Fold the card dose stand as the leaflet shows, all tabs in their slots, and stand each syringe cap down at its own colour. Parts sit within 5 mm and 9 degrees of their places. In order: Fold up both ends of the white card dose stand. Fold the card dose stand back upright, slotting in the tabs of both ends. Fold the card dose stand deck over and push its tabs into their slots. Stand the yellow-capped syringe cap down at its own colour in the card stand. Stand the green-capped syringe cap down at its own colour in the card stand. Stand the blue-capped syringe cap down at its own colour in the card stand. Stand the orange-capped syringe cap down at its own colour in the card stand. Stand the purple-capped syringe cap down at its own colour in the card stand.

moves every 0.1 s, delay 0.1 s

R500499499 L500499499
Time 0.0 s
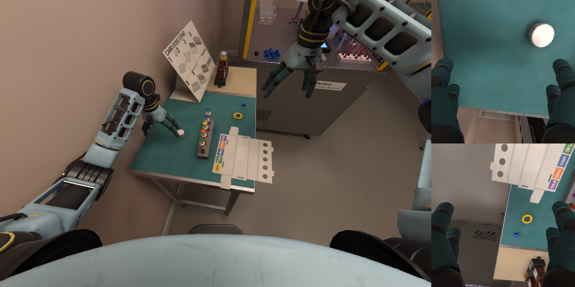C557 R558573350500600500400500500112t519434631i519566631m481566631r481434631e603538290 L443623348500600500600500501112t519566631i519434631m481434631r481566631e417595281 E500556

R500497499 L500497499
R500492499e498493501 L500492499e501492501
R500484498e499485501 L500484499e501484501
R499476498e499477501 L500476498e501476501
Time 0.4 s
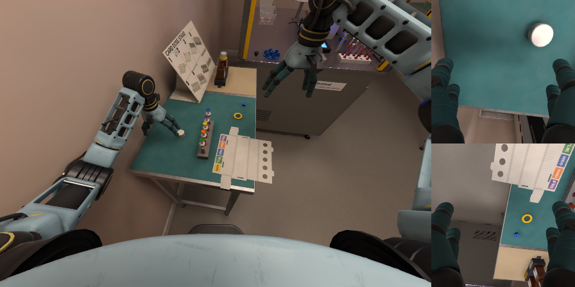C557 R558573350500600500400500500112t519434631i519566631m481566631r481434631e602539290 L443622348500600500600500501112t519566631i519434631m481434631r481566631e417595281 E500556

R499469498e498472501 L500469498e501472502
R500468498e497472502 L500468498e501471502
R500469499e498472502 L500469499e501471502
R500471499e498472501 L500471499e501471502
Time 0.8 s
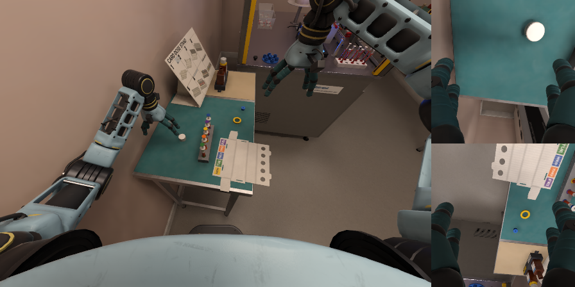C557 R558571350500600500400500500112t519434631i519566631m481566631r481434631e602539290 L443621348500600500600500501112t519566631i519434631m481434631r481566631e417596282 E500556

R500472499e498473501 L500472499e501472501
R500472498e499473501 L500472499e501472501
R500473498e499474501 L499473499e501472501
R500473498e499473501 L500472499e501472501
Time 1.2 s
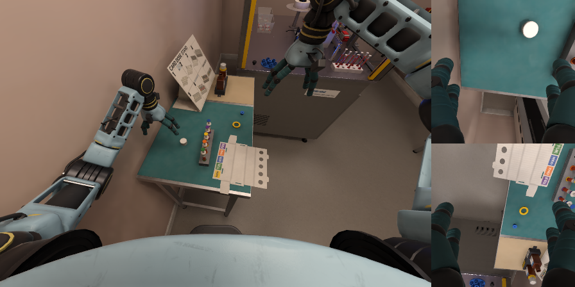C557 R558571350500600500400500500112t519434631i519566631m481566631r481434631e602539290 L443621348500600500600500501112t519566631i519434631m481434631r481566631e417596282 E500556

R500473499e498473501 L500473498e501473501
R500476499e499475501 L500477498e500474500
R500483499e500480501 L500484499e500478499
hold
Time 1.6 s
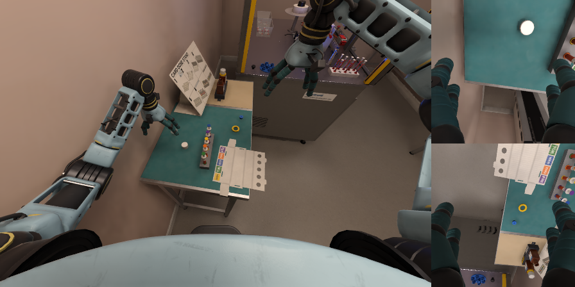C557 R558572350500600500400500500112t519434631i519566631m481566631r481434631e602539290 L443622348500600500600500501112t519566631i519434631m481434631r481566631e417596282 E500556

hold
hold
hold
R499499498 E496500
E478500
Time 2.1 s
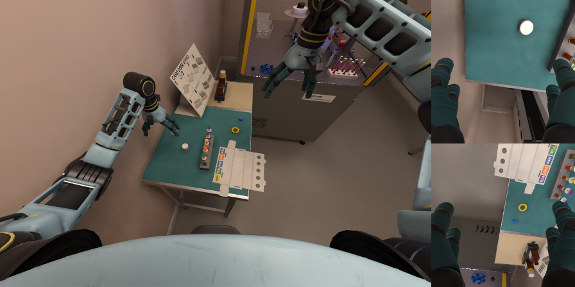C557 R558573350500600500400500500112t519434631i519566631m481566631r481434631e602538290 L443623348500600500600500501112t519566631i519434631m481434631r481566631e417595281 E500556

E449500
E415500
L500499498 E385500
R500499499 E363500
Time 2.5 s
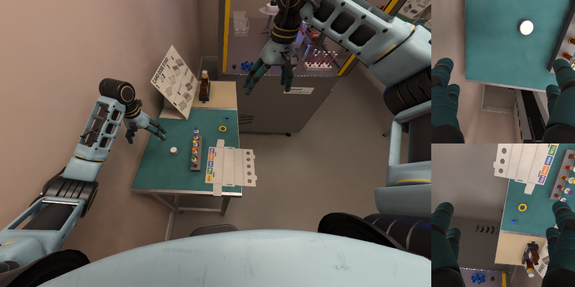C557 R537573357500600500402500482112t519434631i519566631m481566631r481434631e591538306 L424623336500600500598500518112t519566631i519434631m481434631r481566631e410595266 E490556

E352500
E352500
E365500
E389500
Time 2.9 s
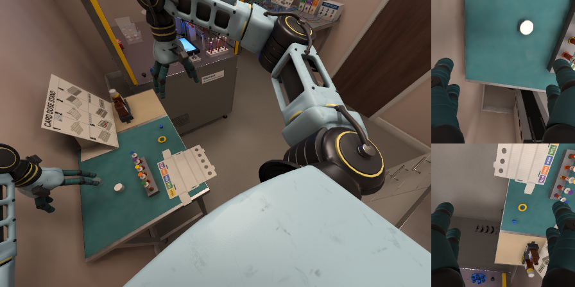C557 R459573355500600500429500429112t519434631i519566631m481566631r481434631e533538344 L379623273500600500571500571112t519566631i519434631m481434631r481566631e407595206 E455556

E422500
hold
hold
hold
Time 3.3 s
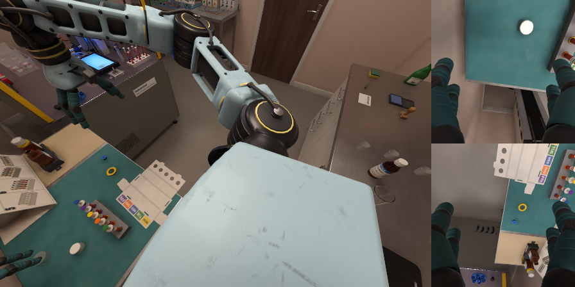C557 R415573328500600500462500407112t519434631i519566631m481566631r481434631e487538347 L373623221500600500537500593112t519566631i519434631m481434631r481566631e425595171 E433556

hold
hold
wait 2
B500499500
B500493500
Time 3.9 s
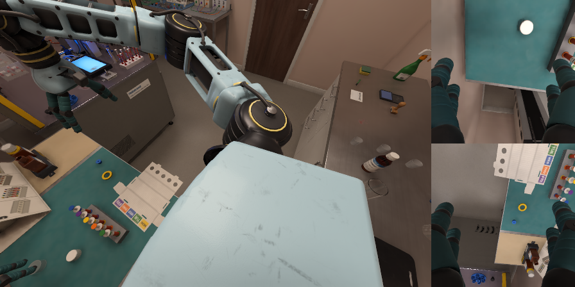C557 R413573326500600500464500407112t519434631i519566631m481566631r481434631e485538346 L373623219500600500535500594112t519566631i519434631m481434631r481566631e426595170 E431556

B500484501
B500475502
B500466503
B500458503
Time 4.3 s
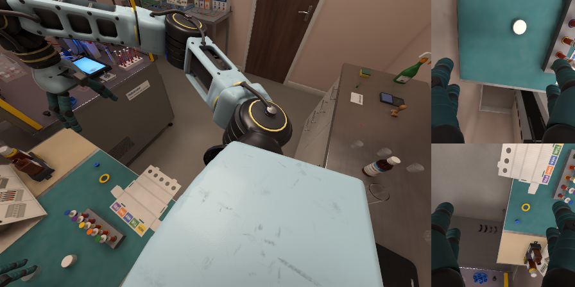C557 R413573327500600500464500407112t519434631i519566631m481566631r481434631e485538347 L374623219500600500535500594112t519566631i519434631m481434631r481566631e426595170 E431556

B499451503
B499446503
B500442504
B500439504
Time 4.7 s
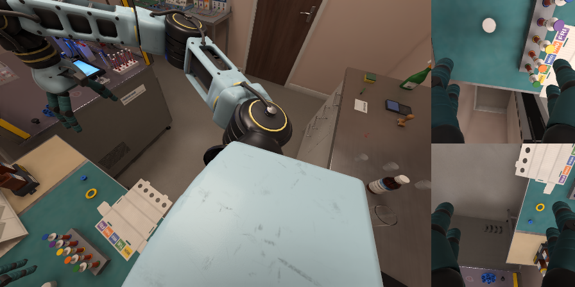C557 R413573327500600500464500407112t519434631i519566631m481566631r481434631e484538344 L373623219500600500535500594112t519566631i519434631m481434631r481566631e425595167 E431556

B500438504
B500438504
L501499500 B500439504
B499442504
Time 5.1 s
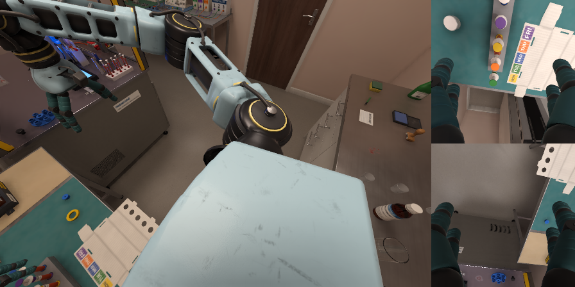C557 R413573326500600500464500407112t519434631i519566631m481566631r481434631e483538343 L373623218500600500535500594112t519566631i519434631m481434631r481566631e425595166 E431556

B499447503
B500452503
B500459503
B500467503
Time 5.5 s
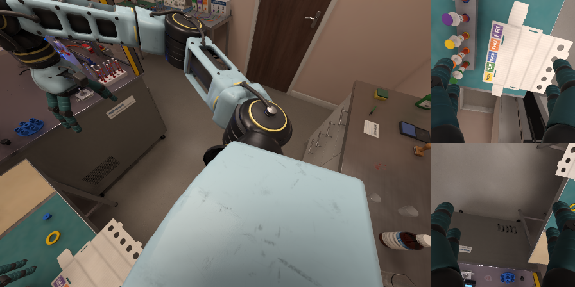C557 R413573326500600500464500407112t519434631i519566631m481566631r481434631e483538343 L373623218500600500535500594112t519566631i519434631m481434631r481566631e425595167 E431556

B500475502
B500484501
hold
B500498504
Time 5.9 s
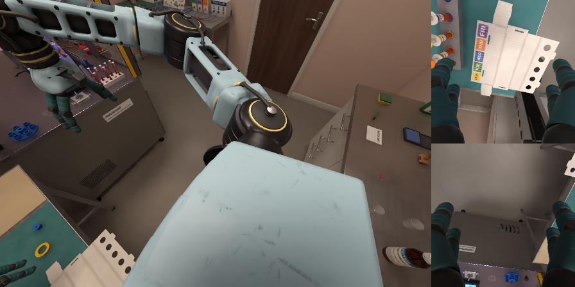C557 R413573326500600500464500407112t519434631i519566631m481566631r481434631e484538344 L373623218500600500535500594112t519566631i519434631m481434631r481566631e426595168 E431556

B501497511
B503494520
B504491529
B505488537
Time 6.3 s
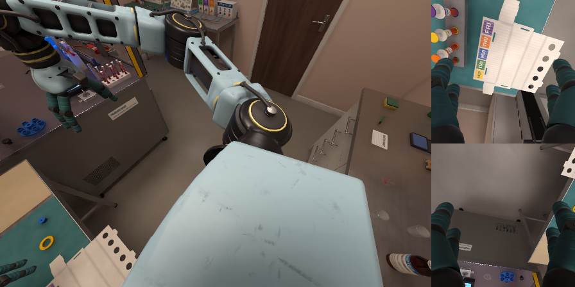C557 R413573327500600500464500407112t519434631i519566631m481566631r481434631e486538347 L373623219500600500535500594112t519566631i519434631m481434631r481566631e425595171 E431556

B506486544
B507484551
B508482558
B509480564
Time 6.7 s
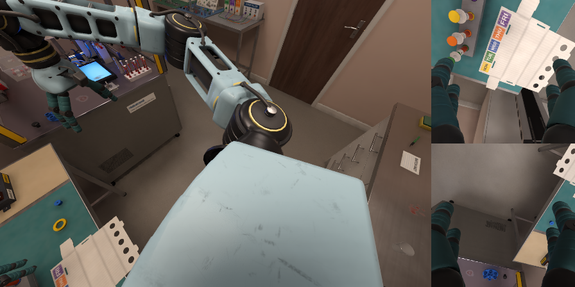C557 R413573326500600500464500407112t519434631i519566631m481566631r481434631e487538346 L373623218500600500535500594112t519566631i519434631m481434631r481566631e425595170 E431556

B510478569
B511477574
B511476578
B512475580
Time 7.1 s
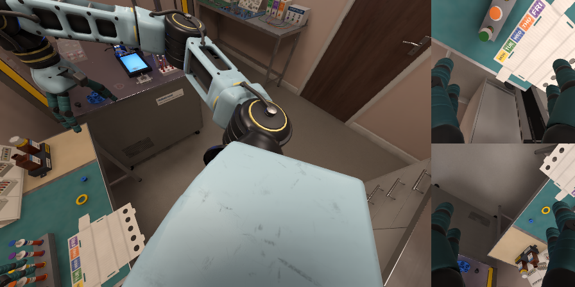C557 R413573327500600500464500407112t519434631i519566631m481566631r481434631e488538346 L373623219500600500535500594112t519566631i519434631m481434631r481566631e424595171 E431556

B512474582
B512474583
B512474583
B513475583
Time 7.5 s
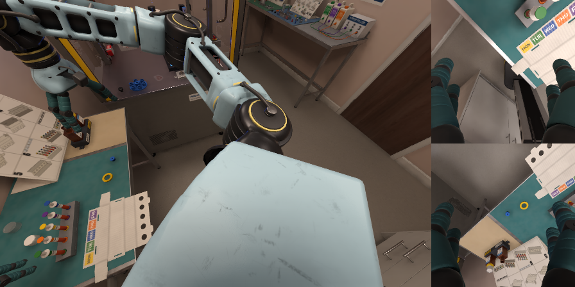C557 R413573326500600500464500407112t519434631i519566631m481566631r481434631e488538346 L373623218500600500535500594112t519566631i519434631m481434631r481566631e424595171 E431556

B512475581
B511476578
B511476575
B511478572
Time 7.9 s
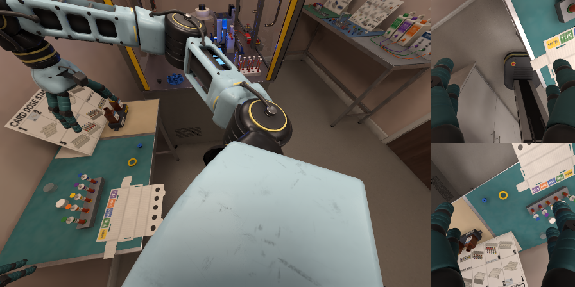C557 R413573326500600500464500407112t519434631i519566631m481566631r481434631e488538346 L373623218500600500535500594112t519566631i519434631m481434631r481566631e425595171 E431556

B510479567
B508481560
B507483554
B507485547
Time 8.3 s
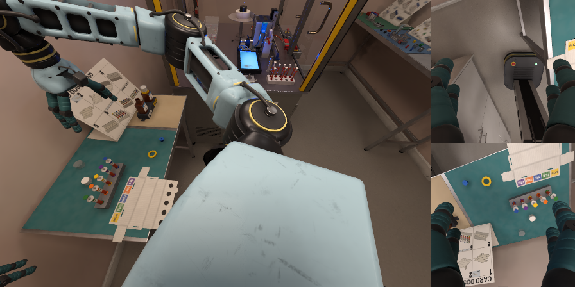C557 R413573326500600500464500407112t519434631i519566631m481566631r481434631e487538346 L373623218500600500535500594112t519566631i519434631m481434631r481566631e425595170 E431556

B506487540
B504490532
B503493524
B502495516
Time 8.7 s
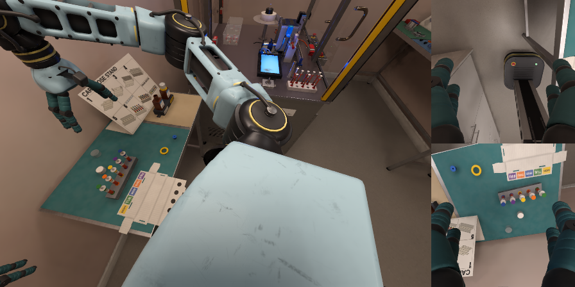C557 R413573326500600500464500407112t519434631i519566631m481566631r481434631e486538346 L373623218500600500535500594112t519566631i519434631m481434631r481566631e426595170 E431556

B501498508
hold
hold
hold
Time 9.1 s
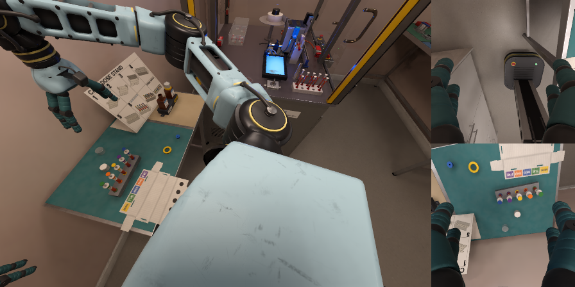C557 R413573326500600500464500407112t519434631i519566631m481566631r481434631e485538346 L373623218500600500535500594112t519566631i519434631m481434631r481566631e426595170 E431556

hold
hold
E513500
E539499
E574498
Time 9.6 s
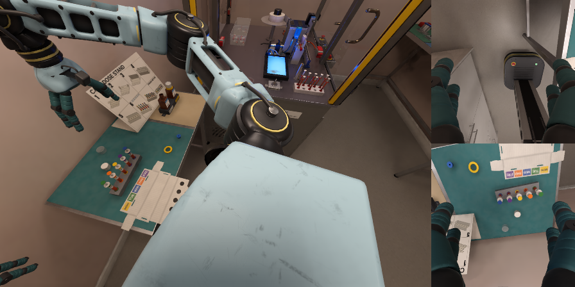C557 R416573329500600500462500407112t519434631i519566631m481566631r481434631e487538347 L373623222500600500538500593112t519566631i519434631m481434631r481566631e425595172 E433556

E606498
E627498
E634498
E626498
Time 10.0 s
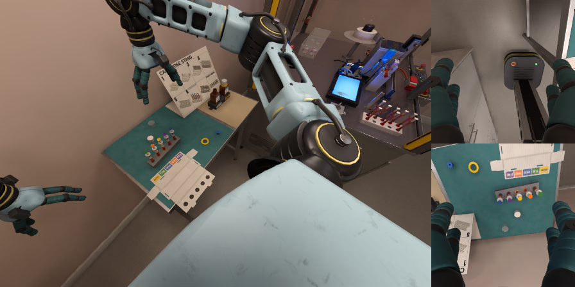C556 R465573357500600500426500433112t519434631i519566631m481566631r481434631e538538342 L381623278500600500574500567112t519566631i519434631m481434631r481566631e406595211 E458556

E603498
E568498
hold
hold
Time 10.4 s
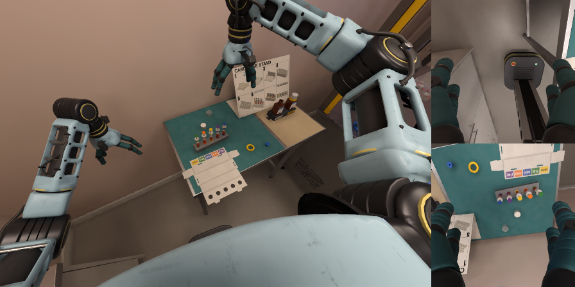C556 R520573361500600500405500469112t519434631i519566631m481566631r481434631e580538318 L411623324500600500595500531112t519566631i519434631m481434631r481566631e406595252 E482555

hold
hold
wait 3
R499500498500499501500
R494503496499496504500
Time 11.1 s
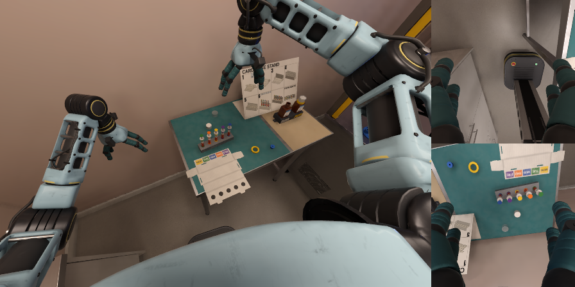C556 R523573360500600500404500472112t519434631i519566631m481566631r481434631e582539315 L413623327500600500596500528112t519566631i519434631m481434631r481566631e406595255 E484555

R484509492497490509500
R473514486495483516500
R461518480493477525500e504517501
R451517474493472534500e508522499
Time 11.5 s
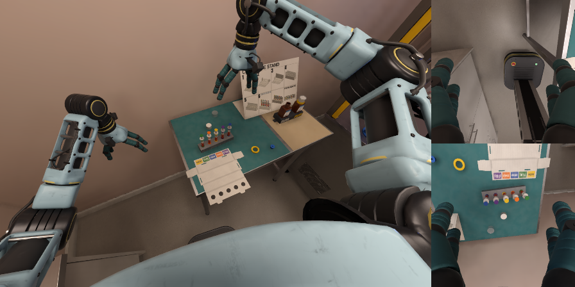C556 R517577357488599495409487460112t519434631i519566631m481566631r481434631e583541316 L413623327500600500596500528112t519566631i519434631m481434631r481566631e406595255 E484555

R443512468493470542500e508527499
R439503464496470551500e512533496
R437489464499474559500e512536495
R442476470503482565500e517538490
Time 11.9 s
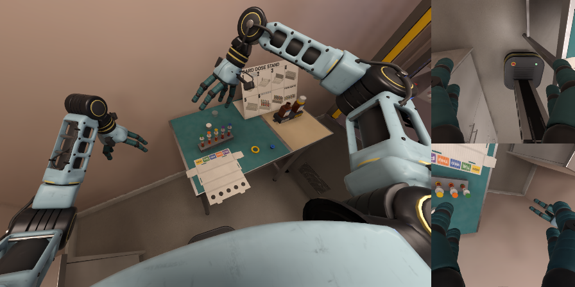C556 R496580346448582477445447435112t519434631i519566631m481566631r481434631e586549315 L413623327500600500596500528112t519566631i519434631m481434631r481566631e406595255 E484555

R451463482506493568500e517541487
R466456501510507567500e521540482
R483455522512522561500e521539479
R496460541513535550500e519531480
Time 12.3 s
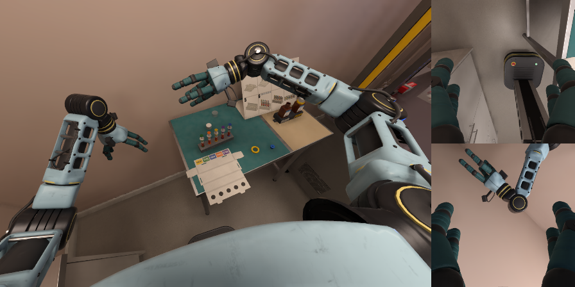C556 R479567341407525475501431427112t519434631i519566631m481566631r481434631e592562311 L413623327500600500596500528112t519566631i519434631m481434631r481566631e406595255 E484555

R502467553513544535500e512520486
R501477557513548518500e503506496
R499489554511548501500e496495504
R499506546508545485500e490488510
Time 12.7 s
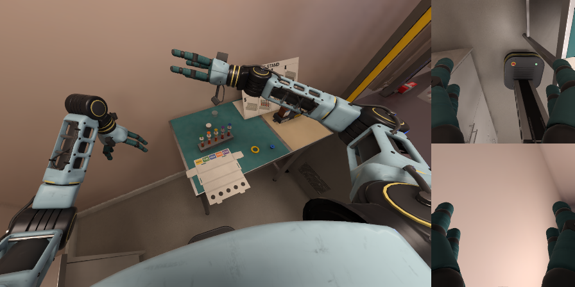C556 R478555360404487523488443419112t519434631i519566631m481566631r481434631e596568307 L413623327500600500596500528112t519566631i519434631m481434631r481566631e406595255 E484555

R503525535505540471500e488484512
R510544520501533458500e488481512
R519558504497525448500e489478511
R528566488494516440500e490476510
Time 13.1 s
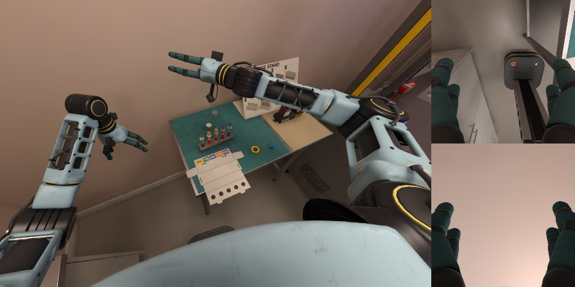C556 R480564373424513563437462432112t519434631i519566631m481566631r481434631e594564310 L413623327500600500596500528112t519566631i519434631m481434631r481566631e407595255 E484555

R538569474490507436500e490476509
R552569465483502435500e492479507
R570566462473501441500e497481503
R582559464464505453500
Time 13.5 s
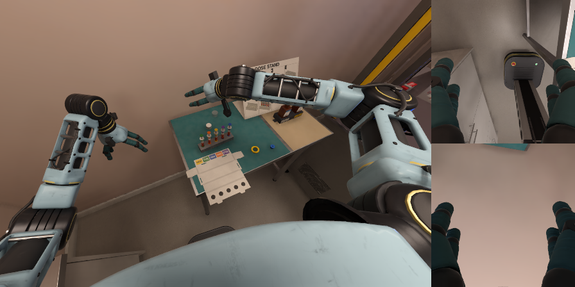C556 R494589366459565564420508441112t519434631i519566631m481566631r481434631e591556312 L413623327500600500596500528112t519566631i519434631m481434631r481566631e407595255 E484555

R584550469459511468500
R577540472459517481500
R566530475462519490500
R552521477468518495500
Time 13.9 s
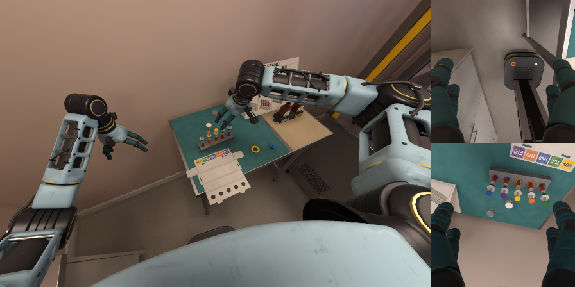C556 R522606355494595530417512446112t519434631i519566631m481566631r481434631e596554310 L413623327500600500596500528112t519566631i519434631m481434631r481566631e406595255 E484555

R539513480475515497500
R527508484482511498500
R516504490489507499500
R508501495
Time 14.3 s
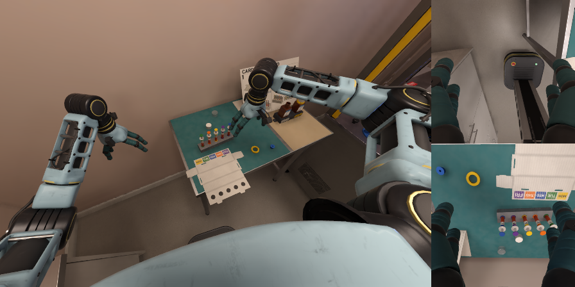C556 R535611349500600503409501458112t519434631i519566631m481566631r481434631e600555306 L413623327500600500596500528112t519566631i519434631m481434631r481566631e406595255 E484555

hold
R500499498499501500500
hold
hold
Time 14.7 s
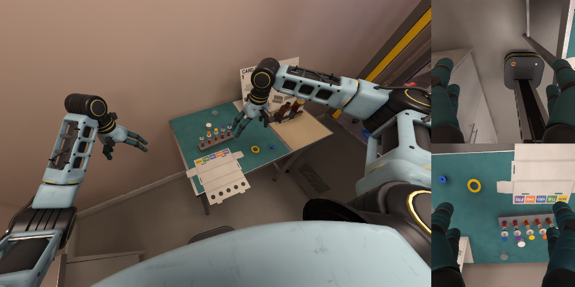C556 R536611348500600500408500461112t519434631i519566631m481566631r481434631e601555306 L413623327500600500596500528112t519566631i519434631m481434631r481566631e406595255 E484555

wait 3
R500499498
hold
hold
R500499498t500501500i500499500m500499500r500501500 L502499498500502500500t500499500i500501500m500501500r500499500
R501501497t500512500i500488500m500488500r500512500 L510499497500515500500t500488500i500512500m500512500r500488500e492492499
R501503497 L520498495500530500500e483484499
R502504497t500511500i500489500m500489500r500511500 L526498493500541500500t500489500i500511500m500511500r500489500e478477499
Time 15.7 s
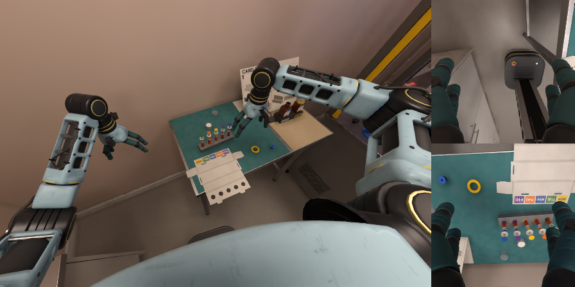C556 R536611348500600500408500461110t519437631i519564631m481564631r481436631e601555306 L414623326500600500597500524111t519563631i519436631m481436631r481564631e406595255 E484555

R502504497t500511499i500490499m500490499r500510499 L529498492500545500500t500489500i500511500m500511500r500489500e478474501
R502504497t500511500i500489500m500489500r500511500 L530498491500546499500t500489500i500511500m500511500r500489500e481474503
R501504497t500511500i500489500m500489500r500511500 L530499491500546499500t500489500i500511500m500511500r500489500e488480505
R501505497t500512500i500488500m500488500r500512500 L530499491499546499500t500489500i500511500m500511500r500489500
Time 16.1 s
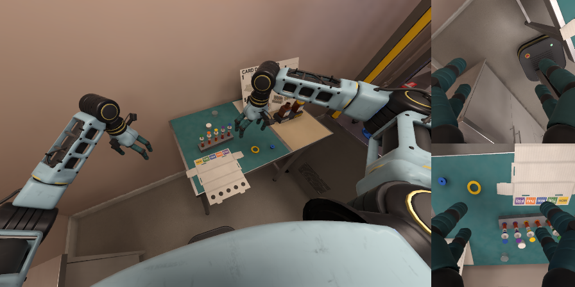C556 R537613347500600500408500461080t519453631i519549631m481549631r481451631e602555305 L424623325499600500597501474081t519547631i519451631m481451631r481549631e399587255 E484555

R502505497t500512500i500489500m500489500r500511500 L530498492499547499500t500489500i500511500m500511500r500489500
R502505497t500512500i500489500m500489500r500511500 L531498492499547499500t500489500i500511500m500511500r500489500e502491510
R502504497t500510500i500488500m500488500r500512500 L531498492500547499500t500489500i500511500m500511500r500489500e500488510
R502504497t500505500i500490500m500490500r500510500 L530498492500546499500t500495500i500510500m500510500r500490500e502489511
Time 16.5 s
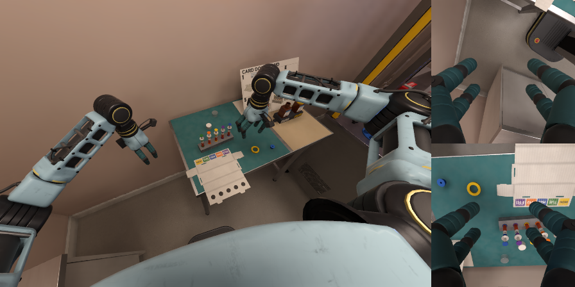C556 R538615347500600500408500461054t519467631i519537631m481537631r481463631e602556305 L434622323499600500569501427055t519534631i519463632m481463632r481537632e398583257 E484555

R502504496t500504500i500495500m500495500r500505500 L530498492500546499500t500495500i500505500m500505500r500495500e505493511
R501504496t500503499i500497499m500497499r500503499 L530498492500546499500t500498499i500502499m500502499r500498499
R501504497t500508499i500491498m500491498r500509498 L530498492500546499500t500493498i500507498m500507498r500493498
R501504497t500501500i500498500m500498500r500502500 L530498493500546500500t500499500i500502500m500502500r500498500
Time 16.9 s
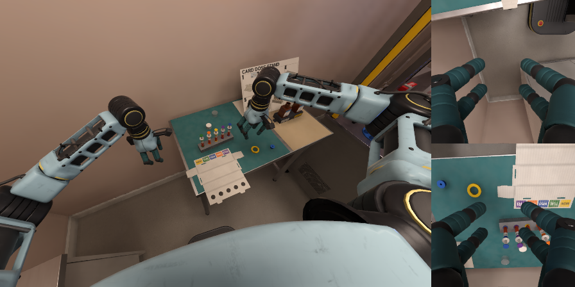C556 R538616346500600500408500461039t519473631i519528631m481528631r481472631e603556304 L445622320499600500520500402040t519527631i519471631m481471631r481529631e399580261 E484555

R502504497t500498500 L530498493500546500500
R502504497 L530498493500546500500
R502504497t500498500 L530498492499546499500
R501504497 L530498492499546500500
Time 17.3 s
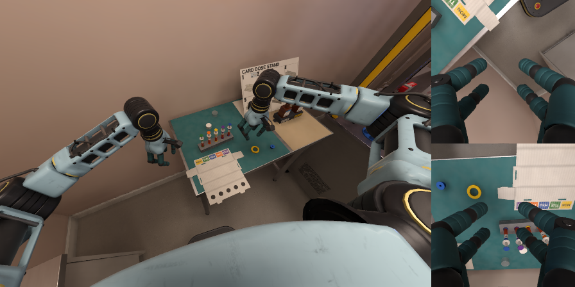C556 R539618345500600500408500461035t519474631i519526631m481526631r481475631e603557304 L455621318500600500466500406037t519526631i519473631m481473631r481527631e402580265 E484555

R501504496 L530498492500546500500
R501505497 L530499492500546499500
R501504497 L528499492500543499500
L520498494500531499500
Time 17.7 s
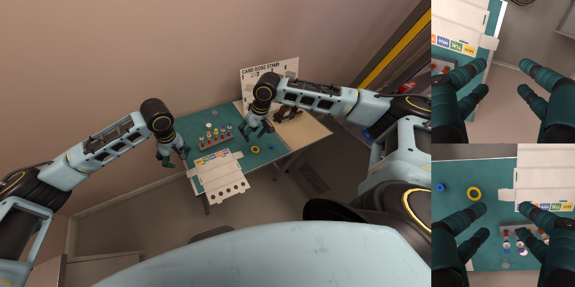C556 R539620345500600500408500461036t519473631i519526631m481526631r481474631e604557303 L466621316500600500422500438037t519526631i519473631m481473631r481527631e406578269 E484555

R500501498
hold
R499500498500500499500
R499499498
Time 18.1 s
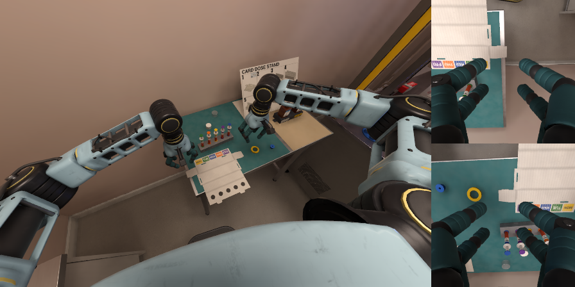C556 R540621344500600500408500461036t519473631i519526631m481526631r481474631e604557303 L471621315500600500408500461037t519526631i519473631m481473631r481527631e409578271 E484555

hold
hold
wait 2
L499499497
hold
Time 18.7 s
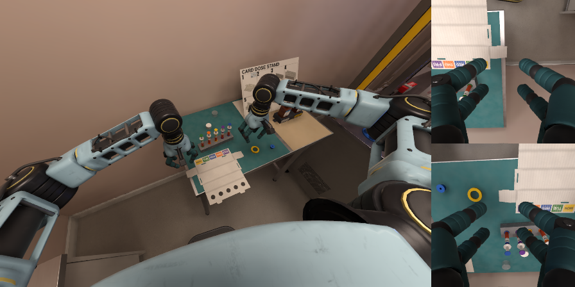C556 R540621344500600500408500461036t519473631i519526631m481526631r481474631e603557303 L471621315500600500408500461037t519526631i519473631m481473631r481527631e409578271 E484555

hold
hold
R499521499499500504500 L499521500502500497500
R498543500497500508500 L499543501503500493500e492515486
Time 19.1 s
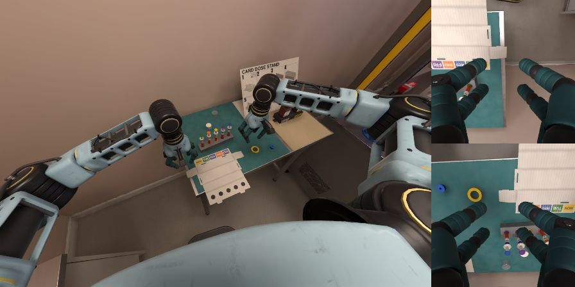C556 R540621344500600500408500461036t519473631i519526631m481526631r481474631e604557303 L471621315501600500408501461037t519526631i519473631m481473631r481527631e409578271 E484555

R498559501496500510500 L499560501504500490500
R498563501496500511500 L500564502505500489500
R498564501496500511500e493520501 L500565501505500489500
R498563501497500511500e491521502 L500564501505500489500
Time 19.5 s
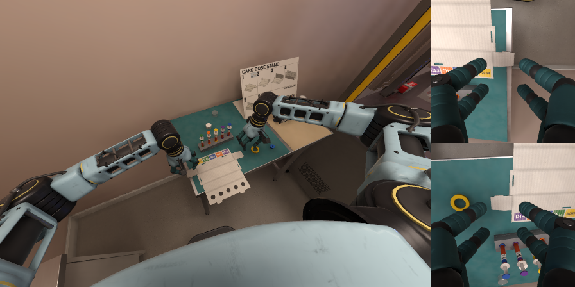C556 R539640345489599494409488461036t519473631i519526631m481526631r481474631e603563303 L471640316511599504409512461037t519526631i519473631m481473631r481527631e406584266 E484555

R499558501498500510500e489521503 L499559501505500491500
R499552502499500507500 L498552501504499493500
R500544502499500504500 L498544501
R499536502500500502500 L497537501502500498500
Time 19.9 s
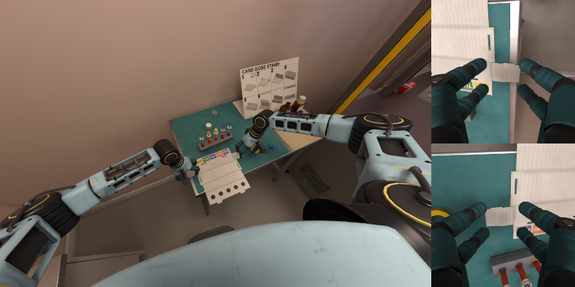C556 R538660346479597490411477461036t519473631i519526631m481526631r481474631e599570304 L471659317521597508411522461037t519526631i519473631m481473631r481527631e406592259 E484555

R499522501 L498524501
hold
R500503499
hold
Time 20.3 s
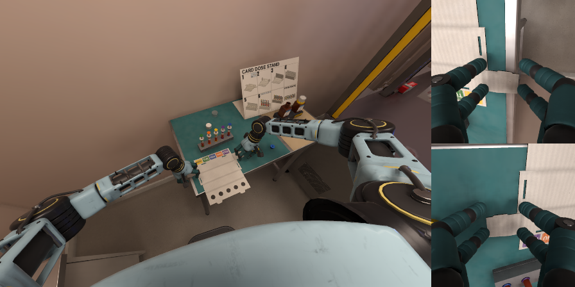C556 R538667347478597490411476462036t519473631i519526631m481526631r481474631e596574304 L471667318522597509411524462037t519526631i519473631m481473631r481527631e409595258 E484555

hold
hold
R499502499 L499503499
R499505500 L500506500
R498508500 L500509500500500499500
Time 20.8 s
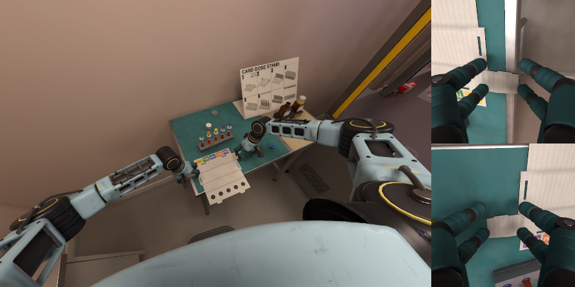C556 R538668347478597490411476462036t519473631i519526631m481526631r481474631e596575304 L471668318522597510411524462037t519526631i519473631m481473631r481527631e409595258 E484555

R498508500501500500500 L501509501
R497506499 L502506501
R496502497 L504503501
R494500496 L505500501
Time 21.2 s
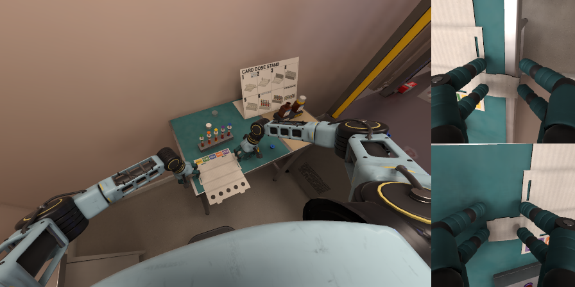C556 R538671347478597491411476462036t519473631i519526631m481526631r481474631e595576305 L471671318523597509411524462037t519526631i519473631m481473631r481527631e410596258 E484555

R493500496500500499500 L505500501500499501500
R493501496502500495500 L505500501498500505500
R494503496504500490500 L505502501496500510500
R494504496505500487500 L504503501494500514500r500498500
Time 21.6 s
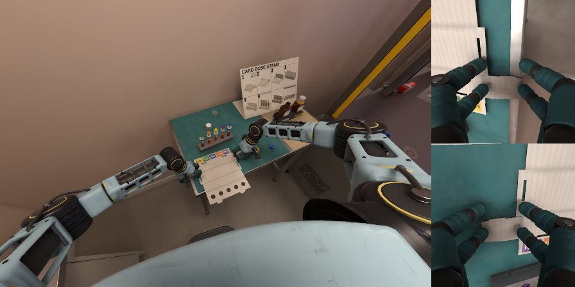C556 R536671347480598492410478461036t519473631i519526631m481526631r481472631e594576305 L473671319521597509411523461037t519526631i519473631m481473631r481528631e412596260 E484555

R494504496506500485500 L504502501494500515500
R495502497505500486500 L504501501494500513500r500498499
R495500497505500488500r500504500 L504500501495500512500r500497499
R495497497505500487500r500505499 L504498501495500513500
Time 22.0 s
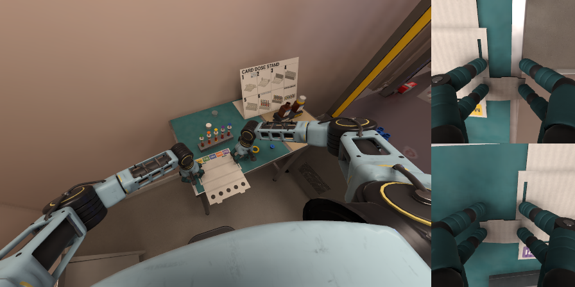C556 R535672346496600499408495461036t519473631i519526631m481526631r481470631e590576308 L474672320505600502408505460037t519526631i519473631m481473631r481528631e420595266 E484555

R495494497506500486500r500506499e482497510 L504495501494500515500r500496499
R494488497i500501500 L504489501r500495499
R494483497r500507499 L504483501498500504500m500499500r500494499
R492479496500500500500r500508498 L506479501501500499500r500493499
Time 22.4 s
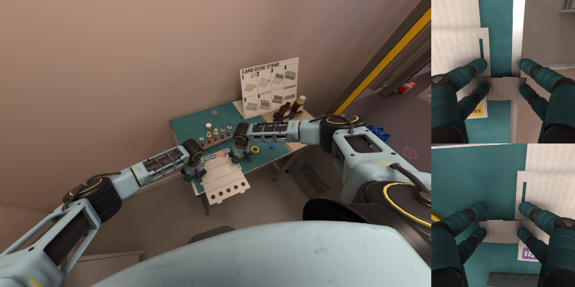C556 R534670345510599505409511461036t519473631i519526631m481526631r481470632e585576310 L475671320490599495409489460037t519526631i519473631m481474631r481530631e429594271 E484555

R490479494499499503500r500509498 L508478502502500497500
R487480493498499504500 L511480503502500496500r500492499
R486483493498500504500r500505499 L514483504502500496500r500495500
R484485493498500504500r500498501 L515486505502500496500r500501500
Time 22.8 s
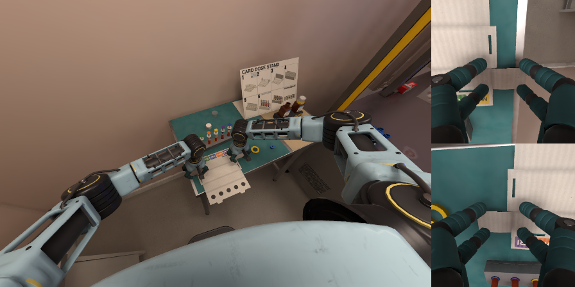C556 R531664344508600504409509460037t519473631i519527631m481526631r481476630e587573311 L478664321492600497409491460037t519526631i519473631m481473631r481525631e428592272 E484555

R482488491498500504500r500496501 L517488507502500496500r500503501
R481490490498500504500 L518490507502500495500
R482492492498500504500 L516492507r500502500
R492492501 L502492505501500496500
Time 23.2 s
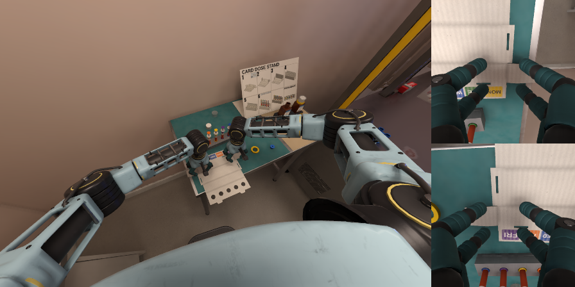C556 R525660342504600502408504460037t519473631i519527631m481526631r481475631e586573311 L484660324496600499408496460037t519526631i519473631m481473631r481525631e430591273 E484555

R505492513499500503500 L485491504502500497500
R518496529502500504500 L464496507504500498500e469496494
R524503541504500505500 L452504510506500499500e464496491
R524514541505500506500 L451516510508501499500
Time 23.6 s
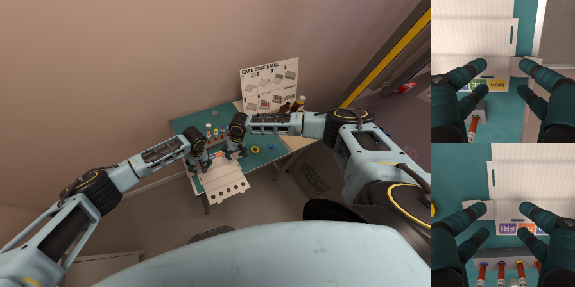C556 R525657345500600501408500460037t519473631i519527631m481526631r481474631e587572311 L481657326500600501408500460037t519526631i519473631m481473631r481526631e426590272 E484555

R521524533504500507500 L459525507508501498500
R514530519503500507500 L476530503506501497500
R505529507501500506500e493511499 L491529501504500496500
R496518498 L504518502
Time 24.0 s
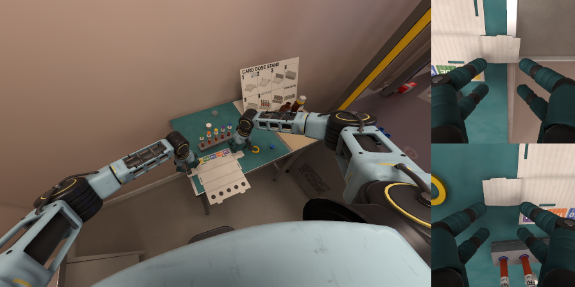C556 R532664357492600505408494460037t519473631i519527631m481526631r481474631e588574309 L467664329502600509408506461037t519526631i519473631m481473631r481526631e417591268 E484555

R489504494t500504500i500495500m500495500r500505500 L510504503t500494500i500506500m500505500r500495500
R486491493501500500500 L513490504
R486484493501500498500t500504500i500495500m500495500 L513483504500500502500m500505500
R486484493502500497500t500504500i500495500m500495500r500505500 L513484504499500503500t500494500i500506500m500505500r500496500
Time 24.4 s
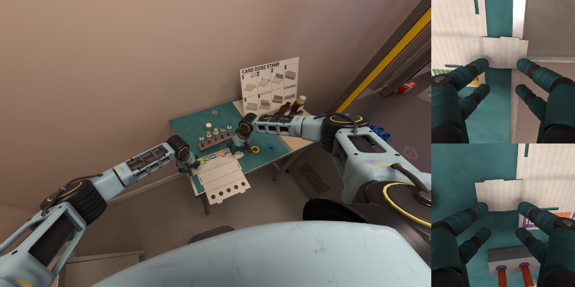C556 R530667357489599505409492460032t519476631i519524631m481523631r481477631e586575310 L469668331505599511408508461029t519522631i519477631m481476631r481523631e419592268 E484555

R487487494502500496500t500504500i500495500m500495500r500505500 L512488504499500504500t500494500i500506500m500505500r500496500
R489493495502500496500t500504500i500495500m500495500 L510493503499499504500t500494500i500506500m500505500r500496500
R491496495501500496500t500504500i500495500m500495500r500505500 L507496503499499504500t500494500i500506500m500505500r500496500
R493498496501500497500t500504500i500495500m500495500r500505500 L505498502499500503500t500494500i500506500m500505500r500496500
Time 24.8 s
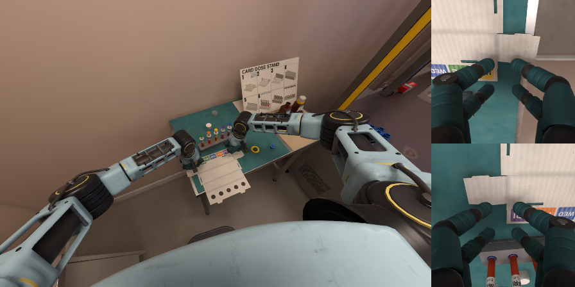C556 R526663355493599507408496460022t519481631i519519631m481518631r481482631e585574311 L473663333501600510408504461016t519515631i519483631m481481631r481519631e424591271 E484555

R495499497501500497500t500504500i500495500m500495500 L503499500499500503500t500494500i500506500m500505500r500496500
R497500497501500498500t500504500i500495500m500495500r500505500 L502500499t500494500i500506500m500505500r500496500
Rt500504500i500495500m500495500r500505500 L502500499t500494500i500506500m500505500r500496500
Rt500504500i500495500m500495500 L501500499i500506500m500505500r500496500
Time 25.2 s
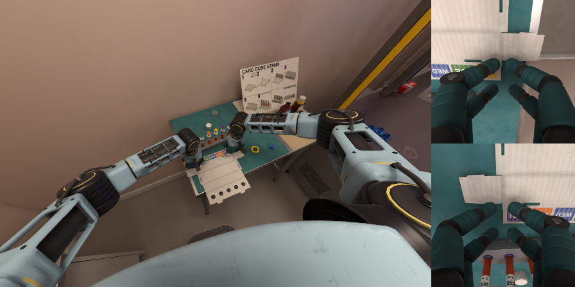C556 R524663354496600508408500460011t519485631i519513631m481512631r481487631e583574312 L475663333497600508408500460003t519508631i519490631m481487631r481515631e427590273 E484555

Rt500504500i500495500m500495500r500505500 Lm500505500r500496500
Rt500504500i500495500m500495500r500505500 Lm500505500r500501500
Rt500504500i500495500m500496500 Lt500498499i500504499m500501500r500499500
Rt500504500r500504500 Lt500495498i500508497m500504498r500496499
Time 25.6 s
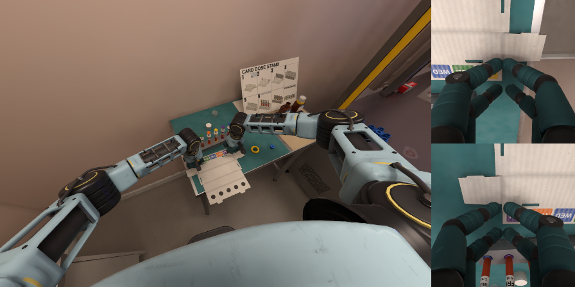C556 R524663354496600508408500460001t519490631i519508631m481507631r481492631e583574312 L475663333497600508408500460000t519506632i519493632m481492631r481511631e428590273 E484555

Rt500504501
R502499497499500501500t500489500i500513499m500513499r500488499 L499499496500500498500t500497498i500505497m500501499r500498499
R506499494497500503500t500484499i500520499m500520499r500480499 L498499490500500496500t500507500i500495499m500492501r500507501
R511499491496500505500t500482499 L496499485500500493500t500515500i500484499m500482501r500515501
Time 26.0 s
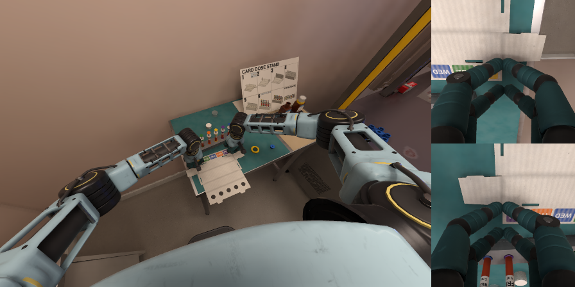C556 R524663354496600508408500460000t519491632i519508632m481508632r481492632e583574312 L475663333497600508408501460000t519506632i519493632m481494630r481509630e427590273 E484555

R513498490495500506500r500488500 L496499482500500492500t500516500i500481500m500480501r500517501
R514498489495500506500 L496498482500500492500t500515499
R514498490494500506500 L496498482500501492500
R514498489494499506500i500501500 L496498482501501491500
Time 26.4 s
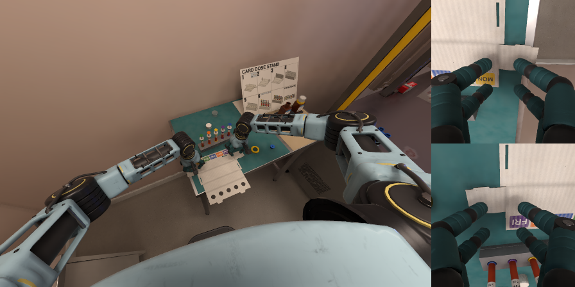C556 R528663351490599503409492460035t519474631i519525631m481526631r481474631e589573309 L475663328505599509409508460028t519522631i519477632m481477631r481524631e420592269 E484555

R514498490494499506500 L496499482501501491500t500502500i500498499
R513498490495499506500 L496499482500500492500
R513500491495500506500 L495500484500500492500
R512502492496500505500 L495502486500500493500
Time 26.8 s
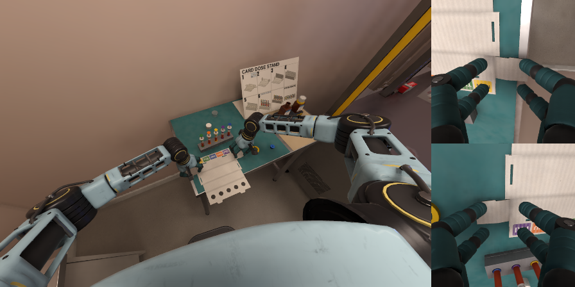C556 R533662348483598496410483460036t519474631i519526631m481527631r481474631e594573306 L474662323515598510410518461037t519526631i519474631m481473631r481527631e413594263 E484555

R510504495497500504500 L495505488500500495500
R508507497498500502500 L495507492500500497500
R506509499498500501500 L495510494
R504511500 L495511497
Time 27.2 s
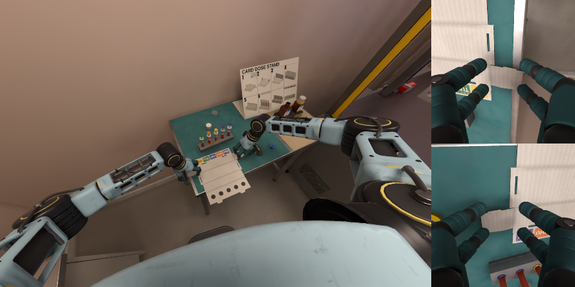C556 R536664347478597492411477461036t519474631i519526631m481527631r481474631e597573304 L472664319521597510411524461037t519527631i519473631m481473631r481527631e409595259 E484555

R503512501 L496513498
R501513500 L497513498
R500513499 L499513498
R498510498 L501511499
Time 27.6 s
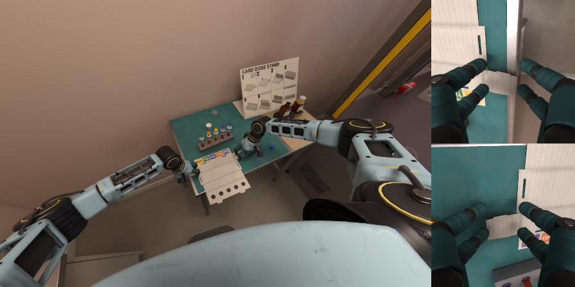C556 R538668347478597490411476462036t519474631i519526631m481527631r481474631e596575304 L471668318522597509411524461037t519527631i519473631m481473631r481527631e409596257 E484555

R496506497 L503507501
R494502496 L505502501
R492501496 L506500502
R493501496 L506499501
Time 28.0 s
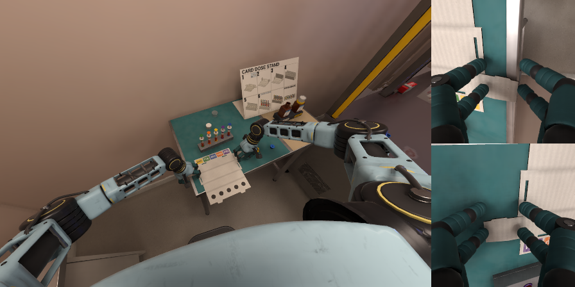C556 R537671347478597491411476462036t519474631i519526631m481527631r481472631e594577305 L472671319522597509411524461037t519527631i519473631m481473631r481527631e411597258 E484555

Rr500503500 L504499501r500497499
hold
Rr500505500 Lr500493499
Rr500506500 Lr500491499
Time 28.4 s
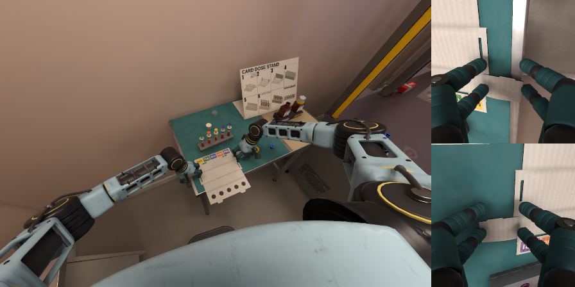C556 R536670347478597492411477462036t519474631i519526631m481527631r481470631e594577305 L473671319522597509411524461037t519527631i519473631m481473631r481532632e412597259 E484555

Rr500507500 Lr500490499
R497502497500500500500 Lr500489498
R496502497501500496500r500508499 L501500500499501502500r500488498
R495503497503499491500r500509499e489497508 L501501500498501505500r500487498
R494504496505499487500r500510499 L502502500497501508500r500487498
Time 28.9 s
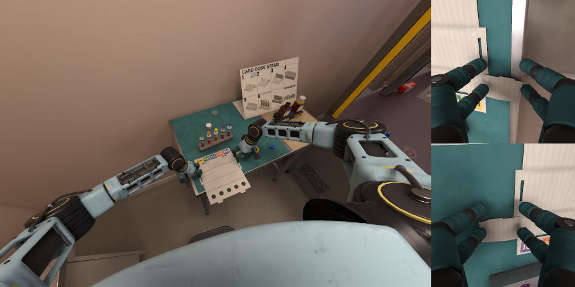C556 R536671347481598493410480462036t519474631i519526631m481527631r481470631e594577306 L473671319520598509411522461037t519527631i519473631m481473631r481531631e413597259 E484555

R494503496506499486500 L502502500496500509500r500487498
R494502496505500487500r500511499 L502501500496500510500r500486498
R495500496504500488500r500512498 L503499500496500510500
R494497496505500487500r500514498 L504497500495500511500r500486497
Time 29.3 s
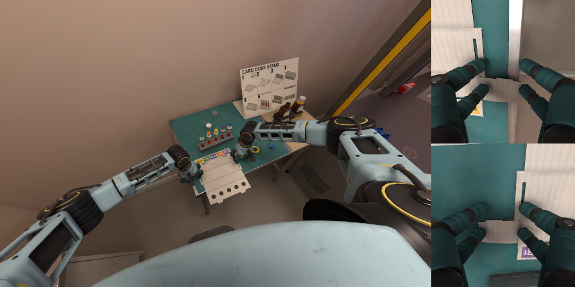C556 R535672346497600499408497461036t519474631i519526631m481527631r481469632e590576308 L473672319510599504409510460037t519527631i519473631m481473631r481529631e417597262 E484555

R494494497506499486500 L505495500495501512500
R494490497505499490500r500516497 L506493501495501514500r500486497
R494486497r500517496 L506491502495501514500
R494483497500500500500r500518496 L508488502496500510500r500485497
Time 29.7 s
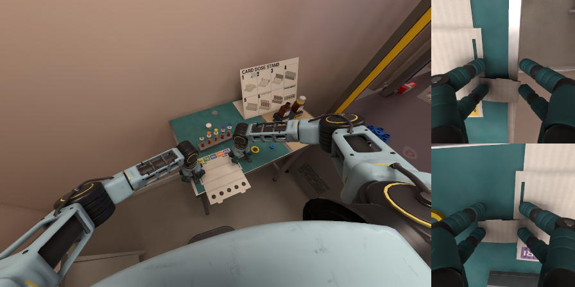C556 R534670345511599505409513461036t519474631i519526631m481527631r481469632e585576310 L474671320495600498409494460037t519527631i519473631m481473631r481528631e424595267 E484555

R493484496499500502500r500518496 L508487502497500506500
R494489496r500518495 L506491501
R495495497499499502500r500518495 L504495500
Rr500518495 Lr500484496
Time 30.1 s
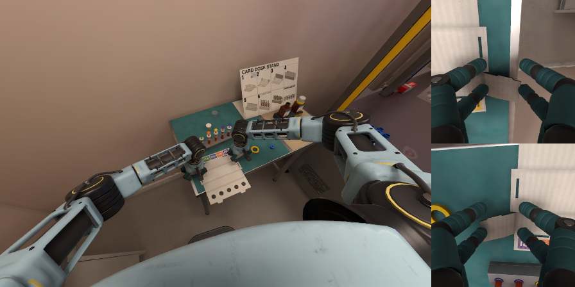C556 R533665345510599505409512461036t519474631i519526631m481527631r481471632e586574311 L475667320487599494410486460037t519527631i519473631m481473631r481528631e429593271 E484555

Rr500518495
Rr500518495
Rr500519495
hold
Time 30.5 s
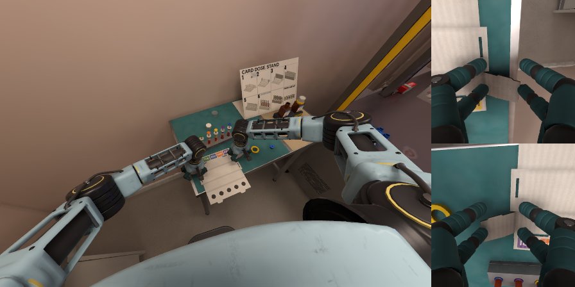C556 R533665345510599505409511461036t519474631i519526631m481527631r481472631e587574311 L475667320487599494410486460037t519527631i519473631m481473631r481527631e430593272 E484555

R495498497 L504498501r500484496
R491493495498499502500r500519495 L507493502e504495506
R487489493498499504500 L511490504
R484488492498499505500r500520495 L514489505
R485488493498500504500r500504499 L514489505501500498500r500496499
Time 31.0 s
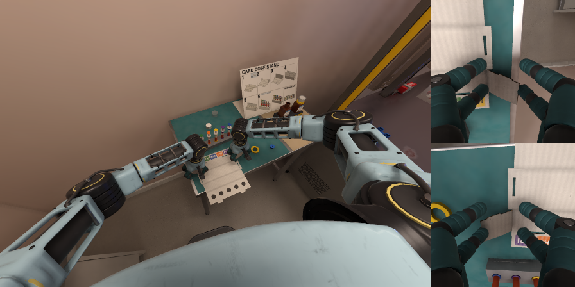C556 R531663344509600504409510461037t519474631i519526631m481527631r481479630e587573311 L477665321487599494409486460037t519527631i519473631m481473631r481521630e431592273 E484555

R484488492498500504500r500489503 L515489505502500497500r500509502
R483490491498500504500r500486504 L514490504503500494500r500512503
R482493491498500504500r500489503 L514492504504501491500r500511502
R489493497r500494501 L508490505504501490500
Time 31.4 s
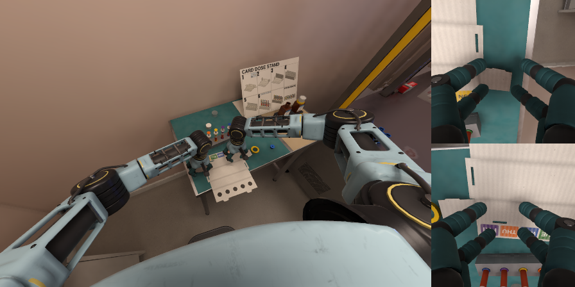C556 R525659342504600502408504460037t519473631i519526631m481527631r481480630e586572311 L482662323490599496409489460037t519527631i519473631m481473631r481520630e433591274 E484555

R502492509499500502500e502494501 L497486507503500492500r500503501
R516494524501500503500r500498500e507492499 L480487510504500495500
R524499538503500505500 L462495513506500498500
R526507541505500505500 L455506512507500499500
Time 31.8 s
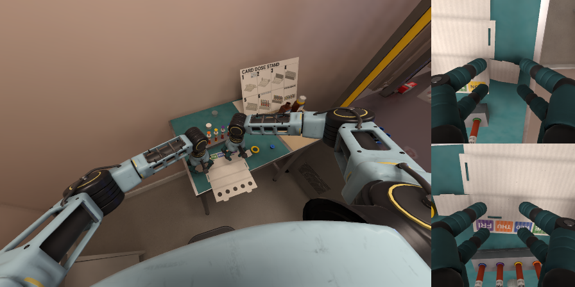C556 R525657344500600501408501460037t519473631i519526631m481527631r481474631e587571311 L483658326500600500408500460037t519527631i519473631m481473631r481526631e429590273 E484555

R522515534505500505500 L460515508507500499500
R516518523504500505500 L470518504505501499500
R511515514 L480515501504501499500
R507510508502500503500 L488510500
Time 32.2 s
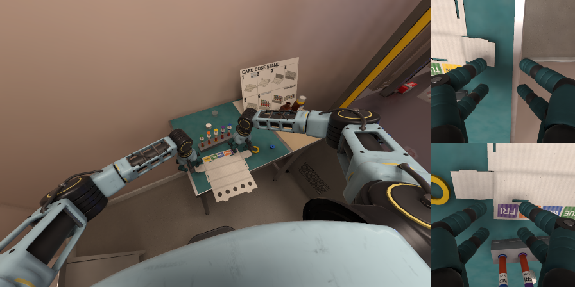C556 R532661356494600505408497460037t519473631i519526631m481527631r481474631e589572310 L470661330501600508408504461037t519527631i519473631m481473631r481526631e419591269 E484555

R503505503
hold
hold
L499500498
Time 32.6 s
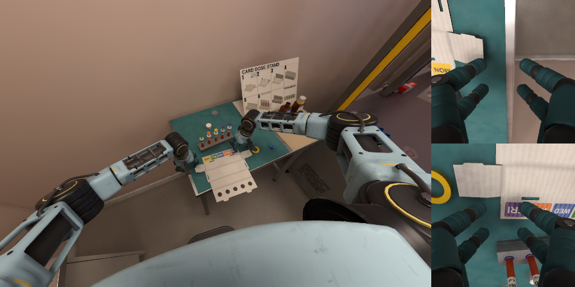C556 R534664359491599506408495460037t519473631i519526631m481527631r481474631e589573309 L467664330502600510408505461037t519527631i519473631m481473631r481526631e418592267 E484555

hold
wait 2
R508499500500501500500t500510500i500490500m500489500r500510500 L504499501501501499500t500490500i500511500m500511500r500494500
R516498500499502501500t500504500i500493499m500493499r500507499 L509499504501502498500
R522498501499503502500t500503500i500496500m500496500r500504500 L512498505501503497500t500495500i500506500m500506500
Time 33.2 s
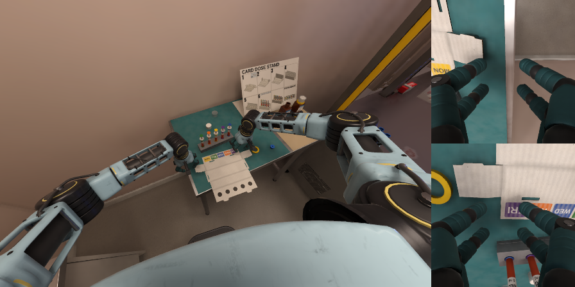C556 R535664359491599507408495460034t519475631i519525631m481525631r481475631e589573309 L467664330502599510408506461034t519525631i519475631m481475631r481526631e418592267 E484555

R524498501499503503500t500505500i500495500m500495500r500505500 L513498506501503497500t500496500i500504500m500504500r500494500
R524499501499503503500t500506499i500492498m500492498r500508498 L512499505502503497500t500499500i500501500r500499500
R523499501499503502500t500504500i500496500m500496500r500504500 L510501504502503497500t500495499i500507498m500508498r500493498
R518503500499502502500t500505499i500493498m500493498r500507498 L507504503t500499500i500501500m500501500r500497500
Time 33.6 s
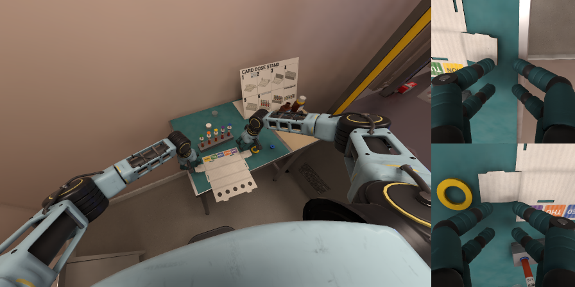C556 R542664360489599505407491464019t519482631i519517631m481517631r481483631e594572307 L471664333505599511407509465019t519517631i519483631m481483631r481519631e420592269 E484555

R512508500499501502500t500510497i500486495m500486495r500514495 L505506501501502497500t500496499i500506498m500507498r500493498
R506513499499501503500t500502500i500498500m500497500r500502500 L503509500501501497500t500501501i500498501m500498501r500500501
R501514499499500503500t500497501i500505502m500505502r500495502 L502509500501501497500
R498511498500500502500 L502507500r500502501
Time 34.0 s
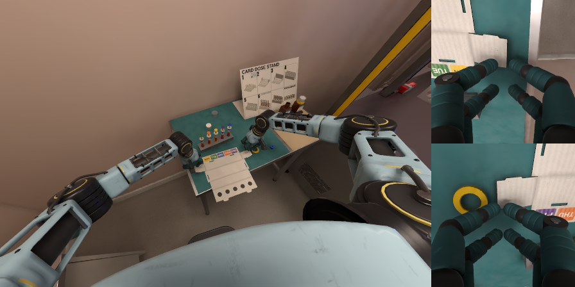C556 R547666360486599504407488465001t519490629i519507628m481507628r481492628e596573305 L474666334509599512406512467012t519514630i519487630m481487630r481514630e422593269 E484555

R495505497 L504503500t500501500m500498500
R494501497 L505501500
R493498496 L506499501500500501500
R493494496501500497500 L506495501500499503500
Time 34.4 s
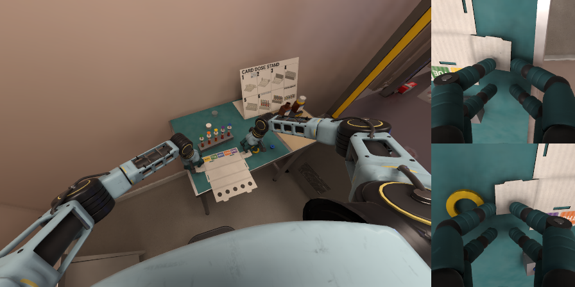C556 R546669360484599504407486466015t519484631i519515631m481515631r481484631e595575305 L475668334510599512406514468016t519516631i519484631m481484631r481516631e424593269 E484555

R492490496501500495500t500501500 L507491501499499505500
R490488496502501494500 L508489502498499506500t500497499
R489487496502501494500t500503499e496492506 L510489503498500506500t500496499
R488488495502501494500t500504499 L511489503498499506500t500495499
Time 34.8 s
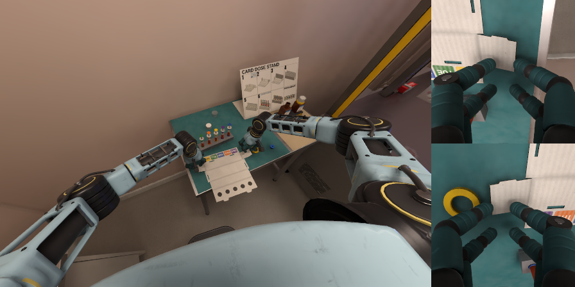C556 R544667359489599505407491465018t519481632i519516631m481516631r481484631e594574306 L477666335505599511406509467020t519519632i519484631m481484631r481516631e427592271 E484555

R487488495502501494500t500506499 L512490502498499506500t500494499
R488488495502500495500t500501500 L511490503499499505500t500499500
R487489494 L511491502t500501500
R486491493501500498500 L511492502
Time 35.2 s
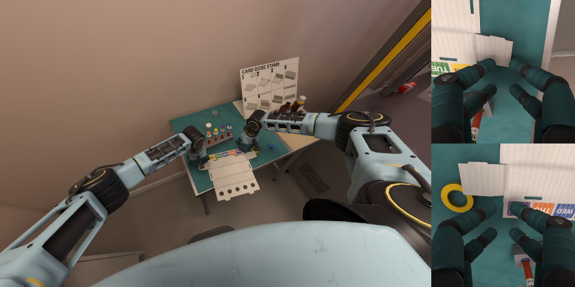C556 R541663358496600508406498466014t519485631i519516631m481516631r481484631e593571307 L481662336499600508406502466014t519514631i519484631m481484631r481516631e433590274 E484555

R486493493t500499500 L511494502
R488498495 L509498502
R492502497 L505503501
R495506497 L503506500
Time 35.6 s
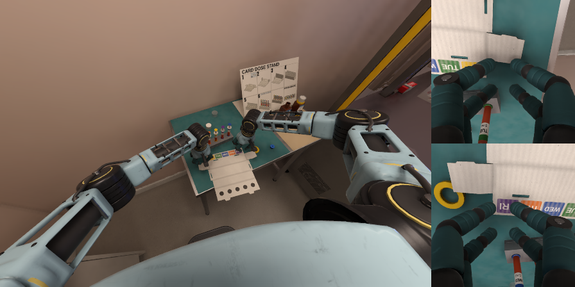C556 R536660356497600509406500466015t519484631i519516631m481516631r481484631e591571309 L485661338498600508406501466016t519516631i519484631m481484631r481516631e437589276 E484555

R497508497 L501508499
hold
L500503499
hold
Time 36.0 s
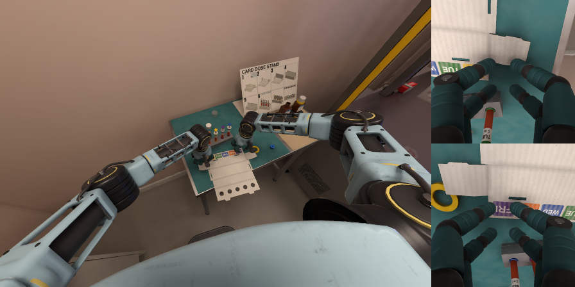C556 R535663356497600509406500466016t519484631i519516631m481516631r481484631e590572309 L486663338498600508406501466016t519516631i519484631m481484631r481516631e439589276 E484555

Rt500505500i500496500m500495500r500505500 Lt500495500i500505500m500505500r500495500
L499499498
Rt500505500i500495500m500495500 Li500505500r500495500
Rt500505500i500495500m500495500r500505500 Lt500495500i500505500m500505500r500495500
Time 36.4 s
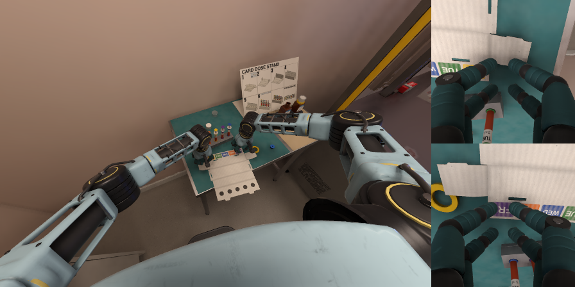C556 R535663356497600509406500466010t519487631i519513631m481513631r481487631e590572309 L486663338498600509406501466010t519513631i519487631m481487631r481513631e440589276 E484555

Rt500505500i500496500m500495500r500505500 Lt500495500i500505500m500505500r500495500
Rt500505500i500495500m500495500 Lt500495500i500505500m500505500r500495500
Rt500504500i500495500m500495500r500505500 Lt500496500i500505500m500505500r500495500
Rt500503500 Lt500498499i500503499m500503499r500496499
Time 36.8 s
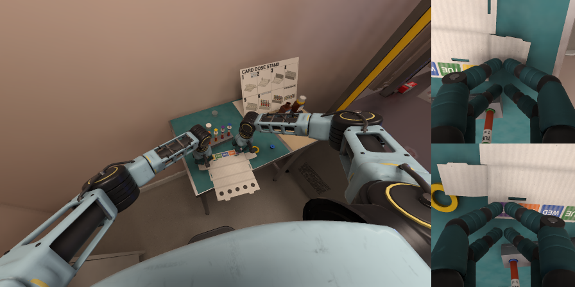C556 R535663356497600509406500466000t519493631i519509631m481508631r481492631e590572309 L486663338498600509406501466000t519507631i519492631m481492631r481508631e439589276 E484555

Rt500505498i500493497m500493497r500507497 Lt500492496i500512494m500511494r500488494
Rt500506497i500492496m500491496r500509496 Lt500496498i500506497m500506497r500494497
Rt500504498i500494497m500494497r500506497 Lm500505498
Li500505498
Rt500504499
R502500499501500501500t500501499i500497498m500497498r500503498 L498499498501501500500t500499500i500503499m500502499r500498499
R507499498502501502500t500492500i500507500m500507500r500493500 L496499496504502500500t500508501i500493500m500493500r500507500
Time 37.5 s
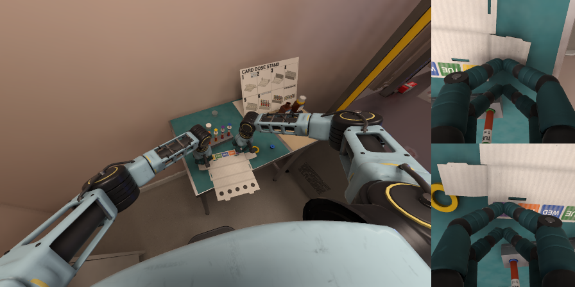C556 R535663356497600509406500466000t519495631i519507631m481506631r481494631e590572309 L486663338498600509406501466000t519506631i519493631m481494631r481506631e439589276 E484555

R512499497503501503500t500483500i500517500m500517500r500483500 L495499494507503499500t500518500i500483500m500483500r500517500e481502496
R514499496504501503500t500480500i500519500m500520500r500480500 L494499492509503499500t500520500i500480500m500480500r500520500
R515499496504501504500t500485500 L494499492509504498500i500485500
R515499496504502504500t500493500m500508500r500492500 L493499492509504498500t500506500m500492500r500508500
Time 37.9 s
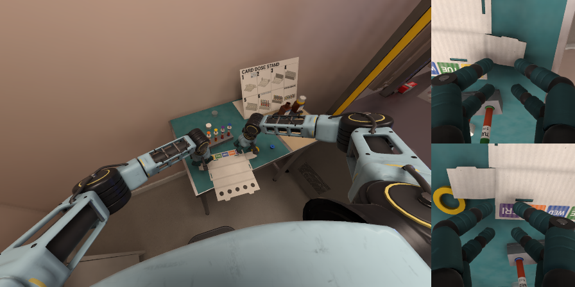C556 R539663355494599512406498467028t519478631i519522631m481521631r481478631e594572307 L484663337499599517405504469029t519523631i519478631m481478631r481521631e434590274 E484555

R515498496504502504500i500503500 L494499492508504498500
R515498497504501504500 L494500493508503499500
R515499496504501504500 L495501494507503499500
R515499496504501504500 L496502495505502499500
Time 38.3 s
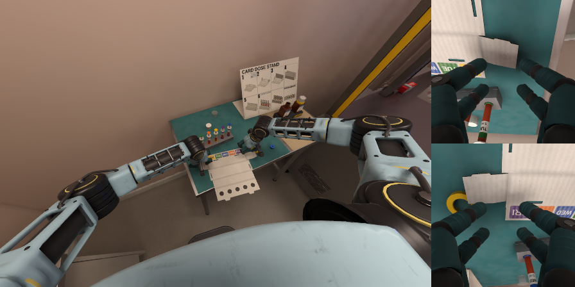C556 R544663355489598517405495469037t519474631i519526631m481526631r481474631e600570303 L483663335501596526404508474037t519526631i519473631m481474631r481526631e426592271 E484555

R515499496504501504500 L498503496504502499500
R515498497505501504500 L499504497503501499500
R514499497504501504500 L499505498
R513500497504502503500 L500506498
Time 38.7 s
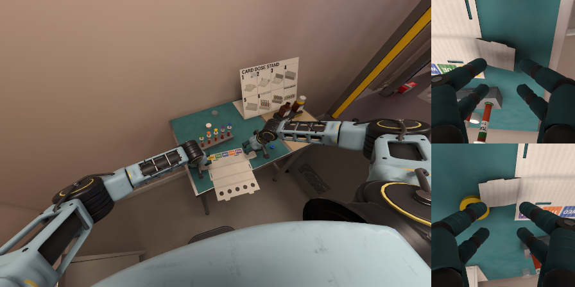C556 R550663354485596522405492470037t519474631i519527631m481526631r481474631e605569299 L482664334503595531403510476037t519526631i519473631m481474631r481526631e424593270 E484555

R510503497503501503500 L500506499501500500500
R506507497 L500506499
R503510498502500501500 L500506499
R500512498 L500506498
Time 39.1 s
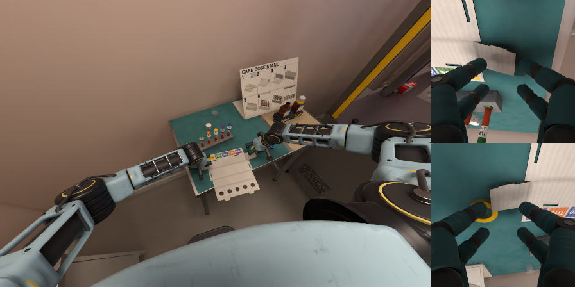C556 R553664354482595525405490470037t519474631i519527631m481526631r481474631e608568296 L482667334503595532403511476037t519526631i519473631m481474631r481526631e424594269 E484555

R498512498501500501500 L500506498501500500500
R498513498501500501500 L500506499
R499510498 L500505499
R499506498 L500503499
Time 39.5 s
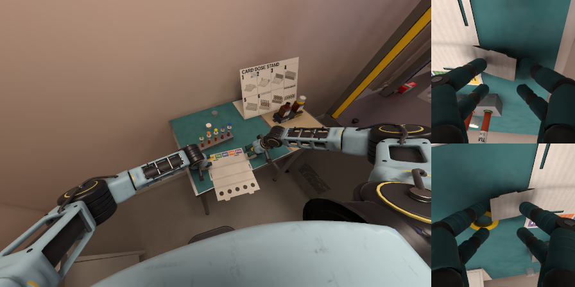C556 R553669354481595527405489470037t519474631i519527631m481526631r481474631e607570296 L482669334503595532403511476037t519526631i519473631m481474631r481526631e425594269 E484555

hold
hold
hold
R498500499500500499500 L501500500
R496500500500501498500 L502500502499500501500
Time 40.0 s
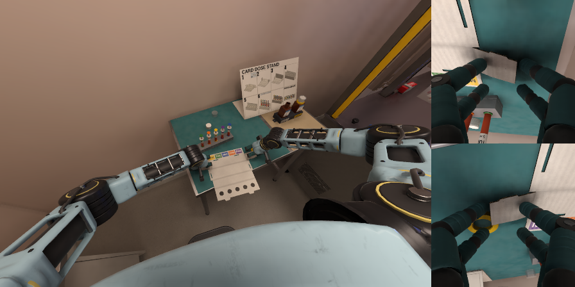C556 R553670354481594527405489470037t518474631i519527631m481526631r481474631e606571296 L482670334503595532403511476037t519526631i519473631m481474631r481526631e425595269 E484555

R494500501499501498500 L503500503498500501500
R493499501499501498500 L504500504498499502500
R492499500498501496500 L504500503496499503500
R492498499497501494500 L504499502495498504500
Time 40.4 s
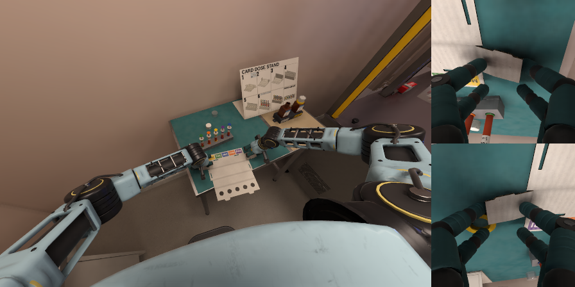C556 R551670354484595526405492471037t519473631i519527631m481526631r481474631e605572298 L484670336501595530403509476037t519526631i519473631m481474631r481526631e428594270 E484555

R492497499496502491500 L504498501492498505500
R492495498495502490500e484500515 L504496501491498506500
R491493498493502491500 L506493502489499504500
R491491498492501493500 L507491502490499501500
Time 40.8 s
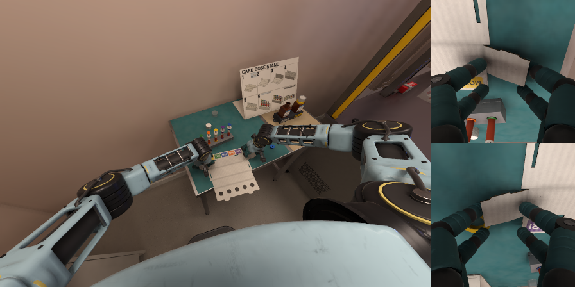C556 R549669354494597521404500473037t519473631i519527631m481526631r481474631e601572301 L485669336495598521404500473037t519527631i519473631m481474631r481526631e435593273 E484555

R493493498493500496500 L506493501493500499500
L503496499496500499500
hold
R499498498
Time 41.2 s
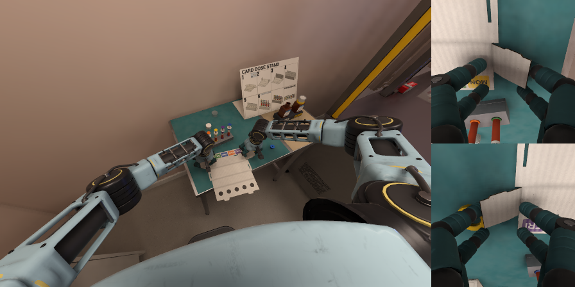C556 R547668353498599514404502473037t519473631i519527631m481526631r481474631e598572304 L487668337495599513404499473038t519527631i519473631m481474631r481526631e441591275 E484555

hold
L499499499
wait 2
L498499499
Rt500501499
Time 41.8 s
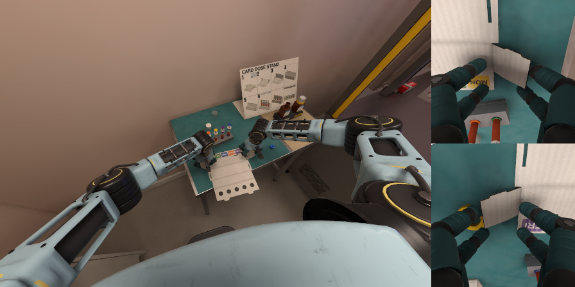C556 R547667353498599514404502473037t519473631i519527631m481526631r481474631e598572304 L487668337495599513404499473038t519527631i519473631m481474631r481526631e441591275 E484555

hold
hold
hold
R495496498498500501500t500504501i500495500m500495500r500505500 L501496500499500499500t500495500i500505500m500505500r500495500
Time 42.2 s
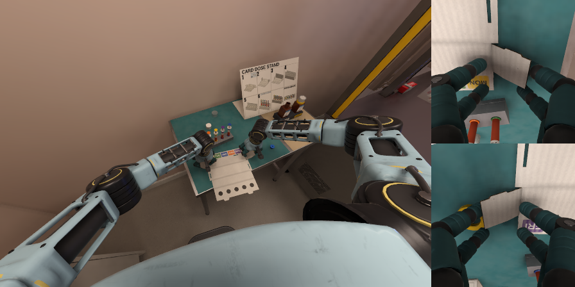C556 R547667353498599514404502473036t519474630i519527631m481526631r481474631e598572304 L487668337495599513404499473038t519527631i519473631m481474631r481526631e441591275 E484555

R492493498496500501500 L504493500497500497500
R489491498496500501500t500499501i500495500m500495500r500505500 L506490501497500497500t500499500i500505500m500505500r500495500
R490490497496500500500t500497500i500495500m500495500r500505500 L507491501497500498500t500502500i500505500m500505500r500495500
R491491497i500495500m500495500r500505500 L507492501498500499500i500505500m500505500r500495500
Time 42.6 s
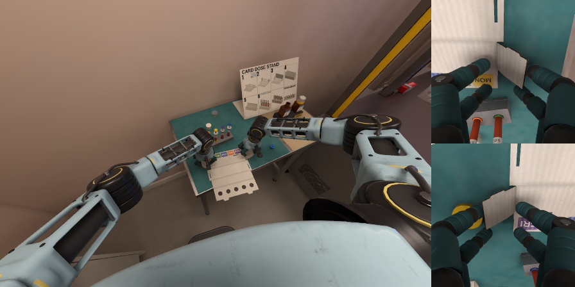C556 R545666353497599510404500474030t519475632i519522631m481521631r481478631e597572305 L488665338497599510404500473030t519524631i519478631m481478631r481522631e441590276 E484555

R492493497i500495500m500495500r500505500 L506493500i500505500m500505500r500495500
R494496497i500495500m500495500r500505500 L504495499i500505500m500505500r500495500
R496497498i500495500m500495500r500505500 L503497499i500505500m500505500r500495500
R497498498i500495500m500495500r500505500 L501498499i500505500m500505500r500495500
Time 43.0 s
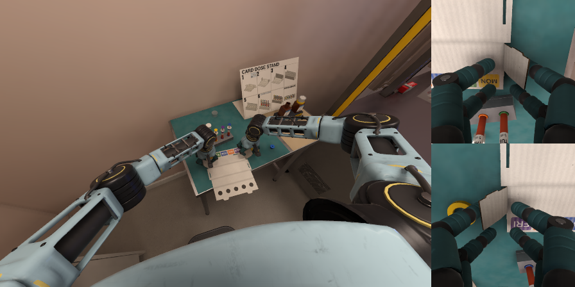C556 R542664352498600509404500473027t519473631i519516631m481516631r481484631e596571306 L490664338498600508404500473026t519526631i519483631m481484631r481516631e444589276 E484555

Ri500495500m500495500r500505500 Li500505500m500505500r500495500
Ri500495500m500495500r500505500 L500499499i500505500m500505500r500495500
Ri500495500m500495500r500505500 Li500505500m500505500r500495500
Ri500495500m500495500r500505500 Li500505500m500505500r500495500
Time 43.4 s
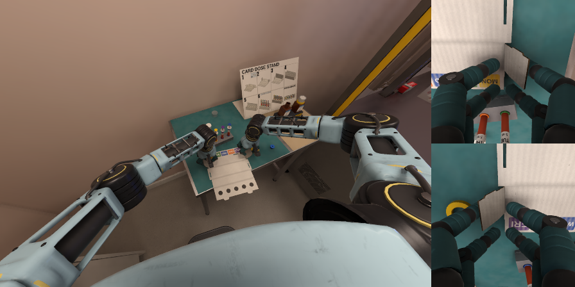C556 R542663352498600509404500473022t519473631i519511631m481510631r481489631e596571306 L491663338498600508404500473021t519526631i519489631m481489631r481510631e444588277 E484555

Ri500495500m500495500r500505500 Li500505500m500505500r500495500
Rt500501500i500497500m500498500r500503500 Lt500499500i500503500m500503500r500498500
Rt500506499i500495497m500493497r500506497 Lt500494499i500506497m500506497r500494497
Rt500512497i500487493m500485492r500515492 Lt500488497i500513493m500514492r500485492
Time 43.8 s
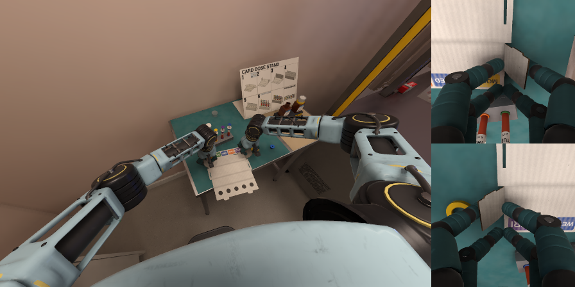C556 R542663352498600509404500473017t519473631i519506631m481507632r481493632e596571306 L491663338498600508404500473016t519526631i519494631m481493631r481507632e445588277 E484555

Rt500517494i500480487m500477486r500522486 Lt500483494i500520487m500522486r500477486
Rt500514495i500482489m500477486r500523486 Lt500486494i500518488m500522486r500477485
Rt500511496i500486492m500474485r500525485 Lt500488495i500515491m500524486r500475485
Lt500489496i500513492
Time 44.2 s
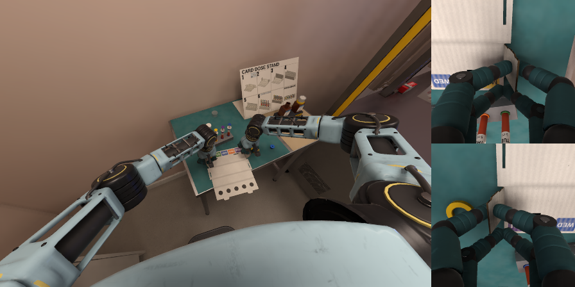C556 R542663352498600509404500473000t519483628i519496625m481505631r481495630e596571306 L491663338498600508404500473000t519516628i519503625m481495630r481505630e445588277 E484555

hold
R498499498t500511496 Li500513492
R496500498 L501500500
R494501498 L502501500
R493502498 L503502501
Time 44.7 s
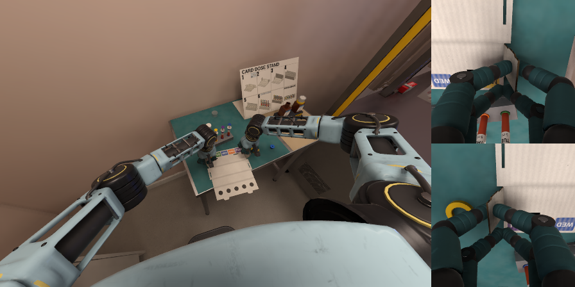C556 R541663352498600509404500474000t519483629i519496626m481505631r481494631e595571306 L491664339498600508404500473000t519516629i519503626m481495630r481505630e445588277 E484555

R493502498 L503501500
hold
hold
hold
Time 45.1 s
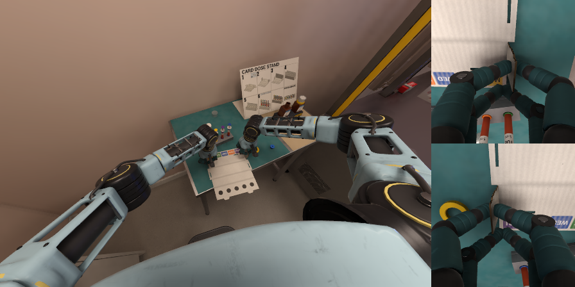C556 R540664352498600509404500473000t519483629i519496626m481505631r481494631e594572306 L492664339498600508404500473000t519516629i519503626m481495630r481505630e447588277 E484555

hold
R492500500500498500500 L494499497500497500500
R485499502500495500500 L489499494500495500500
R479499504500493500500 L485499493500493500500
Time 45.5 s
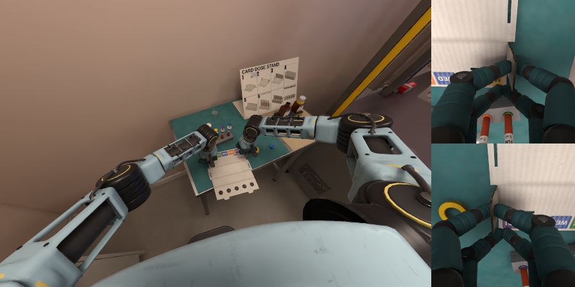C556 R539664352498600509404500473000t519483629i519496626m481505631r481494631e594572307 L492664339498600508404500473000t519516629i519503626m481495630r481505630e447588277 E484555

R476499504501492500500 L483499492500493500500
R476499504501492500500 L483499492500492500500
R479499503501493500500 L484499492500492500500
R485499502500495500500i500486491r500526485
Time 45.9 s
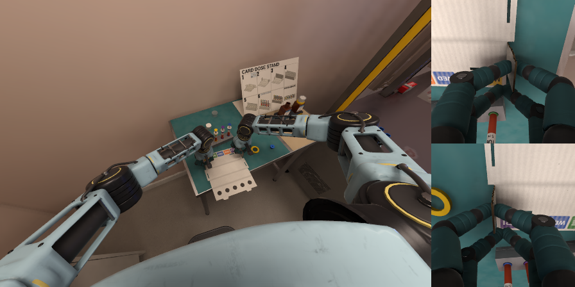C556 R532664354497600508406501465000t519483629i519496626m481505631r481494631e589574309 L487664337497600508406500465000t519516629i519503626m481495630r481505630e440590275 E484555

Rt500508497i500489493m500480489r500520489 L495500497t500492497i500511494m500519490r500481490
Rt500503499i500496498m500493497r500507497 Lt500497499i500504498m500507497r500493497
Rt500499500i500501500m500501500r500499500 Lt500501500i500499500m500499500r500501500
Rt500497500i500503500m500503500r500497500 Lt500503500i500497500m500497500r500503500
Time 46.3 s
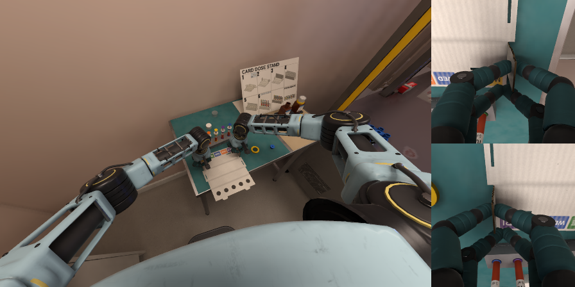C556 R528664355497600508408501461000t519483629i519496627m481505631r481494631e586574311 L485664336497600508408500460000t519516629i519503627m481495631r481505631e438590275 E484555

Rt500495500i500505500m500505499r500495499 Lt500505500i500495500m500495500r500505500
Rt500491501i500521502m500514499r500487499 Lt500509501i500480503m500487500r500513500
Rt500491502i500521503m500513500r500488500 Lt500508501i500480503
Ri500517503 Lt500506501i500483503m500490500r500510500
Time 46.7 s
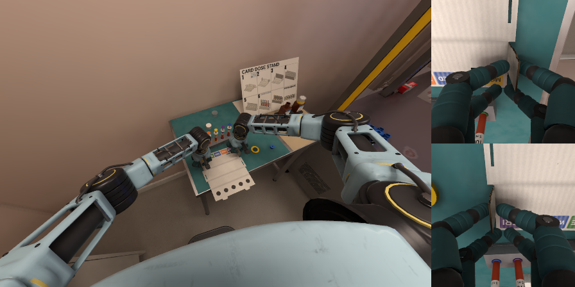C556 R528664355497600508408500461009t519477629i519503627m481511631r481489631e586574311 L484664336497600508408500460009t519522629i519497627m481489631r481511631e438590275 E484555

Ri500509502 L499499498t500503501i500491502
Rr500498500 Lt500501501
hold
hold
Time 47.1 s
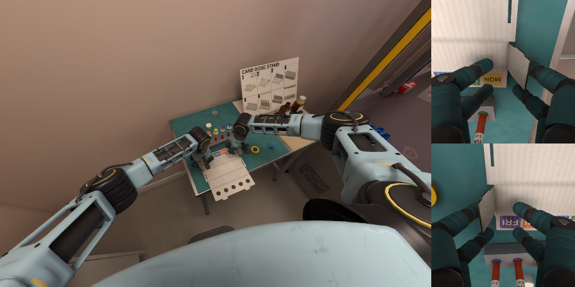C556 R528664355497600508408500461032t519471631i519520630m481520631r481480631e586574311 L484664336497600508408500460032t519528631i519480631m481479631r481520631e438590275 E484555

Li500499500
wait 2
R506502501500500501500 L493502496501500499500e492499500
R513505504500500502500 L487505493501500498500
R518508507499500504500 L482508491502500496500
R519509507498499505500i500501500 L480509490502500495500
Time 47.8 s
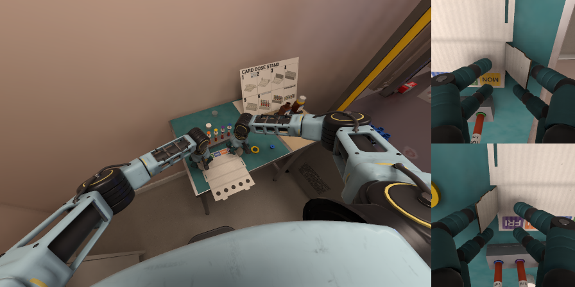C556 R530665355496600508408499461033t519471631i519520631m481521631r481479631e587574310 L483665335497600509408501460033t519528631i519479631m481479631r481521631e435591274 E484555

R518507507498499505500t500501500 L480508491502501495500t500499500
R516505507498499505500t500504500 L482506493502501495500t500496500
R510502510499500504500t500507500 L484503499501501495500t500493500
R504500513499500504500t500507500 L487501505501500496500
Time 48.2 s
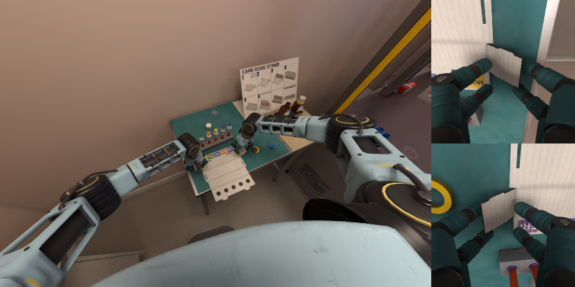C556 R536668358490599505409493460033t519472631i519521631m481521631r481479631e589575308 L477668333503599511408507461032t519527631i519479631m481479631r481521631e426593270 E484555

R500500510 L491500506
hold
hold
hold
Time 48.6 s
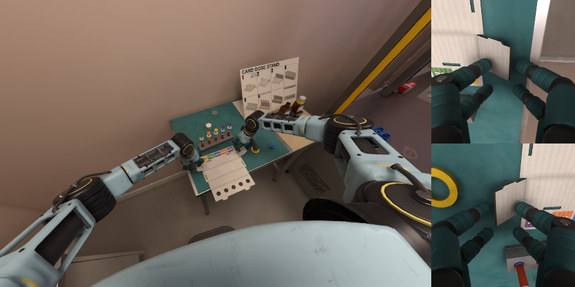C556 R537668362487599504409489460026t519479631i519521631m481521631r481479631e588576308 L473668334506599512409511461026t519521631i519479631m481479631r481521631e424593269 E484555

hold
hold
R495495497501500497500t500504500i500496500m500494499r500504500 L504495502499500503500t500495500i500505500m500504500r500495500
R491491496502501494500 L509491504498500505500
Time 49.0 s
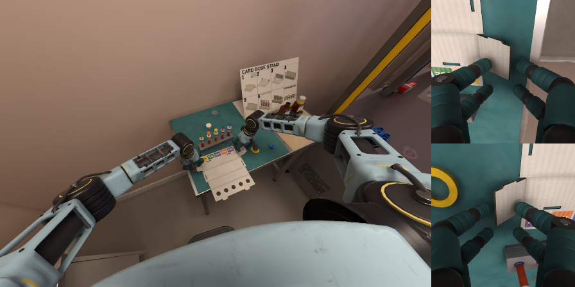C556 R537668362487599504409489460026t519479631i519521631m481521631r481479631e588576309 L473668334506599512409511461026t519521631i519479631m481479631r481521631e424593270 E484555

R489489494503501493500t500504500i500496500m500495500r500504500 L512489505498500506500t500495500m500504500r500495500
R488489494503501494500t500504500i500496500m500496500r500504500e493492507 L512489504498500506500t500495500i500505500m500504500r500495500
R489490494502501495500t500504500i500496500m500496500r500504500 L511490503498500505500t500495500i500504500m500504500r500495500
R489492495502500496500t500504500i500496500m500495500r500504500 L510492503499499504500t500495500i500504500m500504500r500495500
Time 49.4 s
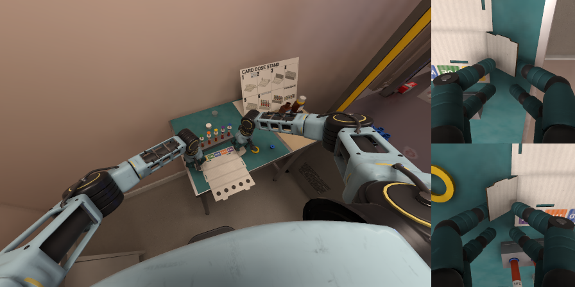C556 R535666361493600507408497460017t519483631i519517631m481515631r481483631e587574310 L477665336500600509408504461015t519515631i519484631m481483631r481516631e430591273 E484555

R490495495t500504500i500496500m500495500r500504500 L509495502t500495500i500505500m500504500r500495500
R491497495t500504500i500496500m500496500r500504500 L508497502500500501500t500495500m500504500r500495500
R491498495t500505500i500496500m500495500r500504500 L507499502t500495500i500505500m500504500r500495500
R492499495t500505500i500496500m500495500r500504500 L507499501t500495500i500505500m500504500r500495500
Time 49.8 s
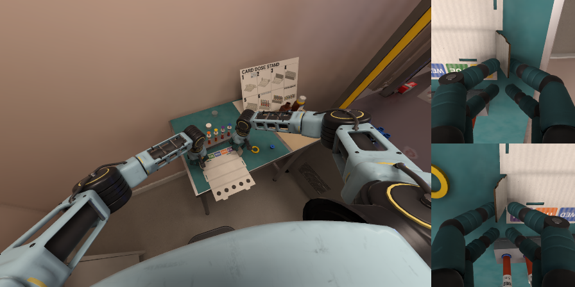C556 R531664359497600509408500461008t519488631i519512631m481510631r481488631e585573311 L480664338497600508408500460004t519510631i519489631m481488631r481510631e435589275 E484555

Rt500505500i500496500r500504500 Lt500496500i500505500m500504500r500496500
Rt500505500i500496500m500497500r500504500 Lt500500499i500499500m500504500r500497500
Rt500501500i500501500m500499500r500501500 Lt500498499i500502499m500501500r500499500
Rt500506497i500491496m500491496r500509496 Lt500492496i500511495m500509496r500490495
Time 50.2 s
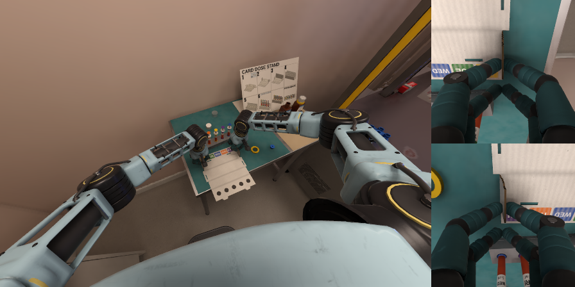C556 R529664359497600509408500460000t519493631i519509631m481506631r481492631e585573311 L482663338497600508408500461000t519507632i519491632m481491631r481506631e437589276 E484555

Rt500511493i500482490m500482489r500518490 Lt500485493i500521489m500518490r500481489
Rt500515491i500475486m500476485r500524486 Lt500482491i500526485m500524486r500475485
Lr500477485
L499499499t500484491m500522487
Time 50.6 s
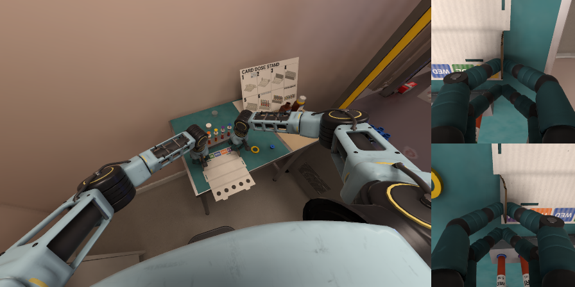C556 R529664359497600509408500460000t519495630i519507630m481504630r481493630e585573311 L482664338497600508408500461000t519505631i519493631m481493630r481504630e437589276 E484555

R501498497504500502500 L500498497504500501500
R506495494510500504500 L502495492510500504500r500478486
R509493490516500507500 L504493487516500507500
R509492486520500508500 L505493484519500508500
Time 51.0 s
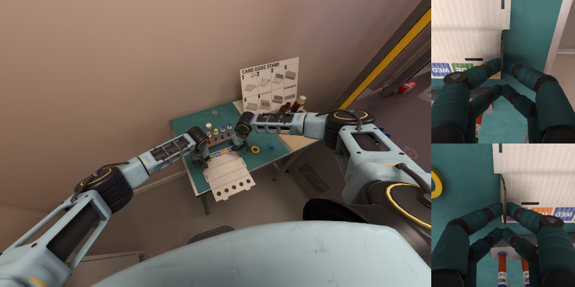C556 R531663358494599515408501460000t519495630i519507630m481504630r481494630e588573310 L482663337494599515408500461000t519505631i519493631m481493630r481503630e436590275 E484555

R507493484521500509500 L505494483521500509500
R506495484521500509500 L505496483521500508500
R505496484520500509500 L505496484521500508500e496504496
R505497484520500509500 L505497485521500508500
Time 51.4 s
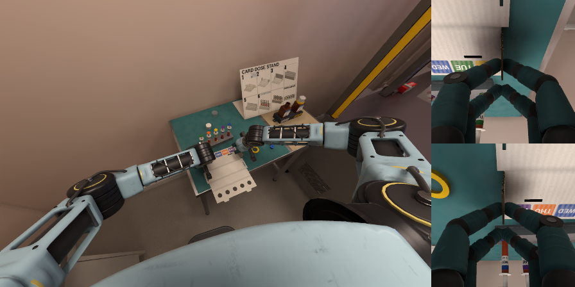C556 R533661354484591538408501461000t519495630i519507630m481504630r481494630e599572303 L484661333484591538408500461000t519505630i519493631m481493630r481503630e430592272 E484555

R505497484521500509500 L505497485521500509500
R505498484521500509500 L506498484521500509500
R505499483519500508500 L507499483518500508500
R505501482515500506500 L506501483514500506500
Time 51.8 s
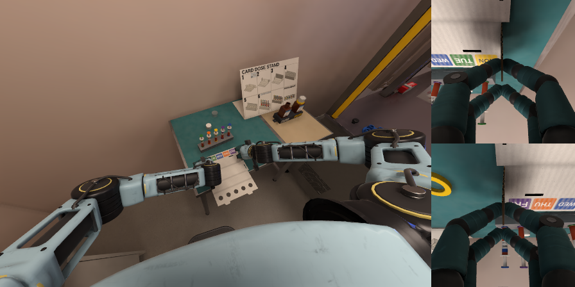C556 R535660350476578558408500461000t519495630i519507630m481504630r481494630e606573295 L486660329476577558408500461000t519504630i519492631m481493630r481503630e430594271 E484555

R506503483510500504500 L506503483509500504500
R505505484 L506505484
R506507485 L506507484
R505508485 L505508485501499500500t500485492i500526484
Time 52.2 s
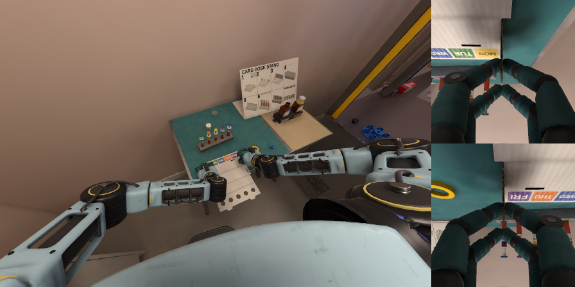C556 R537661345472570566408500461000t519495630i519507630m481504630r481494630e610575290 L488661324472570566408500461000t519504630i519492631m481493630r481503630e433597269 E484555

R504508487 L504508487
hold
R502504495500500500500
hold
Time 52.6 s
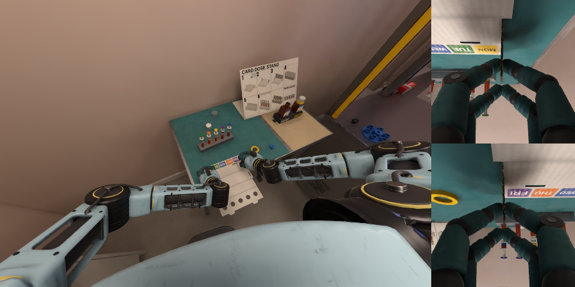C556 R538662342472569567408500461000t518495630i519507630m481504630r481494630e611576289 L489662321472569566408501460000t518504630i519493631m481493630r481503630e435599268 E484555

hold
hold
R500504497 L502503498
R498504496 L503504498
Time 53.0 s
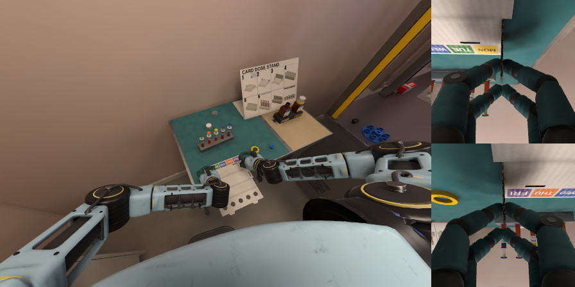C556 R538662341472569567408500461000t518495629i519507630m481504630r481494630e611576289 L490662321472569566408501460000t518504630i519493631m481493630r481503630e435599268 E484555

R497504495 L504504498
R497504495 L505504498
R499505495t501513494i500476486 L504505497
R501507495 L503506496
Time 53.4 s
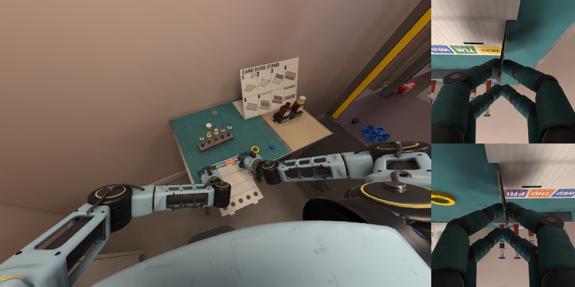C556 R537662341472569567408500461000t518495629i519507630m481504630r481494630e611576289 L491662321472569566408501460000t518504630i519492631m481493630r481503630e436599268 E484555

R503508495 L501507495
R503508495 L501508494
R503508495 L501509494
R504508495 L501508494
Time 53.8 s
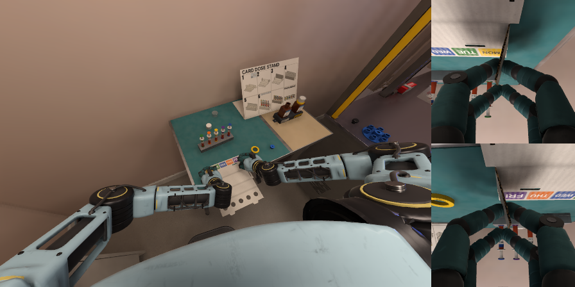C556 R537663340471569567408500461000t517496629i519508630m481504630r481494630e610577289 L492663320472569567408501460000t517504630i519492631m481493630r481503630e437599268 E484555

R504508496t502512494i499475484
L500506496
hold
Ri499475484
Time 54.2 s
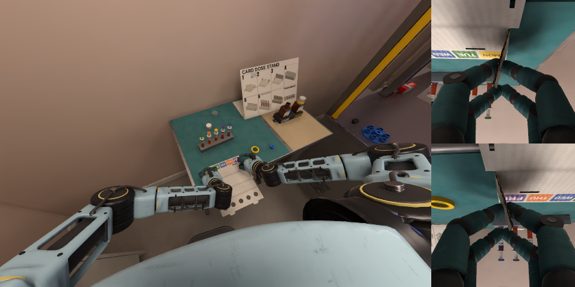C556 R537664340471569567408500461000t517496629i519508630m481504630r481494630e610578289 L492664320472569567408501460000t517503630i519492631m481493630r481503630e438600267 E484555

Ri499475484
Ri498475484
R502504498t502511495i498475484 L500503497
R501502499i498475484 L500501499
R501500499i498475484 L501499500
R500498500i498475484 L501497502
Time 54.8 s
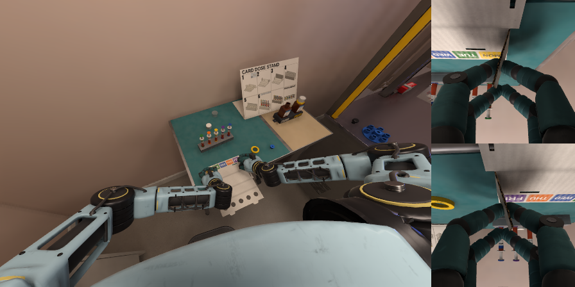C556 R537664340471569567408500461000t517496630i519508630m481504630r481494630e610578289 L492664320472569566408501460000t517504630i519492631m481493630r481503630e438600267 E484555

Ri498475484 Lt502485492i500526485
R499500499i498475484 L501499500
R499502499t501512494i498475484 L500502499
R499503497i498475484 L500503497
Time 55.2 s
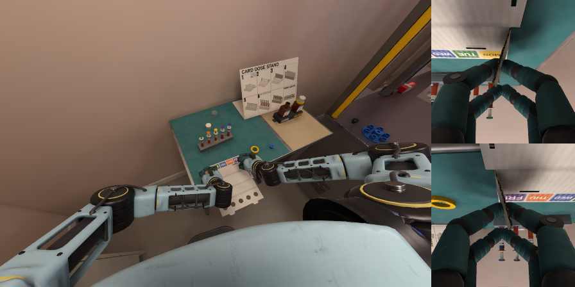C556 R537664340472569567408500461000t518495630i519507630m481504630r481494630e610577289 L492664320472570566408500460000t518504630i519492631m481493630r481503630e437599268 E484555

R500504497i498475484 L500504497e502499502
R500505497i498475484 L500505497
R501505497i498475484 L500505497
Ri498475484
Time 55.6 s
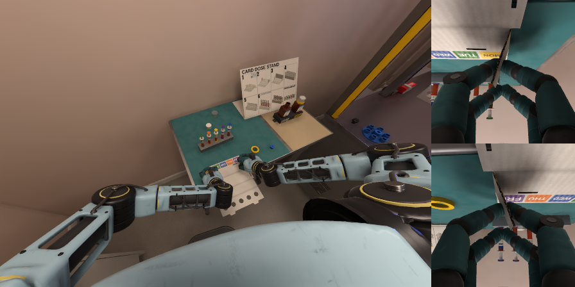C556 R537664339472569567408500461000t518496630i519508630m481504630r481494630e610578289 L492664320472569566408501460000t517503630i519492631m481493630r481503630e438599268 E484555

Rt502511495i497475484
Ri497475484
Ri497475484
Ri497474484 L499504497
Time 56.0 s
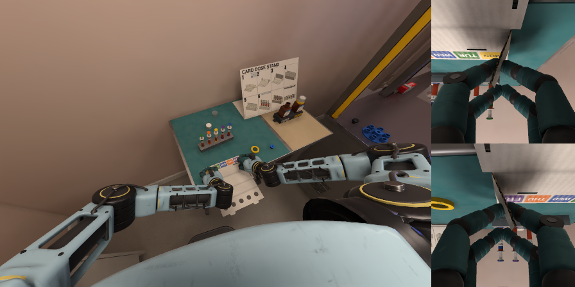C556 R537664339472569567408500461000t517496629i519508630m481504630r481494630e610578289 L493664320472569566408501460000t517503630i519491631m481493630r481503630e438599268 E484555

Ri497474484
R502501500i497474484 L497501498
R502499503498500499500i497474483 L495499500498500500500
R500499510492500497500i497474483 L491499507492500497500
R497500517486500494500i497474483e490491519 L489500514486500494500
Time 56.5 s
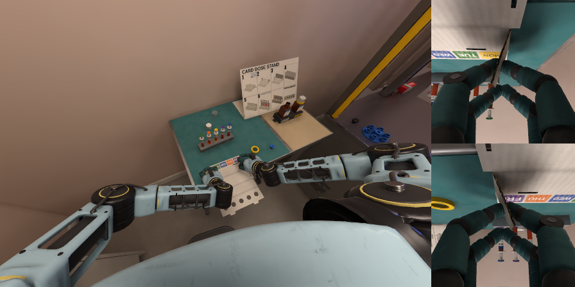C556 R537664340472569566408500461000t518496629i519508630m481504630r481494630e610577289 L492664320472570566408501460000t517503630i519491631m481493630r481503630e438599268 E484555

R493501524481500492500i497474484 L487501521481500492500
R491502526478500490500i497475484 L486501524478500491500
R490502526477500490500i497475484 L487502525478500490500
R490502526477500490500i497475484 L487502525478500490500
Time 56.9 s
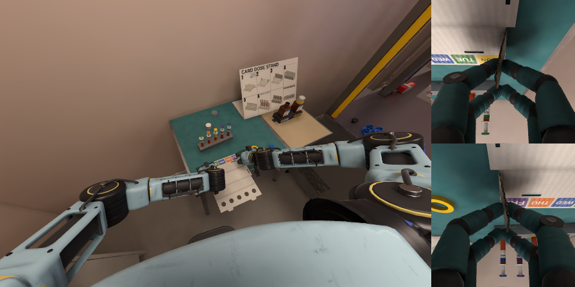C556 R536664346478583552408500461000t519495630i519507630m481504630r481494630e606574297 L488664326478583551408500460000t518503630i519491631m481493630r481503630e433596271 E484555

R491502525477500491500i497476484 L488502523478500490500t500486492i501527484
R490502525477500491500i497476485 L488501523478500490500i501527484
R490501525477500491500i497477486 L488501523478500490500i501527484
R490500523479500491500t500514493i497478487 L489501521479500490500i502527484
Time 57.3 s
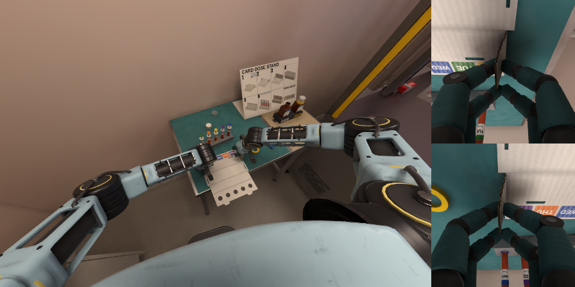C556 R533665354489595528408501461000t520493631i519505628m481504630r481494630e596573306 L485665333488595527408500460000t518503630i519491631m481493630r481503630e433592273 E484555

R492499515485500494500t500515492i497479487 L492500514485501493500i502527484
Rt500511494i498484491m500483490r500517490 L496500506t500489495i501521489m500517491r500483490
Rt500504498i499494497m500494497r500506497 Lt500496498i501507497m500506497r500494497
Rt500499500i500501500m500501500r500499500 Lt500501500i500499500m500499500r500501500
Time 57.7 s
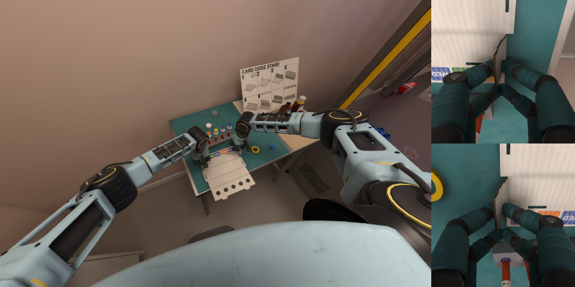C556 R531666359496600509408500461000t520493631i519505628m481504630r481494630e585573311 L482666338497600508408500461000t518503630i519491632m481493630r481503630e439589275 E484555

Rt500497500i500503500m500503500r500497500 Lt500503500i500497500m500497500r500503500
R499500499t500496500i500505500m500505500r500495500 Lt500505500i500496500m500495500r500505500
Rt499487499i500516501m500514500r500488500 Lt501516500i500487499m500488500r500514500
Rt499488500i500514502 Lt501516501i500490499r500514500
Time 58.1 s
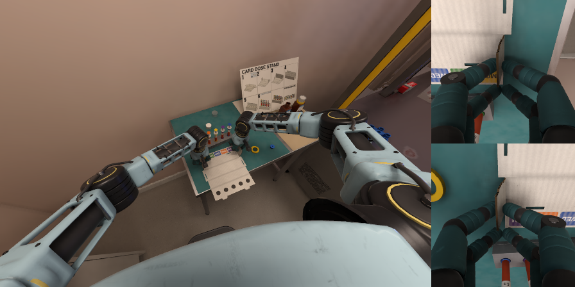C556 R531666359497600508408500461002t520489631i519508629m481507630r481491630e584573312 L482666338497600508408500461002t518506630i519488632m481490631r481507630e439589276 E484555

Rt499492500i500510502m500511501 Lt501511501
Lr500506500
hold
hold
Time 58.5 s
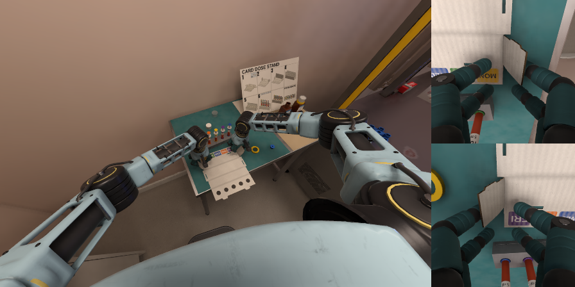C556 R531666359497600508408500461026t518479631i519520631m481520631r481480631e584573311 L482666338497600508408500461027t519521631i519479631m481480631r481520631e439589276 E484555

Rr500499500 Li500501500
hold
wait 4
L500500497
hold
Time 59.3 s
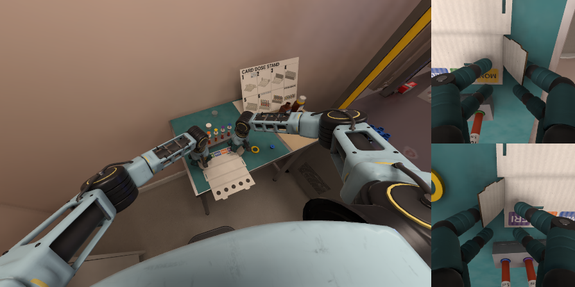C556 R531666359497600508408500461026t518478631i519521631m481521631r481479631e584573311 L482666338497600508408500461026t519521631i519479631m481479631r481521631e439589276 E484555

hold
L499499498
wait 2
R504502500500500501500 L495503497501500499500
R508505502499499502500 L490505495501500498500
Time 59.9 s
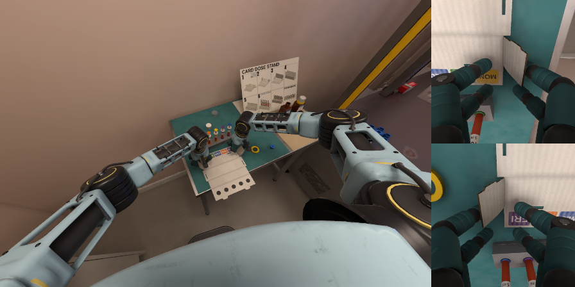C556 R531666359497600508408500461026t518478631i519521631m481521631r481479631e584573311 L482666338497600508408500461026t519521631i519479631m481479631r481521631e438590275 E484555

R513505504499499503500 L485505493501500496500
R515502505498499504500 L484502491502500495500
R514497501498500505500 L487498489502500495500
R512494496498500505500 L492495488502500495500
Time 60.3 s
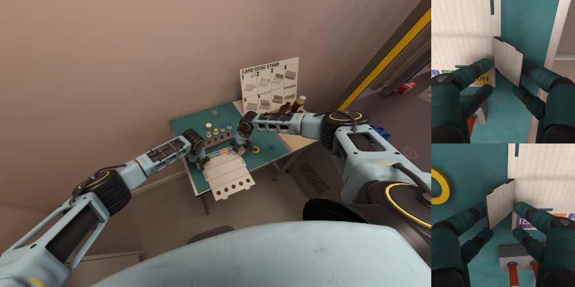C556 R535668361493600507408497460026t518478631i519521631m481521631r481479631e586574310 L478667336500600509408504461026t519521631i519479631m481479631r481521631e432591273 E484555

R508495494499500504500 L496495490
R504497496
hold
hold
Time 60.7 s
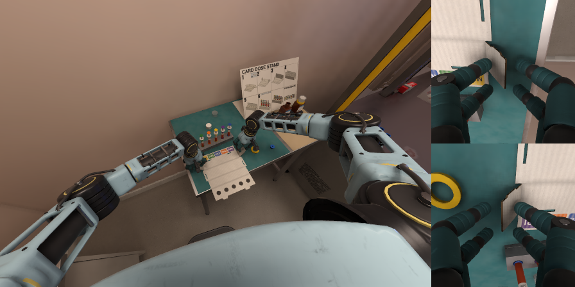C556 R538666360489599505409492460026t518478631i519521631m481521631r481479631e590573309 L477666334504599511408508461026t519521631i519479631m481479631r481521631e426592271 E484555

L499500499
hold
R498497497499500498500t500505500i500496500m500494500r500504500 L501497499499501500500t500495500i500505500m500504500r500496500
R496493495498501496500 L503494499497501501500
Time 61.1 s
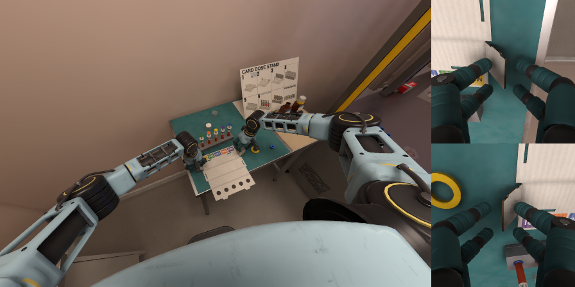C556 R538666360488599505409491460026t518478631i519521631m481521631r481479631e590573308 L477666334504599511408508461026t519521631i519479631m481479631r481521631e426592270 E484555

R493490494498501494500t500505500i500496500 L506491501495500502500t500495500
R490489494497501493500t500505500i500496500m500494500r500504500 L509489503493500503500t500495500i500505500m500504500r500496500
R488490494497500493500t500505500i500496500m500494500r500504500 L511490504493500503500t500495500i500505500m500504500r500496500
R488492494498500494500t500505500i500496500m500494500r500504500 L512491504494500502500t500495500m500504500r500496500
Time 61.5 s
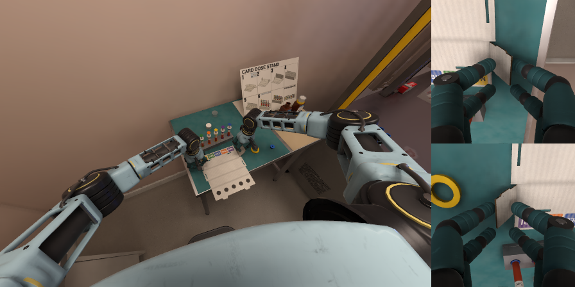C556 R536664359494600503408496461016t518484631i519517631m481515631r481483631e588572310 L478664334503600506408505461015t519515631i519484631m481483631r481517631e430591273 E484555

R488494494498500495500t500505500i500496501m500494500r500504501 L511494503496500502500t500495500i500505500m500504500r500496500
R490496495t500505500i500496501m500494500r500504501 L508495502t500495500i500505500m500504500r500496500
R492497496t500505500i500495500m500495500r500504500 L506497501t500495500i500505500m500504500r500496500
R496498497500500500500t500505500i500494500r500506500 Lt500495500i500505500m500504500r500496500
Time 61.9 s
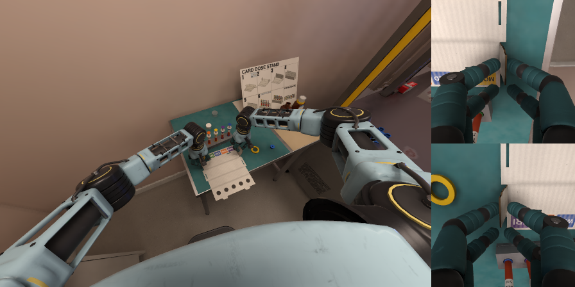C556 R533662357500600500408500461006t518490631i519512631m481508631r481487631e584572312 L482662336500600500408500461004t519509631i519490631m481488631r481512631e437588276 E484555

Rt500504500i500494500r500506500 Lt500499500i500505500m500504500r500496500
Rt500501500i500499500r500505500 Li500500499m500504501r500496501
Rt500506497i500492496m500492496r500507496 Li500500499m500504500r500501500
Rt500515492i500478487m500478487r500520488 Lt500497499i500503499m500501500r500499500
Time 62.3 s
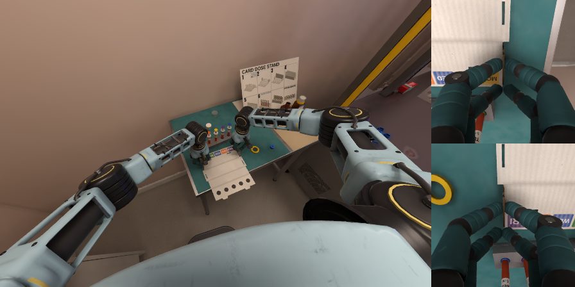C556 R532662357500600500408500461000t518493632i519509632m481506632r481492632e584572312 L483662336500600500408500461000t519508632i519492632m481492631r481508631e438588276 E484555

Rt500522486i500467477m500467476r500531478 Lt500489495i500518492m500513493r500486493
Rt500524485i500465475m500465474r500533476 Lt500480489i500530482m500525483r500473483
R500499498501500500500t500523485m500466474 L499499498501500500500t500476484i500536474m500532476r500467476
R501498496508500503500t500522486i500466476m500467475 L500498496507500503500t500476485i500534475m500530477r500469477
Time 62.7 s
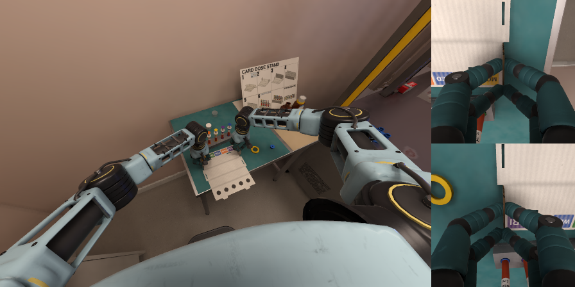C556 R532662357500600500408500461000t518496630i519507631m481503631r481494630e584572312 L483662336500600500408500461000t519506631i519494631m481495630r481506630e438588276 E484555

R503497493515500505500r500532477e523493490 L501497493514500506500t500477486m500530478r500470478e483502496
R504496490519500508500 L503496489519500508500e479503494
R505496487521500509500 L504496487521500508500m500529479e482503494
R505497486521500509500 L504497486522500508500
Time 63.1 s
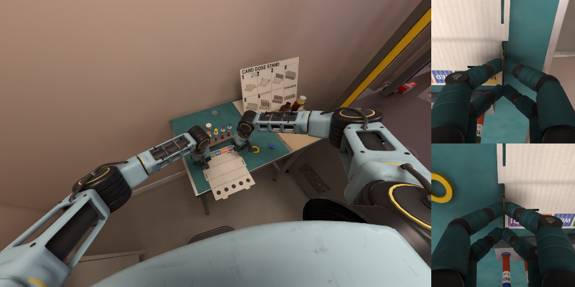C556 R533661356495599514408501461000t518496630i519507631m481503631r481494630e591570309 L484661335494599513408500461000t519506630i519494631m481496629r481505630e434589275 E484555

R504498485522500509500 L505498485522500509500
R504499485522500509500 L505499485522500509500
R505499485522500510500 L505499485521500509500
R505500484522499510500 L505500485521500509500
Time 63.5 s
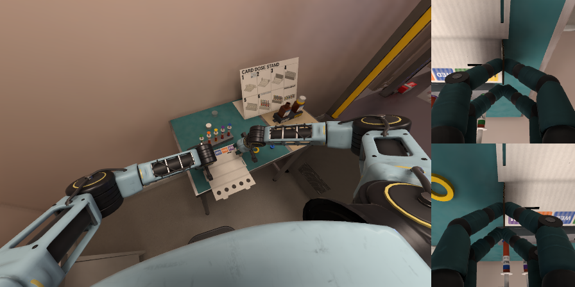C556 R534660353485591538408501462000t518496630i519507631m481503631r481494630e601570302 L485660331484591538408500461000t519506630i519494631m481496630r481505630e430591273 E484555

R505501484522499509500 L506501484521500509500
R505501484520500508500 L506501485520500508500
R504501486518500508500 L505501486519500507500
R504502487516497507500 L504501487516503506500
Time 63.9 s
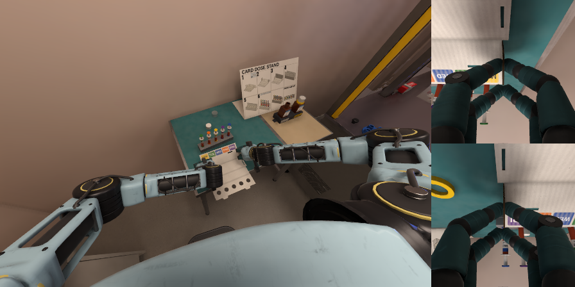C556 R536660348476577559408500462000t518496630i519507631m481503631r481494630e608573294 L487660327476577558408500461000t519506630i519494631m481496630r481505630e431594271 E484555

R504502488513495505500 L504502487513505505500
R503502490509495503500 L502502491508505504500
Rt500521487i500467476r500531477 L501501494
hold
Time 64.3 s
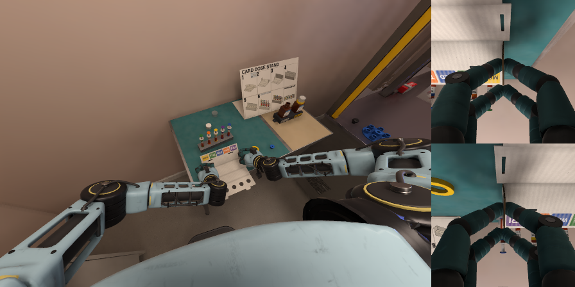C556 R537660345468565569409500458000t518496630i519507631m481503631r481494630e610575289 L488660324474565571406501465000t519506630i519494631m481496630r481505630e433597270 E484555

hold
hold
hold
hold
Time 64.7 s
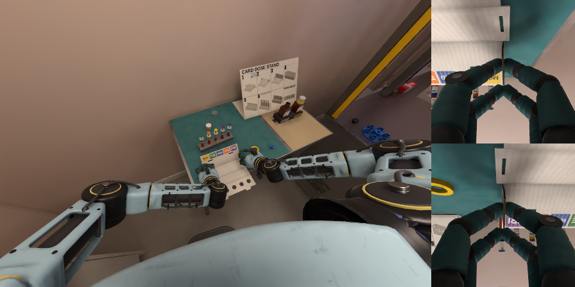C556 R537660344467564569410500457000t518496630i519507631m481503631r481494630e611575289 L489660323474565572406500466000t519506630i519494631m481496630r481505630e433597269 E484555

R502502496506496503500 L501502495506504502500
R503506492511492506500 L502506492512508503500e502503499
R505508489515489508500 L503509488517511504500e503505497
R505510487516488509500 L504510487518512504500
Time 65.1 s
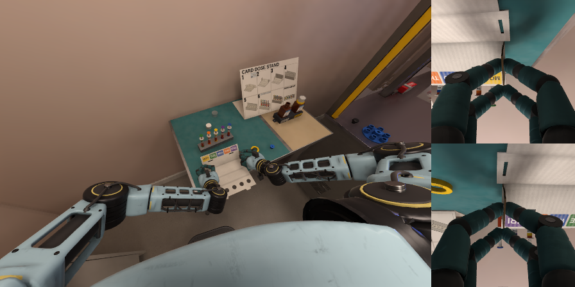C556 R538661343461557572412500452000t518496630i519507631m481503631r481494630e611575288 L489661322477558578404500471000t519505630i519494631m481496630r481505630e433597269 E484555

R504512487515489509500 L503512488518510504500t500478487
R503513487513492509500 L503513489516508503500
R501511490509495506500 L502510492511505502500
hold
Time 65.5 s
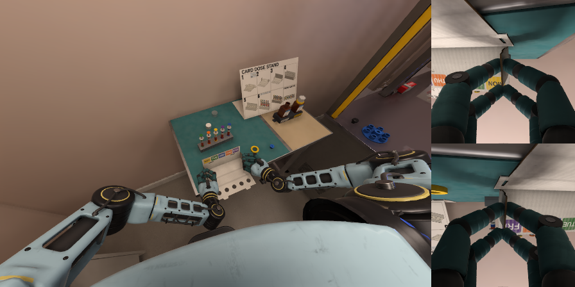C556 R540664340448540575418500443000t518496630i519507631m481503631r481494630e611580285 L491664319484540590402500482000t519505630i519494631m481496630r481505630e435600268 E484555

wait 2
R499501499
hold
L500501500
R499503498 L501502500
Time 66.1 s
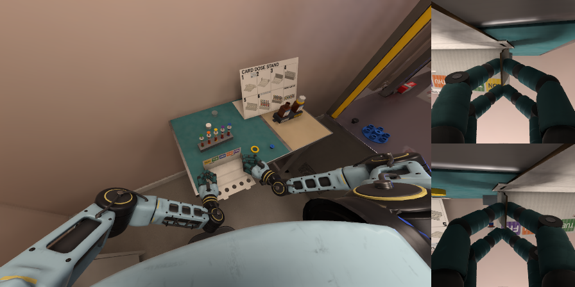C556 R540665339446537576419501442000t518496630i519507631m481503631r481494630e610582284 L491665318485537592401500483000t519505630i519494631m481496630r481505630e436601266 E484555

R500504498 L502504500
R500505497 L501505499
R499505498 L500505499
R499505498 L500505499
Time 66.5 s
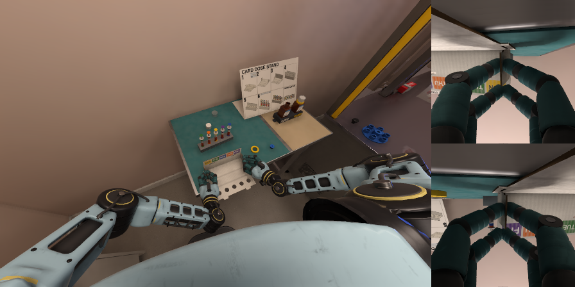C556 R540665339446537576419501442000t518496630i519507631m481503631r481494630e610582284 L492666318485537592401500483000t519505630i519494631m481496630r481505630e437602266 E484555

R499505498 L500505499
R499506498t501520488i500466475 L500506499
R499505498
hold
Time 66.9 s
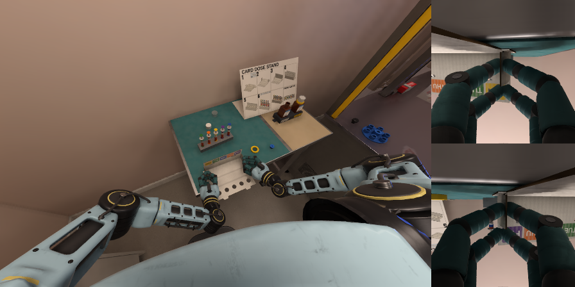C556 R540667339446536576419501442000t518496630i519507631m481503631r481494630e610583285 L492667318484537592401500483000t519505630i519494631m481496630r481505630e438602266 E484555

L499504500
hold
Lt500479488i500535474
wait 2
R499502499 L499501500
R499499499t501515492i500473483m500474483r500525485 L499499500t501484491i500528482m500523485r500477485
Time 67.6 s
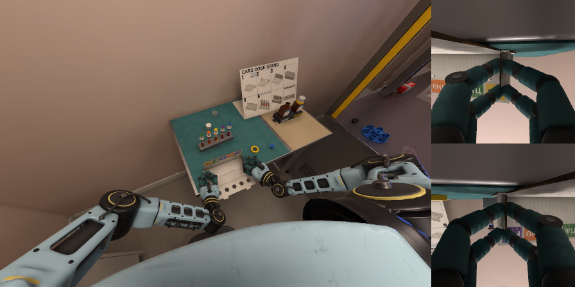C556 R540667339446536576418501442000t518496630i519507631m481503631r481494630e610583285 L492667318485537592401500483000t518505630i519494631m481496629r481505630e438602266 E484555

Rt500505498i500490496m500491496r500509496 L499498500t500494498i500510495m500508496r500491496
Rt500499500i500501500m500501500r500499500 Lt500501500i500499500m500499500r500501500
Rt500497500i500503500m500503500r500497500 Lt500503500i500497500m500497500r500503500
Rt500495500i500505500m500505500r500495500 Lt500505500i500495500m500496500r500505500
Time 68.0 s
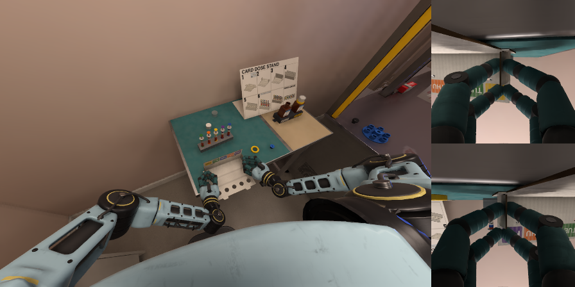C556 R540666338446537576419501442000t518494630i519509632m481505631r481492631e610582284 L492666317485538591401500483000t518507631i519492632m481494630r481507630e438602265 E484555

Rt500491500i500507499m500509500r500495500 Lt500508500i500492499m500494500r500506500
Rt500492501i500505500r500495500 Li500494500m500494501r500506501
Rt500495501m500506500 Lm500495501
Li500499500
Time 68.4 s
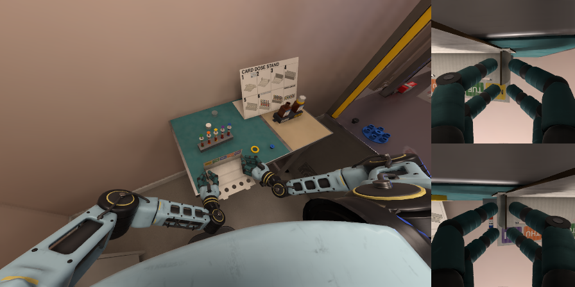C556 R540667338446537576419500442013t518486631i519515631m481513631r481487631e610582284 L492666317485538591401500483013t518514631i519485631m481488630r481513631e437602265 E484555

Lm500498501
Rm500501500r500499500 Lr500501500
Lr500501500
Lm500499500
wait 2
R501489497490499493500 L501489496488500498500
R502478495480499485500 L503478492476502497500t500506501i500494500m500494500r500506500e475479516
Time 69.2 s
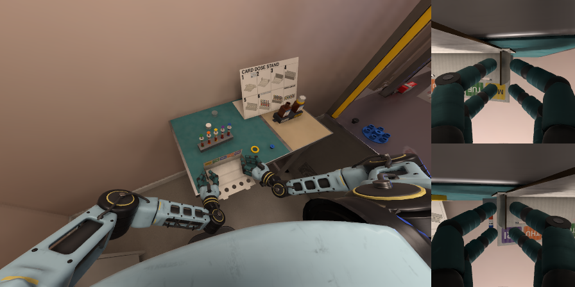C556 R540667338446538575419500442014t518485631i519515631m481515631r481485631e610582284 L492666317485538591401500483015t518515631i519485631m481485631r481515631e437602265 E484555

R500471494475497481500 L505471489469504496500
R497470492475496482500 L505472488469506496500t500505500
R492471494477492482500t500505500i500494500m500494500r500505500 L508477485472511498500
R485472497479486481500 L511485480475519500500
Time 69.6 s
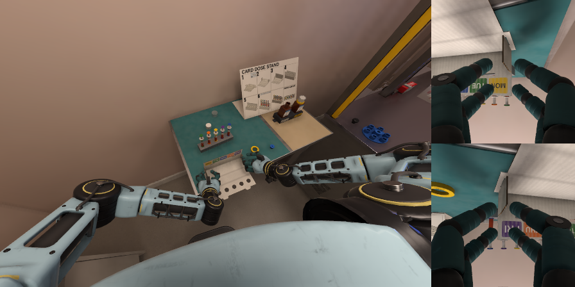C556 R541659336457567560420502440014t518485631i519515631m481515631r481485631e616570284 L493659313491567574401500488025t518521631i519480631m481480631r481520631e428595270 E484555

R479473501481480480500t500505500i500494500 L514492474477525502500
R473473504480473478500t500505500i500494500m500494500r500505500e482484534 L516496471478531505500
R469472505479468475500t500505500i500494500m500494500r500505500 L518498469478535509500
R465473505481463474500t500505500r500505500 L518501471482537515500
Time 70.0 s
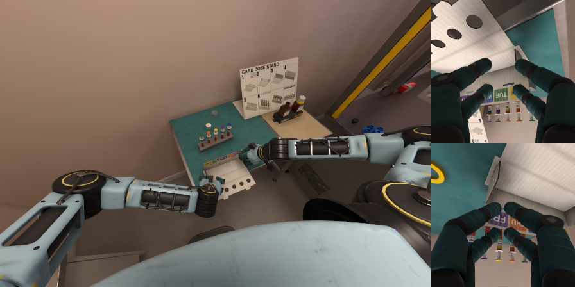C556 R535650337465587534436505423000t518492631i519508631m481508631r481491631e614563289 L499656305506584553402496517026t518521631i519479631m481479631r481521631e422588273 E484555

R463477503484460475500t500502500i500498500m500499500r500503500 L518505475487537522500
R462485502490457478500t500505498i500493497m500493497r500506498 L517508479493537528500
R462492501494454481500i500492497 L516509482498536532500e555485518
R463497500498452484500 L515510484501535534500e558493510
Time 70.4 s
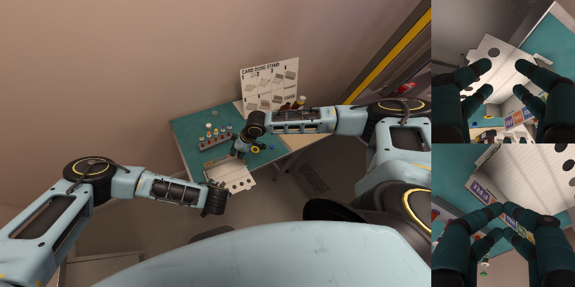C556 R524644338483598507480503402000t518494631i519507632m481506632r481493631e601560305 L505659296502592538422478558026t518521631i519479631m481479631r481521631e430582278 E484555

R463500500499453486500 L514511485503533534500e553507499
R469506499500462489500i500493497 L511516486507525529500e545522488
R478512499500473492500 L508521486511516522500e537529481
R488512499501485496500 L504518490511508513500e525524483
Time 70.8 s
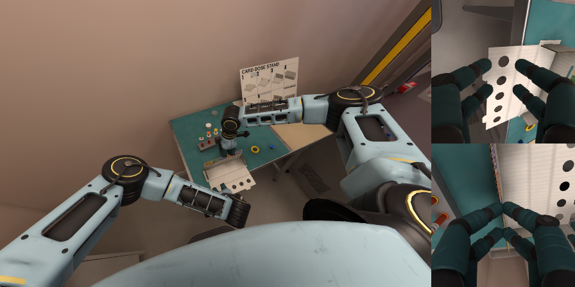C556 R512645338497600499531500405000t518494631i519506632m481505631r481493631e582560316 L509663292482588545460452578026t518521631i519479631m481479631r481521631e448583280 E484555

hold
Rt500503498i500494497 L501503497
hold
Rm500494497
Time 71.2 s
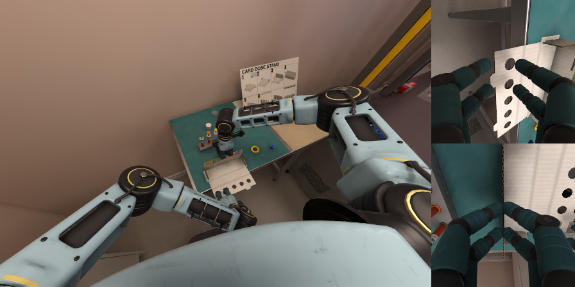C556 R510648338499600500539500408000t518494631i519506632m481505631r481493631e577561318 L510667291478582552468443576026t518521631i519479631m481479631r481521631e454589276 E484555

L499500499
Ri500495497
Rm500495498r500504498
R500503498t500503499 L500504499
R499508498500500499500 L499510499e499508494
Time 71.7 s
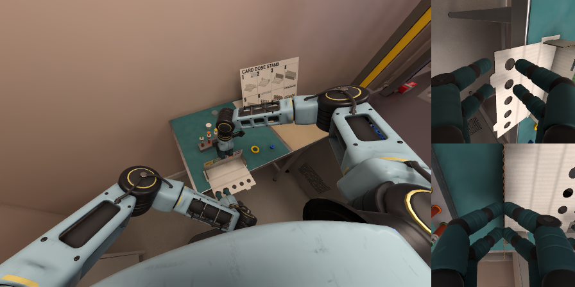C556 R511648338499600500539500408000t518494631i519506631m481505631r481493631e578561317 L510667291478582552468443576026t518521631i519479631m481479631r481521631e455589275 E484555

R499512497i500495498 L499514500501500500500e499512491
R499514497r500504498 L498516500e498514489
R499510497t500502499 L498513502e497512491
L497509504e495509494
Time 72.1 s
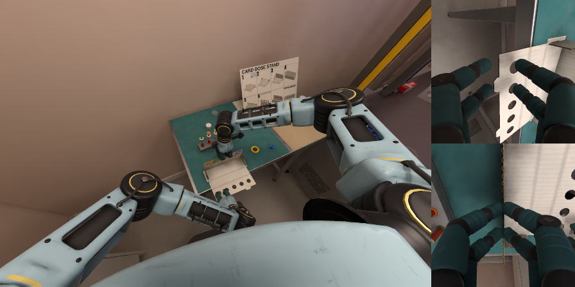C556 R510651338500600500539500408000t518493631i519506631m481505631r481493631e576563317 L510671291477582553468443575026t518521631i519479631m481479631r481521631e454592273 E484555

R500503498t500504498i500494497m500494497r500506497 L497505507e494507496
Rt500505498m500494497r500506497 L495503509500500499500e492505497
L495499509498499498500e489503499
Ri500493497r500506497 L495493507496499498500e486501501
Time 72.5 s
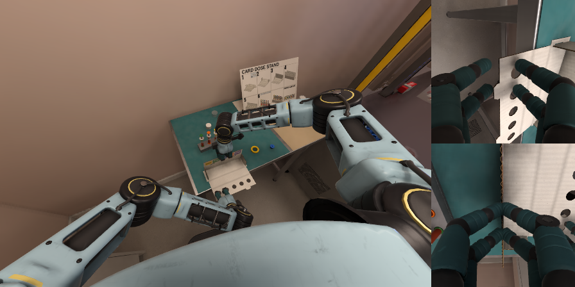C556 R510652338500600500539500408000t518495630i519504630m481503630r481495630e576564318 L509674294478582553468443575026t518521631i519479631m481479631r481521631e453595271 E484555

Rt500503498i500494497r500505497 L497486506494500497500e483500502
Rt500505499i500493498m500494498r500506498 L497482506492500496500e481497504
Rm500493497 L496479508491500496500e481494506
Ri500492497r500507498 L495477510491500496500
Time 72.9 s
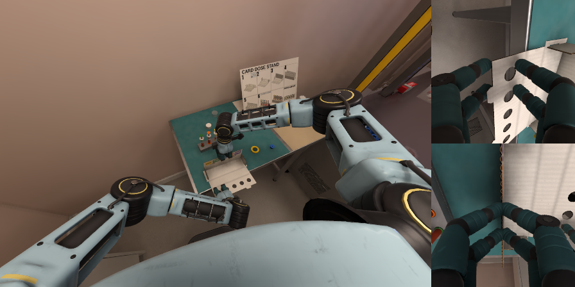C556 R510652338500600500539500408000t518494630i519503630m481503630r481495629e576564318 L508670296480586547466449579026t518521631i519479631m481478631r481521631e448595272 E484555

L494476513491500496500
L494476514492500496500m500502499
R500503498t500506497 L495481511494500497500m500503499
hold
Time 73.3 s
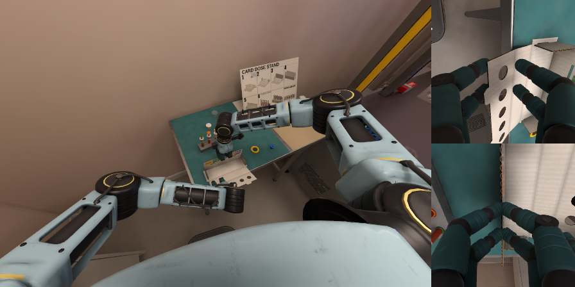C556 R510652338500600500539500408000t518494631i519503630m481503630r481494630e576563318 L506663300485591538464459584027t518521631i519478631m481477632r481521631e441592274 E484555

Lm500503499
Lm500503499
Rm500492497
hold
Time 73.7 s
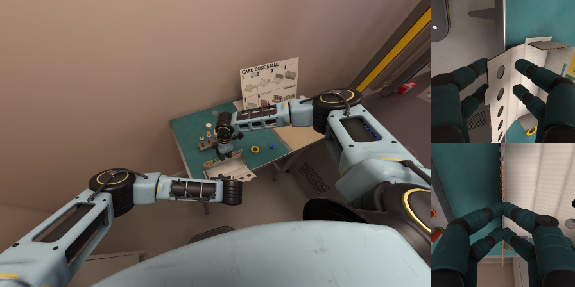C556 R510652338500600500539500408000t518494631i519503630m481504630r481494630e576563318 L506660301486593535463462585027t518521631i519478631m481478631r481521631e440591275 E484555

L498496502
L495487510502500501500m500503500
L491479518504500502500
L489476525507500503500
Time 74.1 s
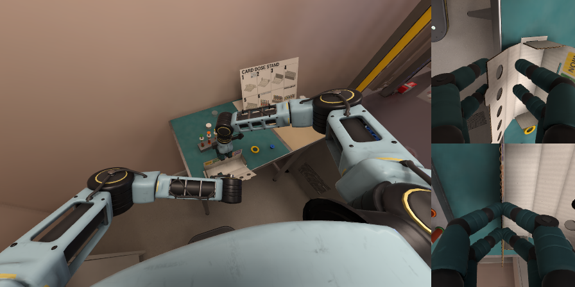C556 R510652338500600500539500408000t518494631i519503630m481503631r481494630e576563318 L505658303485592536463461585027t518521631i519478631m481478631r481521631e439590276 E484555

L487478528510500505500
L486483530514500506500m500503499
L486489530517499507500m500503499
L487495528519499509500
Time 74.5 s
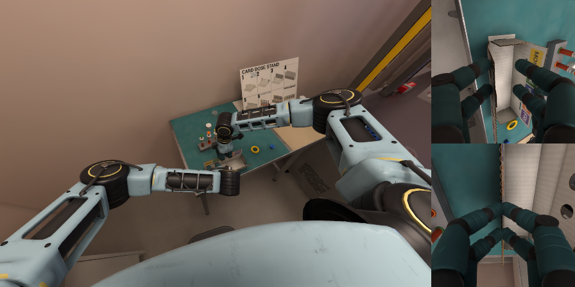C556 R510652338500600500539500408000t518494631i519503630m481503631r481494630e576563318 L501651313481586547466449579027t518521631i519478631m481479631r481521631e438586278 E484555

L490499523519498510500
L493503516520497511500m500502500
L496506509519497511500
L499509503518497511500m500501500
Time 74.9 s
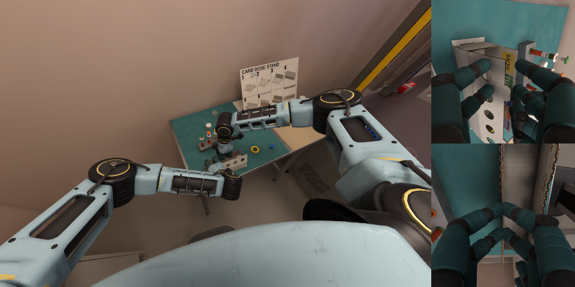C556 R510652338500600500539500408000t518494631i519504631m481503631r481494630e576563318 L497650321470571564471429565027t518521631i519479631m481481630r481521631e442585279 E484555

L501511498516497510500m500500501
L502513494512497507500e522517487
L503514490507498504500m500497502e514520485
L504514488m500494502e508518486
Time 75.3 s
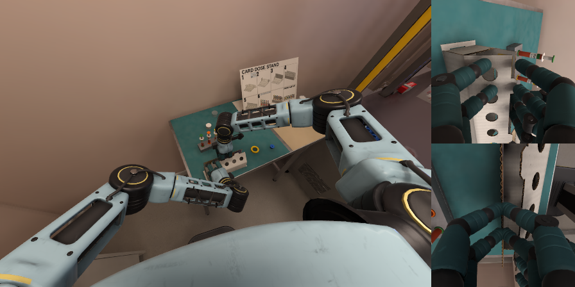C556 R510652338500600500539500408000t518495631i519503630m481503631r481495630e576564318 L498653321461555574478417551027t518521631i519479631m481486629r481521631e450589277 E484555

L503513488498499499500m500491503e502516488
L502513492493500497500m500489503e496512491
L500513495488500495500m500490502
L499513499485501494500m500491502
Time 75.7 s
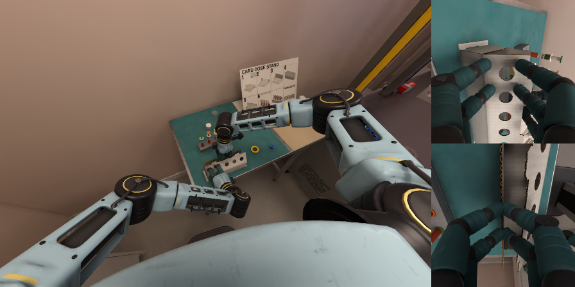C556 R510652338500600500539500408000t518495630i519504630m481503631r481495630e576564318 L499657318461557572477418552027t518521631i519479631m481482631r481522631e451594273 E484555

L498512501484502492500
L498509501484502492500m500501500
L498505501484501492500
L498503501484501492500m500504499r500496500
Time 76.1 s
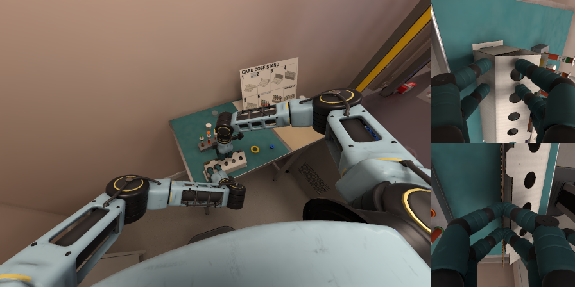C556 R510652338500600500539500408000t518495630i519503630m481504631r481495630e576564318 L499661317467572561471431566027t518521631i519479631m481476632r481524631e447595273 E484555

L498502501484501492500
L498504502484501493500r500495500
L497506503484500494500r500493500
L497507504485500495500
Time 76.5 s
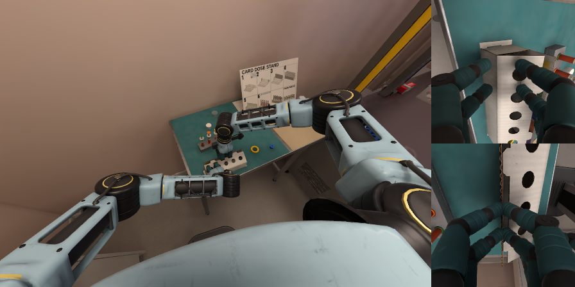C556 R510652339500600500539500408000t518494631i519504631m481504631r481495630e576564319 L499661318475583549467445576027t518521631i519479631m481478632r481525631e442593275 E484555

L497508505486499495500r500492500
L498506504488499496500r500495500
L498504502489500496500
L498505502491500497500m500502499
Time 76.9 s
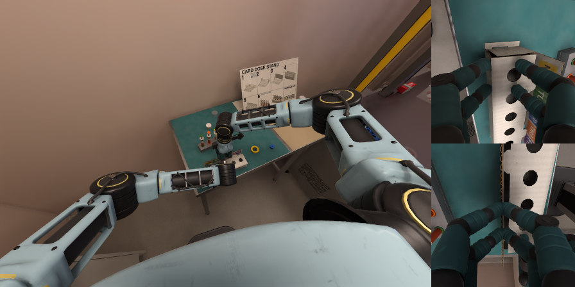C556 R510652339500600500539500408000t518495631i519504631m481504631r481495630e576564319 L499662318479591537464458583027t518521631i519478631m481477632r481518630e440593274 E484555

L498504503493500497500r500499500
L497503505r500500501
L497502505497500499500m500503499r500501501
L496502506i500502499
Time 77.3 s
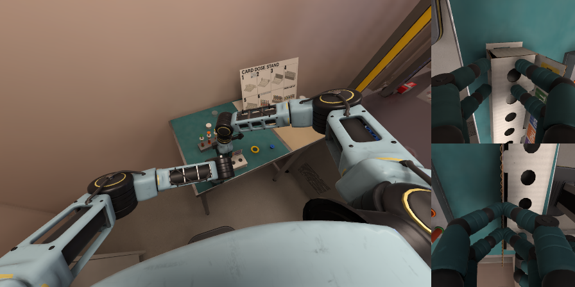C556 R510652338500600500539500408000t518495630i519504631m481504631r481495630e576564318 L498663319482593531463464586027t518521631i519478631m481477631r481518630e439593274 E484555

L497502506r500502501
Lm500504499
L498502503r500503501
Li500503499m500505499r500504502
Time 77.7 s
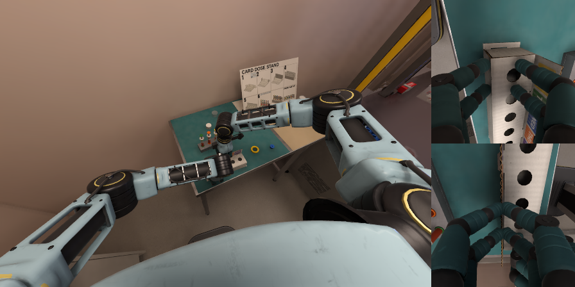C556 R510652339500600500539500408000t518495630i519504631m481504631r481494630e576564318 L498663320482594530463465586028t518521631i519477631m481477631r481518630e439592275 E484555

Lm500506499r500505502
Li500504499
Lm500506499r500506502
L500498497499500500500i500504500m500506499r500506502
R500503498 L502492491499501500500t500497500i500501500m500503499r500501502
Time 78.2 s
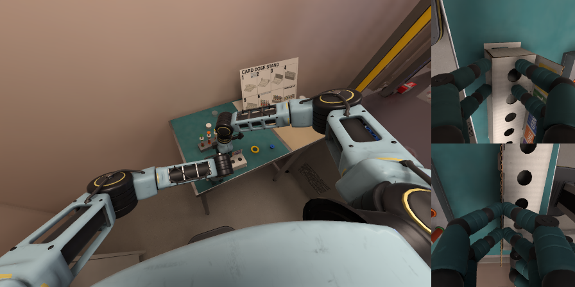C556 R510652339500600500539501408000t518494631i519504631m481505632r481494630e576564318 L498663320482594530463465586027t518521631i519479631m481478631r481519631e439592275 E484555

R500497498499501499500 L503476487497502497500t500496500i500499500m500501500r500496500
R501489498 L502458485495503493500t500496500m500498500r500494499
R510477498500502500500t500503499i500495497m500495497r500504498 L494446484492502492500t500499500i500503500m500502500
R522466498t501500500i500500499m500500499r500501500 L485442484491501493500t500495498i500511497m500510497r500490496
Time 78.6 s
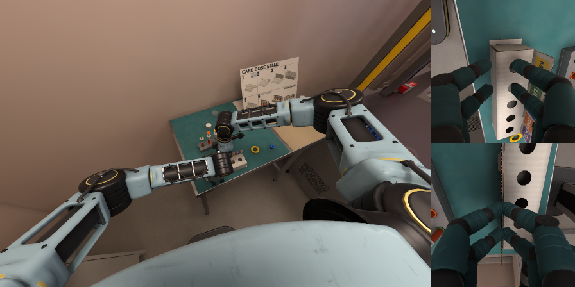C556 R511650338500600500538500408000t518495631i519504631m481504631r481494630e576563317 L499654316487595527464470588023t518517631i519479631m481479631r481518631e436591274 E484555

R529461500500505501500t500493501i500508500m500508500r500493501e533478490 L474446484490500495500t500498499i500509498m500508498r500494498
R529462504500509501500t500492500i500508500m500508500r500492501 L466454485490500496500t500502500i500501500m500501500r500501500
R517472512501519502500 L456467485490500496500t500508502i500492502m500492502r500510502
R503483521501529504500r500496500 L446478485491500497500i500490502m500491502r500511502
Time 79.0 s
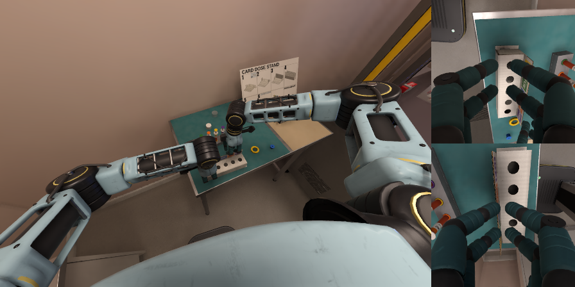C556 R520638339499600501531501405007t518488631i519511631m481511631r481488631e586557315 L490637311494598517462482591015t518517630i519486629m481485629r481513630e424586275 E484555

R489493529502538505500 L439486484491500497500t500505501
R480498533502543506500 L436490484491500497500
R476501535502546506500e477504510 L440491485491500497500
R476502535503547507500 L447492486492501498500
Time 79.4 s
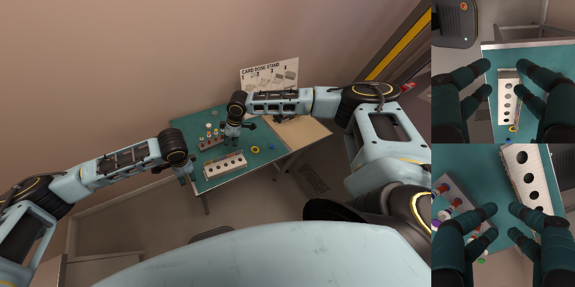C556 R517636349494600504488503401011t518486631i519514631m481513632r481486631e587556315 L471632306498600508462492592030t518523631i519477631m481478631r481522631e407583267 E484555

R476502536504548507500 L459494489494501499500
R476502536504548507500 L471495491496500499500
R478502533504545507500 L483497494
R480502529503540507500
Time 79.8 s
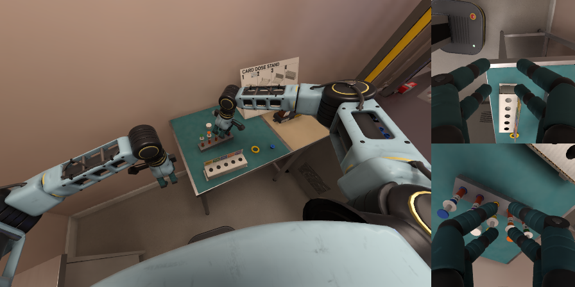C556 R508636362491599511436503423011t518486631i519514631m481513632r481486631e578558318 L457629302500600501462499592030t518523631i519477631m481477631r481523631e396579258 E484555

R484501523503531505500 L498500499499500500500
R489500516502522504500 L500500499
R494500509502513502500
hold
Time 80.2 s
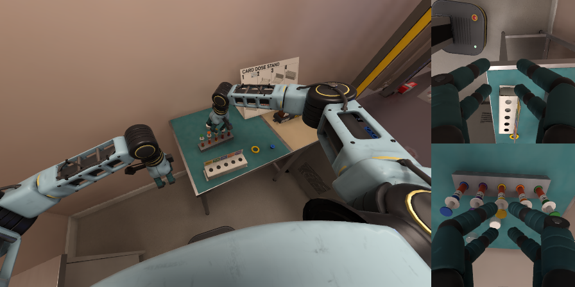C556 R503636370490598517413500450011t518486631i519514631m481513632r481486631e570560319 L456629302500600500462500592030t518523631i519477631m481477631r481523631e395579256 E484555

hold
hold
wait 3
L501500500
hold
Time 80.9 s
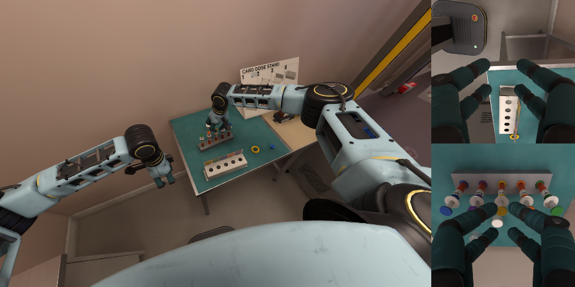C556 R503637370490598518412500453011t518486631i519514631m481513632r481486631e569561319 L456629302500600500462500592030t518523631i519477631m481477631r481523631e394579256 E484555

hold
hold
R500512501e492502501
R500523503e487509501
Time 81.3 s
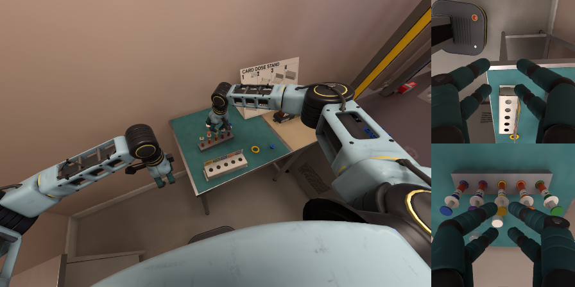C556 R503637370490598518412500453011t518486631i519514631m481513632r481486631e569561319 L456629302500600500462500592030t518523631i519477631m481477631r481523631e395579257 E484555

R498526506
R497520508
R495512510
R494505511
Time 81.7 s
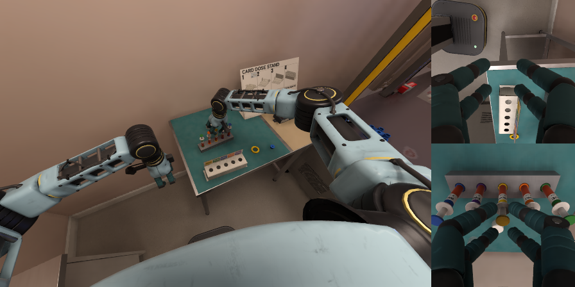C556 R502644372490598518412500453011t518486631i519514631m481513632r481486631e565564319 L456630302500600500462500592030t518523631i519477631m481477631r481523631e395579257 E484555

R495501508
hold
hold
hold
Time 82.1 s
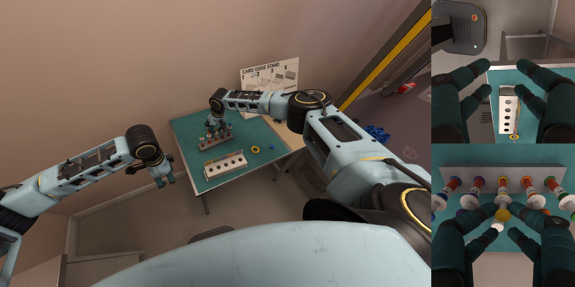C556 R500646376490598518412500453011t518486631i519514631m481513632r481486631e561565319 L456630302500600500462500592030t518523631i519477631m481477631r481523631e395579257 E484555

Rt500505500i500495500m500494499r500505500
hold
Ri500495500m500494500r500505500
Rt500499500i500500499m500495500r500505500
Ri500500499m500496500r500505500
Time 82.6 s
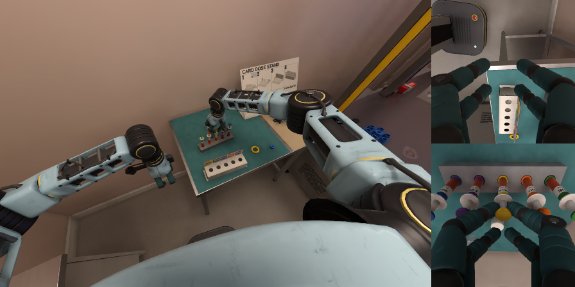C556 R500646376490598518412500453006t518489631i519512632m481508631r481490631e561565319 L456630302500600500462500592030t518523631i519477631m481477631r481523631e395579257 E484555

Rt500502500i500497499m500499500r500501500
Rt500506498i500491497m500495497r500505497
Rt500509497i500487495m500490495r500509495
Rt500507497i500488496m500491496r500508496
Rt500507497m500492496r500508496
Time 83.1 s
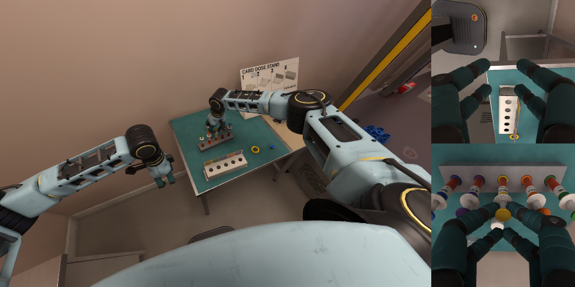C556 R500646376490598518412500453005t518490631i519511631m481505631r481493631e561565319 L456630302500600500462500592030t518523631i519477631m481477631r481523631e395579257 E484555

hold
Ri500488495m500492496
Rr500508496
Rt500507497m500491496r500509496
hold
Rt500508497i500487495
Ri500487494m500490495r500510496
R501493499
R501482498i500486494r500510495
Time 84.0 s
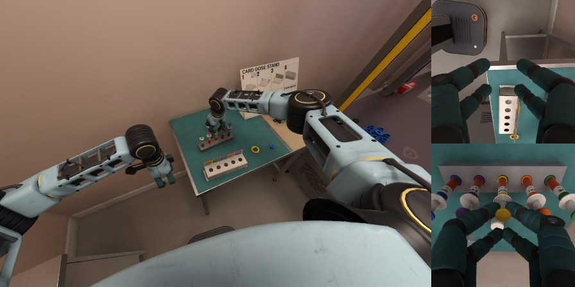C556 R500646376490598518412500453004t518490631i519510631m481505630r481493630e561565319 L456630302500600500462500592030t518523631i519477631m481477631r481523631e395579257 E484555

R501465498
R501448497m500489495
R501437494t500509496i500486493r500511494e515470501
R501434489500499500500r500511495e513468502
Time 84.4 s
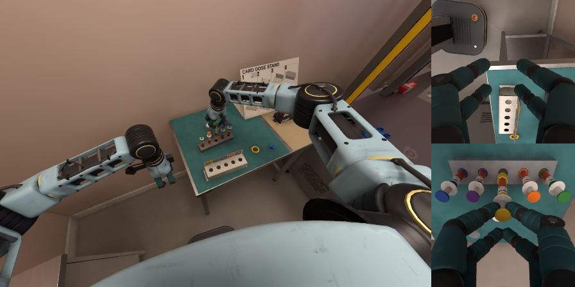C556 R500634376490598519412500453004t518490631i519510631m481505630r481494630e564561320 L456630302500600500462500592030t518523631i519477631m481477631r481523631e395579256 E484555

R499443477499497500500
R496460461499494500500
R492476445499492500500
R489489433499490499500
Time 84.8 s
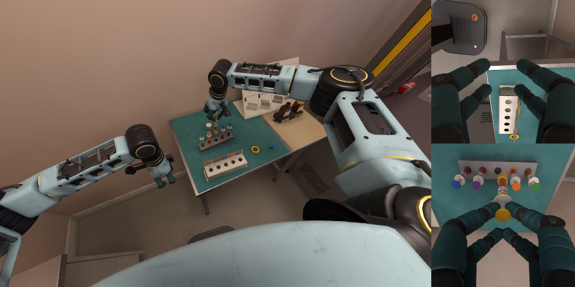C556 R500616367489598518414500449003t518490631i519510631m481505630r481494630e571551320 L456629302500600500462500592030t518523631i519477631m481477631r481523631e395579257 E484555

R488496426499489499500e512495497
R488499423499488500500e508495498 Le501497501
R489503426499488500500
R490509433498489500500
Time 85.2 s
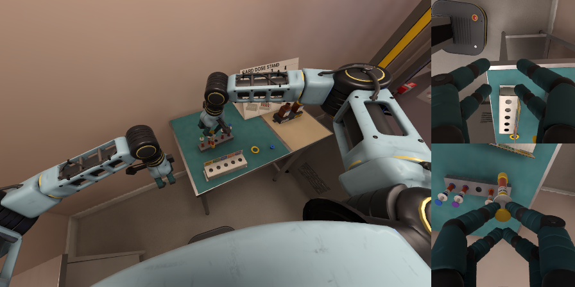C556 R496615343487598517421500438003t518490631i519510631m481505630r481494630e577550319 L456630302500600500462500592030t518523631i519477631m481477631r481523631e395579257 E484555

R492519449498492500500
R495532469499495500500
R498540485
R500541494499499500500
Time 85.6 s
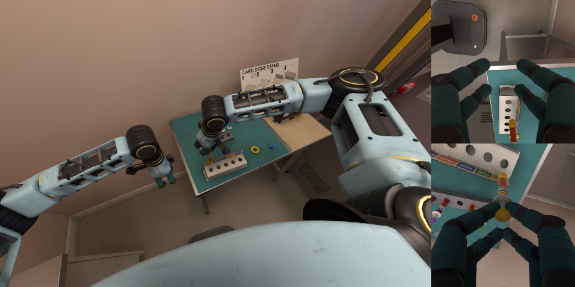C556 R493622328486598516427500432003t518490631i519510631m481505630r481494630e576552319 L456630302500600500462500592030t518523631i519477631m481477631r481523631e395579257 E484555

R501535497
R501526498
R501516498e495504501
Re497499501
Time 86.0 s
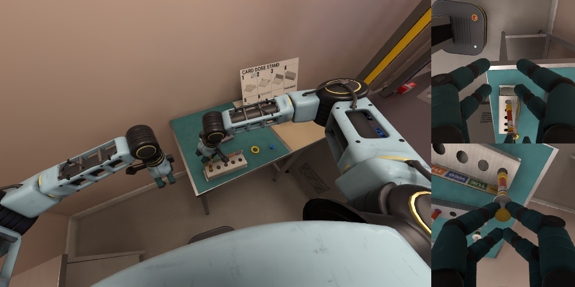C556 R493633327486598515427500431003t518490631i519510631m481505630r481494630e574558319 L456630302500600500462500592030t518523631i519477631m481477631r481523631e395579257 E484555

hold
hold
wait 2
R501502498
R501505498
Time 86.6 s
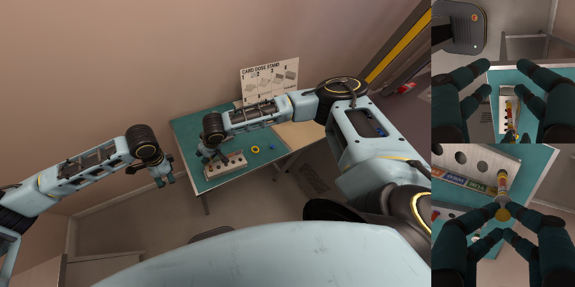C556 R493634327486598515427500431003t518490631i519510631m481505630r481494630e574557319 L456630302500600500462500592030t518523631i519477631m481477631r481523631e395579257 E484555

R501508498
R501508499
R501506499
hold
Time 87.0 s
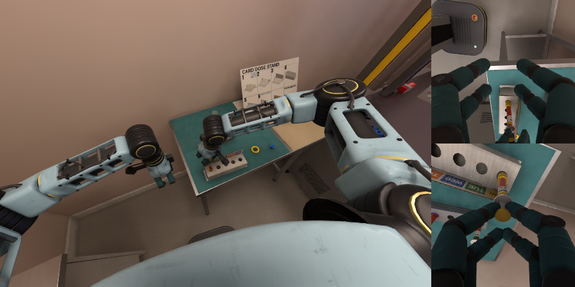C556 R493636327486598515427500431003t518490631i519510631m481505630r481494630e574558319 L456630302500600500462500592030t518523631i519477631m481477631r481523631e395579257 E484555

hold
hold
R500508499
R500516499
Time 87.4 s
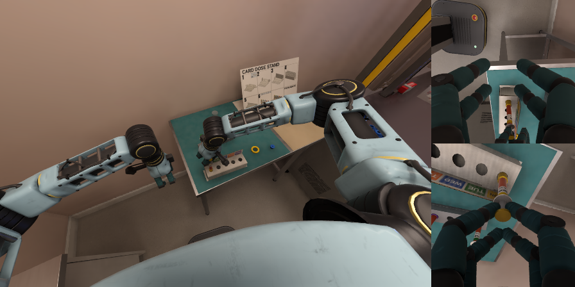C556 R493637327486598515427500431003t518490631i519510631m481505630r481494630e574558319 L456630302500600500462500592030t518523631i519477631m481477631r481523631e395579257 E484555

R500523500
R500523500
R501519499
R501514498t500506497i500489495m500492496r500508496
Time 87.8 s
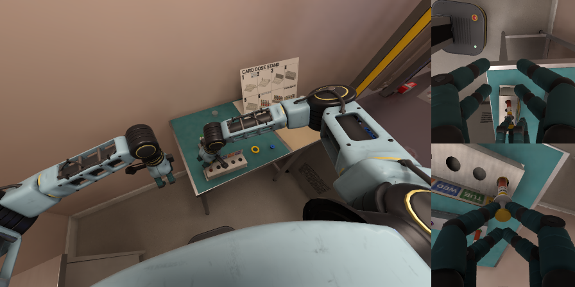C556 R493645327486598514427500431003t518490631i519510631m481505630r481494630e572562319 L456630302500600500462500592030t518523631i519477631m481477631r481523631e395579257 E484555

R501508499t500502499i500496499m500497499r500503499
Rt500499500i500501500m500501500r500499500
Rt500497500i500503500m500503500r500497500
Rt500495500i500505500m500505500r500495500
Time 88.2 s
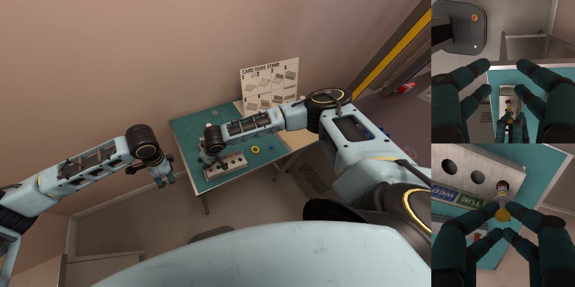C556 R493648327486598515427500431006t518489631i519511631m481506631r481492631e572564319 L456630302500600500462500592030t518523631i519477631m481477631r481523631e395579257 E484555

Rt500494500i500506500m500508500r500494500
Rt500497500i500504500r500494500
Ri500501500m500506500
Rt500501500
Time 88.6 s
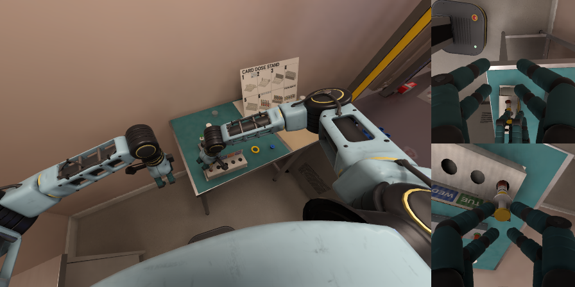C556 R493648327486598515427500431017t518483631i519516631m481513631r481486631e572564319 L456630302500600500462500592030t518523631i519477631m481477631r481523631e395579257 E484555

hold
hold
R506499493
R510497488
R511485488
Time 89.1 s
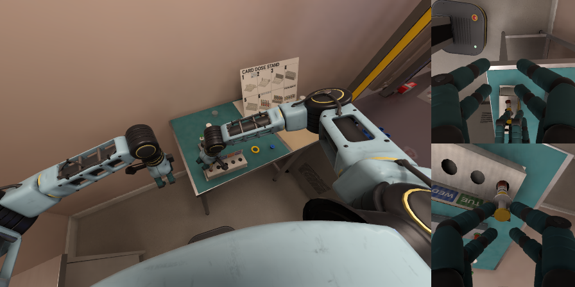C556 R494648327486598515427500431015t518484631i519515631m481516631r481485631e572564319 L456630302500600500462500592030t518523631i519477631m481477631r481523631e395579257 E484555

R507473492i500498499
R501467504500502500500t500504499i500493498m500495499r500505499
R495469516500504500500t500502500i500499500m500498500r500501500
R489480535500507499500t500503499i500496499m500496499r500504499
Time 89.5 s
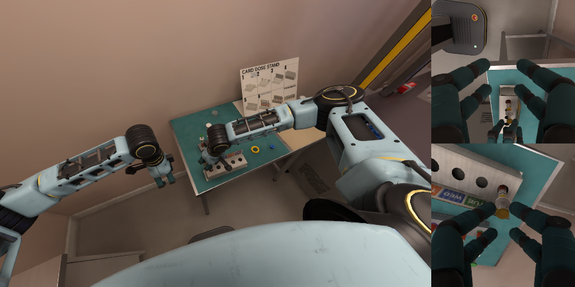C556 R496641324485598515427500432013t518485631i519514631m481515631r481485630e576561318 L456630302500600500462500592030t518523631i519477631m481477631r481523631e394579257 E484555

R484491550500510499500t500499501i500502501m500501501r500499501e478495506
R481499560500512500500e471500506
R480501563500513500500e467503505
R482501558501512501500e465507504
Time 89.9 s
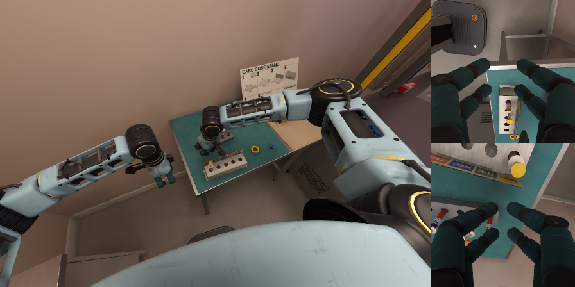C556 R491636339488598516420500440010t518486631i519513631m481514631r481487631e570558320 L456629302500600500462500592030t518523631i519477631m481477631r481523631e395579257 E484555

R484501550501511501500e467508502
R488501538501508501500e472506501
R492501527501506500500
R496500515
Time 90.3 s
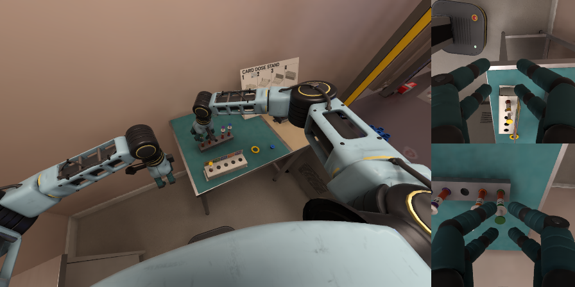C556 R486637357490598517413499450012t518485632i519513631m481514631r481486631e560561320 L456630302500600500462500592030t518523631i519477631m481477631r481523631e395579257 E484555

hold
hold
hold
hold
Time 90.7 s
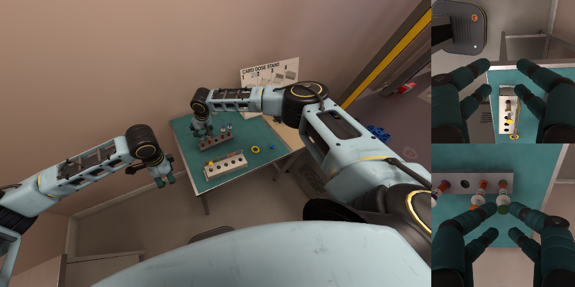C556 R484637362490598517412500453012t518485632i519513631m481514631r481486631e557561320 L456629302500600500462500592030t518523631i519477631m481477631r481523631e395579257 E484555

hold
R500513499501500500500
R499524500
R498527503
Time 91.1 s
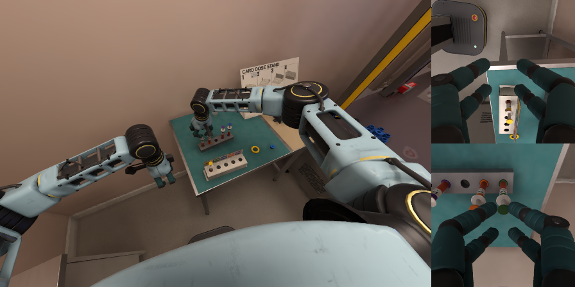C556 R484638362490598518412500453012t518485632i519513631m481514631r481486631e556561320 L456629302500600500462500592030t518523631i519477631m481477631r481523631e395579257 E484555

R497521506501500501500
R495512510
R495505511
R496500508
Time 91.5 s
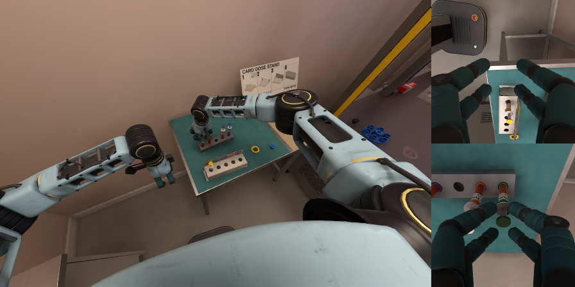C556 R483646364490598518412500453012t518485632i519513631m481514631r481486631e553566319 L456629302500600500462500592030t518523631i519477631m481477631r481523631e395579257 E484555

R498499504
hold
hold
hold
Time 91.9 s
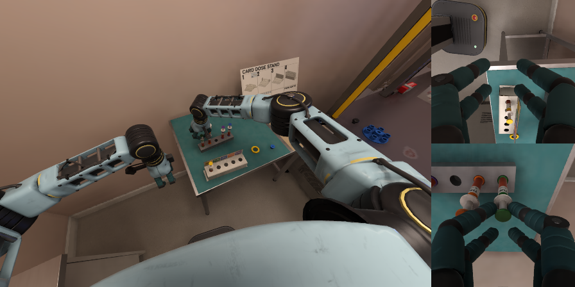C556 R482646366490598519412500453012t518485632i519513631m481514631r481486631e550567319 L456629302500600500462500592030t518523631i519477631m481477631r481523631e395579257 E484555

Rt500506500i500495500m500495500r500505500
R500499499
Rt500506500i500495500m500494500r500505500
Rt500501499i500500499m500494500r500505500
Ri500500499m500494500r500505500
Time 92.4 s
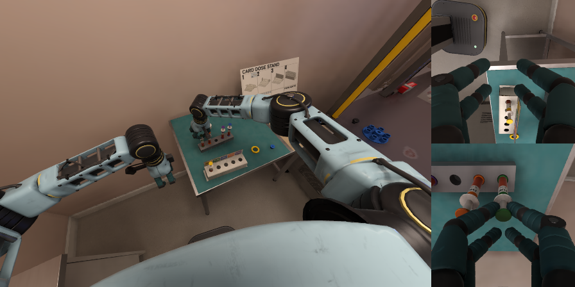C556 R482646366490598519412500453006t518490632i519512632m481509631r481491631e550567319 L456629302500600500462500592030t518523631i519477631m481477631r481523631e395579257 E484555

Rt500504498i500495498m500498499r500502499
Rt500508498i500489497m500494497r500506497
Rt500511496i500485494m500490494r500510494
Ri500484493m500489494r500511494
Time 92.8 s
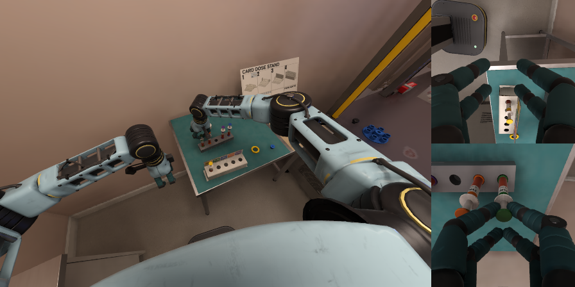C556 R482646366490598519412500453004t518491631i519511632m481506631r481493631e550567319 L456629302500600500462500592030t518523631i519477631m481477631r481523631e395579257 E484555

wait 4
R502499499
hold
hold
hold
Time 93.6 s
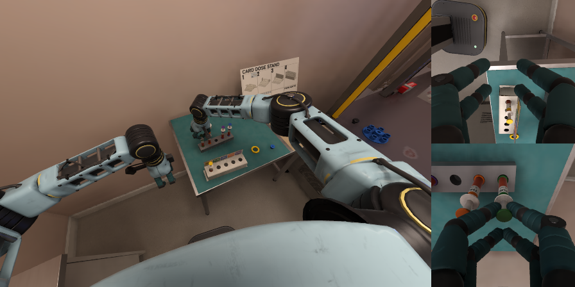C556 R482646366490598519412500453004t518491631i519511631m481505630r481494630e550567319 L456629302500600500462500592030t518523631i519477631m481477631r481523631e395579257 E484555

hold
R501497498
R501489498
R501477498
R501460498
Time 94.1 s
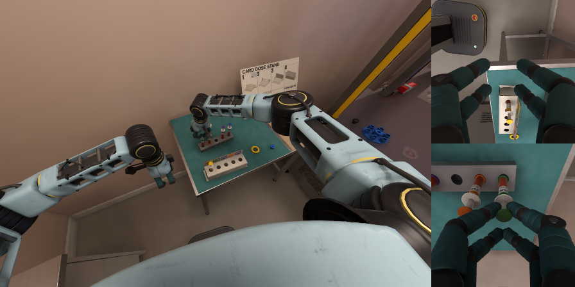C556 R482644366490598519412500453004t518491631i519511631m481505630r481494630e551566319 L456629302500600500462500592030t518523631i519477631m481477631r481523631e395579257 E484555

R502447497e510472505
R504439495500499499500
R505438490500498499500
R511448480500496500500
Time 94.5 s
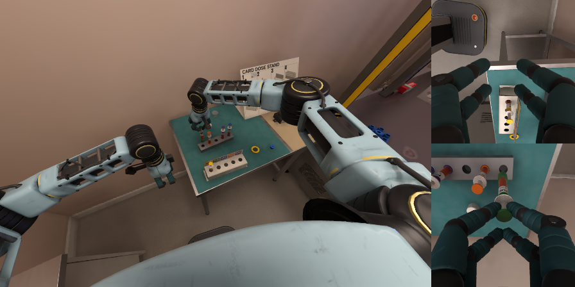C556 R483627365490598519412500453004t518491631i519511631m481505630r481494630e555558321 L456630302500600500462500592030t518523631i519477631m481477631r481523631e395579257 E484555

R518462468499494500500
R527478455499491500500
R533490445499488499500e546490493 Le501501501
R536497439499487499500e547494490
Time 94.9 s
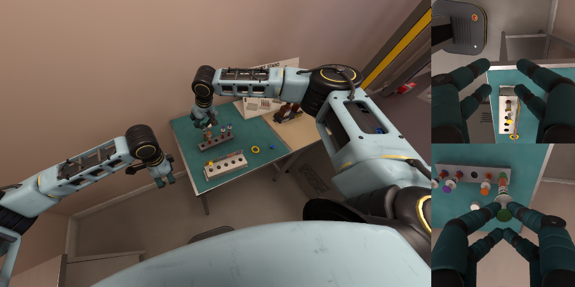C556 R489615355488597519416500446004t518491631i519511631m481505630r481494630e566551321 L456630302501600500462500592030t518523631i519477631m481477631r481523631e395579257 E484555

R536501438499487499500e546495487
R532507445499488499500 Le500499501
R525516456498490499500
R515528472
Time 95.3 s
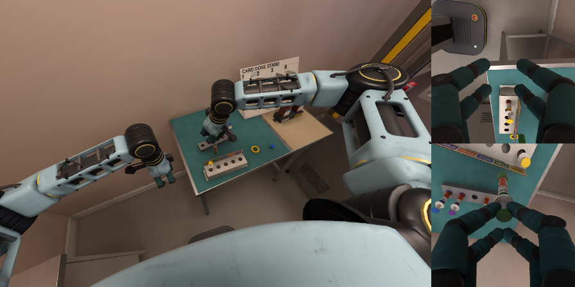C556 R500615336485597518425501434004t518491631i519511631m481505630r481494630e582548317 L456629302500600500462500592030t518523631i519477631m481477631r481523631e394579257 E484555

R507538486
R503540494
R501537498
R501528498
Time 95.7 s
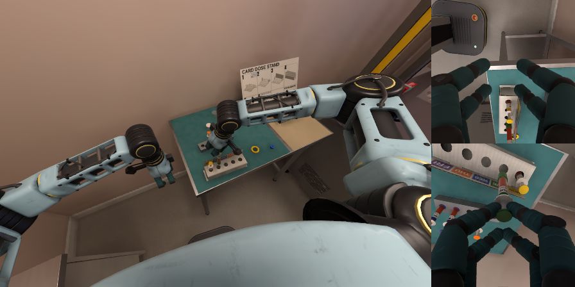C556 R503627331486598515427500431004t518491631i519511631m481505630r481494630e585553316 L456629302500600500462500592030t518523631i519477631m481477631r481523631e394579257 E484555

R501519498
R501510498
hold
R500501499
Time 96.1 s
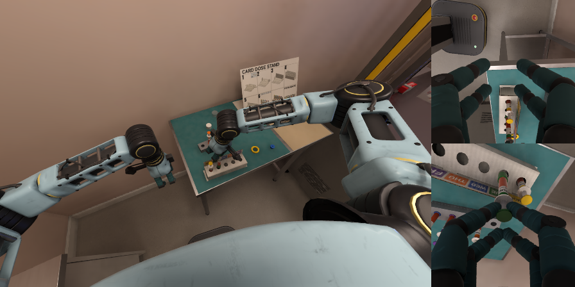C556 R503634331486598515427500431004t518491631i519511631m481505630r481494630e584557316 L456629302500600500462500592030t518523631i519477631m481477631r481523631e394579257 E484555

hold
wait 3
R499502498
R499504499
R499508499
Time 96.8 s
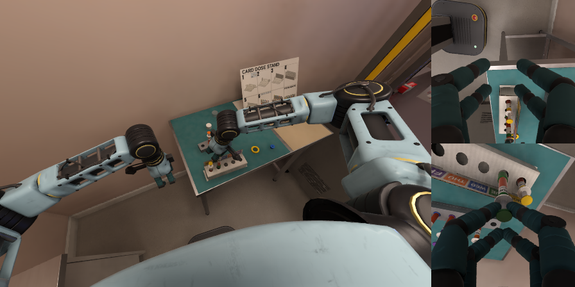C556 R503634331485598515427500431004t518491631i519511631m481505630r481494630e584557316 L456629302500600500462500592030t518523631i519477631m481477631r481523631e394579257 E484555

R499509499
hold
R500503498
hold
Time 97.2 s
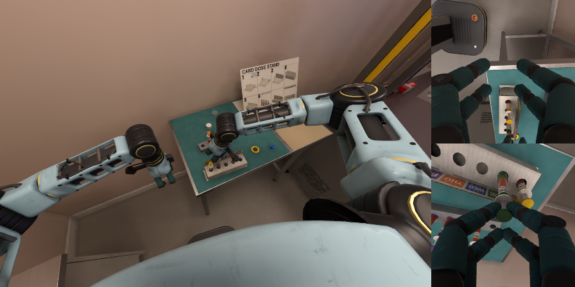C556 R502637331485598515427500431004t518491631i519511631m481505630r481494630e583558316 L456629302500600500462500592030t518523631i519477631m481477631r481523631e394579257 E484555

hold
hold
R500508499
R500516499
R500522499
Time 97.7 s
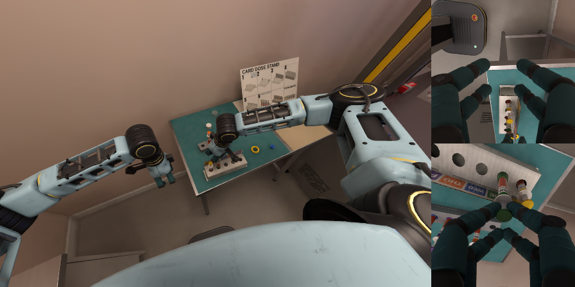C556 R502638331485598515427500431004t518491631i519511631m481505630r481494630e583559316 L456629302500600500462500592030t518523631i519477631m481477631r481523631e394579257 E484555

R500523500
R500519499
R500514499t500507497i500488495m500492496r500508496
R500508499t500502499i500496498m500497499r500503499
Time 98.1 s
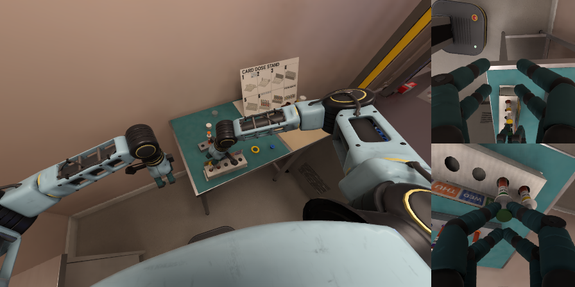C556 R502646331486598515427500431004t518491631i519511631m481505630r481494630e581563316 L456629302500600500462500592030t518523631i519477631m481477631r481523631e395579257 E484555

Rt500499500i500501500m500501500r500499500
Rt500497500i500503500m500503500r500497500
Rt500495500i500505500m500505500r500495500
Rt500494499i500506499m500507500r500493500
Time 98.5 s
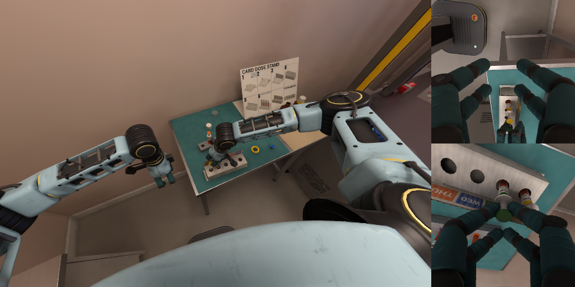C556 R502648331485598515427500431007t518489631i519513632m481507631r481492630e580564316 L456629302500600500462500592030t518523631i519477631m481477631r481523631e394579257 E484555

Rt500496500i500503500m500507501
Ri500500499
Ri500499500r500497501
hold
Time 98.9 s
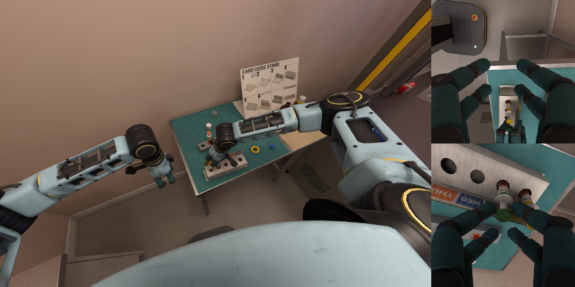C556 R502648331485598515427500431017t518484631i519517631m481514631r481486630e580564316 L456629302500600500462500592030t518523631i519477631m481477631r481523631e394579257 E484555

Ri500499500m500501500
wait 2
R506499493
R511496487
R511483487
R508470493t500501500i500499500m500499500r500501500
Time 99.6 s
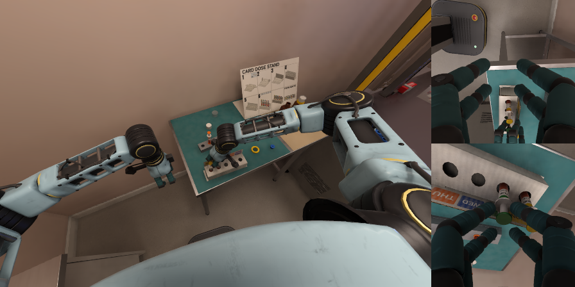C556 R504647329485598515427500431016t518484631i519516631m481515631r481484631e582563315 L456629302500600500462500592030t518523631i519477631m481477631r481523631e395579257 E484555

R507466508500501500500t500505498i500494498m500493498r500507498
R509470524500503500500t500501500i500499500m500499500r500501500
R513482543500506500500t500501500i500499500e505488499
R516492557500508500500i500501501r500498501e502492500
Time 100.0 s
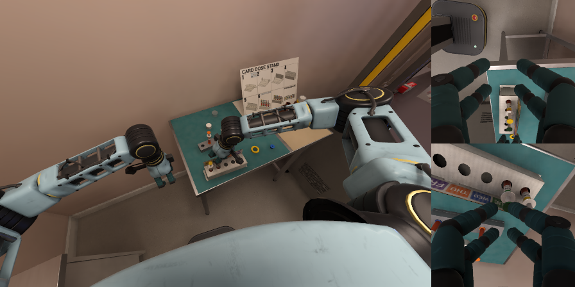C556 R507638331485598516426500432010t518487630i519513630m481512630r481488630e587559315 L456629302500600500462500592030t518523631i519477631m481477631r481523631e394579257 E484555

R519498566500510500500e497495502
R521500568501510500500
R521501569501510500500
R521501567501510500500
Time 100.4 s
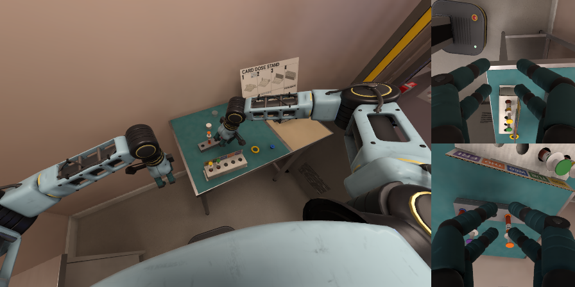C556 R513636352487598516420499440012t518486631i519514631m481514631r481486631e587557315 L456629302500600500462500592030t518523631i519477631m481477631r481523631e394579257 E484555

R519501562501509500500
R517501554501508500500
R512500541502506500500
R509500528502504500500
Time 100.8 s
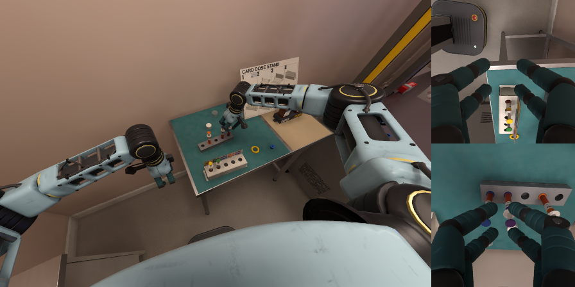C556 R519637374489598517414499449012t518486631i519514631m481514631r481486631e581559317 L456629302500600500462500592030t518523631i519477631m481477631r481523631e394579257 E484555

R505500515
R502499506501501500500
hold
R500499499
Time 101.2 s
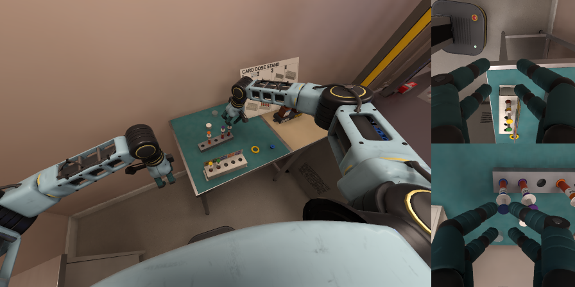C556 R521637381489598519412499452012t518486631i519514631m481514631r481486631e578560317 L456629302500600500462500592030t518523631i519477631m481477631r481523631e394579257 E484555

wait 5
R499499498
hold
hold
hold
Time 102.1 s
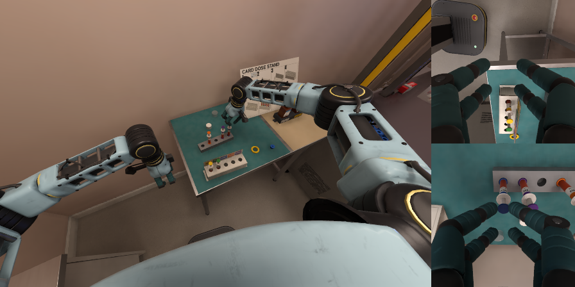C556 R521637382489598519412500452012t518486631i519514631m481514631r481486631e578560318 L456629302500600500462500592030t518523631i519477631m481477631r481523631e394579257 E484555

R500512499500501499500
R500523499
R498526502
R496520505e482509503
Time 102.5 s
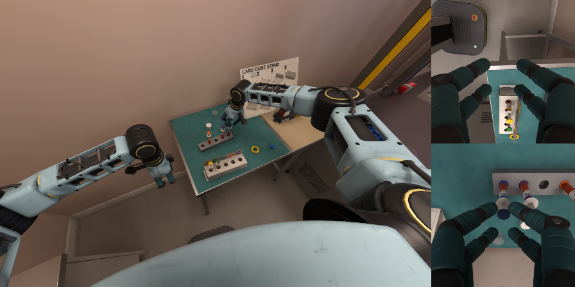C556 R521642382490598519412500453012t518486631i519514631m481514631r481486631e576562318 L456629302500600500462500592030t518523631i519477631m481477631r481523631e394579257 E484555

R495511509
R494504510
R495501507500500500500
R497499503
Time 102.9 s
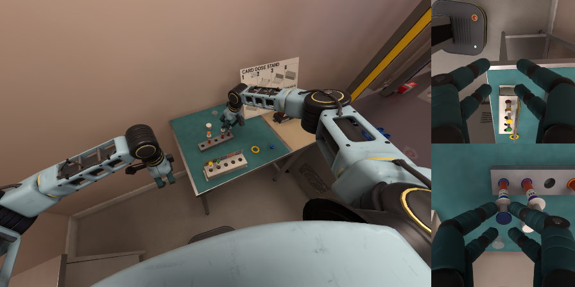C556 R519646385490598518412500453012t518486631i519514631m481514631r481486631e571564318 L456629302500600500462500592030t518523631i519477631m481477631r481523631e394579257 E484555

hold
hold
R500499499t500505500i500495500m500495500r500506500
hold
Rt500505500i500495500m500495500r500506500
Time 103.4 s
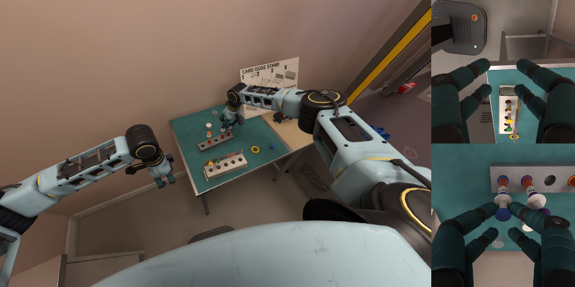C556 R519646386490598518412500453010t518487631i519513631m481514631r481486631e569565319 L456629302500600500462500592030t518523631i519477631m481477631r481523631e394579257 E484555

Rt501500500i500500499m500495500r500506500
Rm500495500r500505500
Rt500502499i500496499m500499499r500502499
Rt500506498i500491497m500495497r500506497
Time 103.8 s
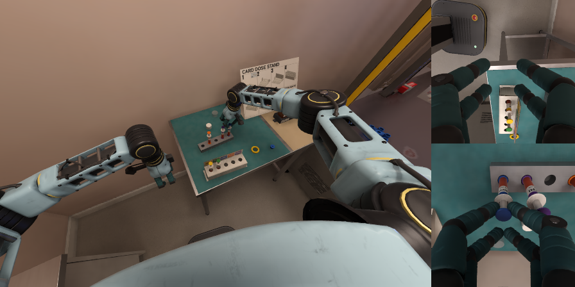C556 R519646386490598518412500453007t519489632i519512631m481508631r481493632e569565319 L456629302500600500462500592030t518523631i519477631m481477631r481523631e394579257 E484555

R500499499t499509496i500486495m500490494r500510494
Rt500510496i500485494m500488494r500512494
hold
hold
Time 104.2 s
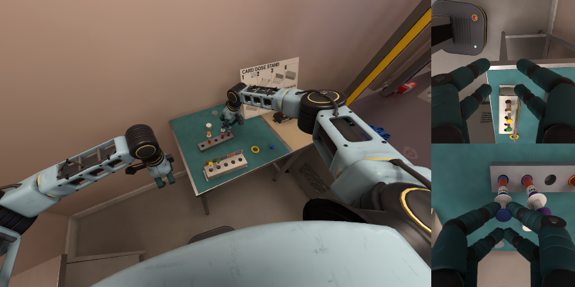C556 R519646386490598518412500453004t518490631i519510631m481507630r481495630e569565319 L456629302500600500462500592030t518523631i519477631m481477631r481523631e394579257 E484555

hold
R500496498
R500487498
R501474498
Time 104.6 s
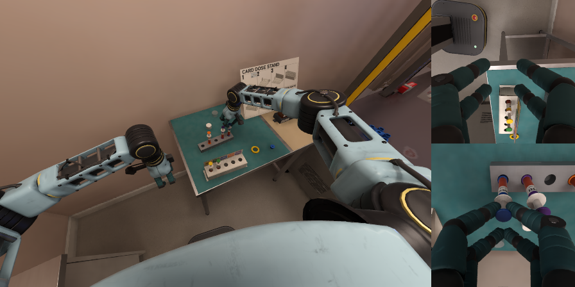C556 R519645386490598518412500453004t519491631i519510631m481506630r481495630e569565319 L456629302500600500462500592030t518523631i519477631m481477631r481523631e394579257 E484555

R501455497
R502440495
R501433490500499500500e518470499
R500436483500498500500e519470497
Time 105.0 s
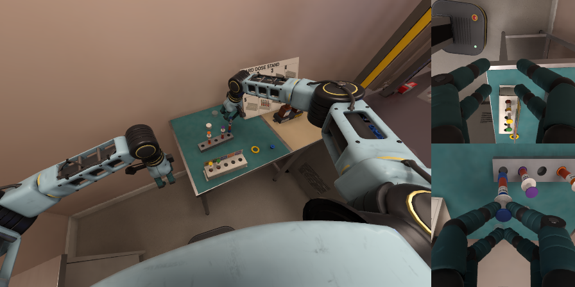C556 R519630385490598519412500453004t519491631i519510631m481506630r481495630e573559319 L456629302500600500462500592030t518523631i519477631m481477631r481523631e394579257 E484555

R497452467499495499500e523476493
R494469450499493499500e527483490
R491485435499490500500e528490489
R489494426499489500500e528493487
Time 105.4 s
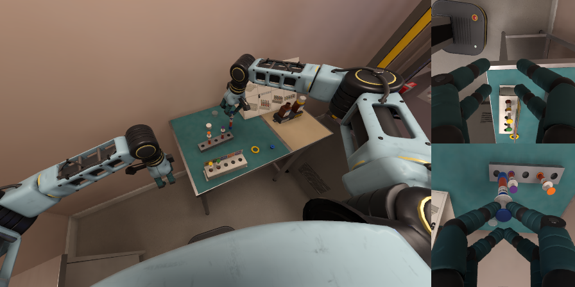C556 R518615374490598519415501448004t519491631i519510631m481506630r481495630e582550317 L456630302500600500462500592030t518523631i519477631m481477631r481523631e394579257 E484555

R489498422499488500500
R489501421498488500500
R489505427498489500500
R491512436498491500500
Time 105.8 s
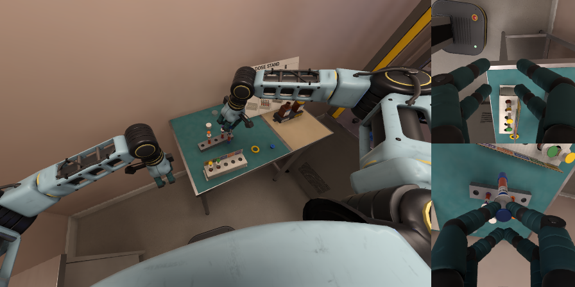C556 R514613349487598518422501437004t519491631i519510631m481507630r481495630e591548312 L456629302500600500462500592030t518523631i519477631m481477631r481523631e394578257 E484555

R494525456498494500500
R497537475499496500500
R498542489
R499539496e492513504
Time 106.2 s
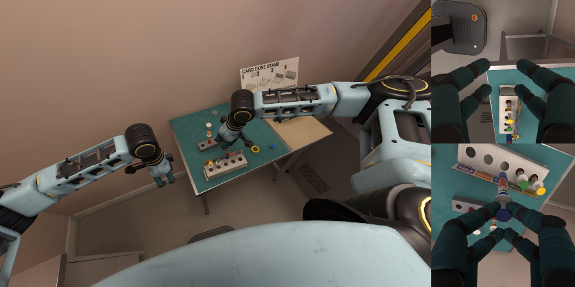C556 R512622335486598516427501432004t519491631i519510631m481507630r481495630e593551312 L456629302500600500462500592030t518523631i519477631m481477631r481523631e394578257 E484555

R500531498
R500521498500500500500
R501512497i501486494
Ri501486494
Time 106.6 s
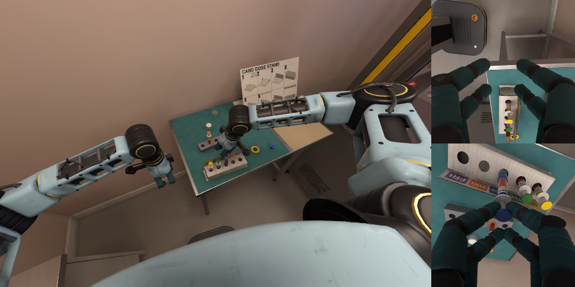C556 R512633334486598515427500431004t519491631i519510631m481506630r481495630e591555312 L456629302500600500462500592030t518523631i519477631m481477631r481523631e394579257 E484555

Ri501486494
Ri501486494
Ri501486494
Ri502486494
R499500499i502486494
R499503499i502486494
R498506499i502486494
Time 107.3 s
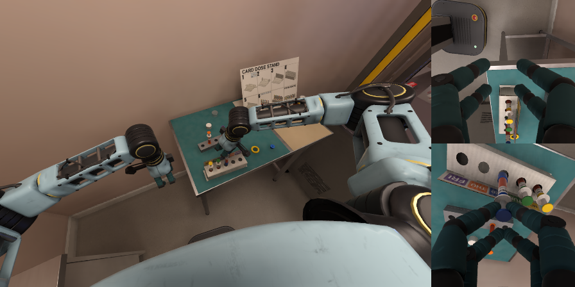C556 R512634334486598515427500431004t519491631i519510631m481506630r481495630e591556312 L456629302500600500462500592030t518523631i519477631m481477631r481523631e394579257 E484555

R499508498i502486494
R499508498i502486494
Ri502486494
Ri502486494
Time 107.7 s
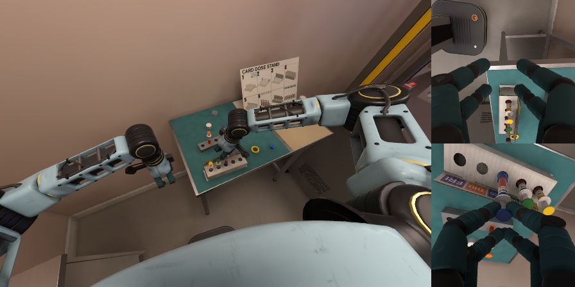C556 R512637334486598515427500431004t519491631i519510631m481506630r481495630e590557313 L456629302500600500462500592030t518523631i519477631m481477631r481523631e394579257 E484555

Ri502486494
Ri502486494
Ri502486494
R500501499i502486493
R500507499i502486493
R500515499i502486494
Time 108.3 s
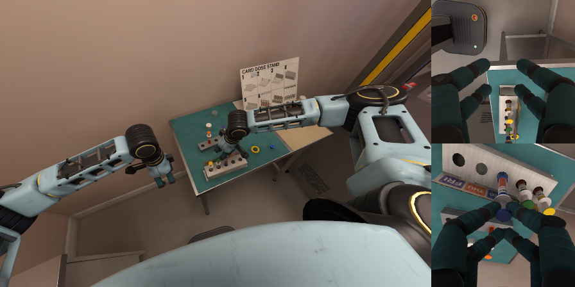C556 R512637334486598515427500431004t519491631i519510631m481506630r481495630e590557313 L456629302500600500462500592030t518523631i519477631m481477631r481523631e394579257 E484555

R500521500t499509496i502486494
R500523500i502486494
R500520499i502486494
R501515498t500507498i502489496m500492497r500508496
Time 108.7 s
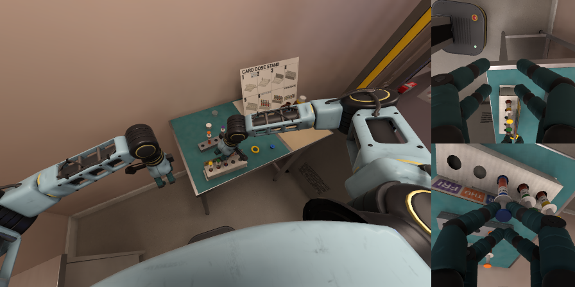C556 R511643334486598515427500431003t518491631i519510631m481506630r481495630e589560313 L456629302500600500462500592030t518523631i519477631m481477631r481523631e394579257 E484555

Rt500502499i501496499m500497499r500503499
Rt500499500i500501500m500501500r500499500
R500500499t500497500i500503500m500503500r500497500
Rt500495500i500505500m500505500r500495500
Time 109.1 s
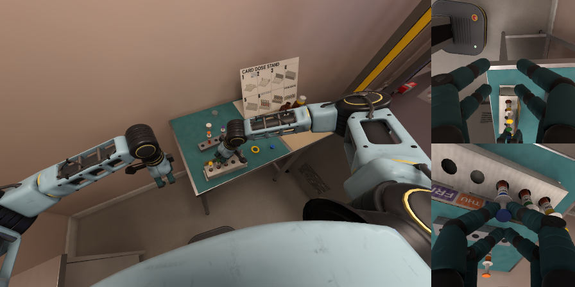C556 R512647334486598515427500431005t518490631i519511632m481507630r481494631e588562313 L456629302500600500462500592030t518523631i519477631m481477631r481523631e394579257 E484555

Rt501494500i500506499m500506500r500492500
Rt501497500i500503500
Ri500501500m500504501
Ri500499500r500497500
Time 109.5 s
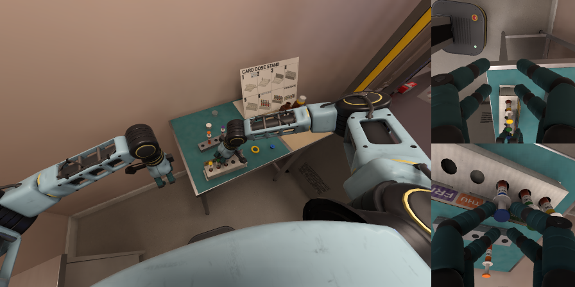C556 R512647334486598515427500431016t519484631i519517631m481513630r481487631e588562313 L456629302500600500462500592030t518523631i519477631m481477631r481523631e394579257 E484555

hold
Rm500501500
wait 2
R505499493
R510496488
R511485488
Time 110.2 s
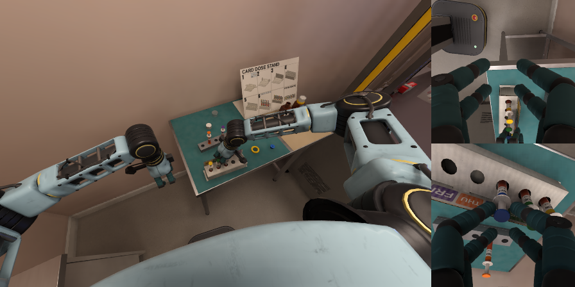C556 R512647334486598515427500431015t519484631i519516631m481515631r481485631e588562313 L456629302500600500462500592030t518523631i519477631m481477631r481523631e394579257 E484555

R507472493t500501500i500499500m500499500
R498467504500502500500t500504499i500493498m500494498r500505498e502484501
R490470517500504500500t500501500i500499500m500499500r500500501
R478481533499508500500t500503499i500495498m500495498r500505499
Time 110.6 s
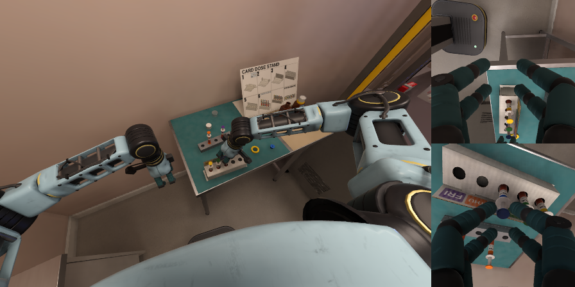C556 R514640332486598516427501432013t519486631i519515631m481514631r481485631e592559311 L456629302500600500462500592030t518523631i519477631m481477631r481523631e394579257 E484555

R470491547499510500500t500499501i500502501m500502501r500499501
R465499556500512500500
R465501558501513500500i500502501
R467501553501512500500e449505514
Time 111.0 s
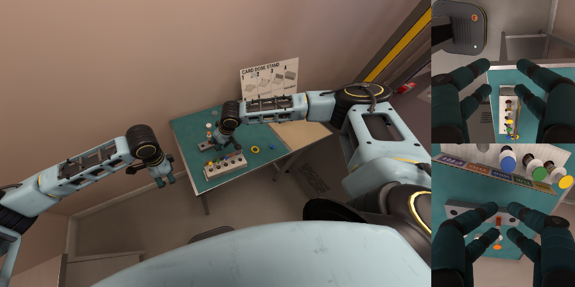C556 R506636346488598516420500440010t519486631i519513631m481513631r481487631e582558316 L456630302500600500462500592030t518523631i519477631m481477631r481523631e394579257 E484555

R472501546501510500500
R478500535501508500500
R485500524502506501500
R492500513
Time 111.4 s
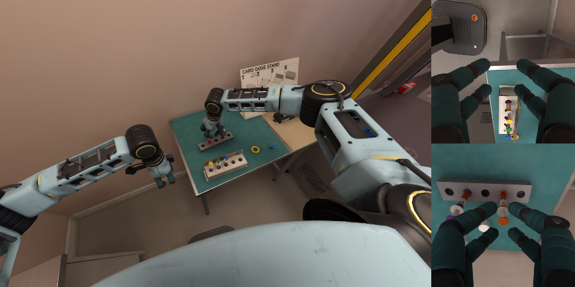C556 R496637363491598517413500450012t519486632i519514631m481514631r481486631e567560320 L456630302500600500462500592030t518523631i519477631m481477631r481523631e395579257 E484555

hold
hold
R501499499500500500500
hold
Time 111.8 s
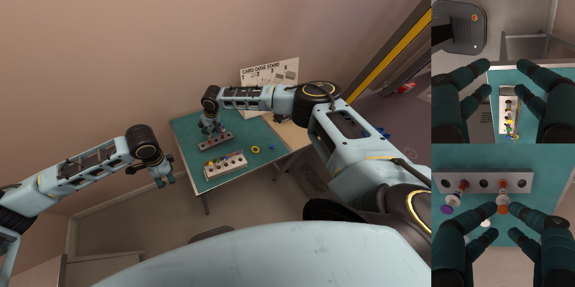C556 R493637366490598518412500453012t519486632i519514631m481514631r481486631e563560320 L456629302500600500462500592030t518523631i519477631m481477631r481523631e395579257 E484555

hold
hold
R500512500
R500524501
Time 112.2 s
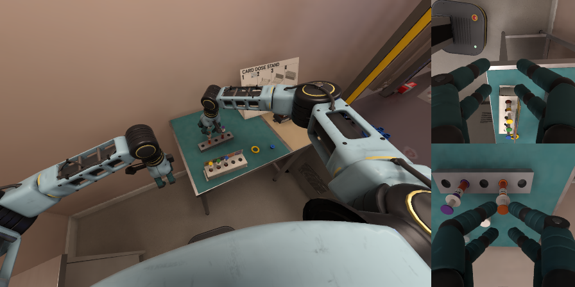C556 R494637366490598518412500453012t519486632i519514631m481514631r481486631e563560320 L456630302500600500462500592030t518523631i519477631m481477631r481523631e395579257 E484555

R498527503
R496520506
R495511510
R494505511
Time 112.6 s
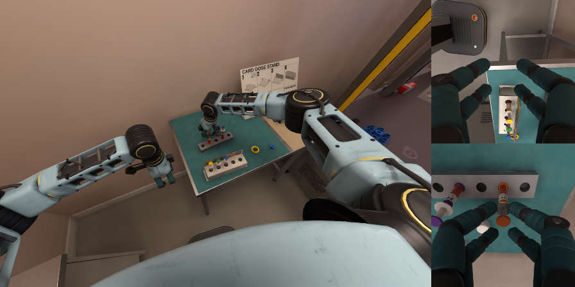C556 R493645368491598518412500453012t519486632i519514631m481514631r481486631e560565320 L456629302500600500462500592030t518523631i519477631m481477631r481523631e395579257 E484555

R496501508
hold
R500499501
hold
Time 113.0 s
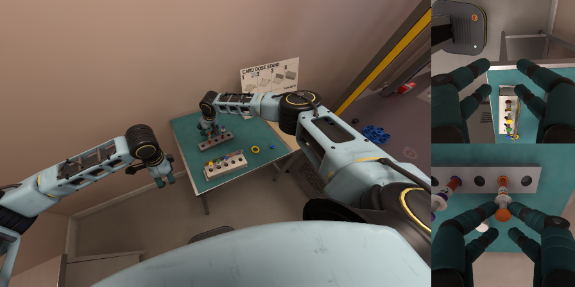C556 R491646371491598518412500453012t519486632i519514631m481514631r481486631e556566319 L456629302500600500462500592030t518523631i519477631m481477631r481523631e395579257 E484555

Rt500506499i500495500m500495500r500505500
hold
Rt500506500i500495500m500495500r500505500
Rt499500500i500500499m500495500r500505500
Ri500500499m500495500r500505500
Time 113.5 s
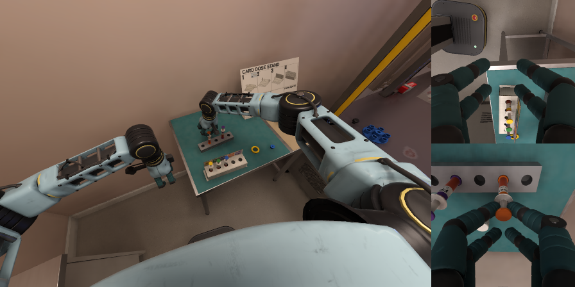C556 R491646371490598518412500453006t519490632i519512632m481509631r481491631e556566319 L456630302500600500462500592030t518523631i519477631m481477631r481523631e395579257 E484555

Rt500503499i500496499m500499500r500501500
Rt500507497i500491497m500495497r500505497
Rt500510497i500486495m500490495r500509495
Rt500510496i500484494m500488494r500511494
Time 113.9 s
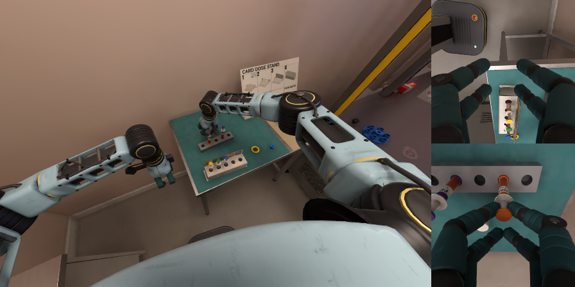C556 R491646371490598518412500453005t518490631i519512631m481507631r481493631e556566319 L456630302500600500462500592030t518523631i519477631m481477631r481523631e395579257 E484555

hold
hold
Ri500485493
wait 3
R500497498
R500488498
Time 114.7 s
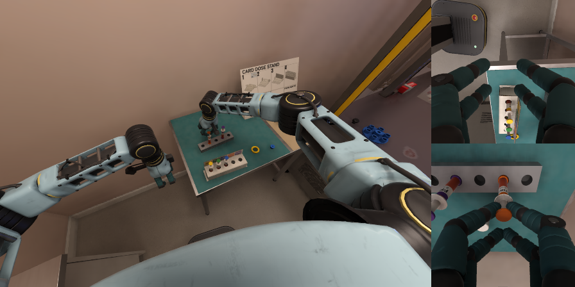C556 R491646371490598518412500453004t518491631i519511632m481506630r481494630e556566319 L456630302500600500462500592030t518523631i519477631m481477631r481523631e395579257 E484555

R501476498
R501458498e510478503
R503444496e513471504
R504436494500499500500e515468503
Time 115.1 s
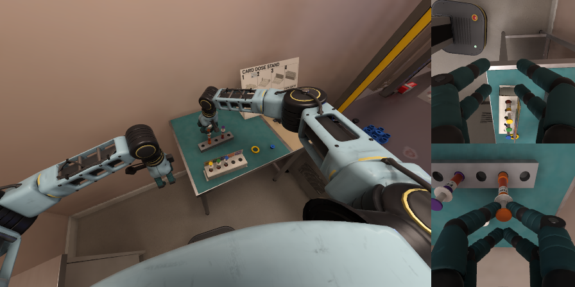C556 R491639371490598518412500453004t518491631i519511632m481506630r481494630e558563320 L456630302500600500462500592030t518523631i519477631m481477631r481523631e395579257 E484555

R508438490500498500500e520469501
R517450481500496500500e530475498
R527465469500493500500
R538480458499491500500
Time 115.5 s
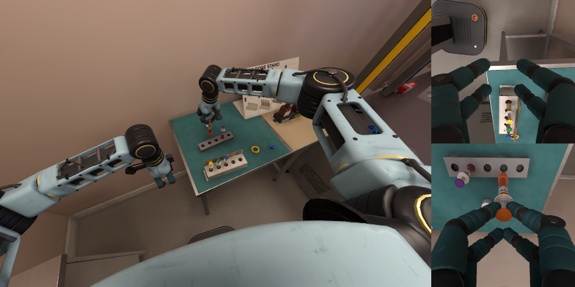C556 R494619368490598519413500451004t518491631i519511632m481506630r481494630e566552321 L456629302500600500462500592030t518523631i519477631m481477631r481523631e395579257 E484555

R546491450499489499500
R550497445499488499500
R550500445499487499500
R544506450499488500500i499485493
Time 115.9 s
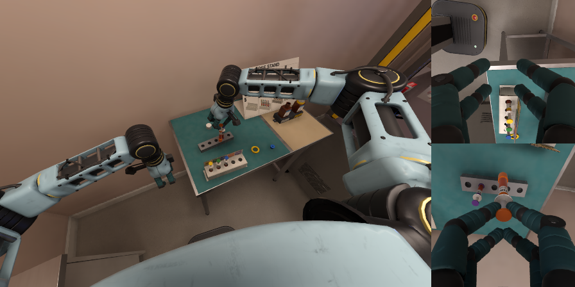C556 R507614353487597518419501441004t518491631i519511632m481506630r481494630e585550315 L456629302500600500462500592030t518523631i519477631m481477631r481523631e394579257 E484555

R536514459498490499500i499485493
R523527473498494499500i499485493e521507485
R512538486i499485493e507508495
R504541494i498485493
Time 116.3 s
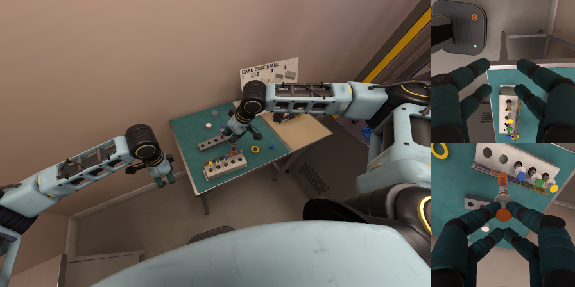C556 R520618340485598516427501432003t518491631i519511632m481506630r481494630e600552307 L456629302500600500462500592030t518523631i519477631m481477631r481523631e394579257 E484555

R501538497i498485493
R500529498i498485493
R500520498i498485493
R500511498i498485493
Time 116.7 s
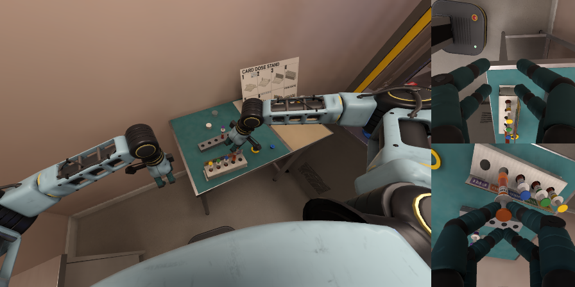C556 R521631338486598515427500431003t518491631i519511632m481506630r481494630e599555307 L456629302500600500462500592030t518523631i519477631m481477631r481523631e394579257 E484555

Ri498485493
Ri498485493
Ri498485493
R500499499i498485493
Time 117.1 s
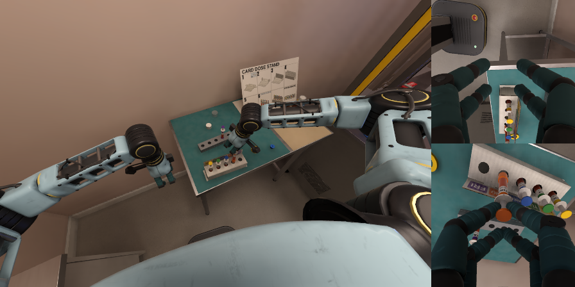C556 R521634338486598515427500431003t518491631i519511632m481506630r481494630e598556308 L456629302500600500462500592030t518523631i519477631m481477631r481523631e394579257 E484555

Ri498485493
R500500498i498485493
R499503498i498485493
R499506499t501509496i498485493
R499508499i498485493
R500507499i498485493
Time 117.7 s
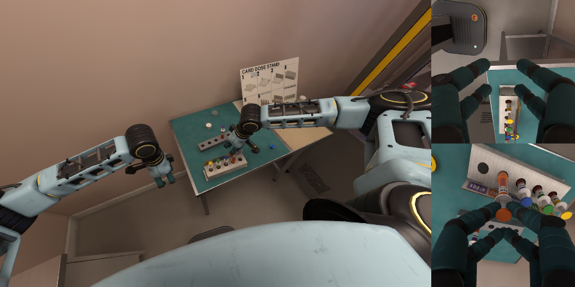C556 R521635338486598515427500431003t519491631i519511632m481506630r481494630e598556308 L456629302500600500462500592030t518523631i519477631m481477631r481523631e394579257 E484555

Rt500509496i498485493
R500502498i498485493
Ri498485493
Ri498485493
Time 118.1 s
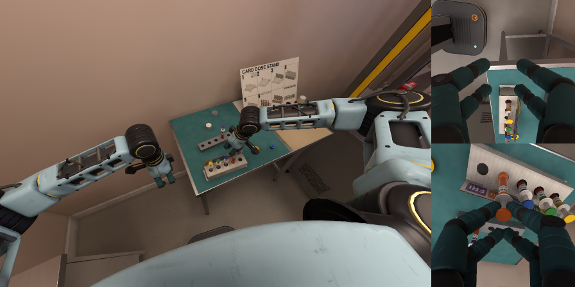C556 R521637338486598515427500431003t519491631i519511632m481506630r481494630e598557308 L456629302500600500462500592030t518523631i519477631m481477631r481523631e394579257 E484555

Ri498485493
R500501499i498485493
R500507499i498485493
R500515499i498485493
R499521499i498485493
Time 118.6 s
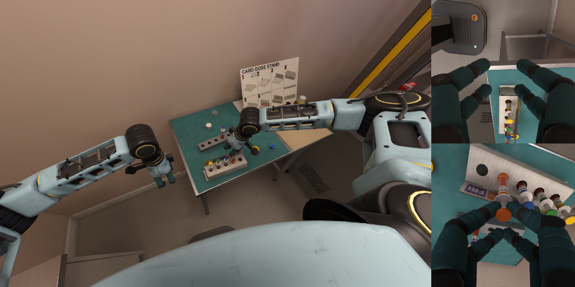C556 R521639338486598515427500431003t519491631i519511632m481506630r481494630e598558308 L456629302500600500462500592030t518523631i519477631m481477631r481523631e394579257 E484555

R500523500i498485493
R500520499i498485493
R500514499t500507497i498489495m500492496r500508496
Rt500502499i499496499m500497499r500503499
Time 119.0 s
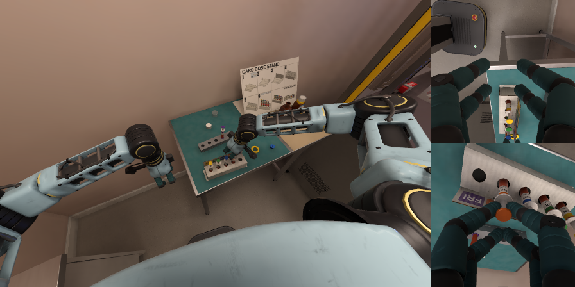C556 R521646338486598515427500431004t519491631i519511632m481506630r481494630e596561309 L456629302500600500462500592030t518523631i519477631m481477631r481523631e394579257 E484555

R500503499t500499500i500501500m500501500r500499500
Rt500497500i500503500m500503500r500497500
Rt500495500i500505500m500505500r500495500
Rt500494499i500506499m500507500r500493500
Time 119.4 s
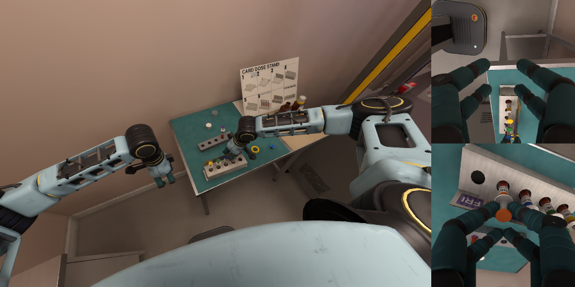C556 R521647338486598515427500431008t519489631i519513632m481508631r481492630e595561309 L456629302500600500462500592030t518523631i519477631m481477631r481523631e394579257 E484555

Ri500503499m500507500
Rt500498500r500495501
Ri500499500
Rt500501500
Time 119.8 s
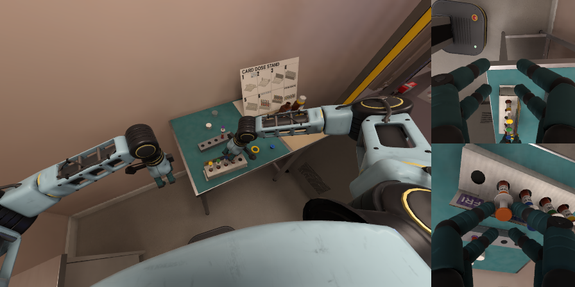C556 R521648338486598515427500431017t519484631i519517631m481515631r481485631e595561309 L456629302500600500462500592030t518523631i519477631m481477631r481523631e394579257 E484555

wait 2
R505499493
R510496488
R510483487
R506470493i500499500r500501500
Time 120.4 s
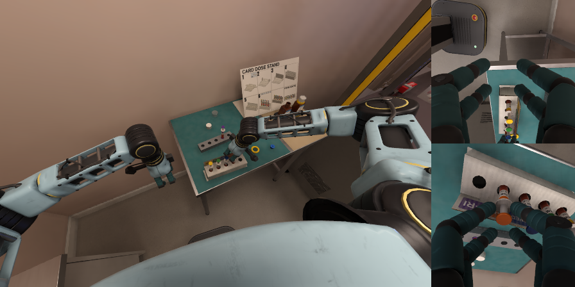C556 R523647336486598515427500431015t519484631i519516631m481515631r481485631e597561308 L456629302500600500462500592030t518523631i519477631m481477631r481523631e395579257 E484555

R499466507500502500500t500503499i500494498m500496499r500506498
R493470523500504500500t500502501i500498500m500499501r500501500e493488507
R487482542500508500500t500502499i500495498m500496499r500505498e479492516
R483492557500510500500t500499501i500501501m500501501r500499501e467498522
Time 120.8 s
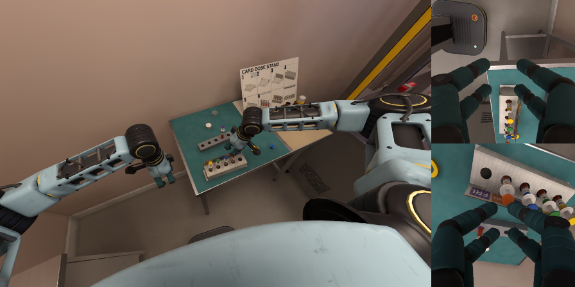C556 R523637340486598516425500434010t519486631i519513631m481514631r481488630e599558307 L456629302500600500462500592030t518523631i519477631m481477631r481523631e394579257 E484555

R480499565500512500500t499500500e461502523
R480501567500512500500i500502501m500501501r500497501e455504523
R481501562501512500500
R484501554502510500500r500499500
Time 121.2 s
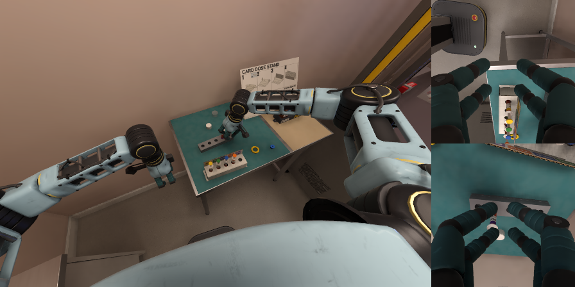C556 R516636362489598516417500444011t518486631i519513631m481514631r481487631e587558314 L456630302500600500462500592030t518523631i519477631m481477631r481523631e394579257 E484555

R488501540502508500500
R492500528502506500500
R496500515
hold
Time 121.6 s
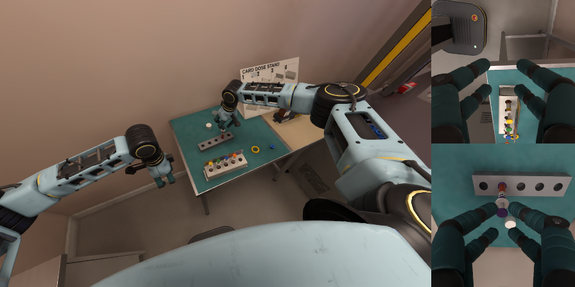C556 R512637375490598518412500452011t518486631i519514631m481514631r481486631e575560318 L456629302500600500462500592030t518523631i519477631m481477631r481523631e395579257 E484555

hold
hold
hold
R500512499
R500523500500500501500
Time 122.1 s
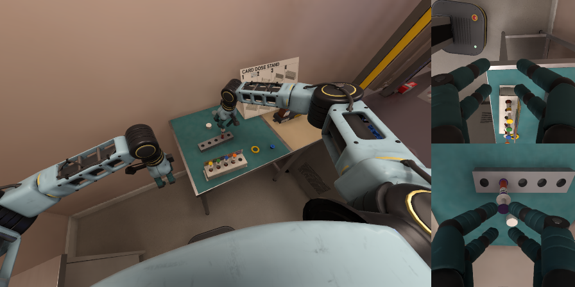C556 R512637377490598519412500453011t518486631i519514631m481514631r481486631e573560319 L456629302500600500462500592030t518523631i519477631m481477631r481523631e394579257 E484555

R498526502
R496519505
R495510509
R494505510
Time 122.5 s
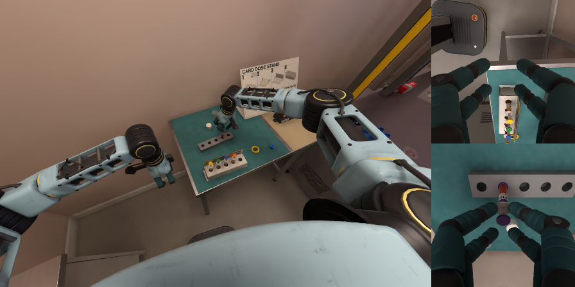C556 R511644378490598518412500453011t518486631i519514631m481514631r481486631e570564319 L456629302500600500462500592030t518523631i519477631m481477631r481523631e394579257 E484555

R495501508
hold
hold
hold
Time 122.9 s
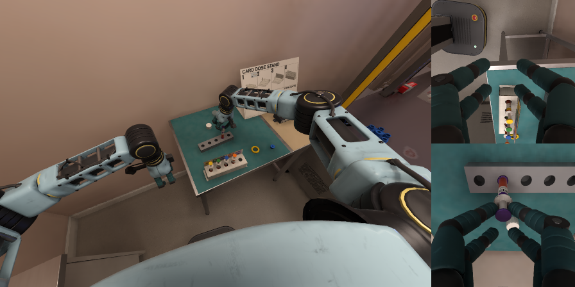C556 R510646381490598518412500453011t518486631i519514631m481514631r481486631e566566319 L456629302500600500462500592030t518523631i519477631m481477631r481523631e395579257 E484555

Rt500505500i500495500m500494500r500505500
hold
R500499499i500495500m500494500r500505500
Rt501500500i500500499m500494500r500505500
Ri500500499r500505500
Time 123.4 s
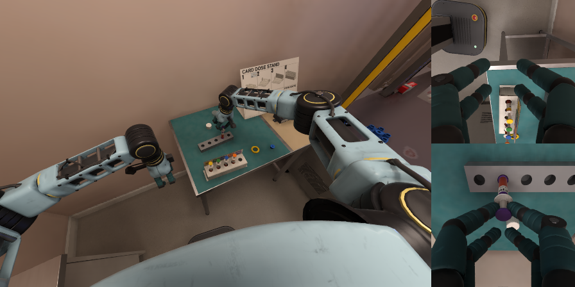C556 R510646381490598519412500453006t518489631i519512632m481509631r481490631e566566319 L456629302500600500462500592030t518523631i519477631m481477631r481523631e394579257 E484555

Rt500502499i500496498m500498499r500502499
Rt500506498i500490497m500494497r500506497
Rt500509497i500486495m500489494r500510495
Rt500510496i500485494m500488493r500512494
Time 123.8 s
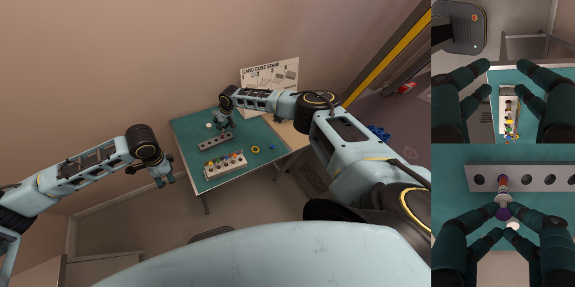C556 R510646381490598519412500453006t519489631i519511631m481506631r481493631e566566319 L456629302500600500462500592030t518523631i519477631m481477631r481523631e394579257 E484555

Rm500488494
hold
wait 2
R500497498
R501488498
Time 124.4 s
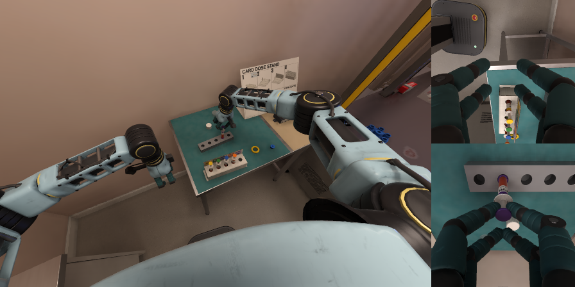C556 R510646381490598519412500453004t519490631i519510631m481505630r481494630e566566319 L456629302500600500462500592030t518523631i519477631m481477631r481523631e394579257 E484555

R501476498
R501458498e509479502
R502444496e511472503
R503436493
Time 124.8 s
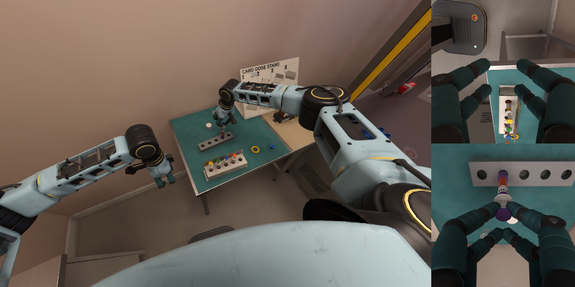C556 R510637381489598519412500453004t519490631i519510631m481505630r481494630e569562319 L456629302500600500462500592030t518523631i519477631m481477631r481523631e394579257 E484555

R506438489499499500500
R511450477499496500500
R519464465499493499500
R527480451500490499500e546488482
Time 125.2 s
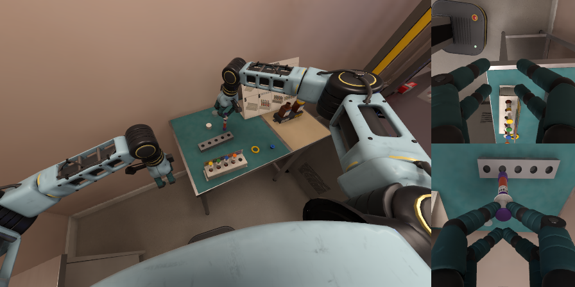C556 R512617376489598519413500451004t519490631i519510631m481505630r481494630e576553319 L456629302500600500462500592030t518523631i519477631m481477631r481523631e395579257 E484555

R532491441499488500500e552493476
R534497435499488500500e552497471
R534501434498487500500e550501467
R530506441499489499500e541503469
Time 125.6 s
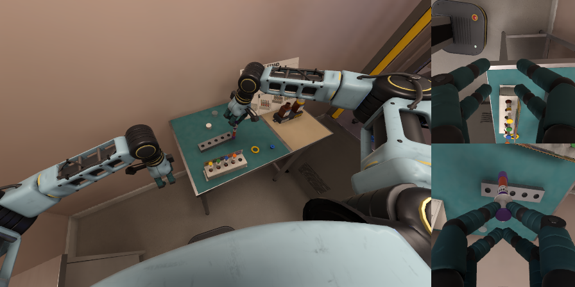C556 R522614357487597518420500440004t519490631i519510631m481505630r481494630e594550311 L456630302500600500462500592030t518523631i519477631m481477631r481523631e394579257 E484555

R524514451499490499500e531505473
R515527468
R507538483i501486494
R502541493i501486494
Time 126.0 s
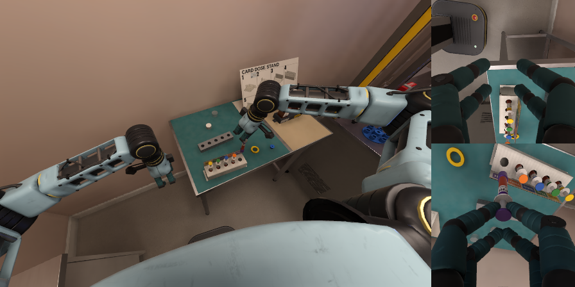C556 R530620343486598516427501432004t519490631i519510631m481505630r481494630e606551302 L456630302500600500462500592030t518523631i519477631m481477631r481523631e394579257 E484555

R501538497499499500500i501486494
R500528498i502486494
R500519498i502486494
R500510498i502486494
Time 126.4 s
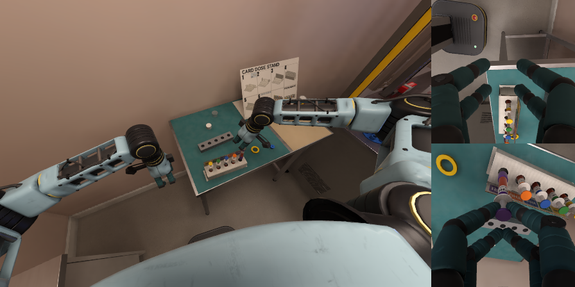C556 R531632342486598515428500431004t519490631i519510631m481505630r481494630e605555302 L456630302500600500462500592030t518523631i519477631m481477631r481523631e394579257 E484555

Ri502486494
Ri502486494
Ri502486494
Ri502486494
Ri502486494
R500501499i502486494
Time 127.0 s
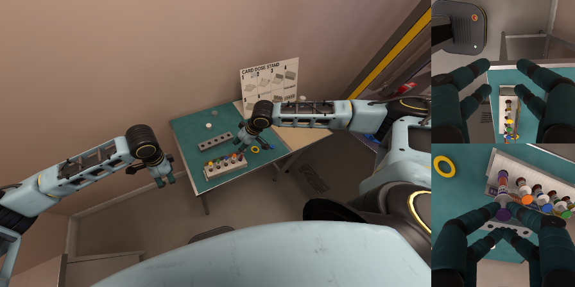C556 R531634342485598515428500431004t519490631i519510631m481505630r481494630e605556302 L456630302500600500462500592030t518523631i519477631m481477631r481523631e394579257 E484555

R499503500i502486494
R498506500i502486494
R498508500i502486494
R499507499i502486494
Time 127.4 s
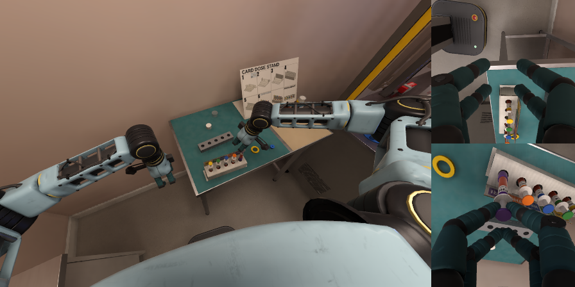C556 R530636342485598515428500431004t519490631i519510631m481505630r481494630e604557303 L456630302500600500462500592030t518523631i519477631m481477631r481523631e394579257 E484555

Ri502486494
Ri502486494
R500500498i502486494
Ri502486494
Ri502486494
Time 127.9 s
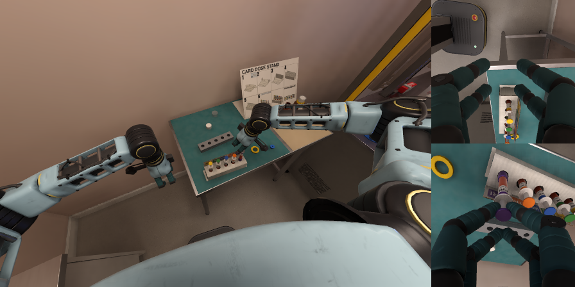C556 R530637342485598515428500431004t519490631i519510631m481505630r481494630e604558303 L456630302500600500462500592030t518523631i519477631m481477631r481523631e394579257 E484555

R500501499i502486494
R500508499i503486494
R500516499i503486494
R499521499i503486494
R499522499i503486494e492506506
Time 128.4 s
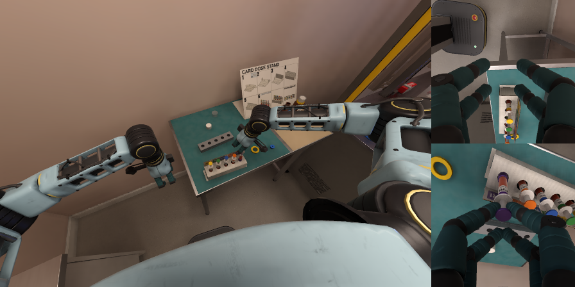C556 R530640342485598515427500431004t519490631i519510631m481505630r481494630e603558304 L456630302500600500462500592030t518523631i519477631m481477631r481523631e394579257 E484555

R500519499i503486494e492504506
R500514499t500507497i502489496m500492496r500508496
Rt500502499i501496499m500497499r500503499
Rt500499500i500501500m500501500r500499500
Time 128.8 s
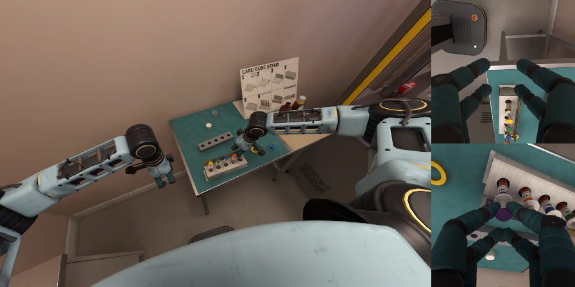C556 R530647342485598515428500431004t519490631i519511631m481505630r481494630e601560305 L456629302500600500462500592030t518523631i519477631m481477631r481523631e394579257 E484555

Rt500497500i500503500m500503500r500497500
R500500499t500495500i500505500m500505500r500495500
Rt500494500i500506499m500508500r500493500
Rt500497500i500503499
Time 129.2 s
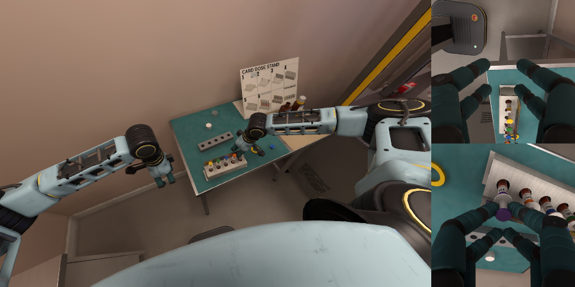C556 R530647342485598515428500431010t519487631i519513632m481508631r481491631e601560305 L456629302500600500462500592030t518523631i519477631m481477631r481523631e394579257 E484555

Rm500505500
Ri500499500m500503500r500498500
hold
hold
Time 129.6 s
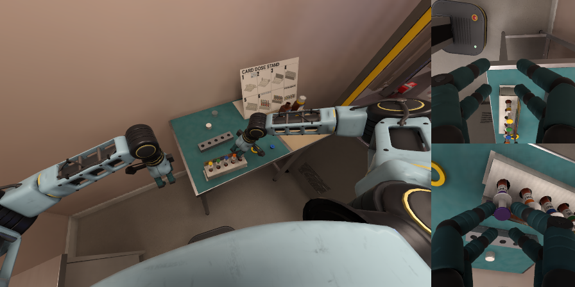C556 R530648342485598515428500431016t519484631i519516631m481515631r481485631e601560305 L456629302500600500462500592030t518523631i519477631m481477631r481523631e394579257 E484555

R505499493
R509497489
R510487488
R508475491
R508464493
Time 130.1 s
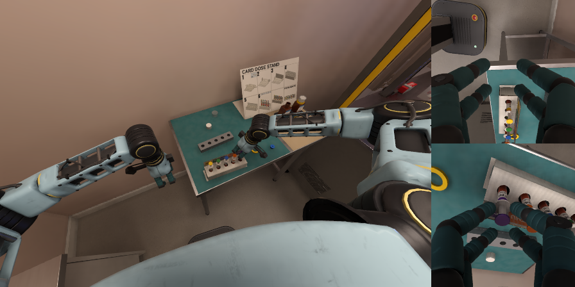C556 R532646340485598515427500431015t519484631i519516631m481516631r481485631e604559303 L456630302500600500462500592030t518523631i519477631m481477631r481523631e394579257 E484555

R510461493499500499500
R517462490498500498500
R525466487496500497500
R528471486496500497500
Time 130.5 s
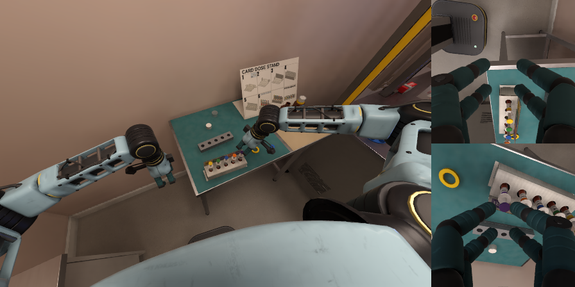C556 R536634338486598515427500431015t519484631i519516631m481516631r481485631e609556298 L456630302500600500462500592030t518523631i519477631m481477631r481523631e394579257 E484555

R527476486496500497500
R521482489
R515487492498500498500
R508493495
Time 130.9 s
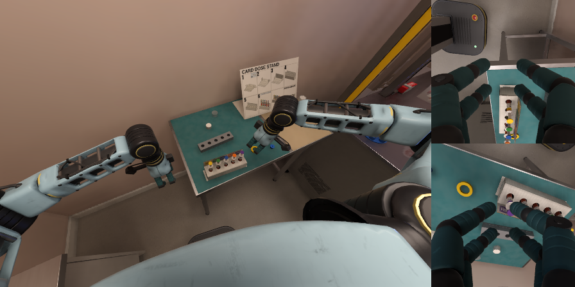C556 R545625333489599511427500431015t519484631i519516631m481516631r481485631e616553290 L456629302500600500462500592030t518523631i519477631m481477631r481523631e394579257 E484555

hold
hold
R500499499
hold
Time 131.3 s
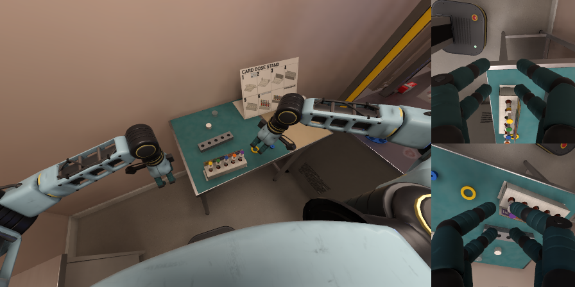C556 R547624332490599510427500431015t519484631i519516631m481516631r481485631e617553288 L456630302500600500462500592030t518523631i519477631m481477631r481523631e394579257 E484555

hold
hold
hold
hold
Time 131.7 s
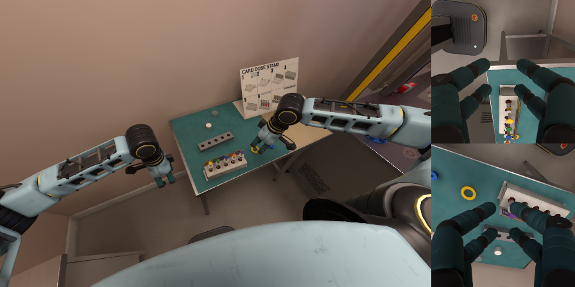C556 R548624332490599510427500431015t519484631i519516631m481516631r481485631e617553288 L456629302500600500462500592030t518523631i519477631m481477631r481523631e394579257 E484555

hold
hold
hold
hold
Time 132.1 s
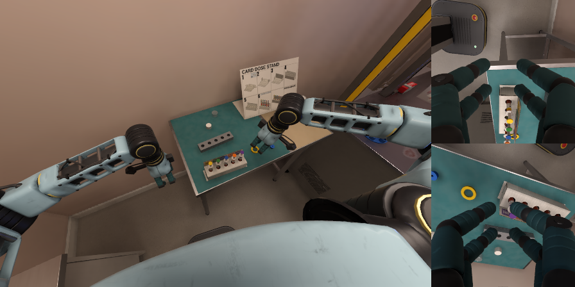C556 R548624333490599510427500431015t519484631i519516631m481516631r481485631e617553288 L456629302500600500462500592030t518523631i519477631m481477631r481523631e394579257 E484555

done
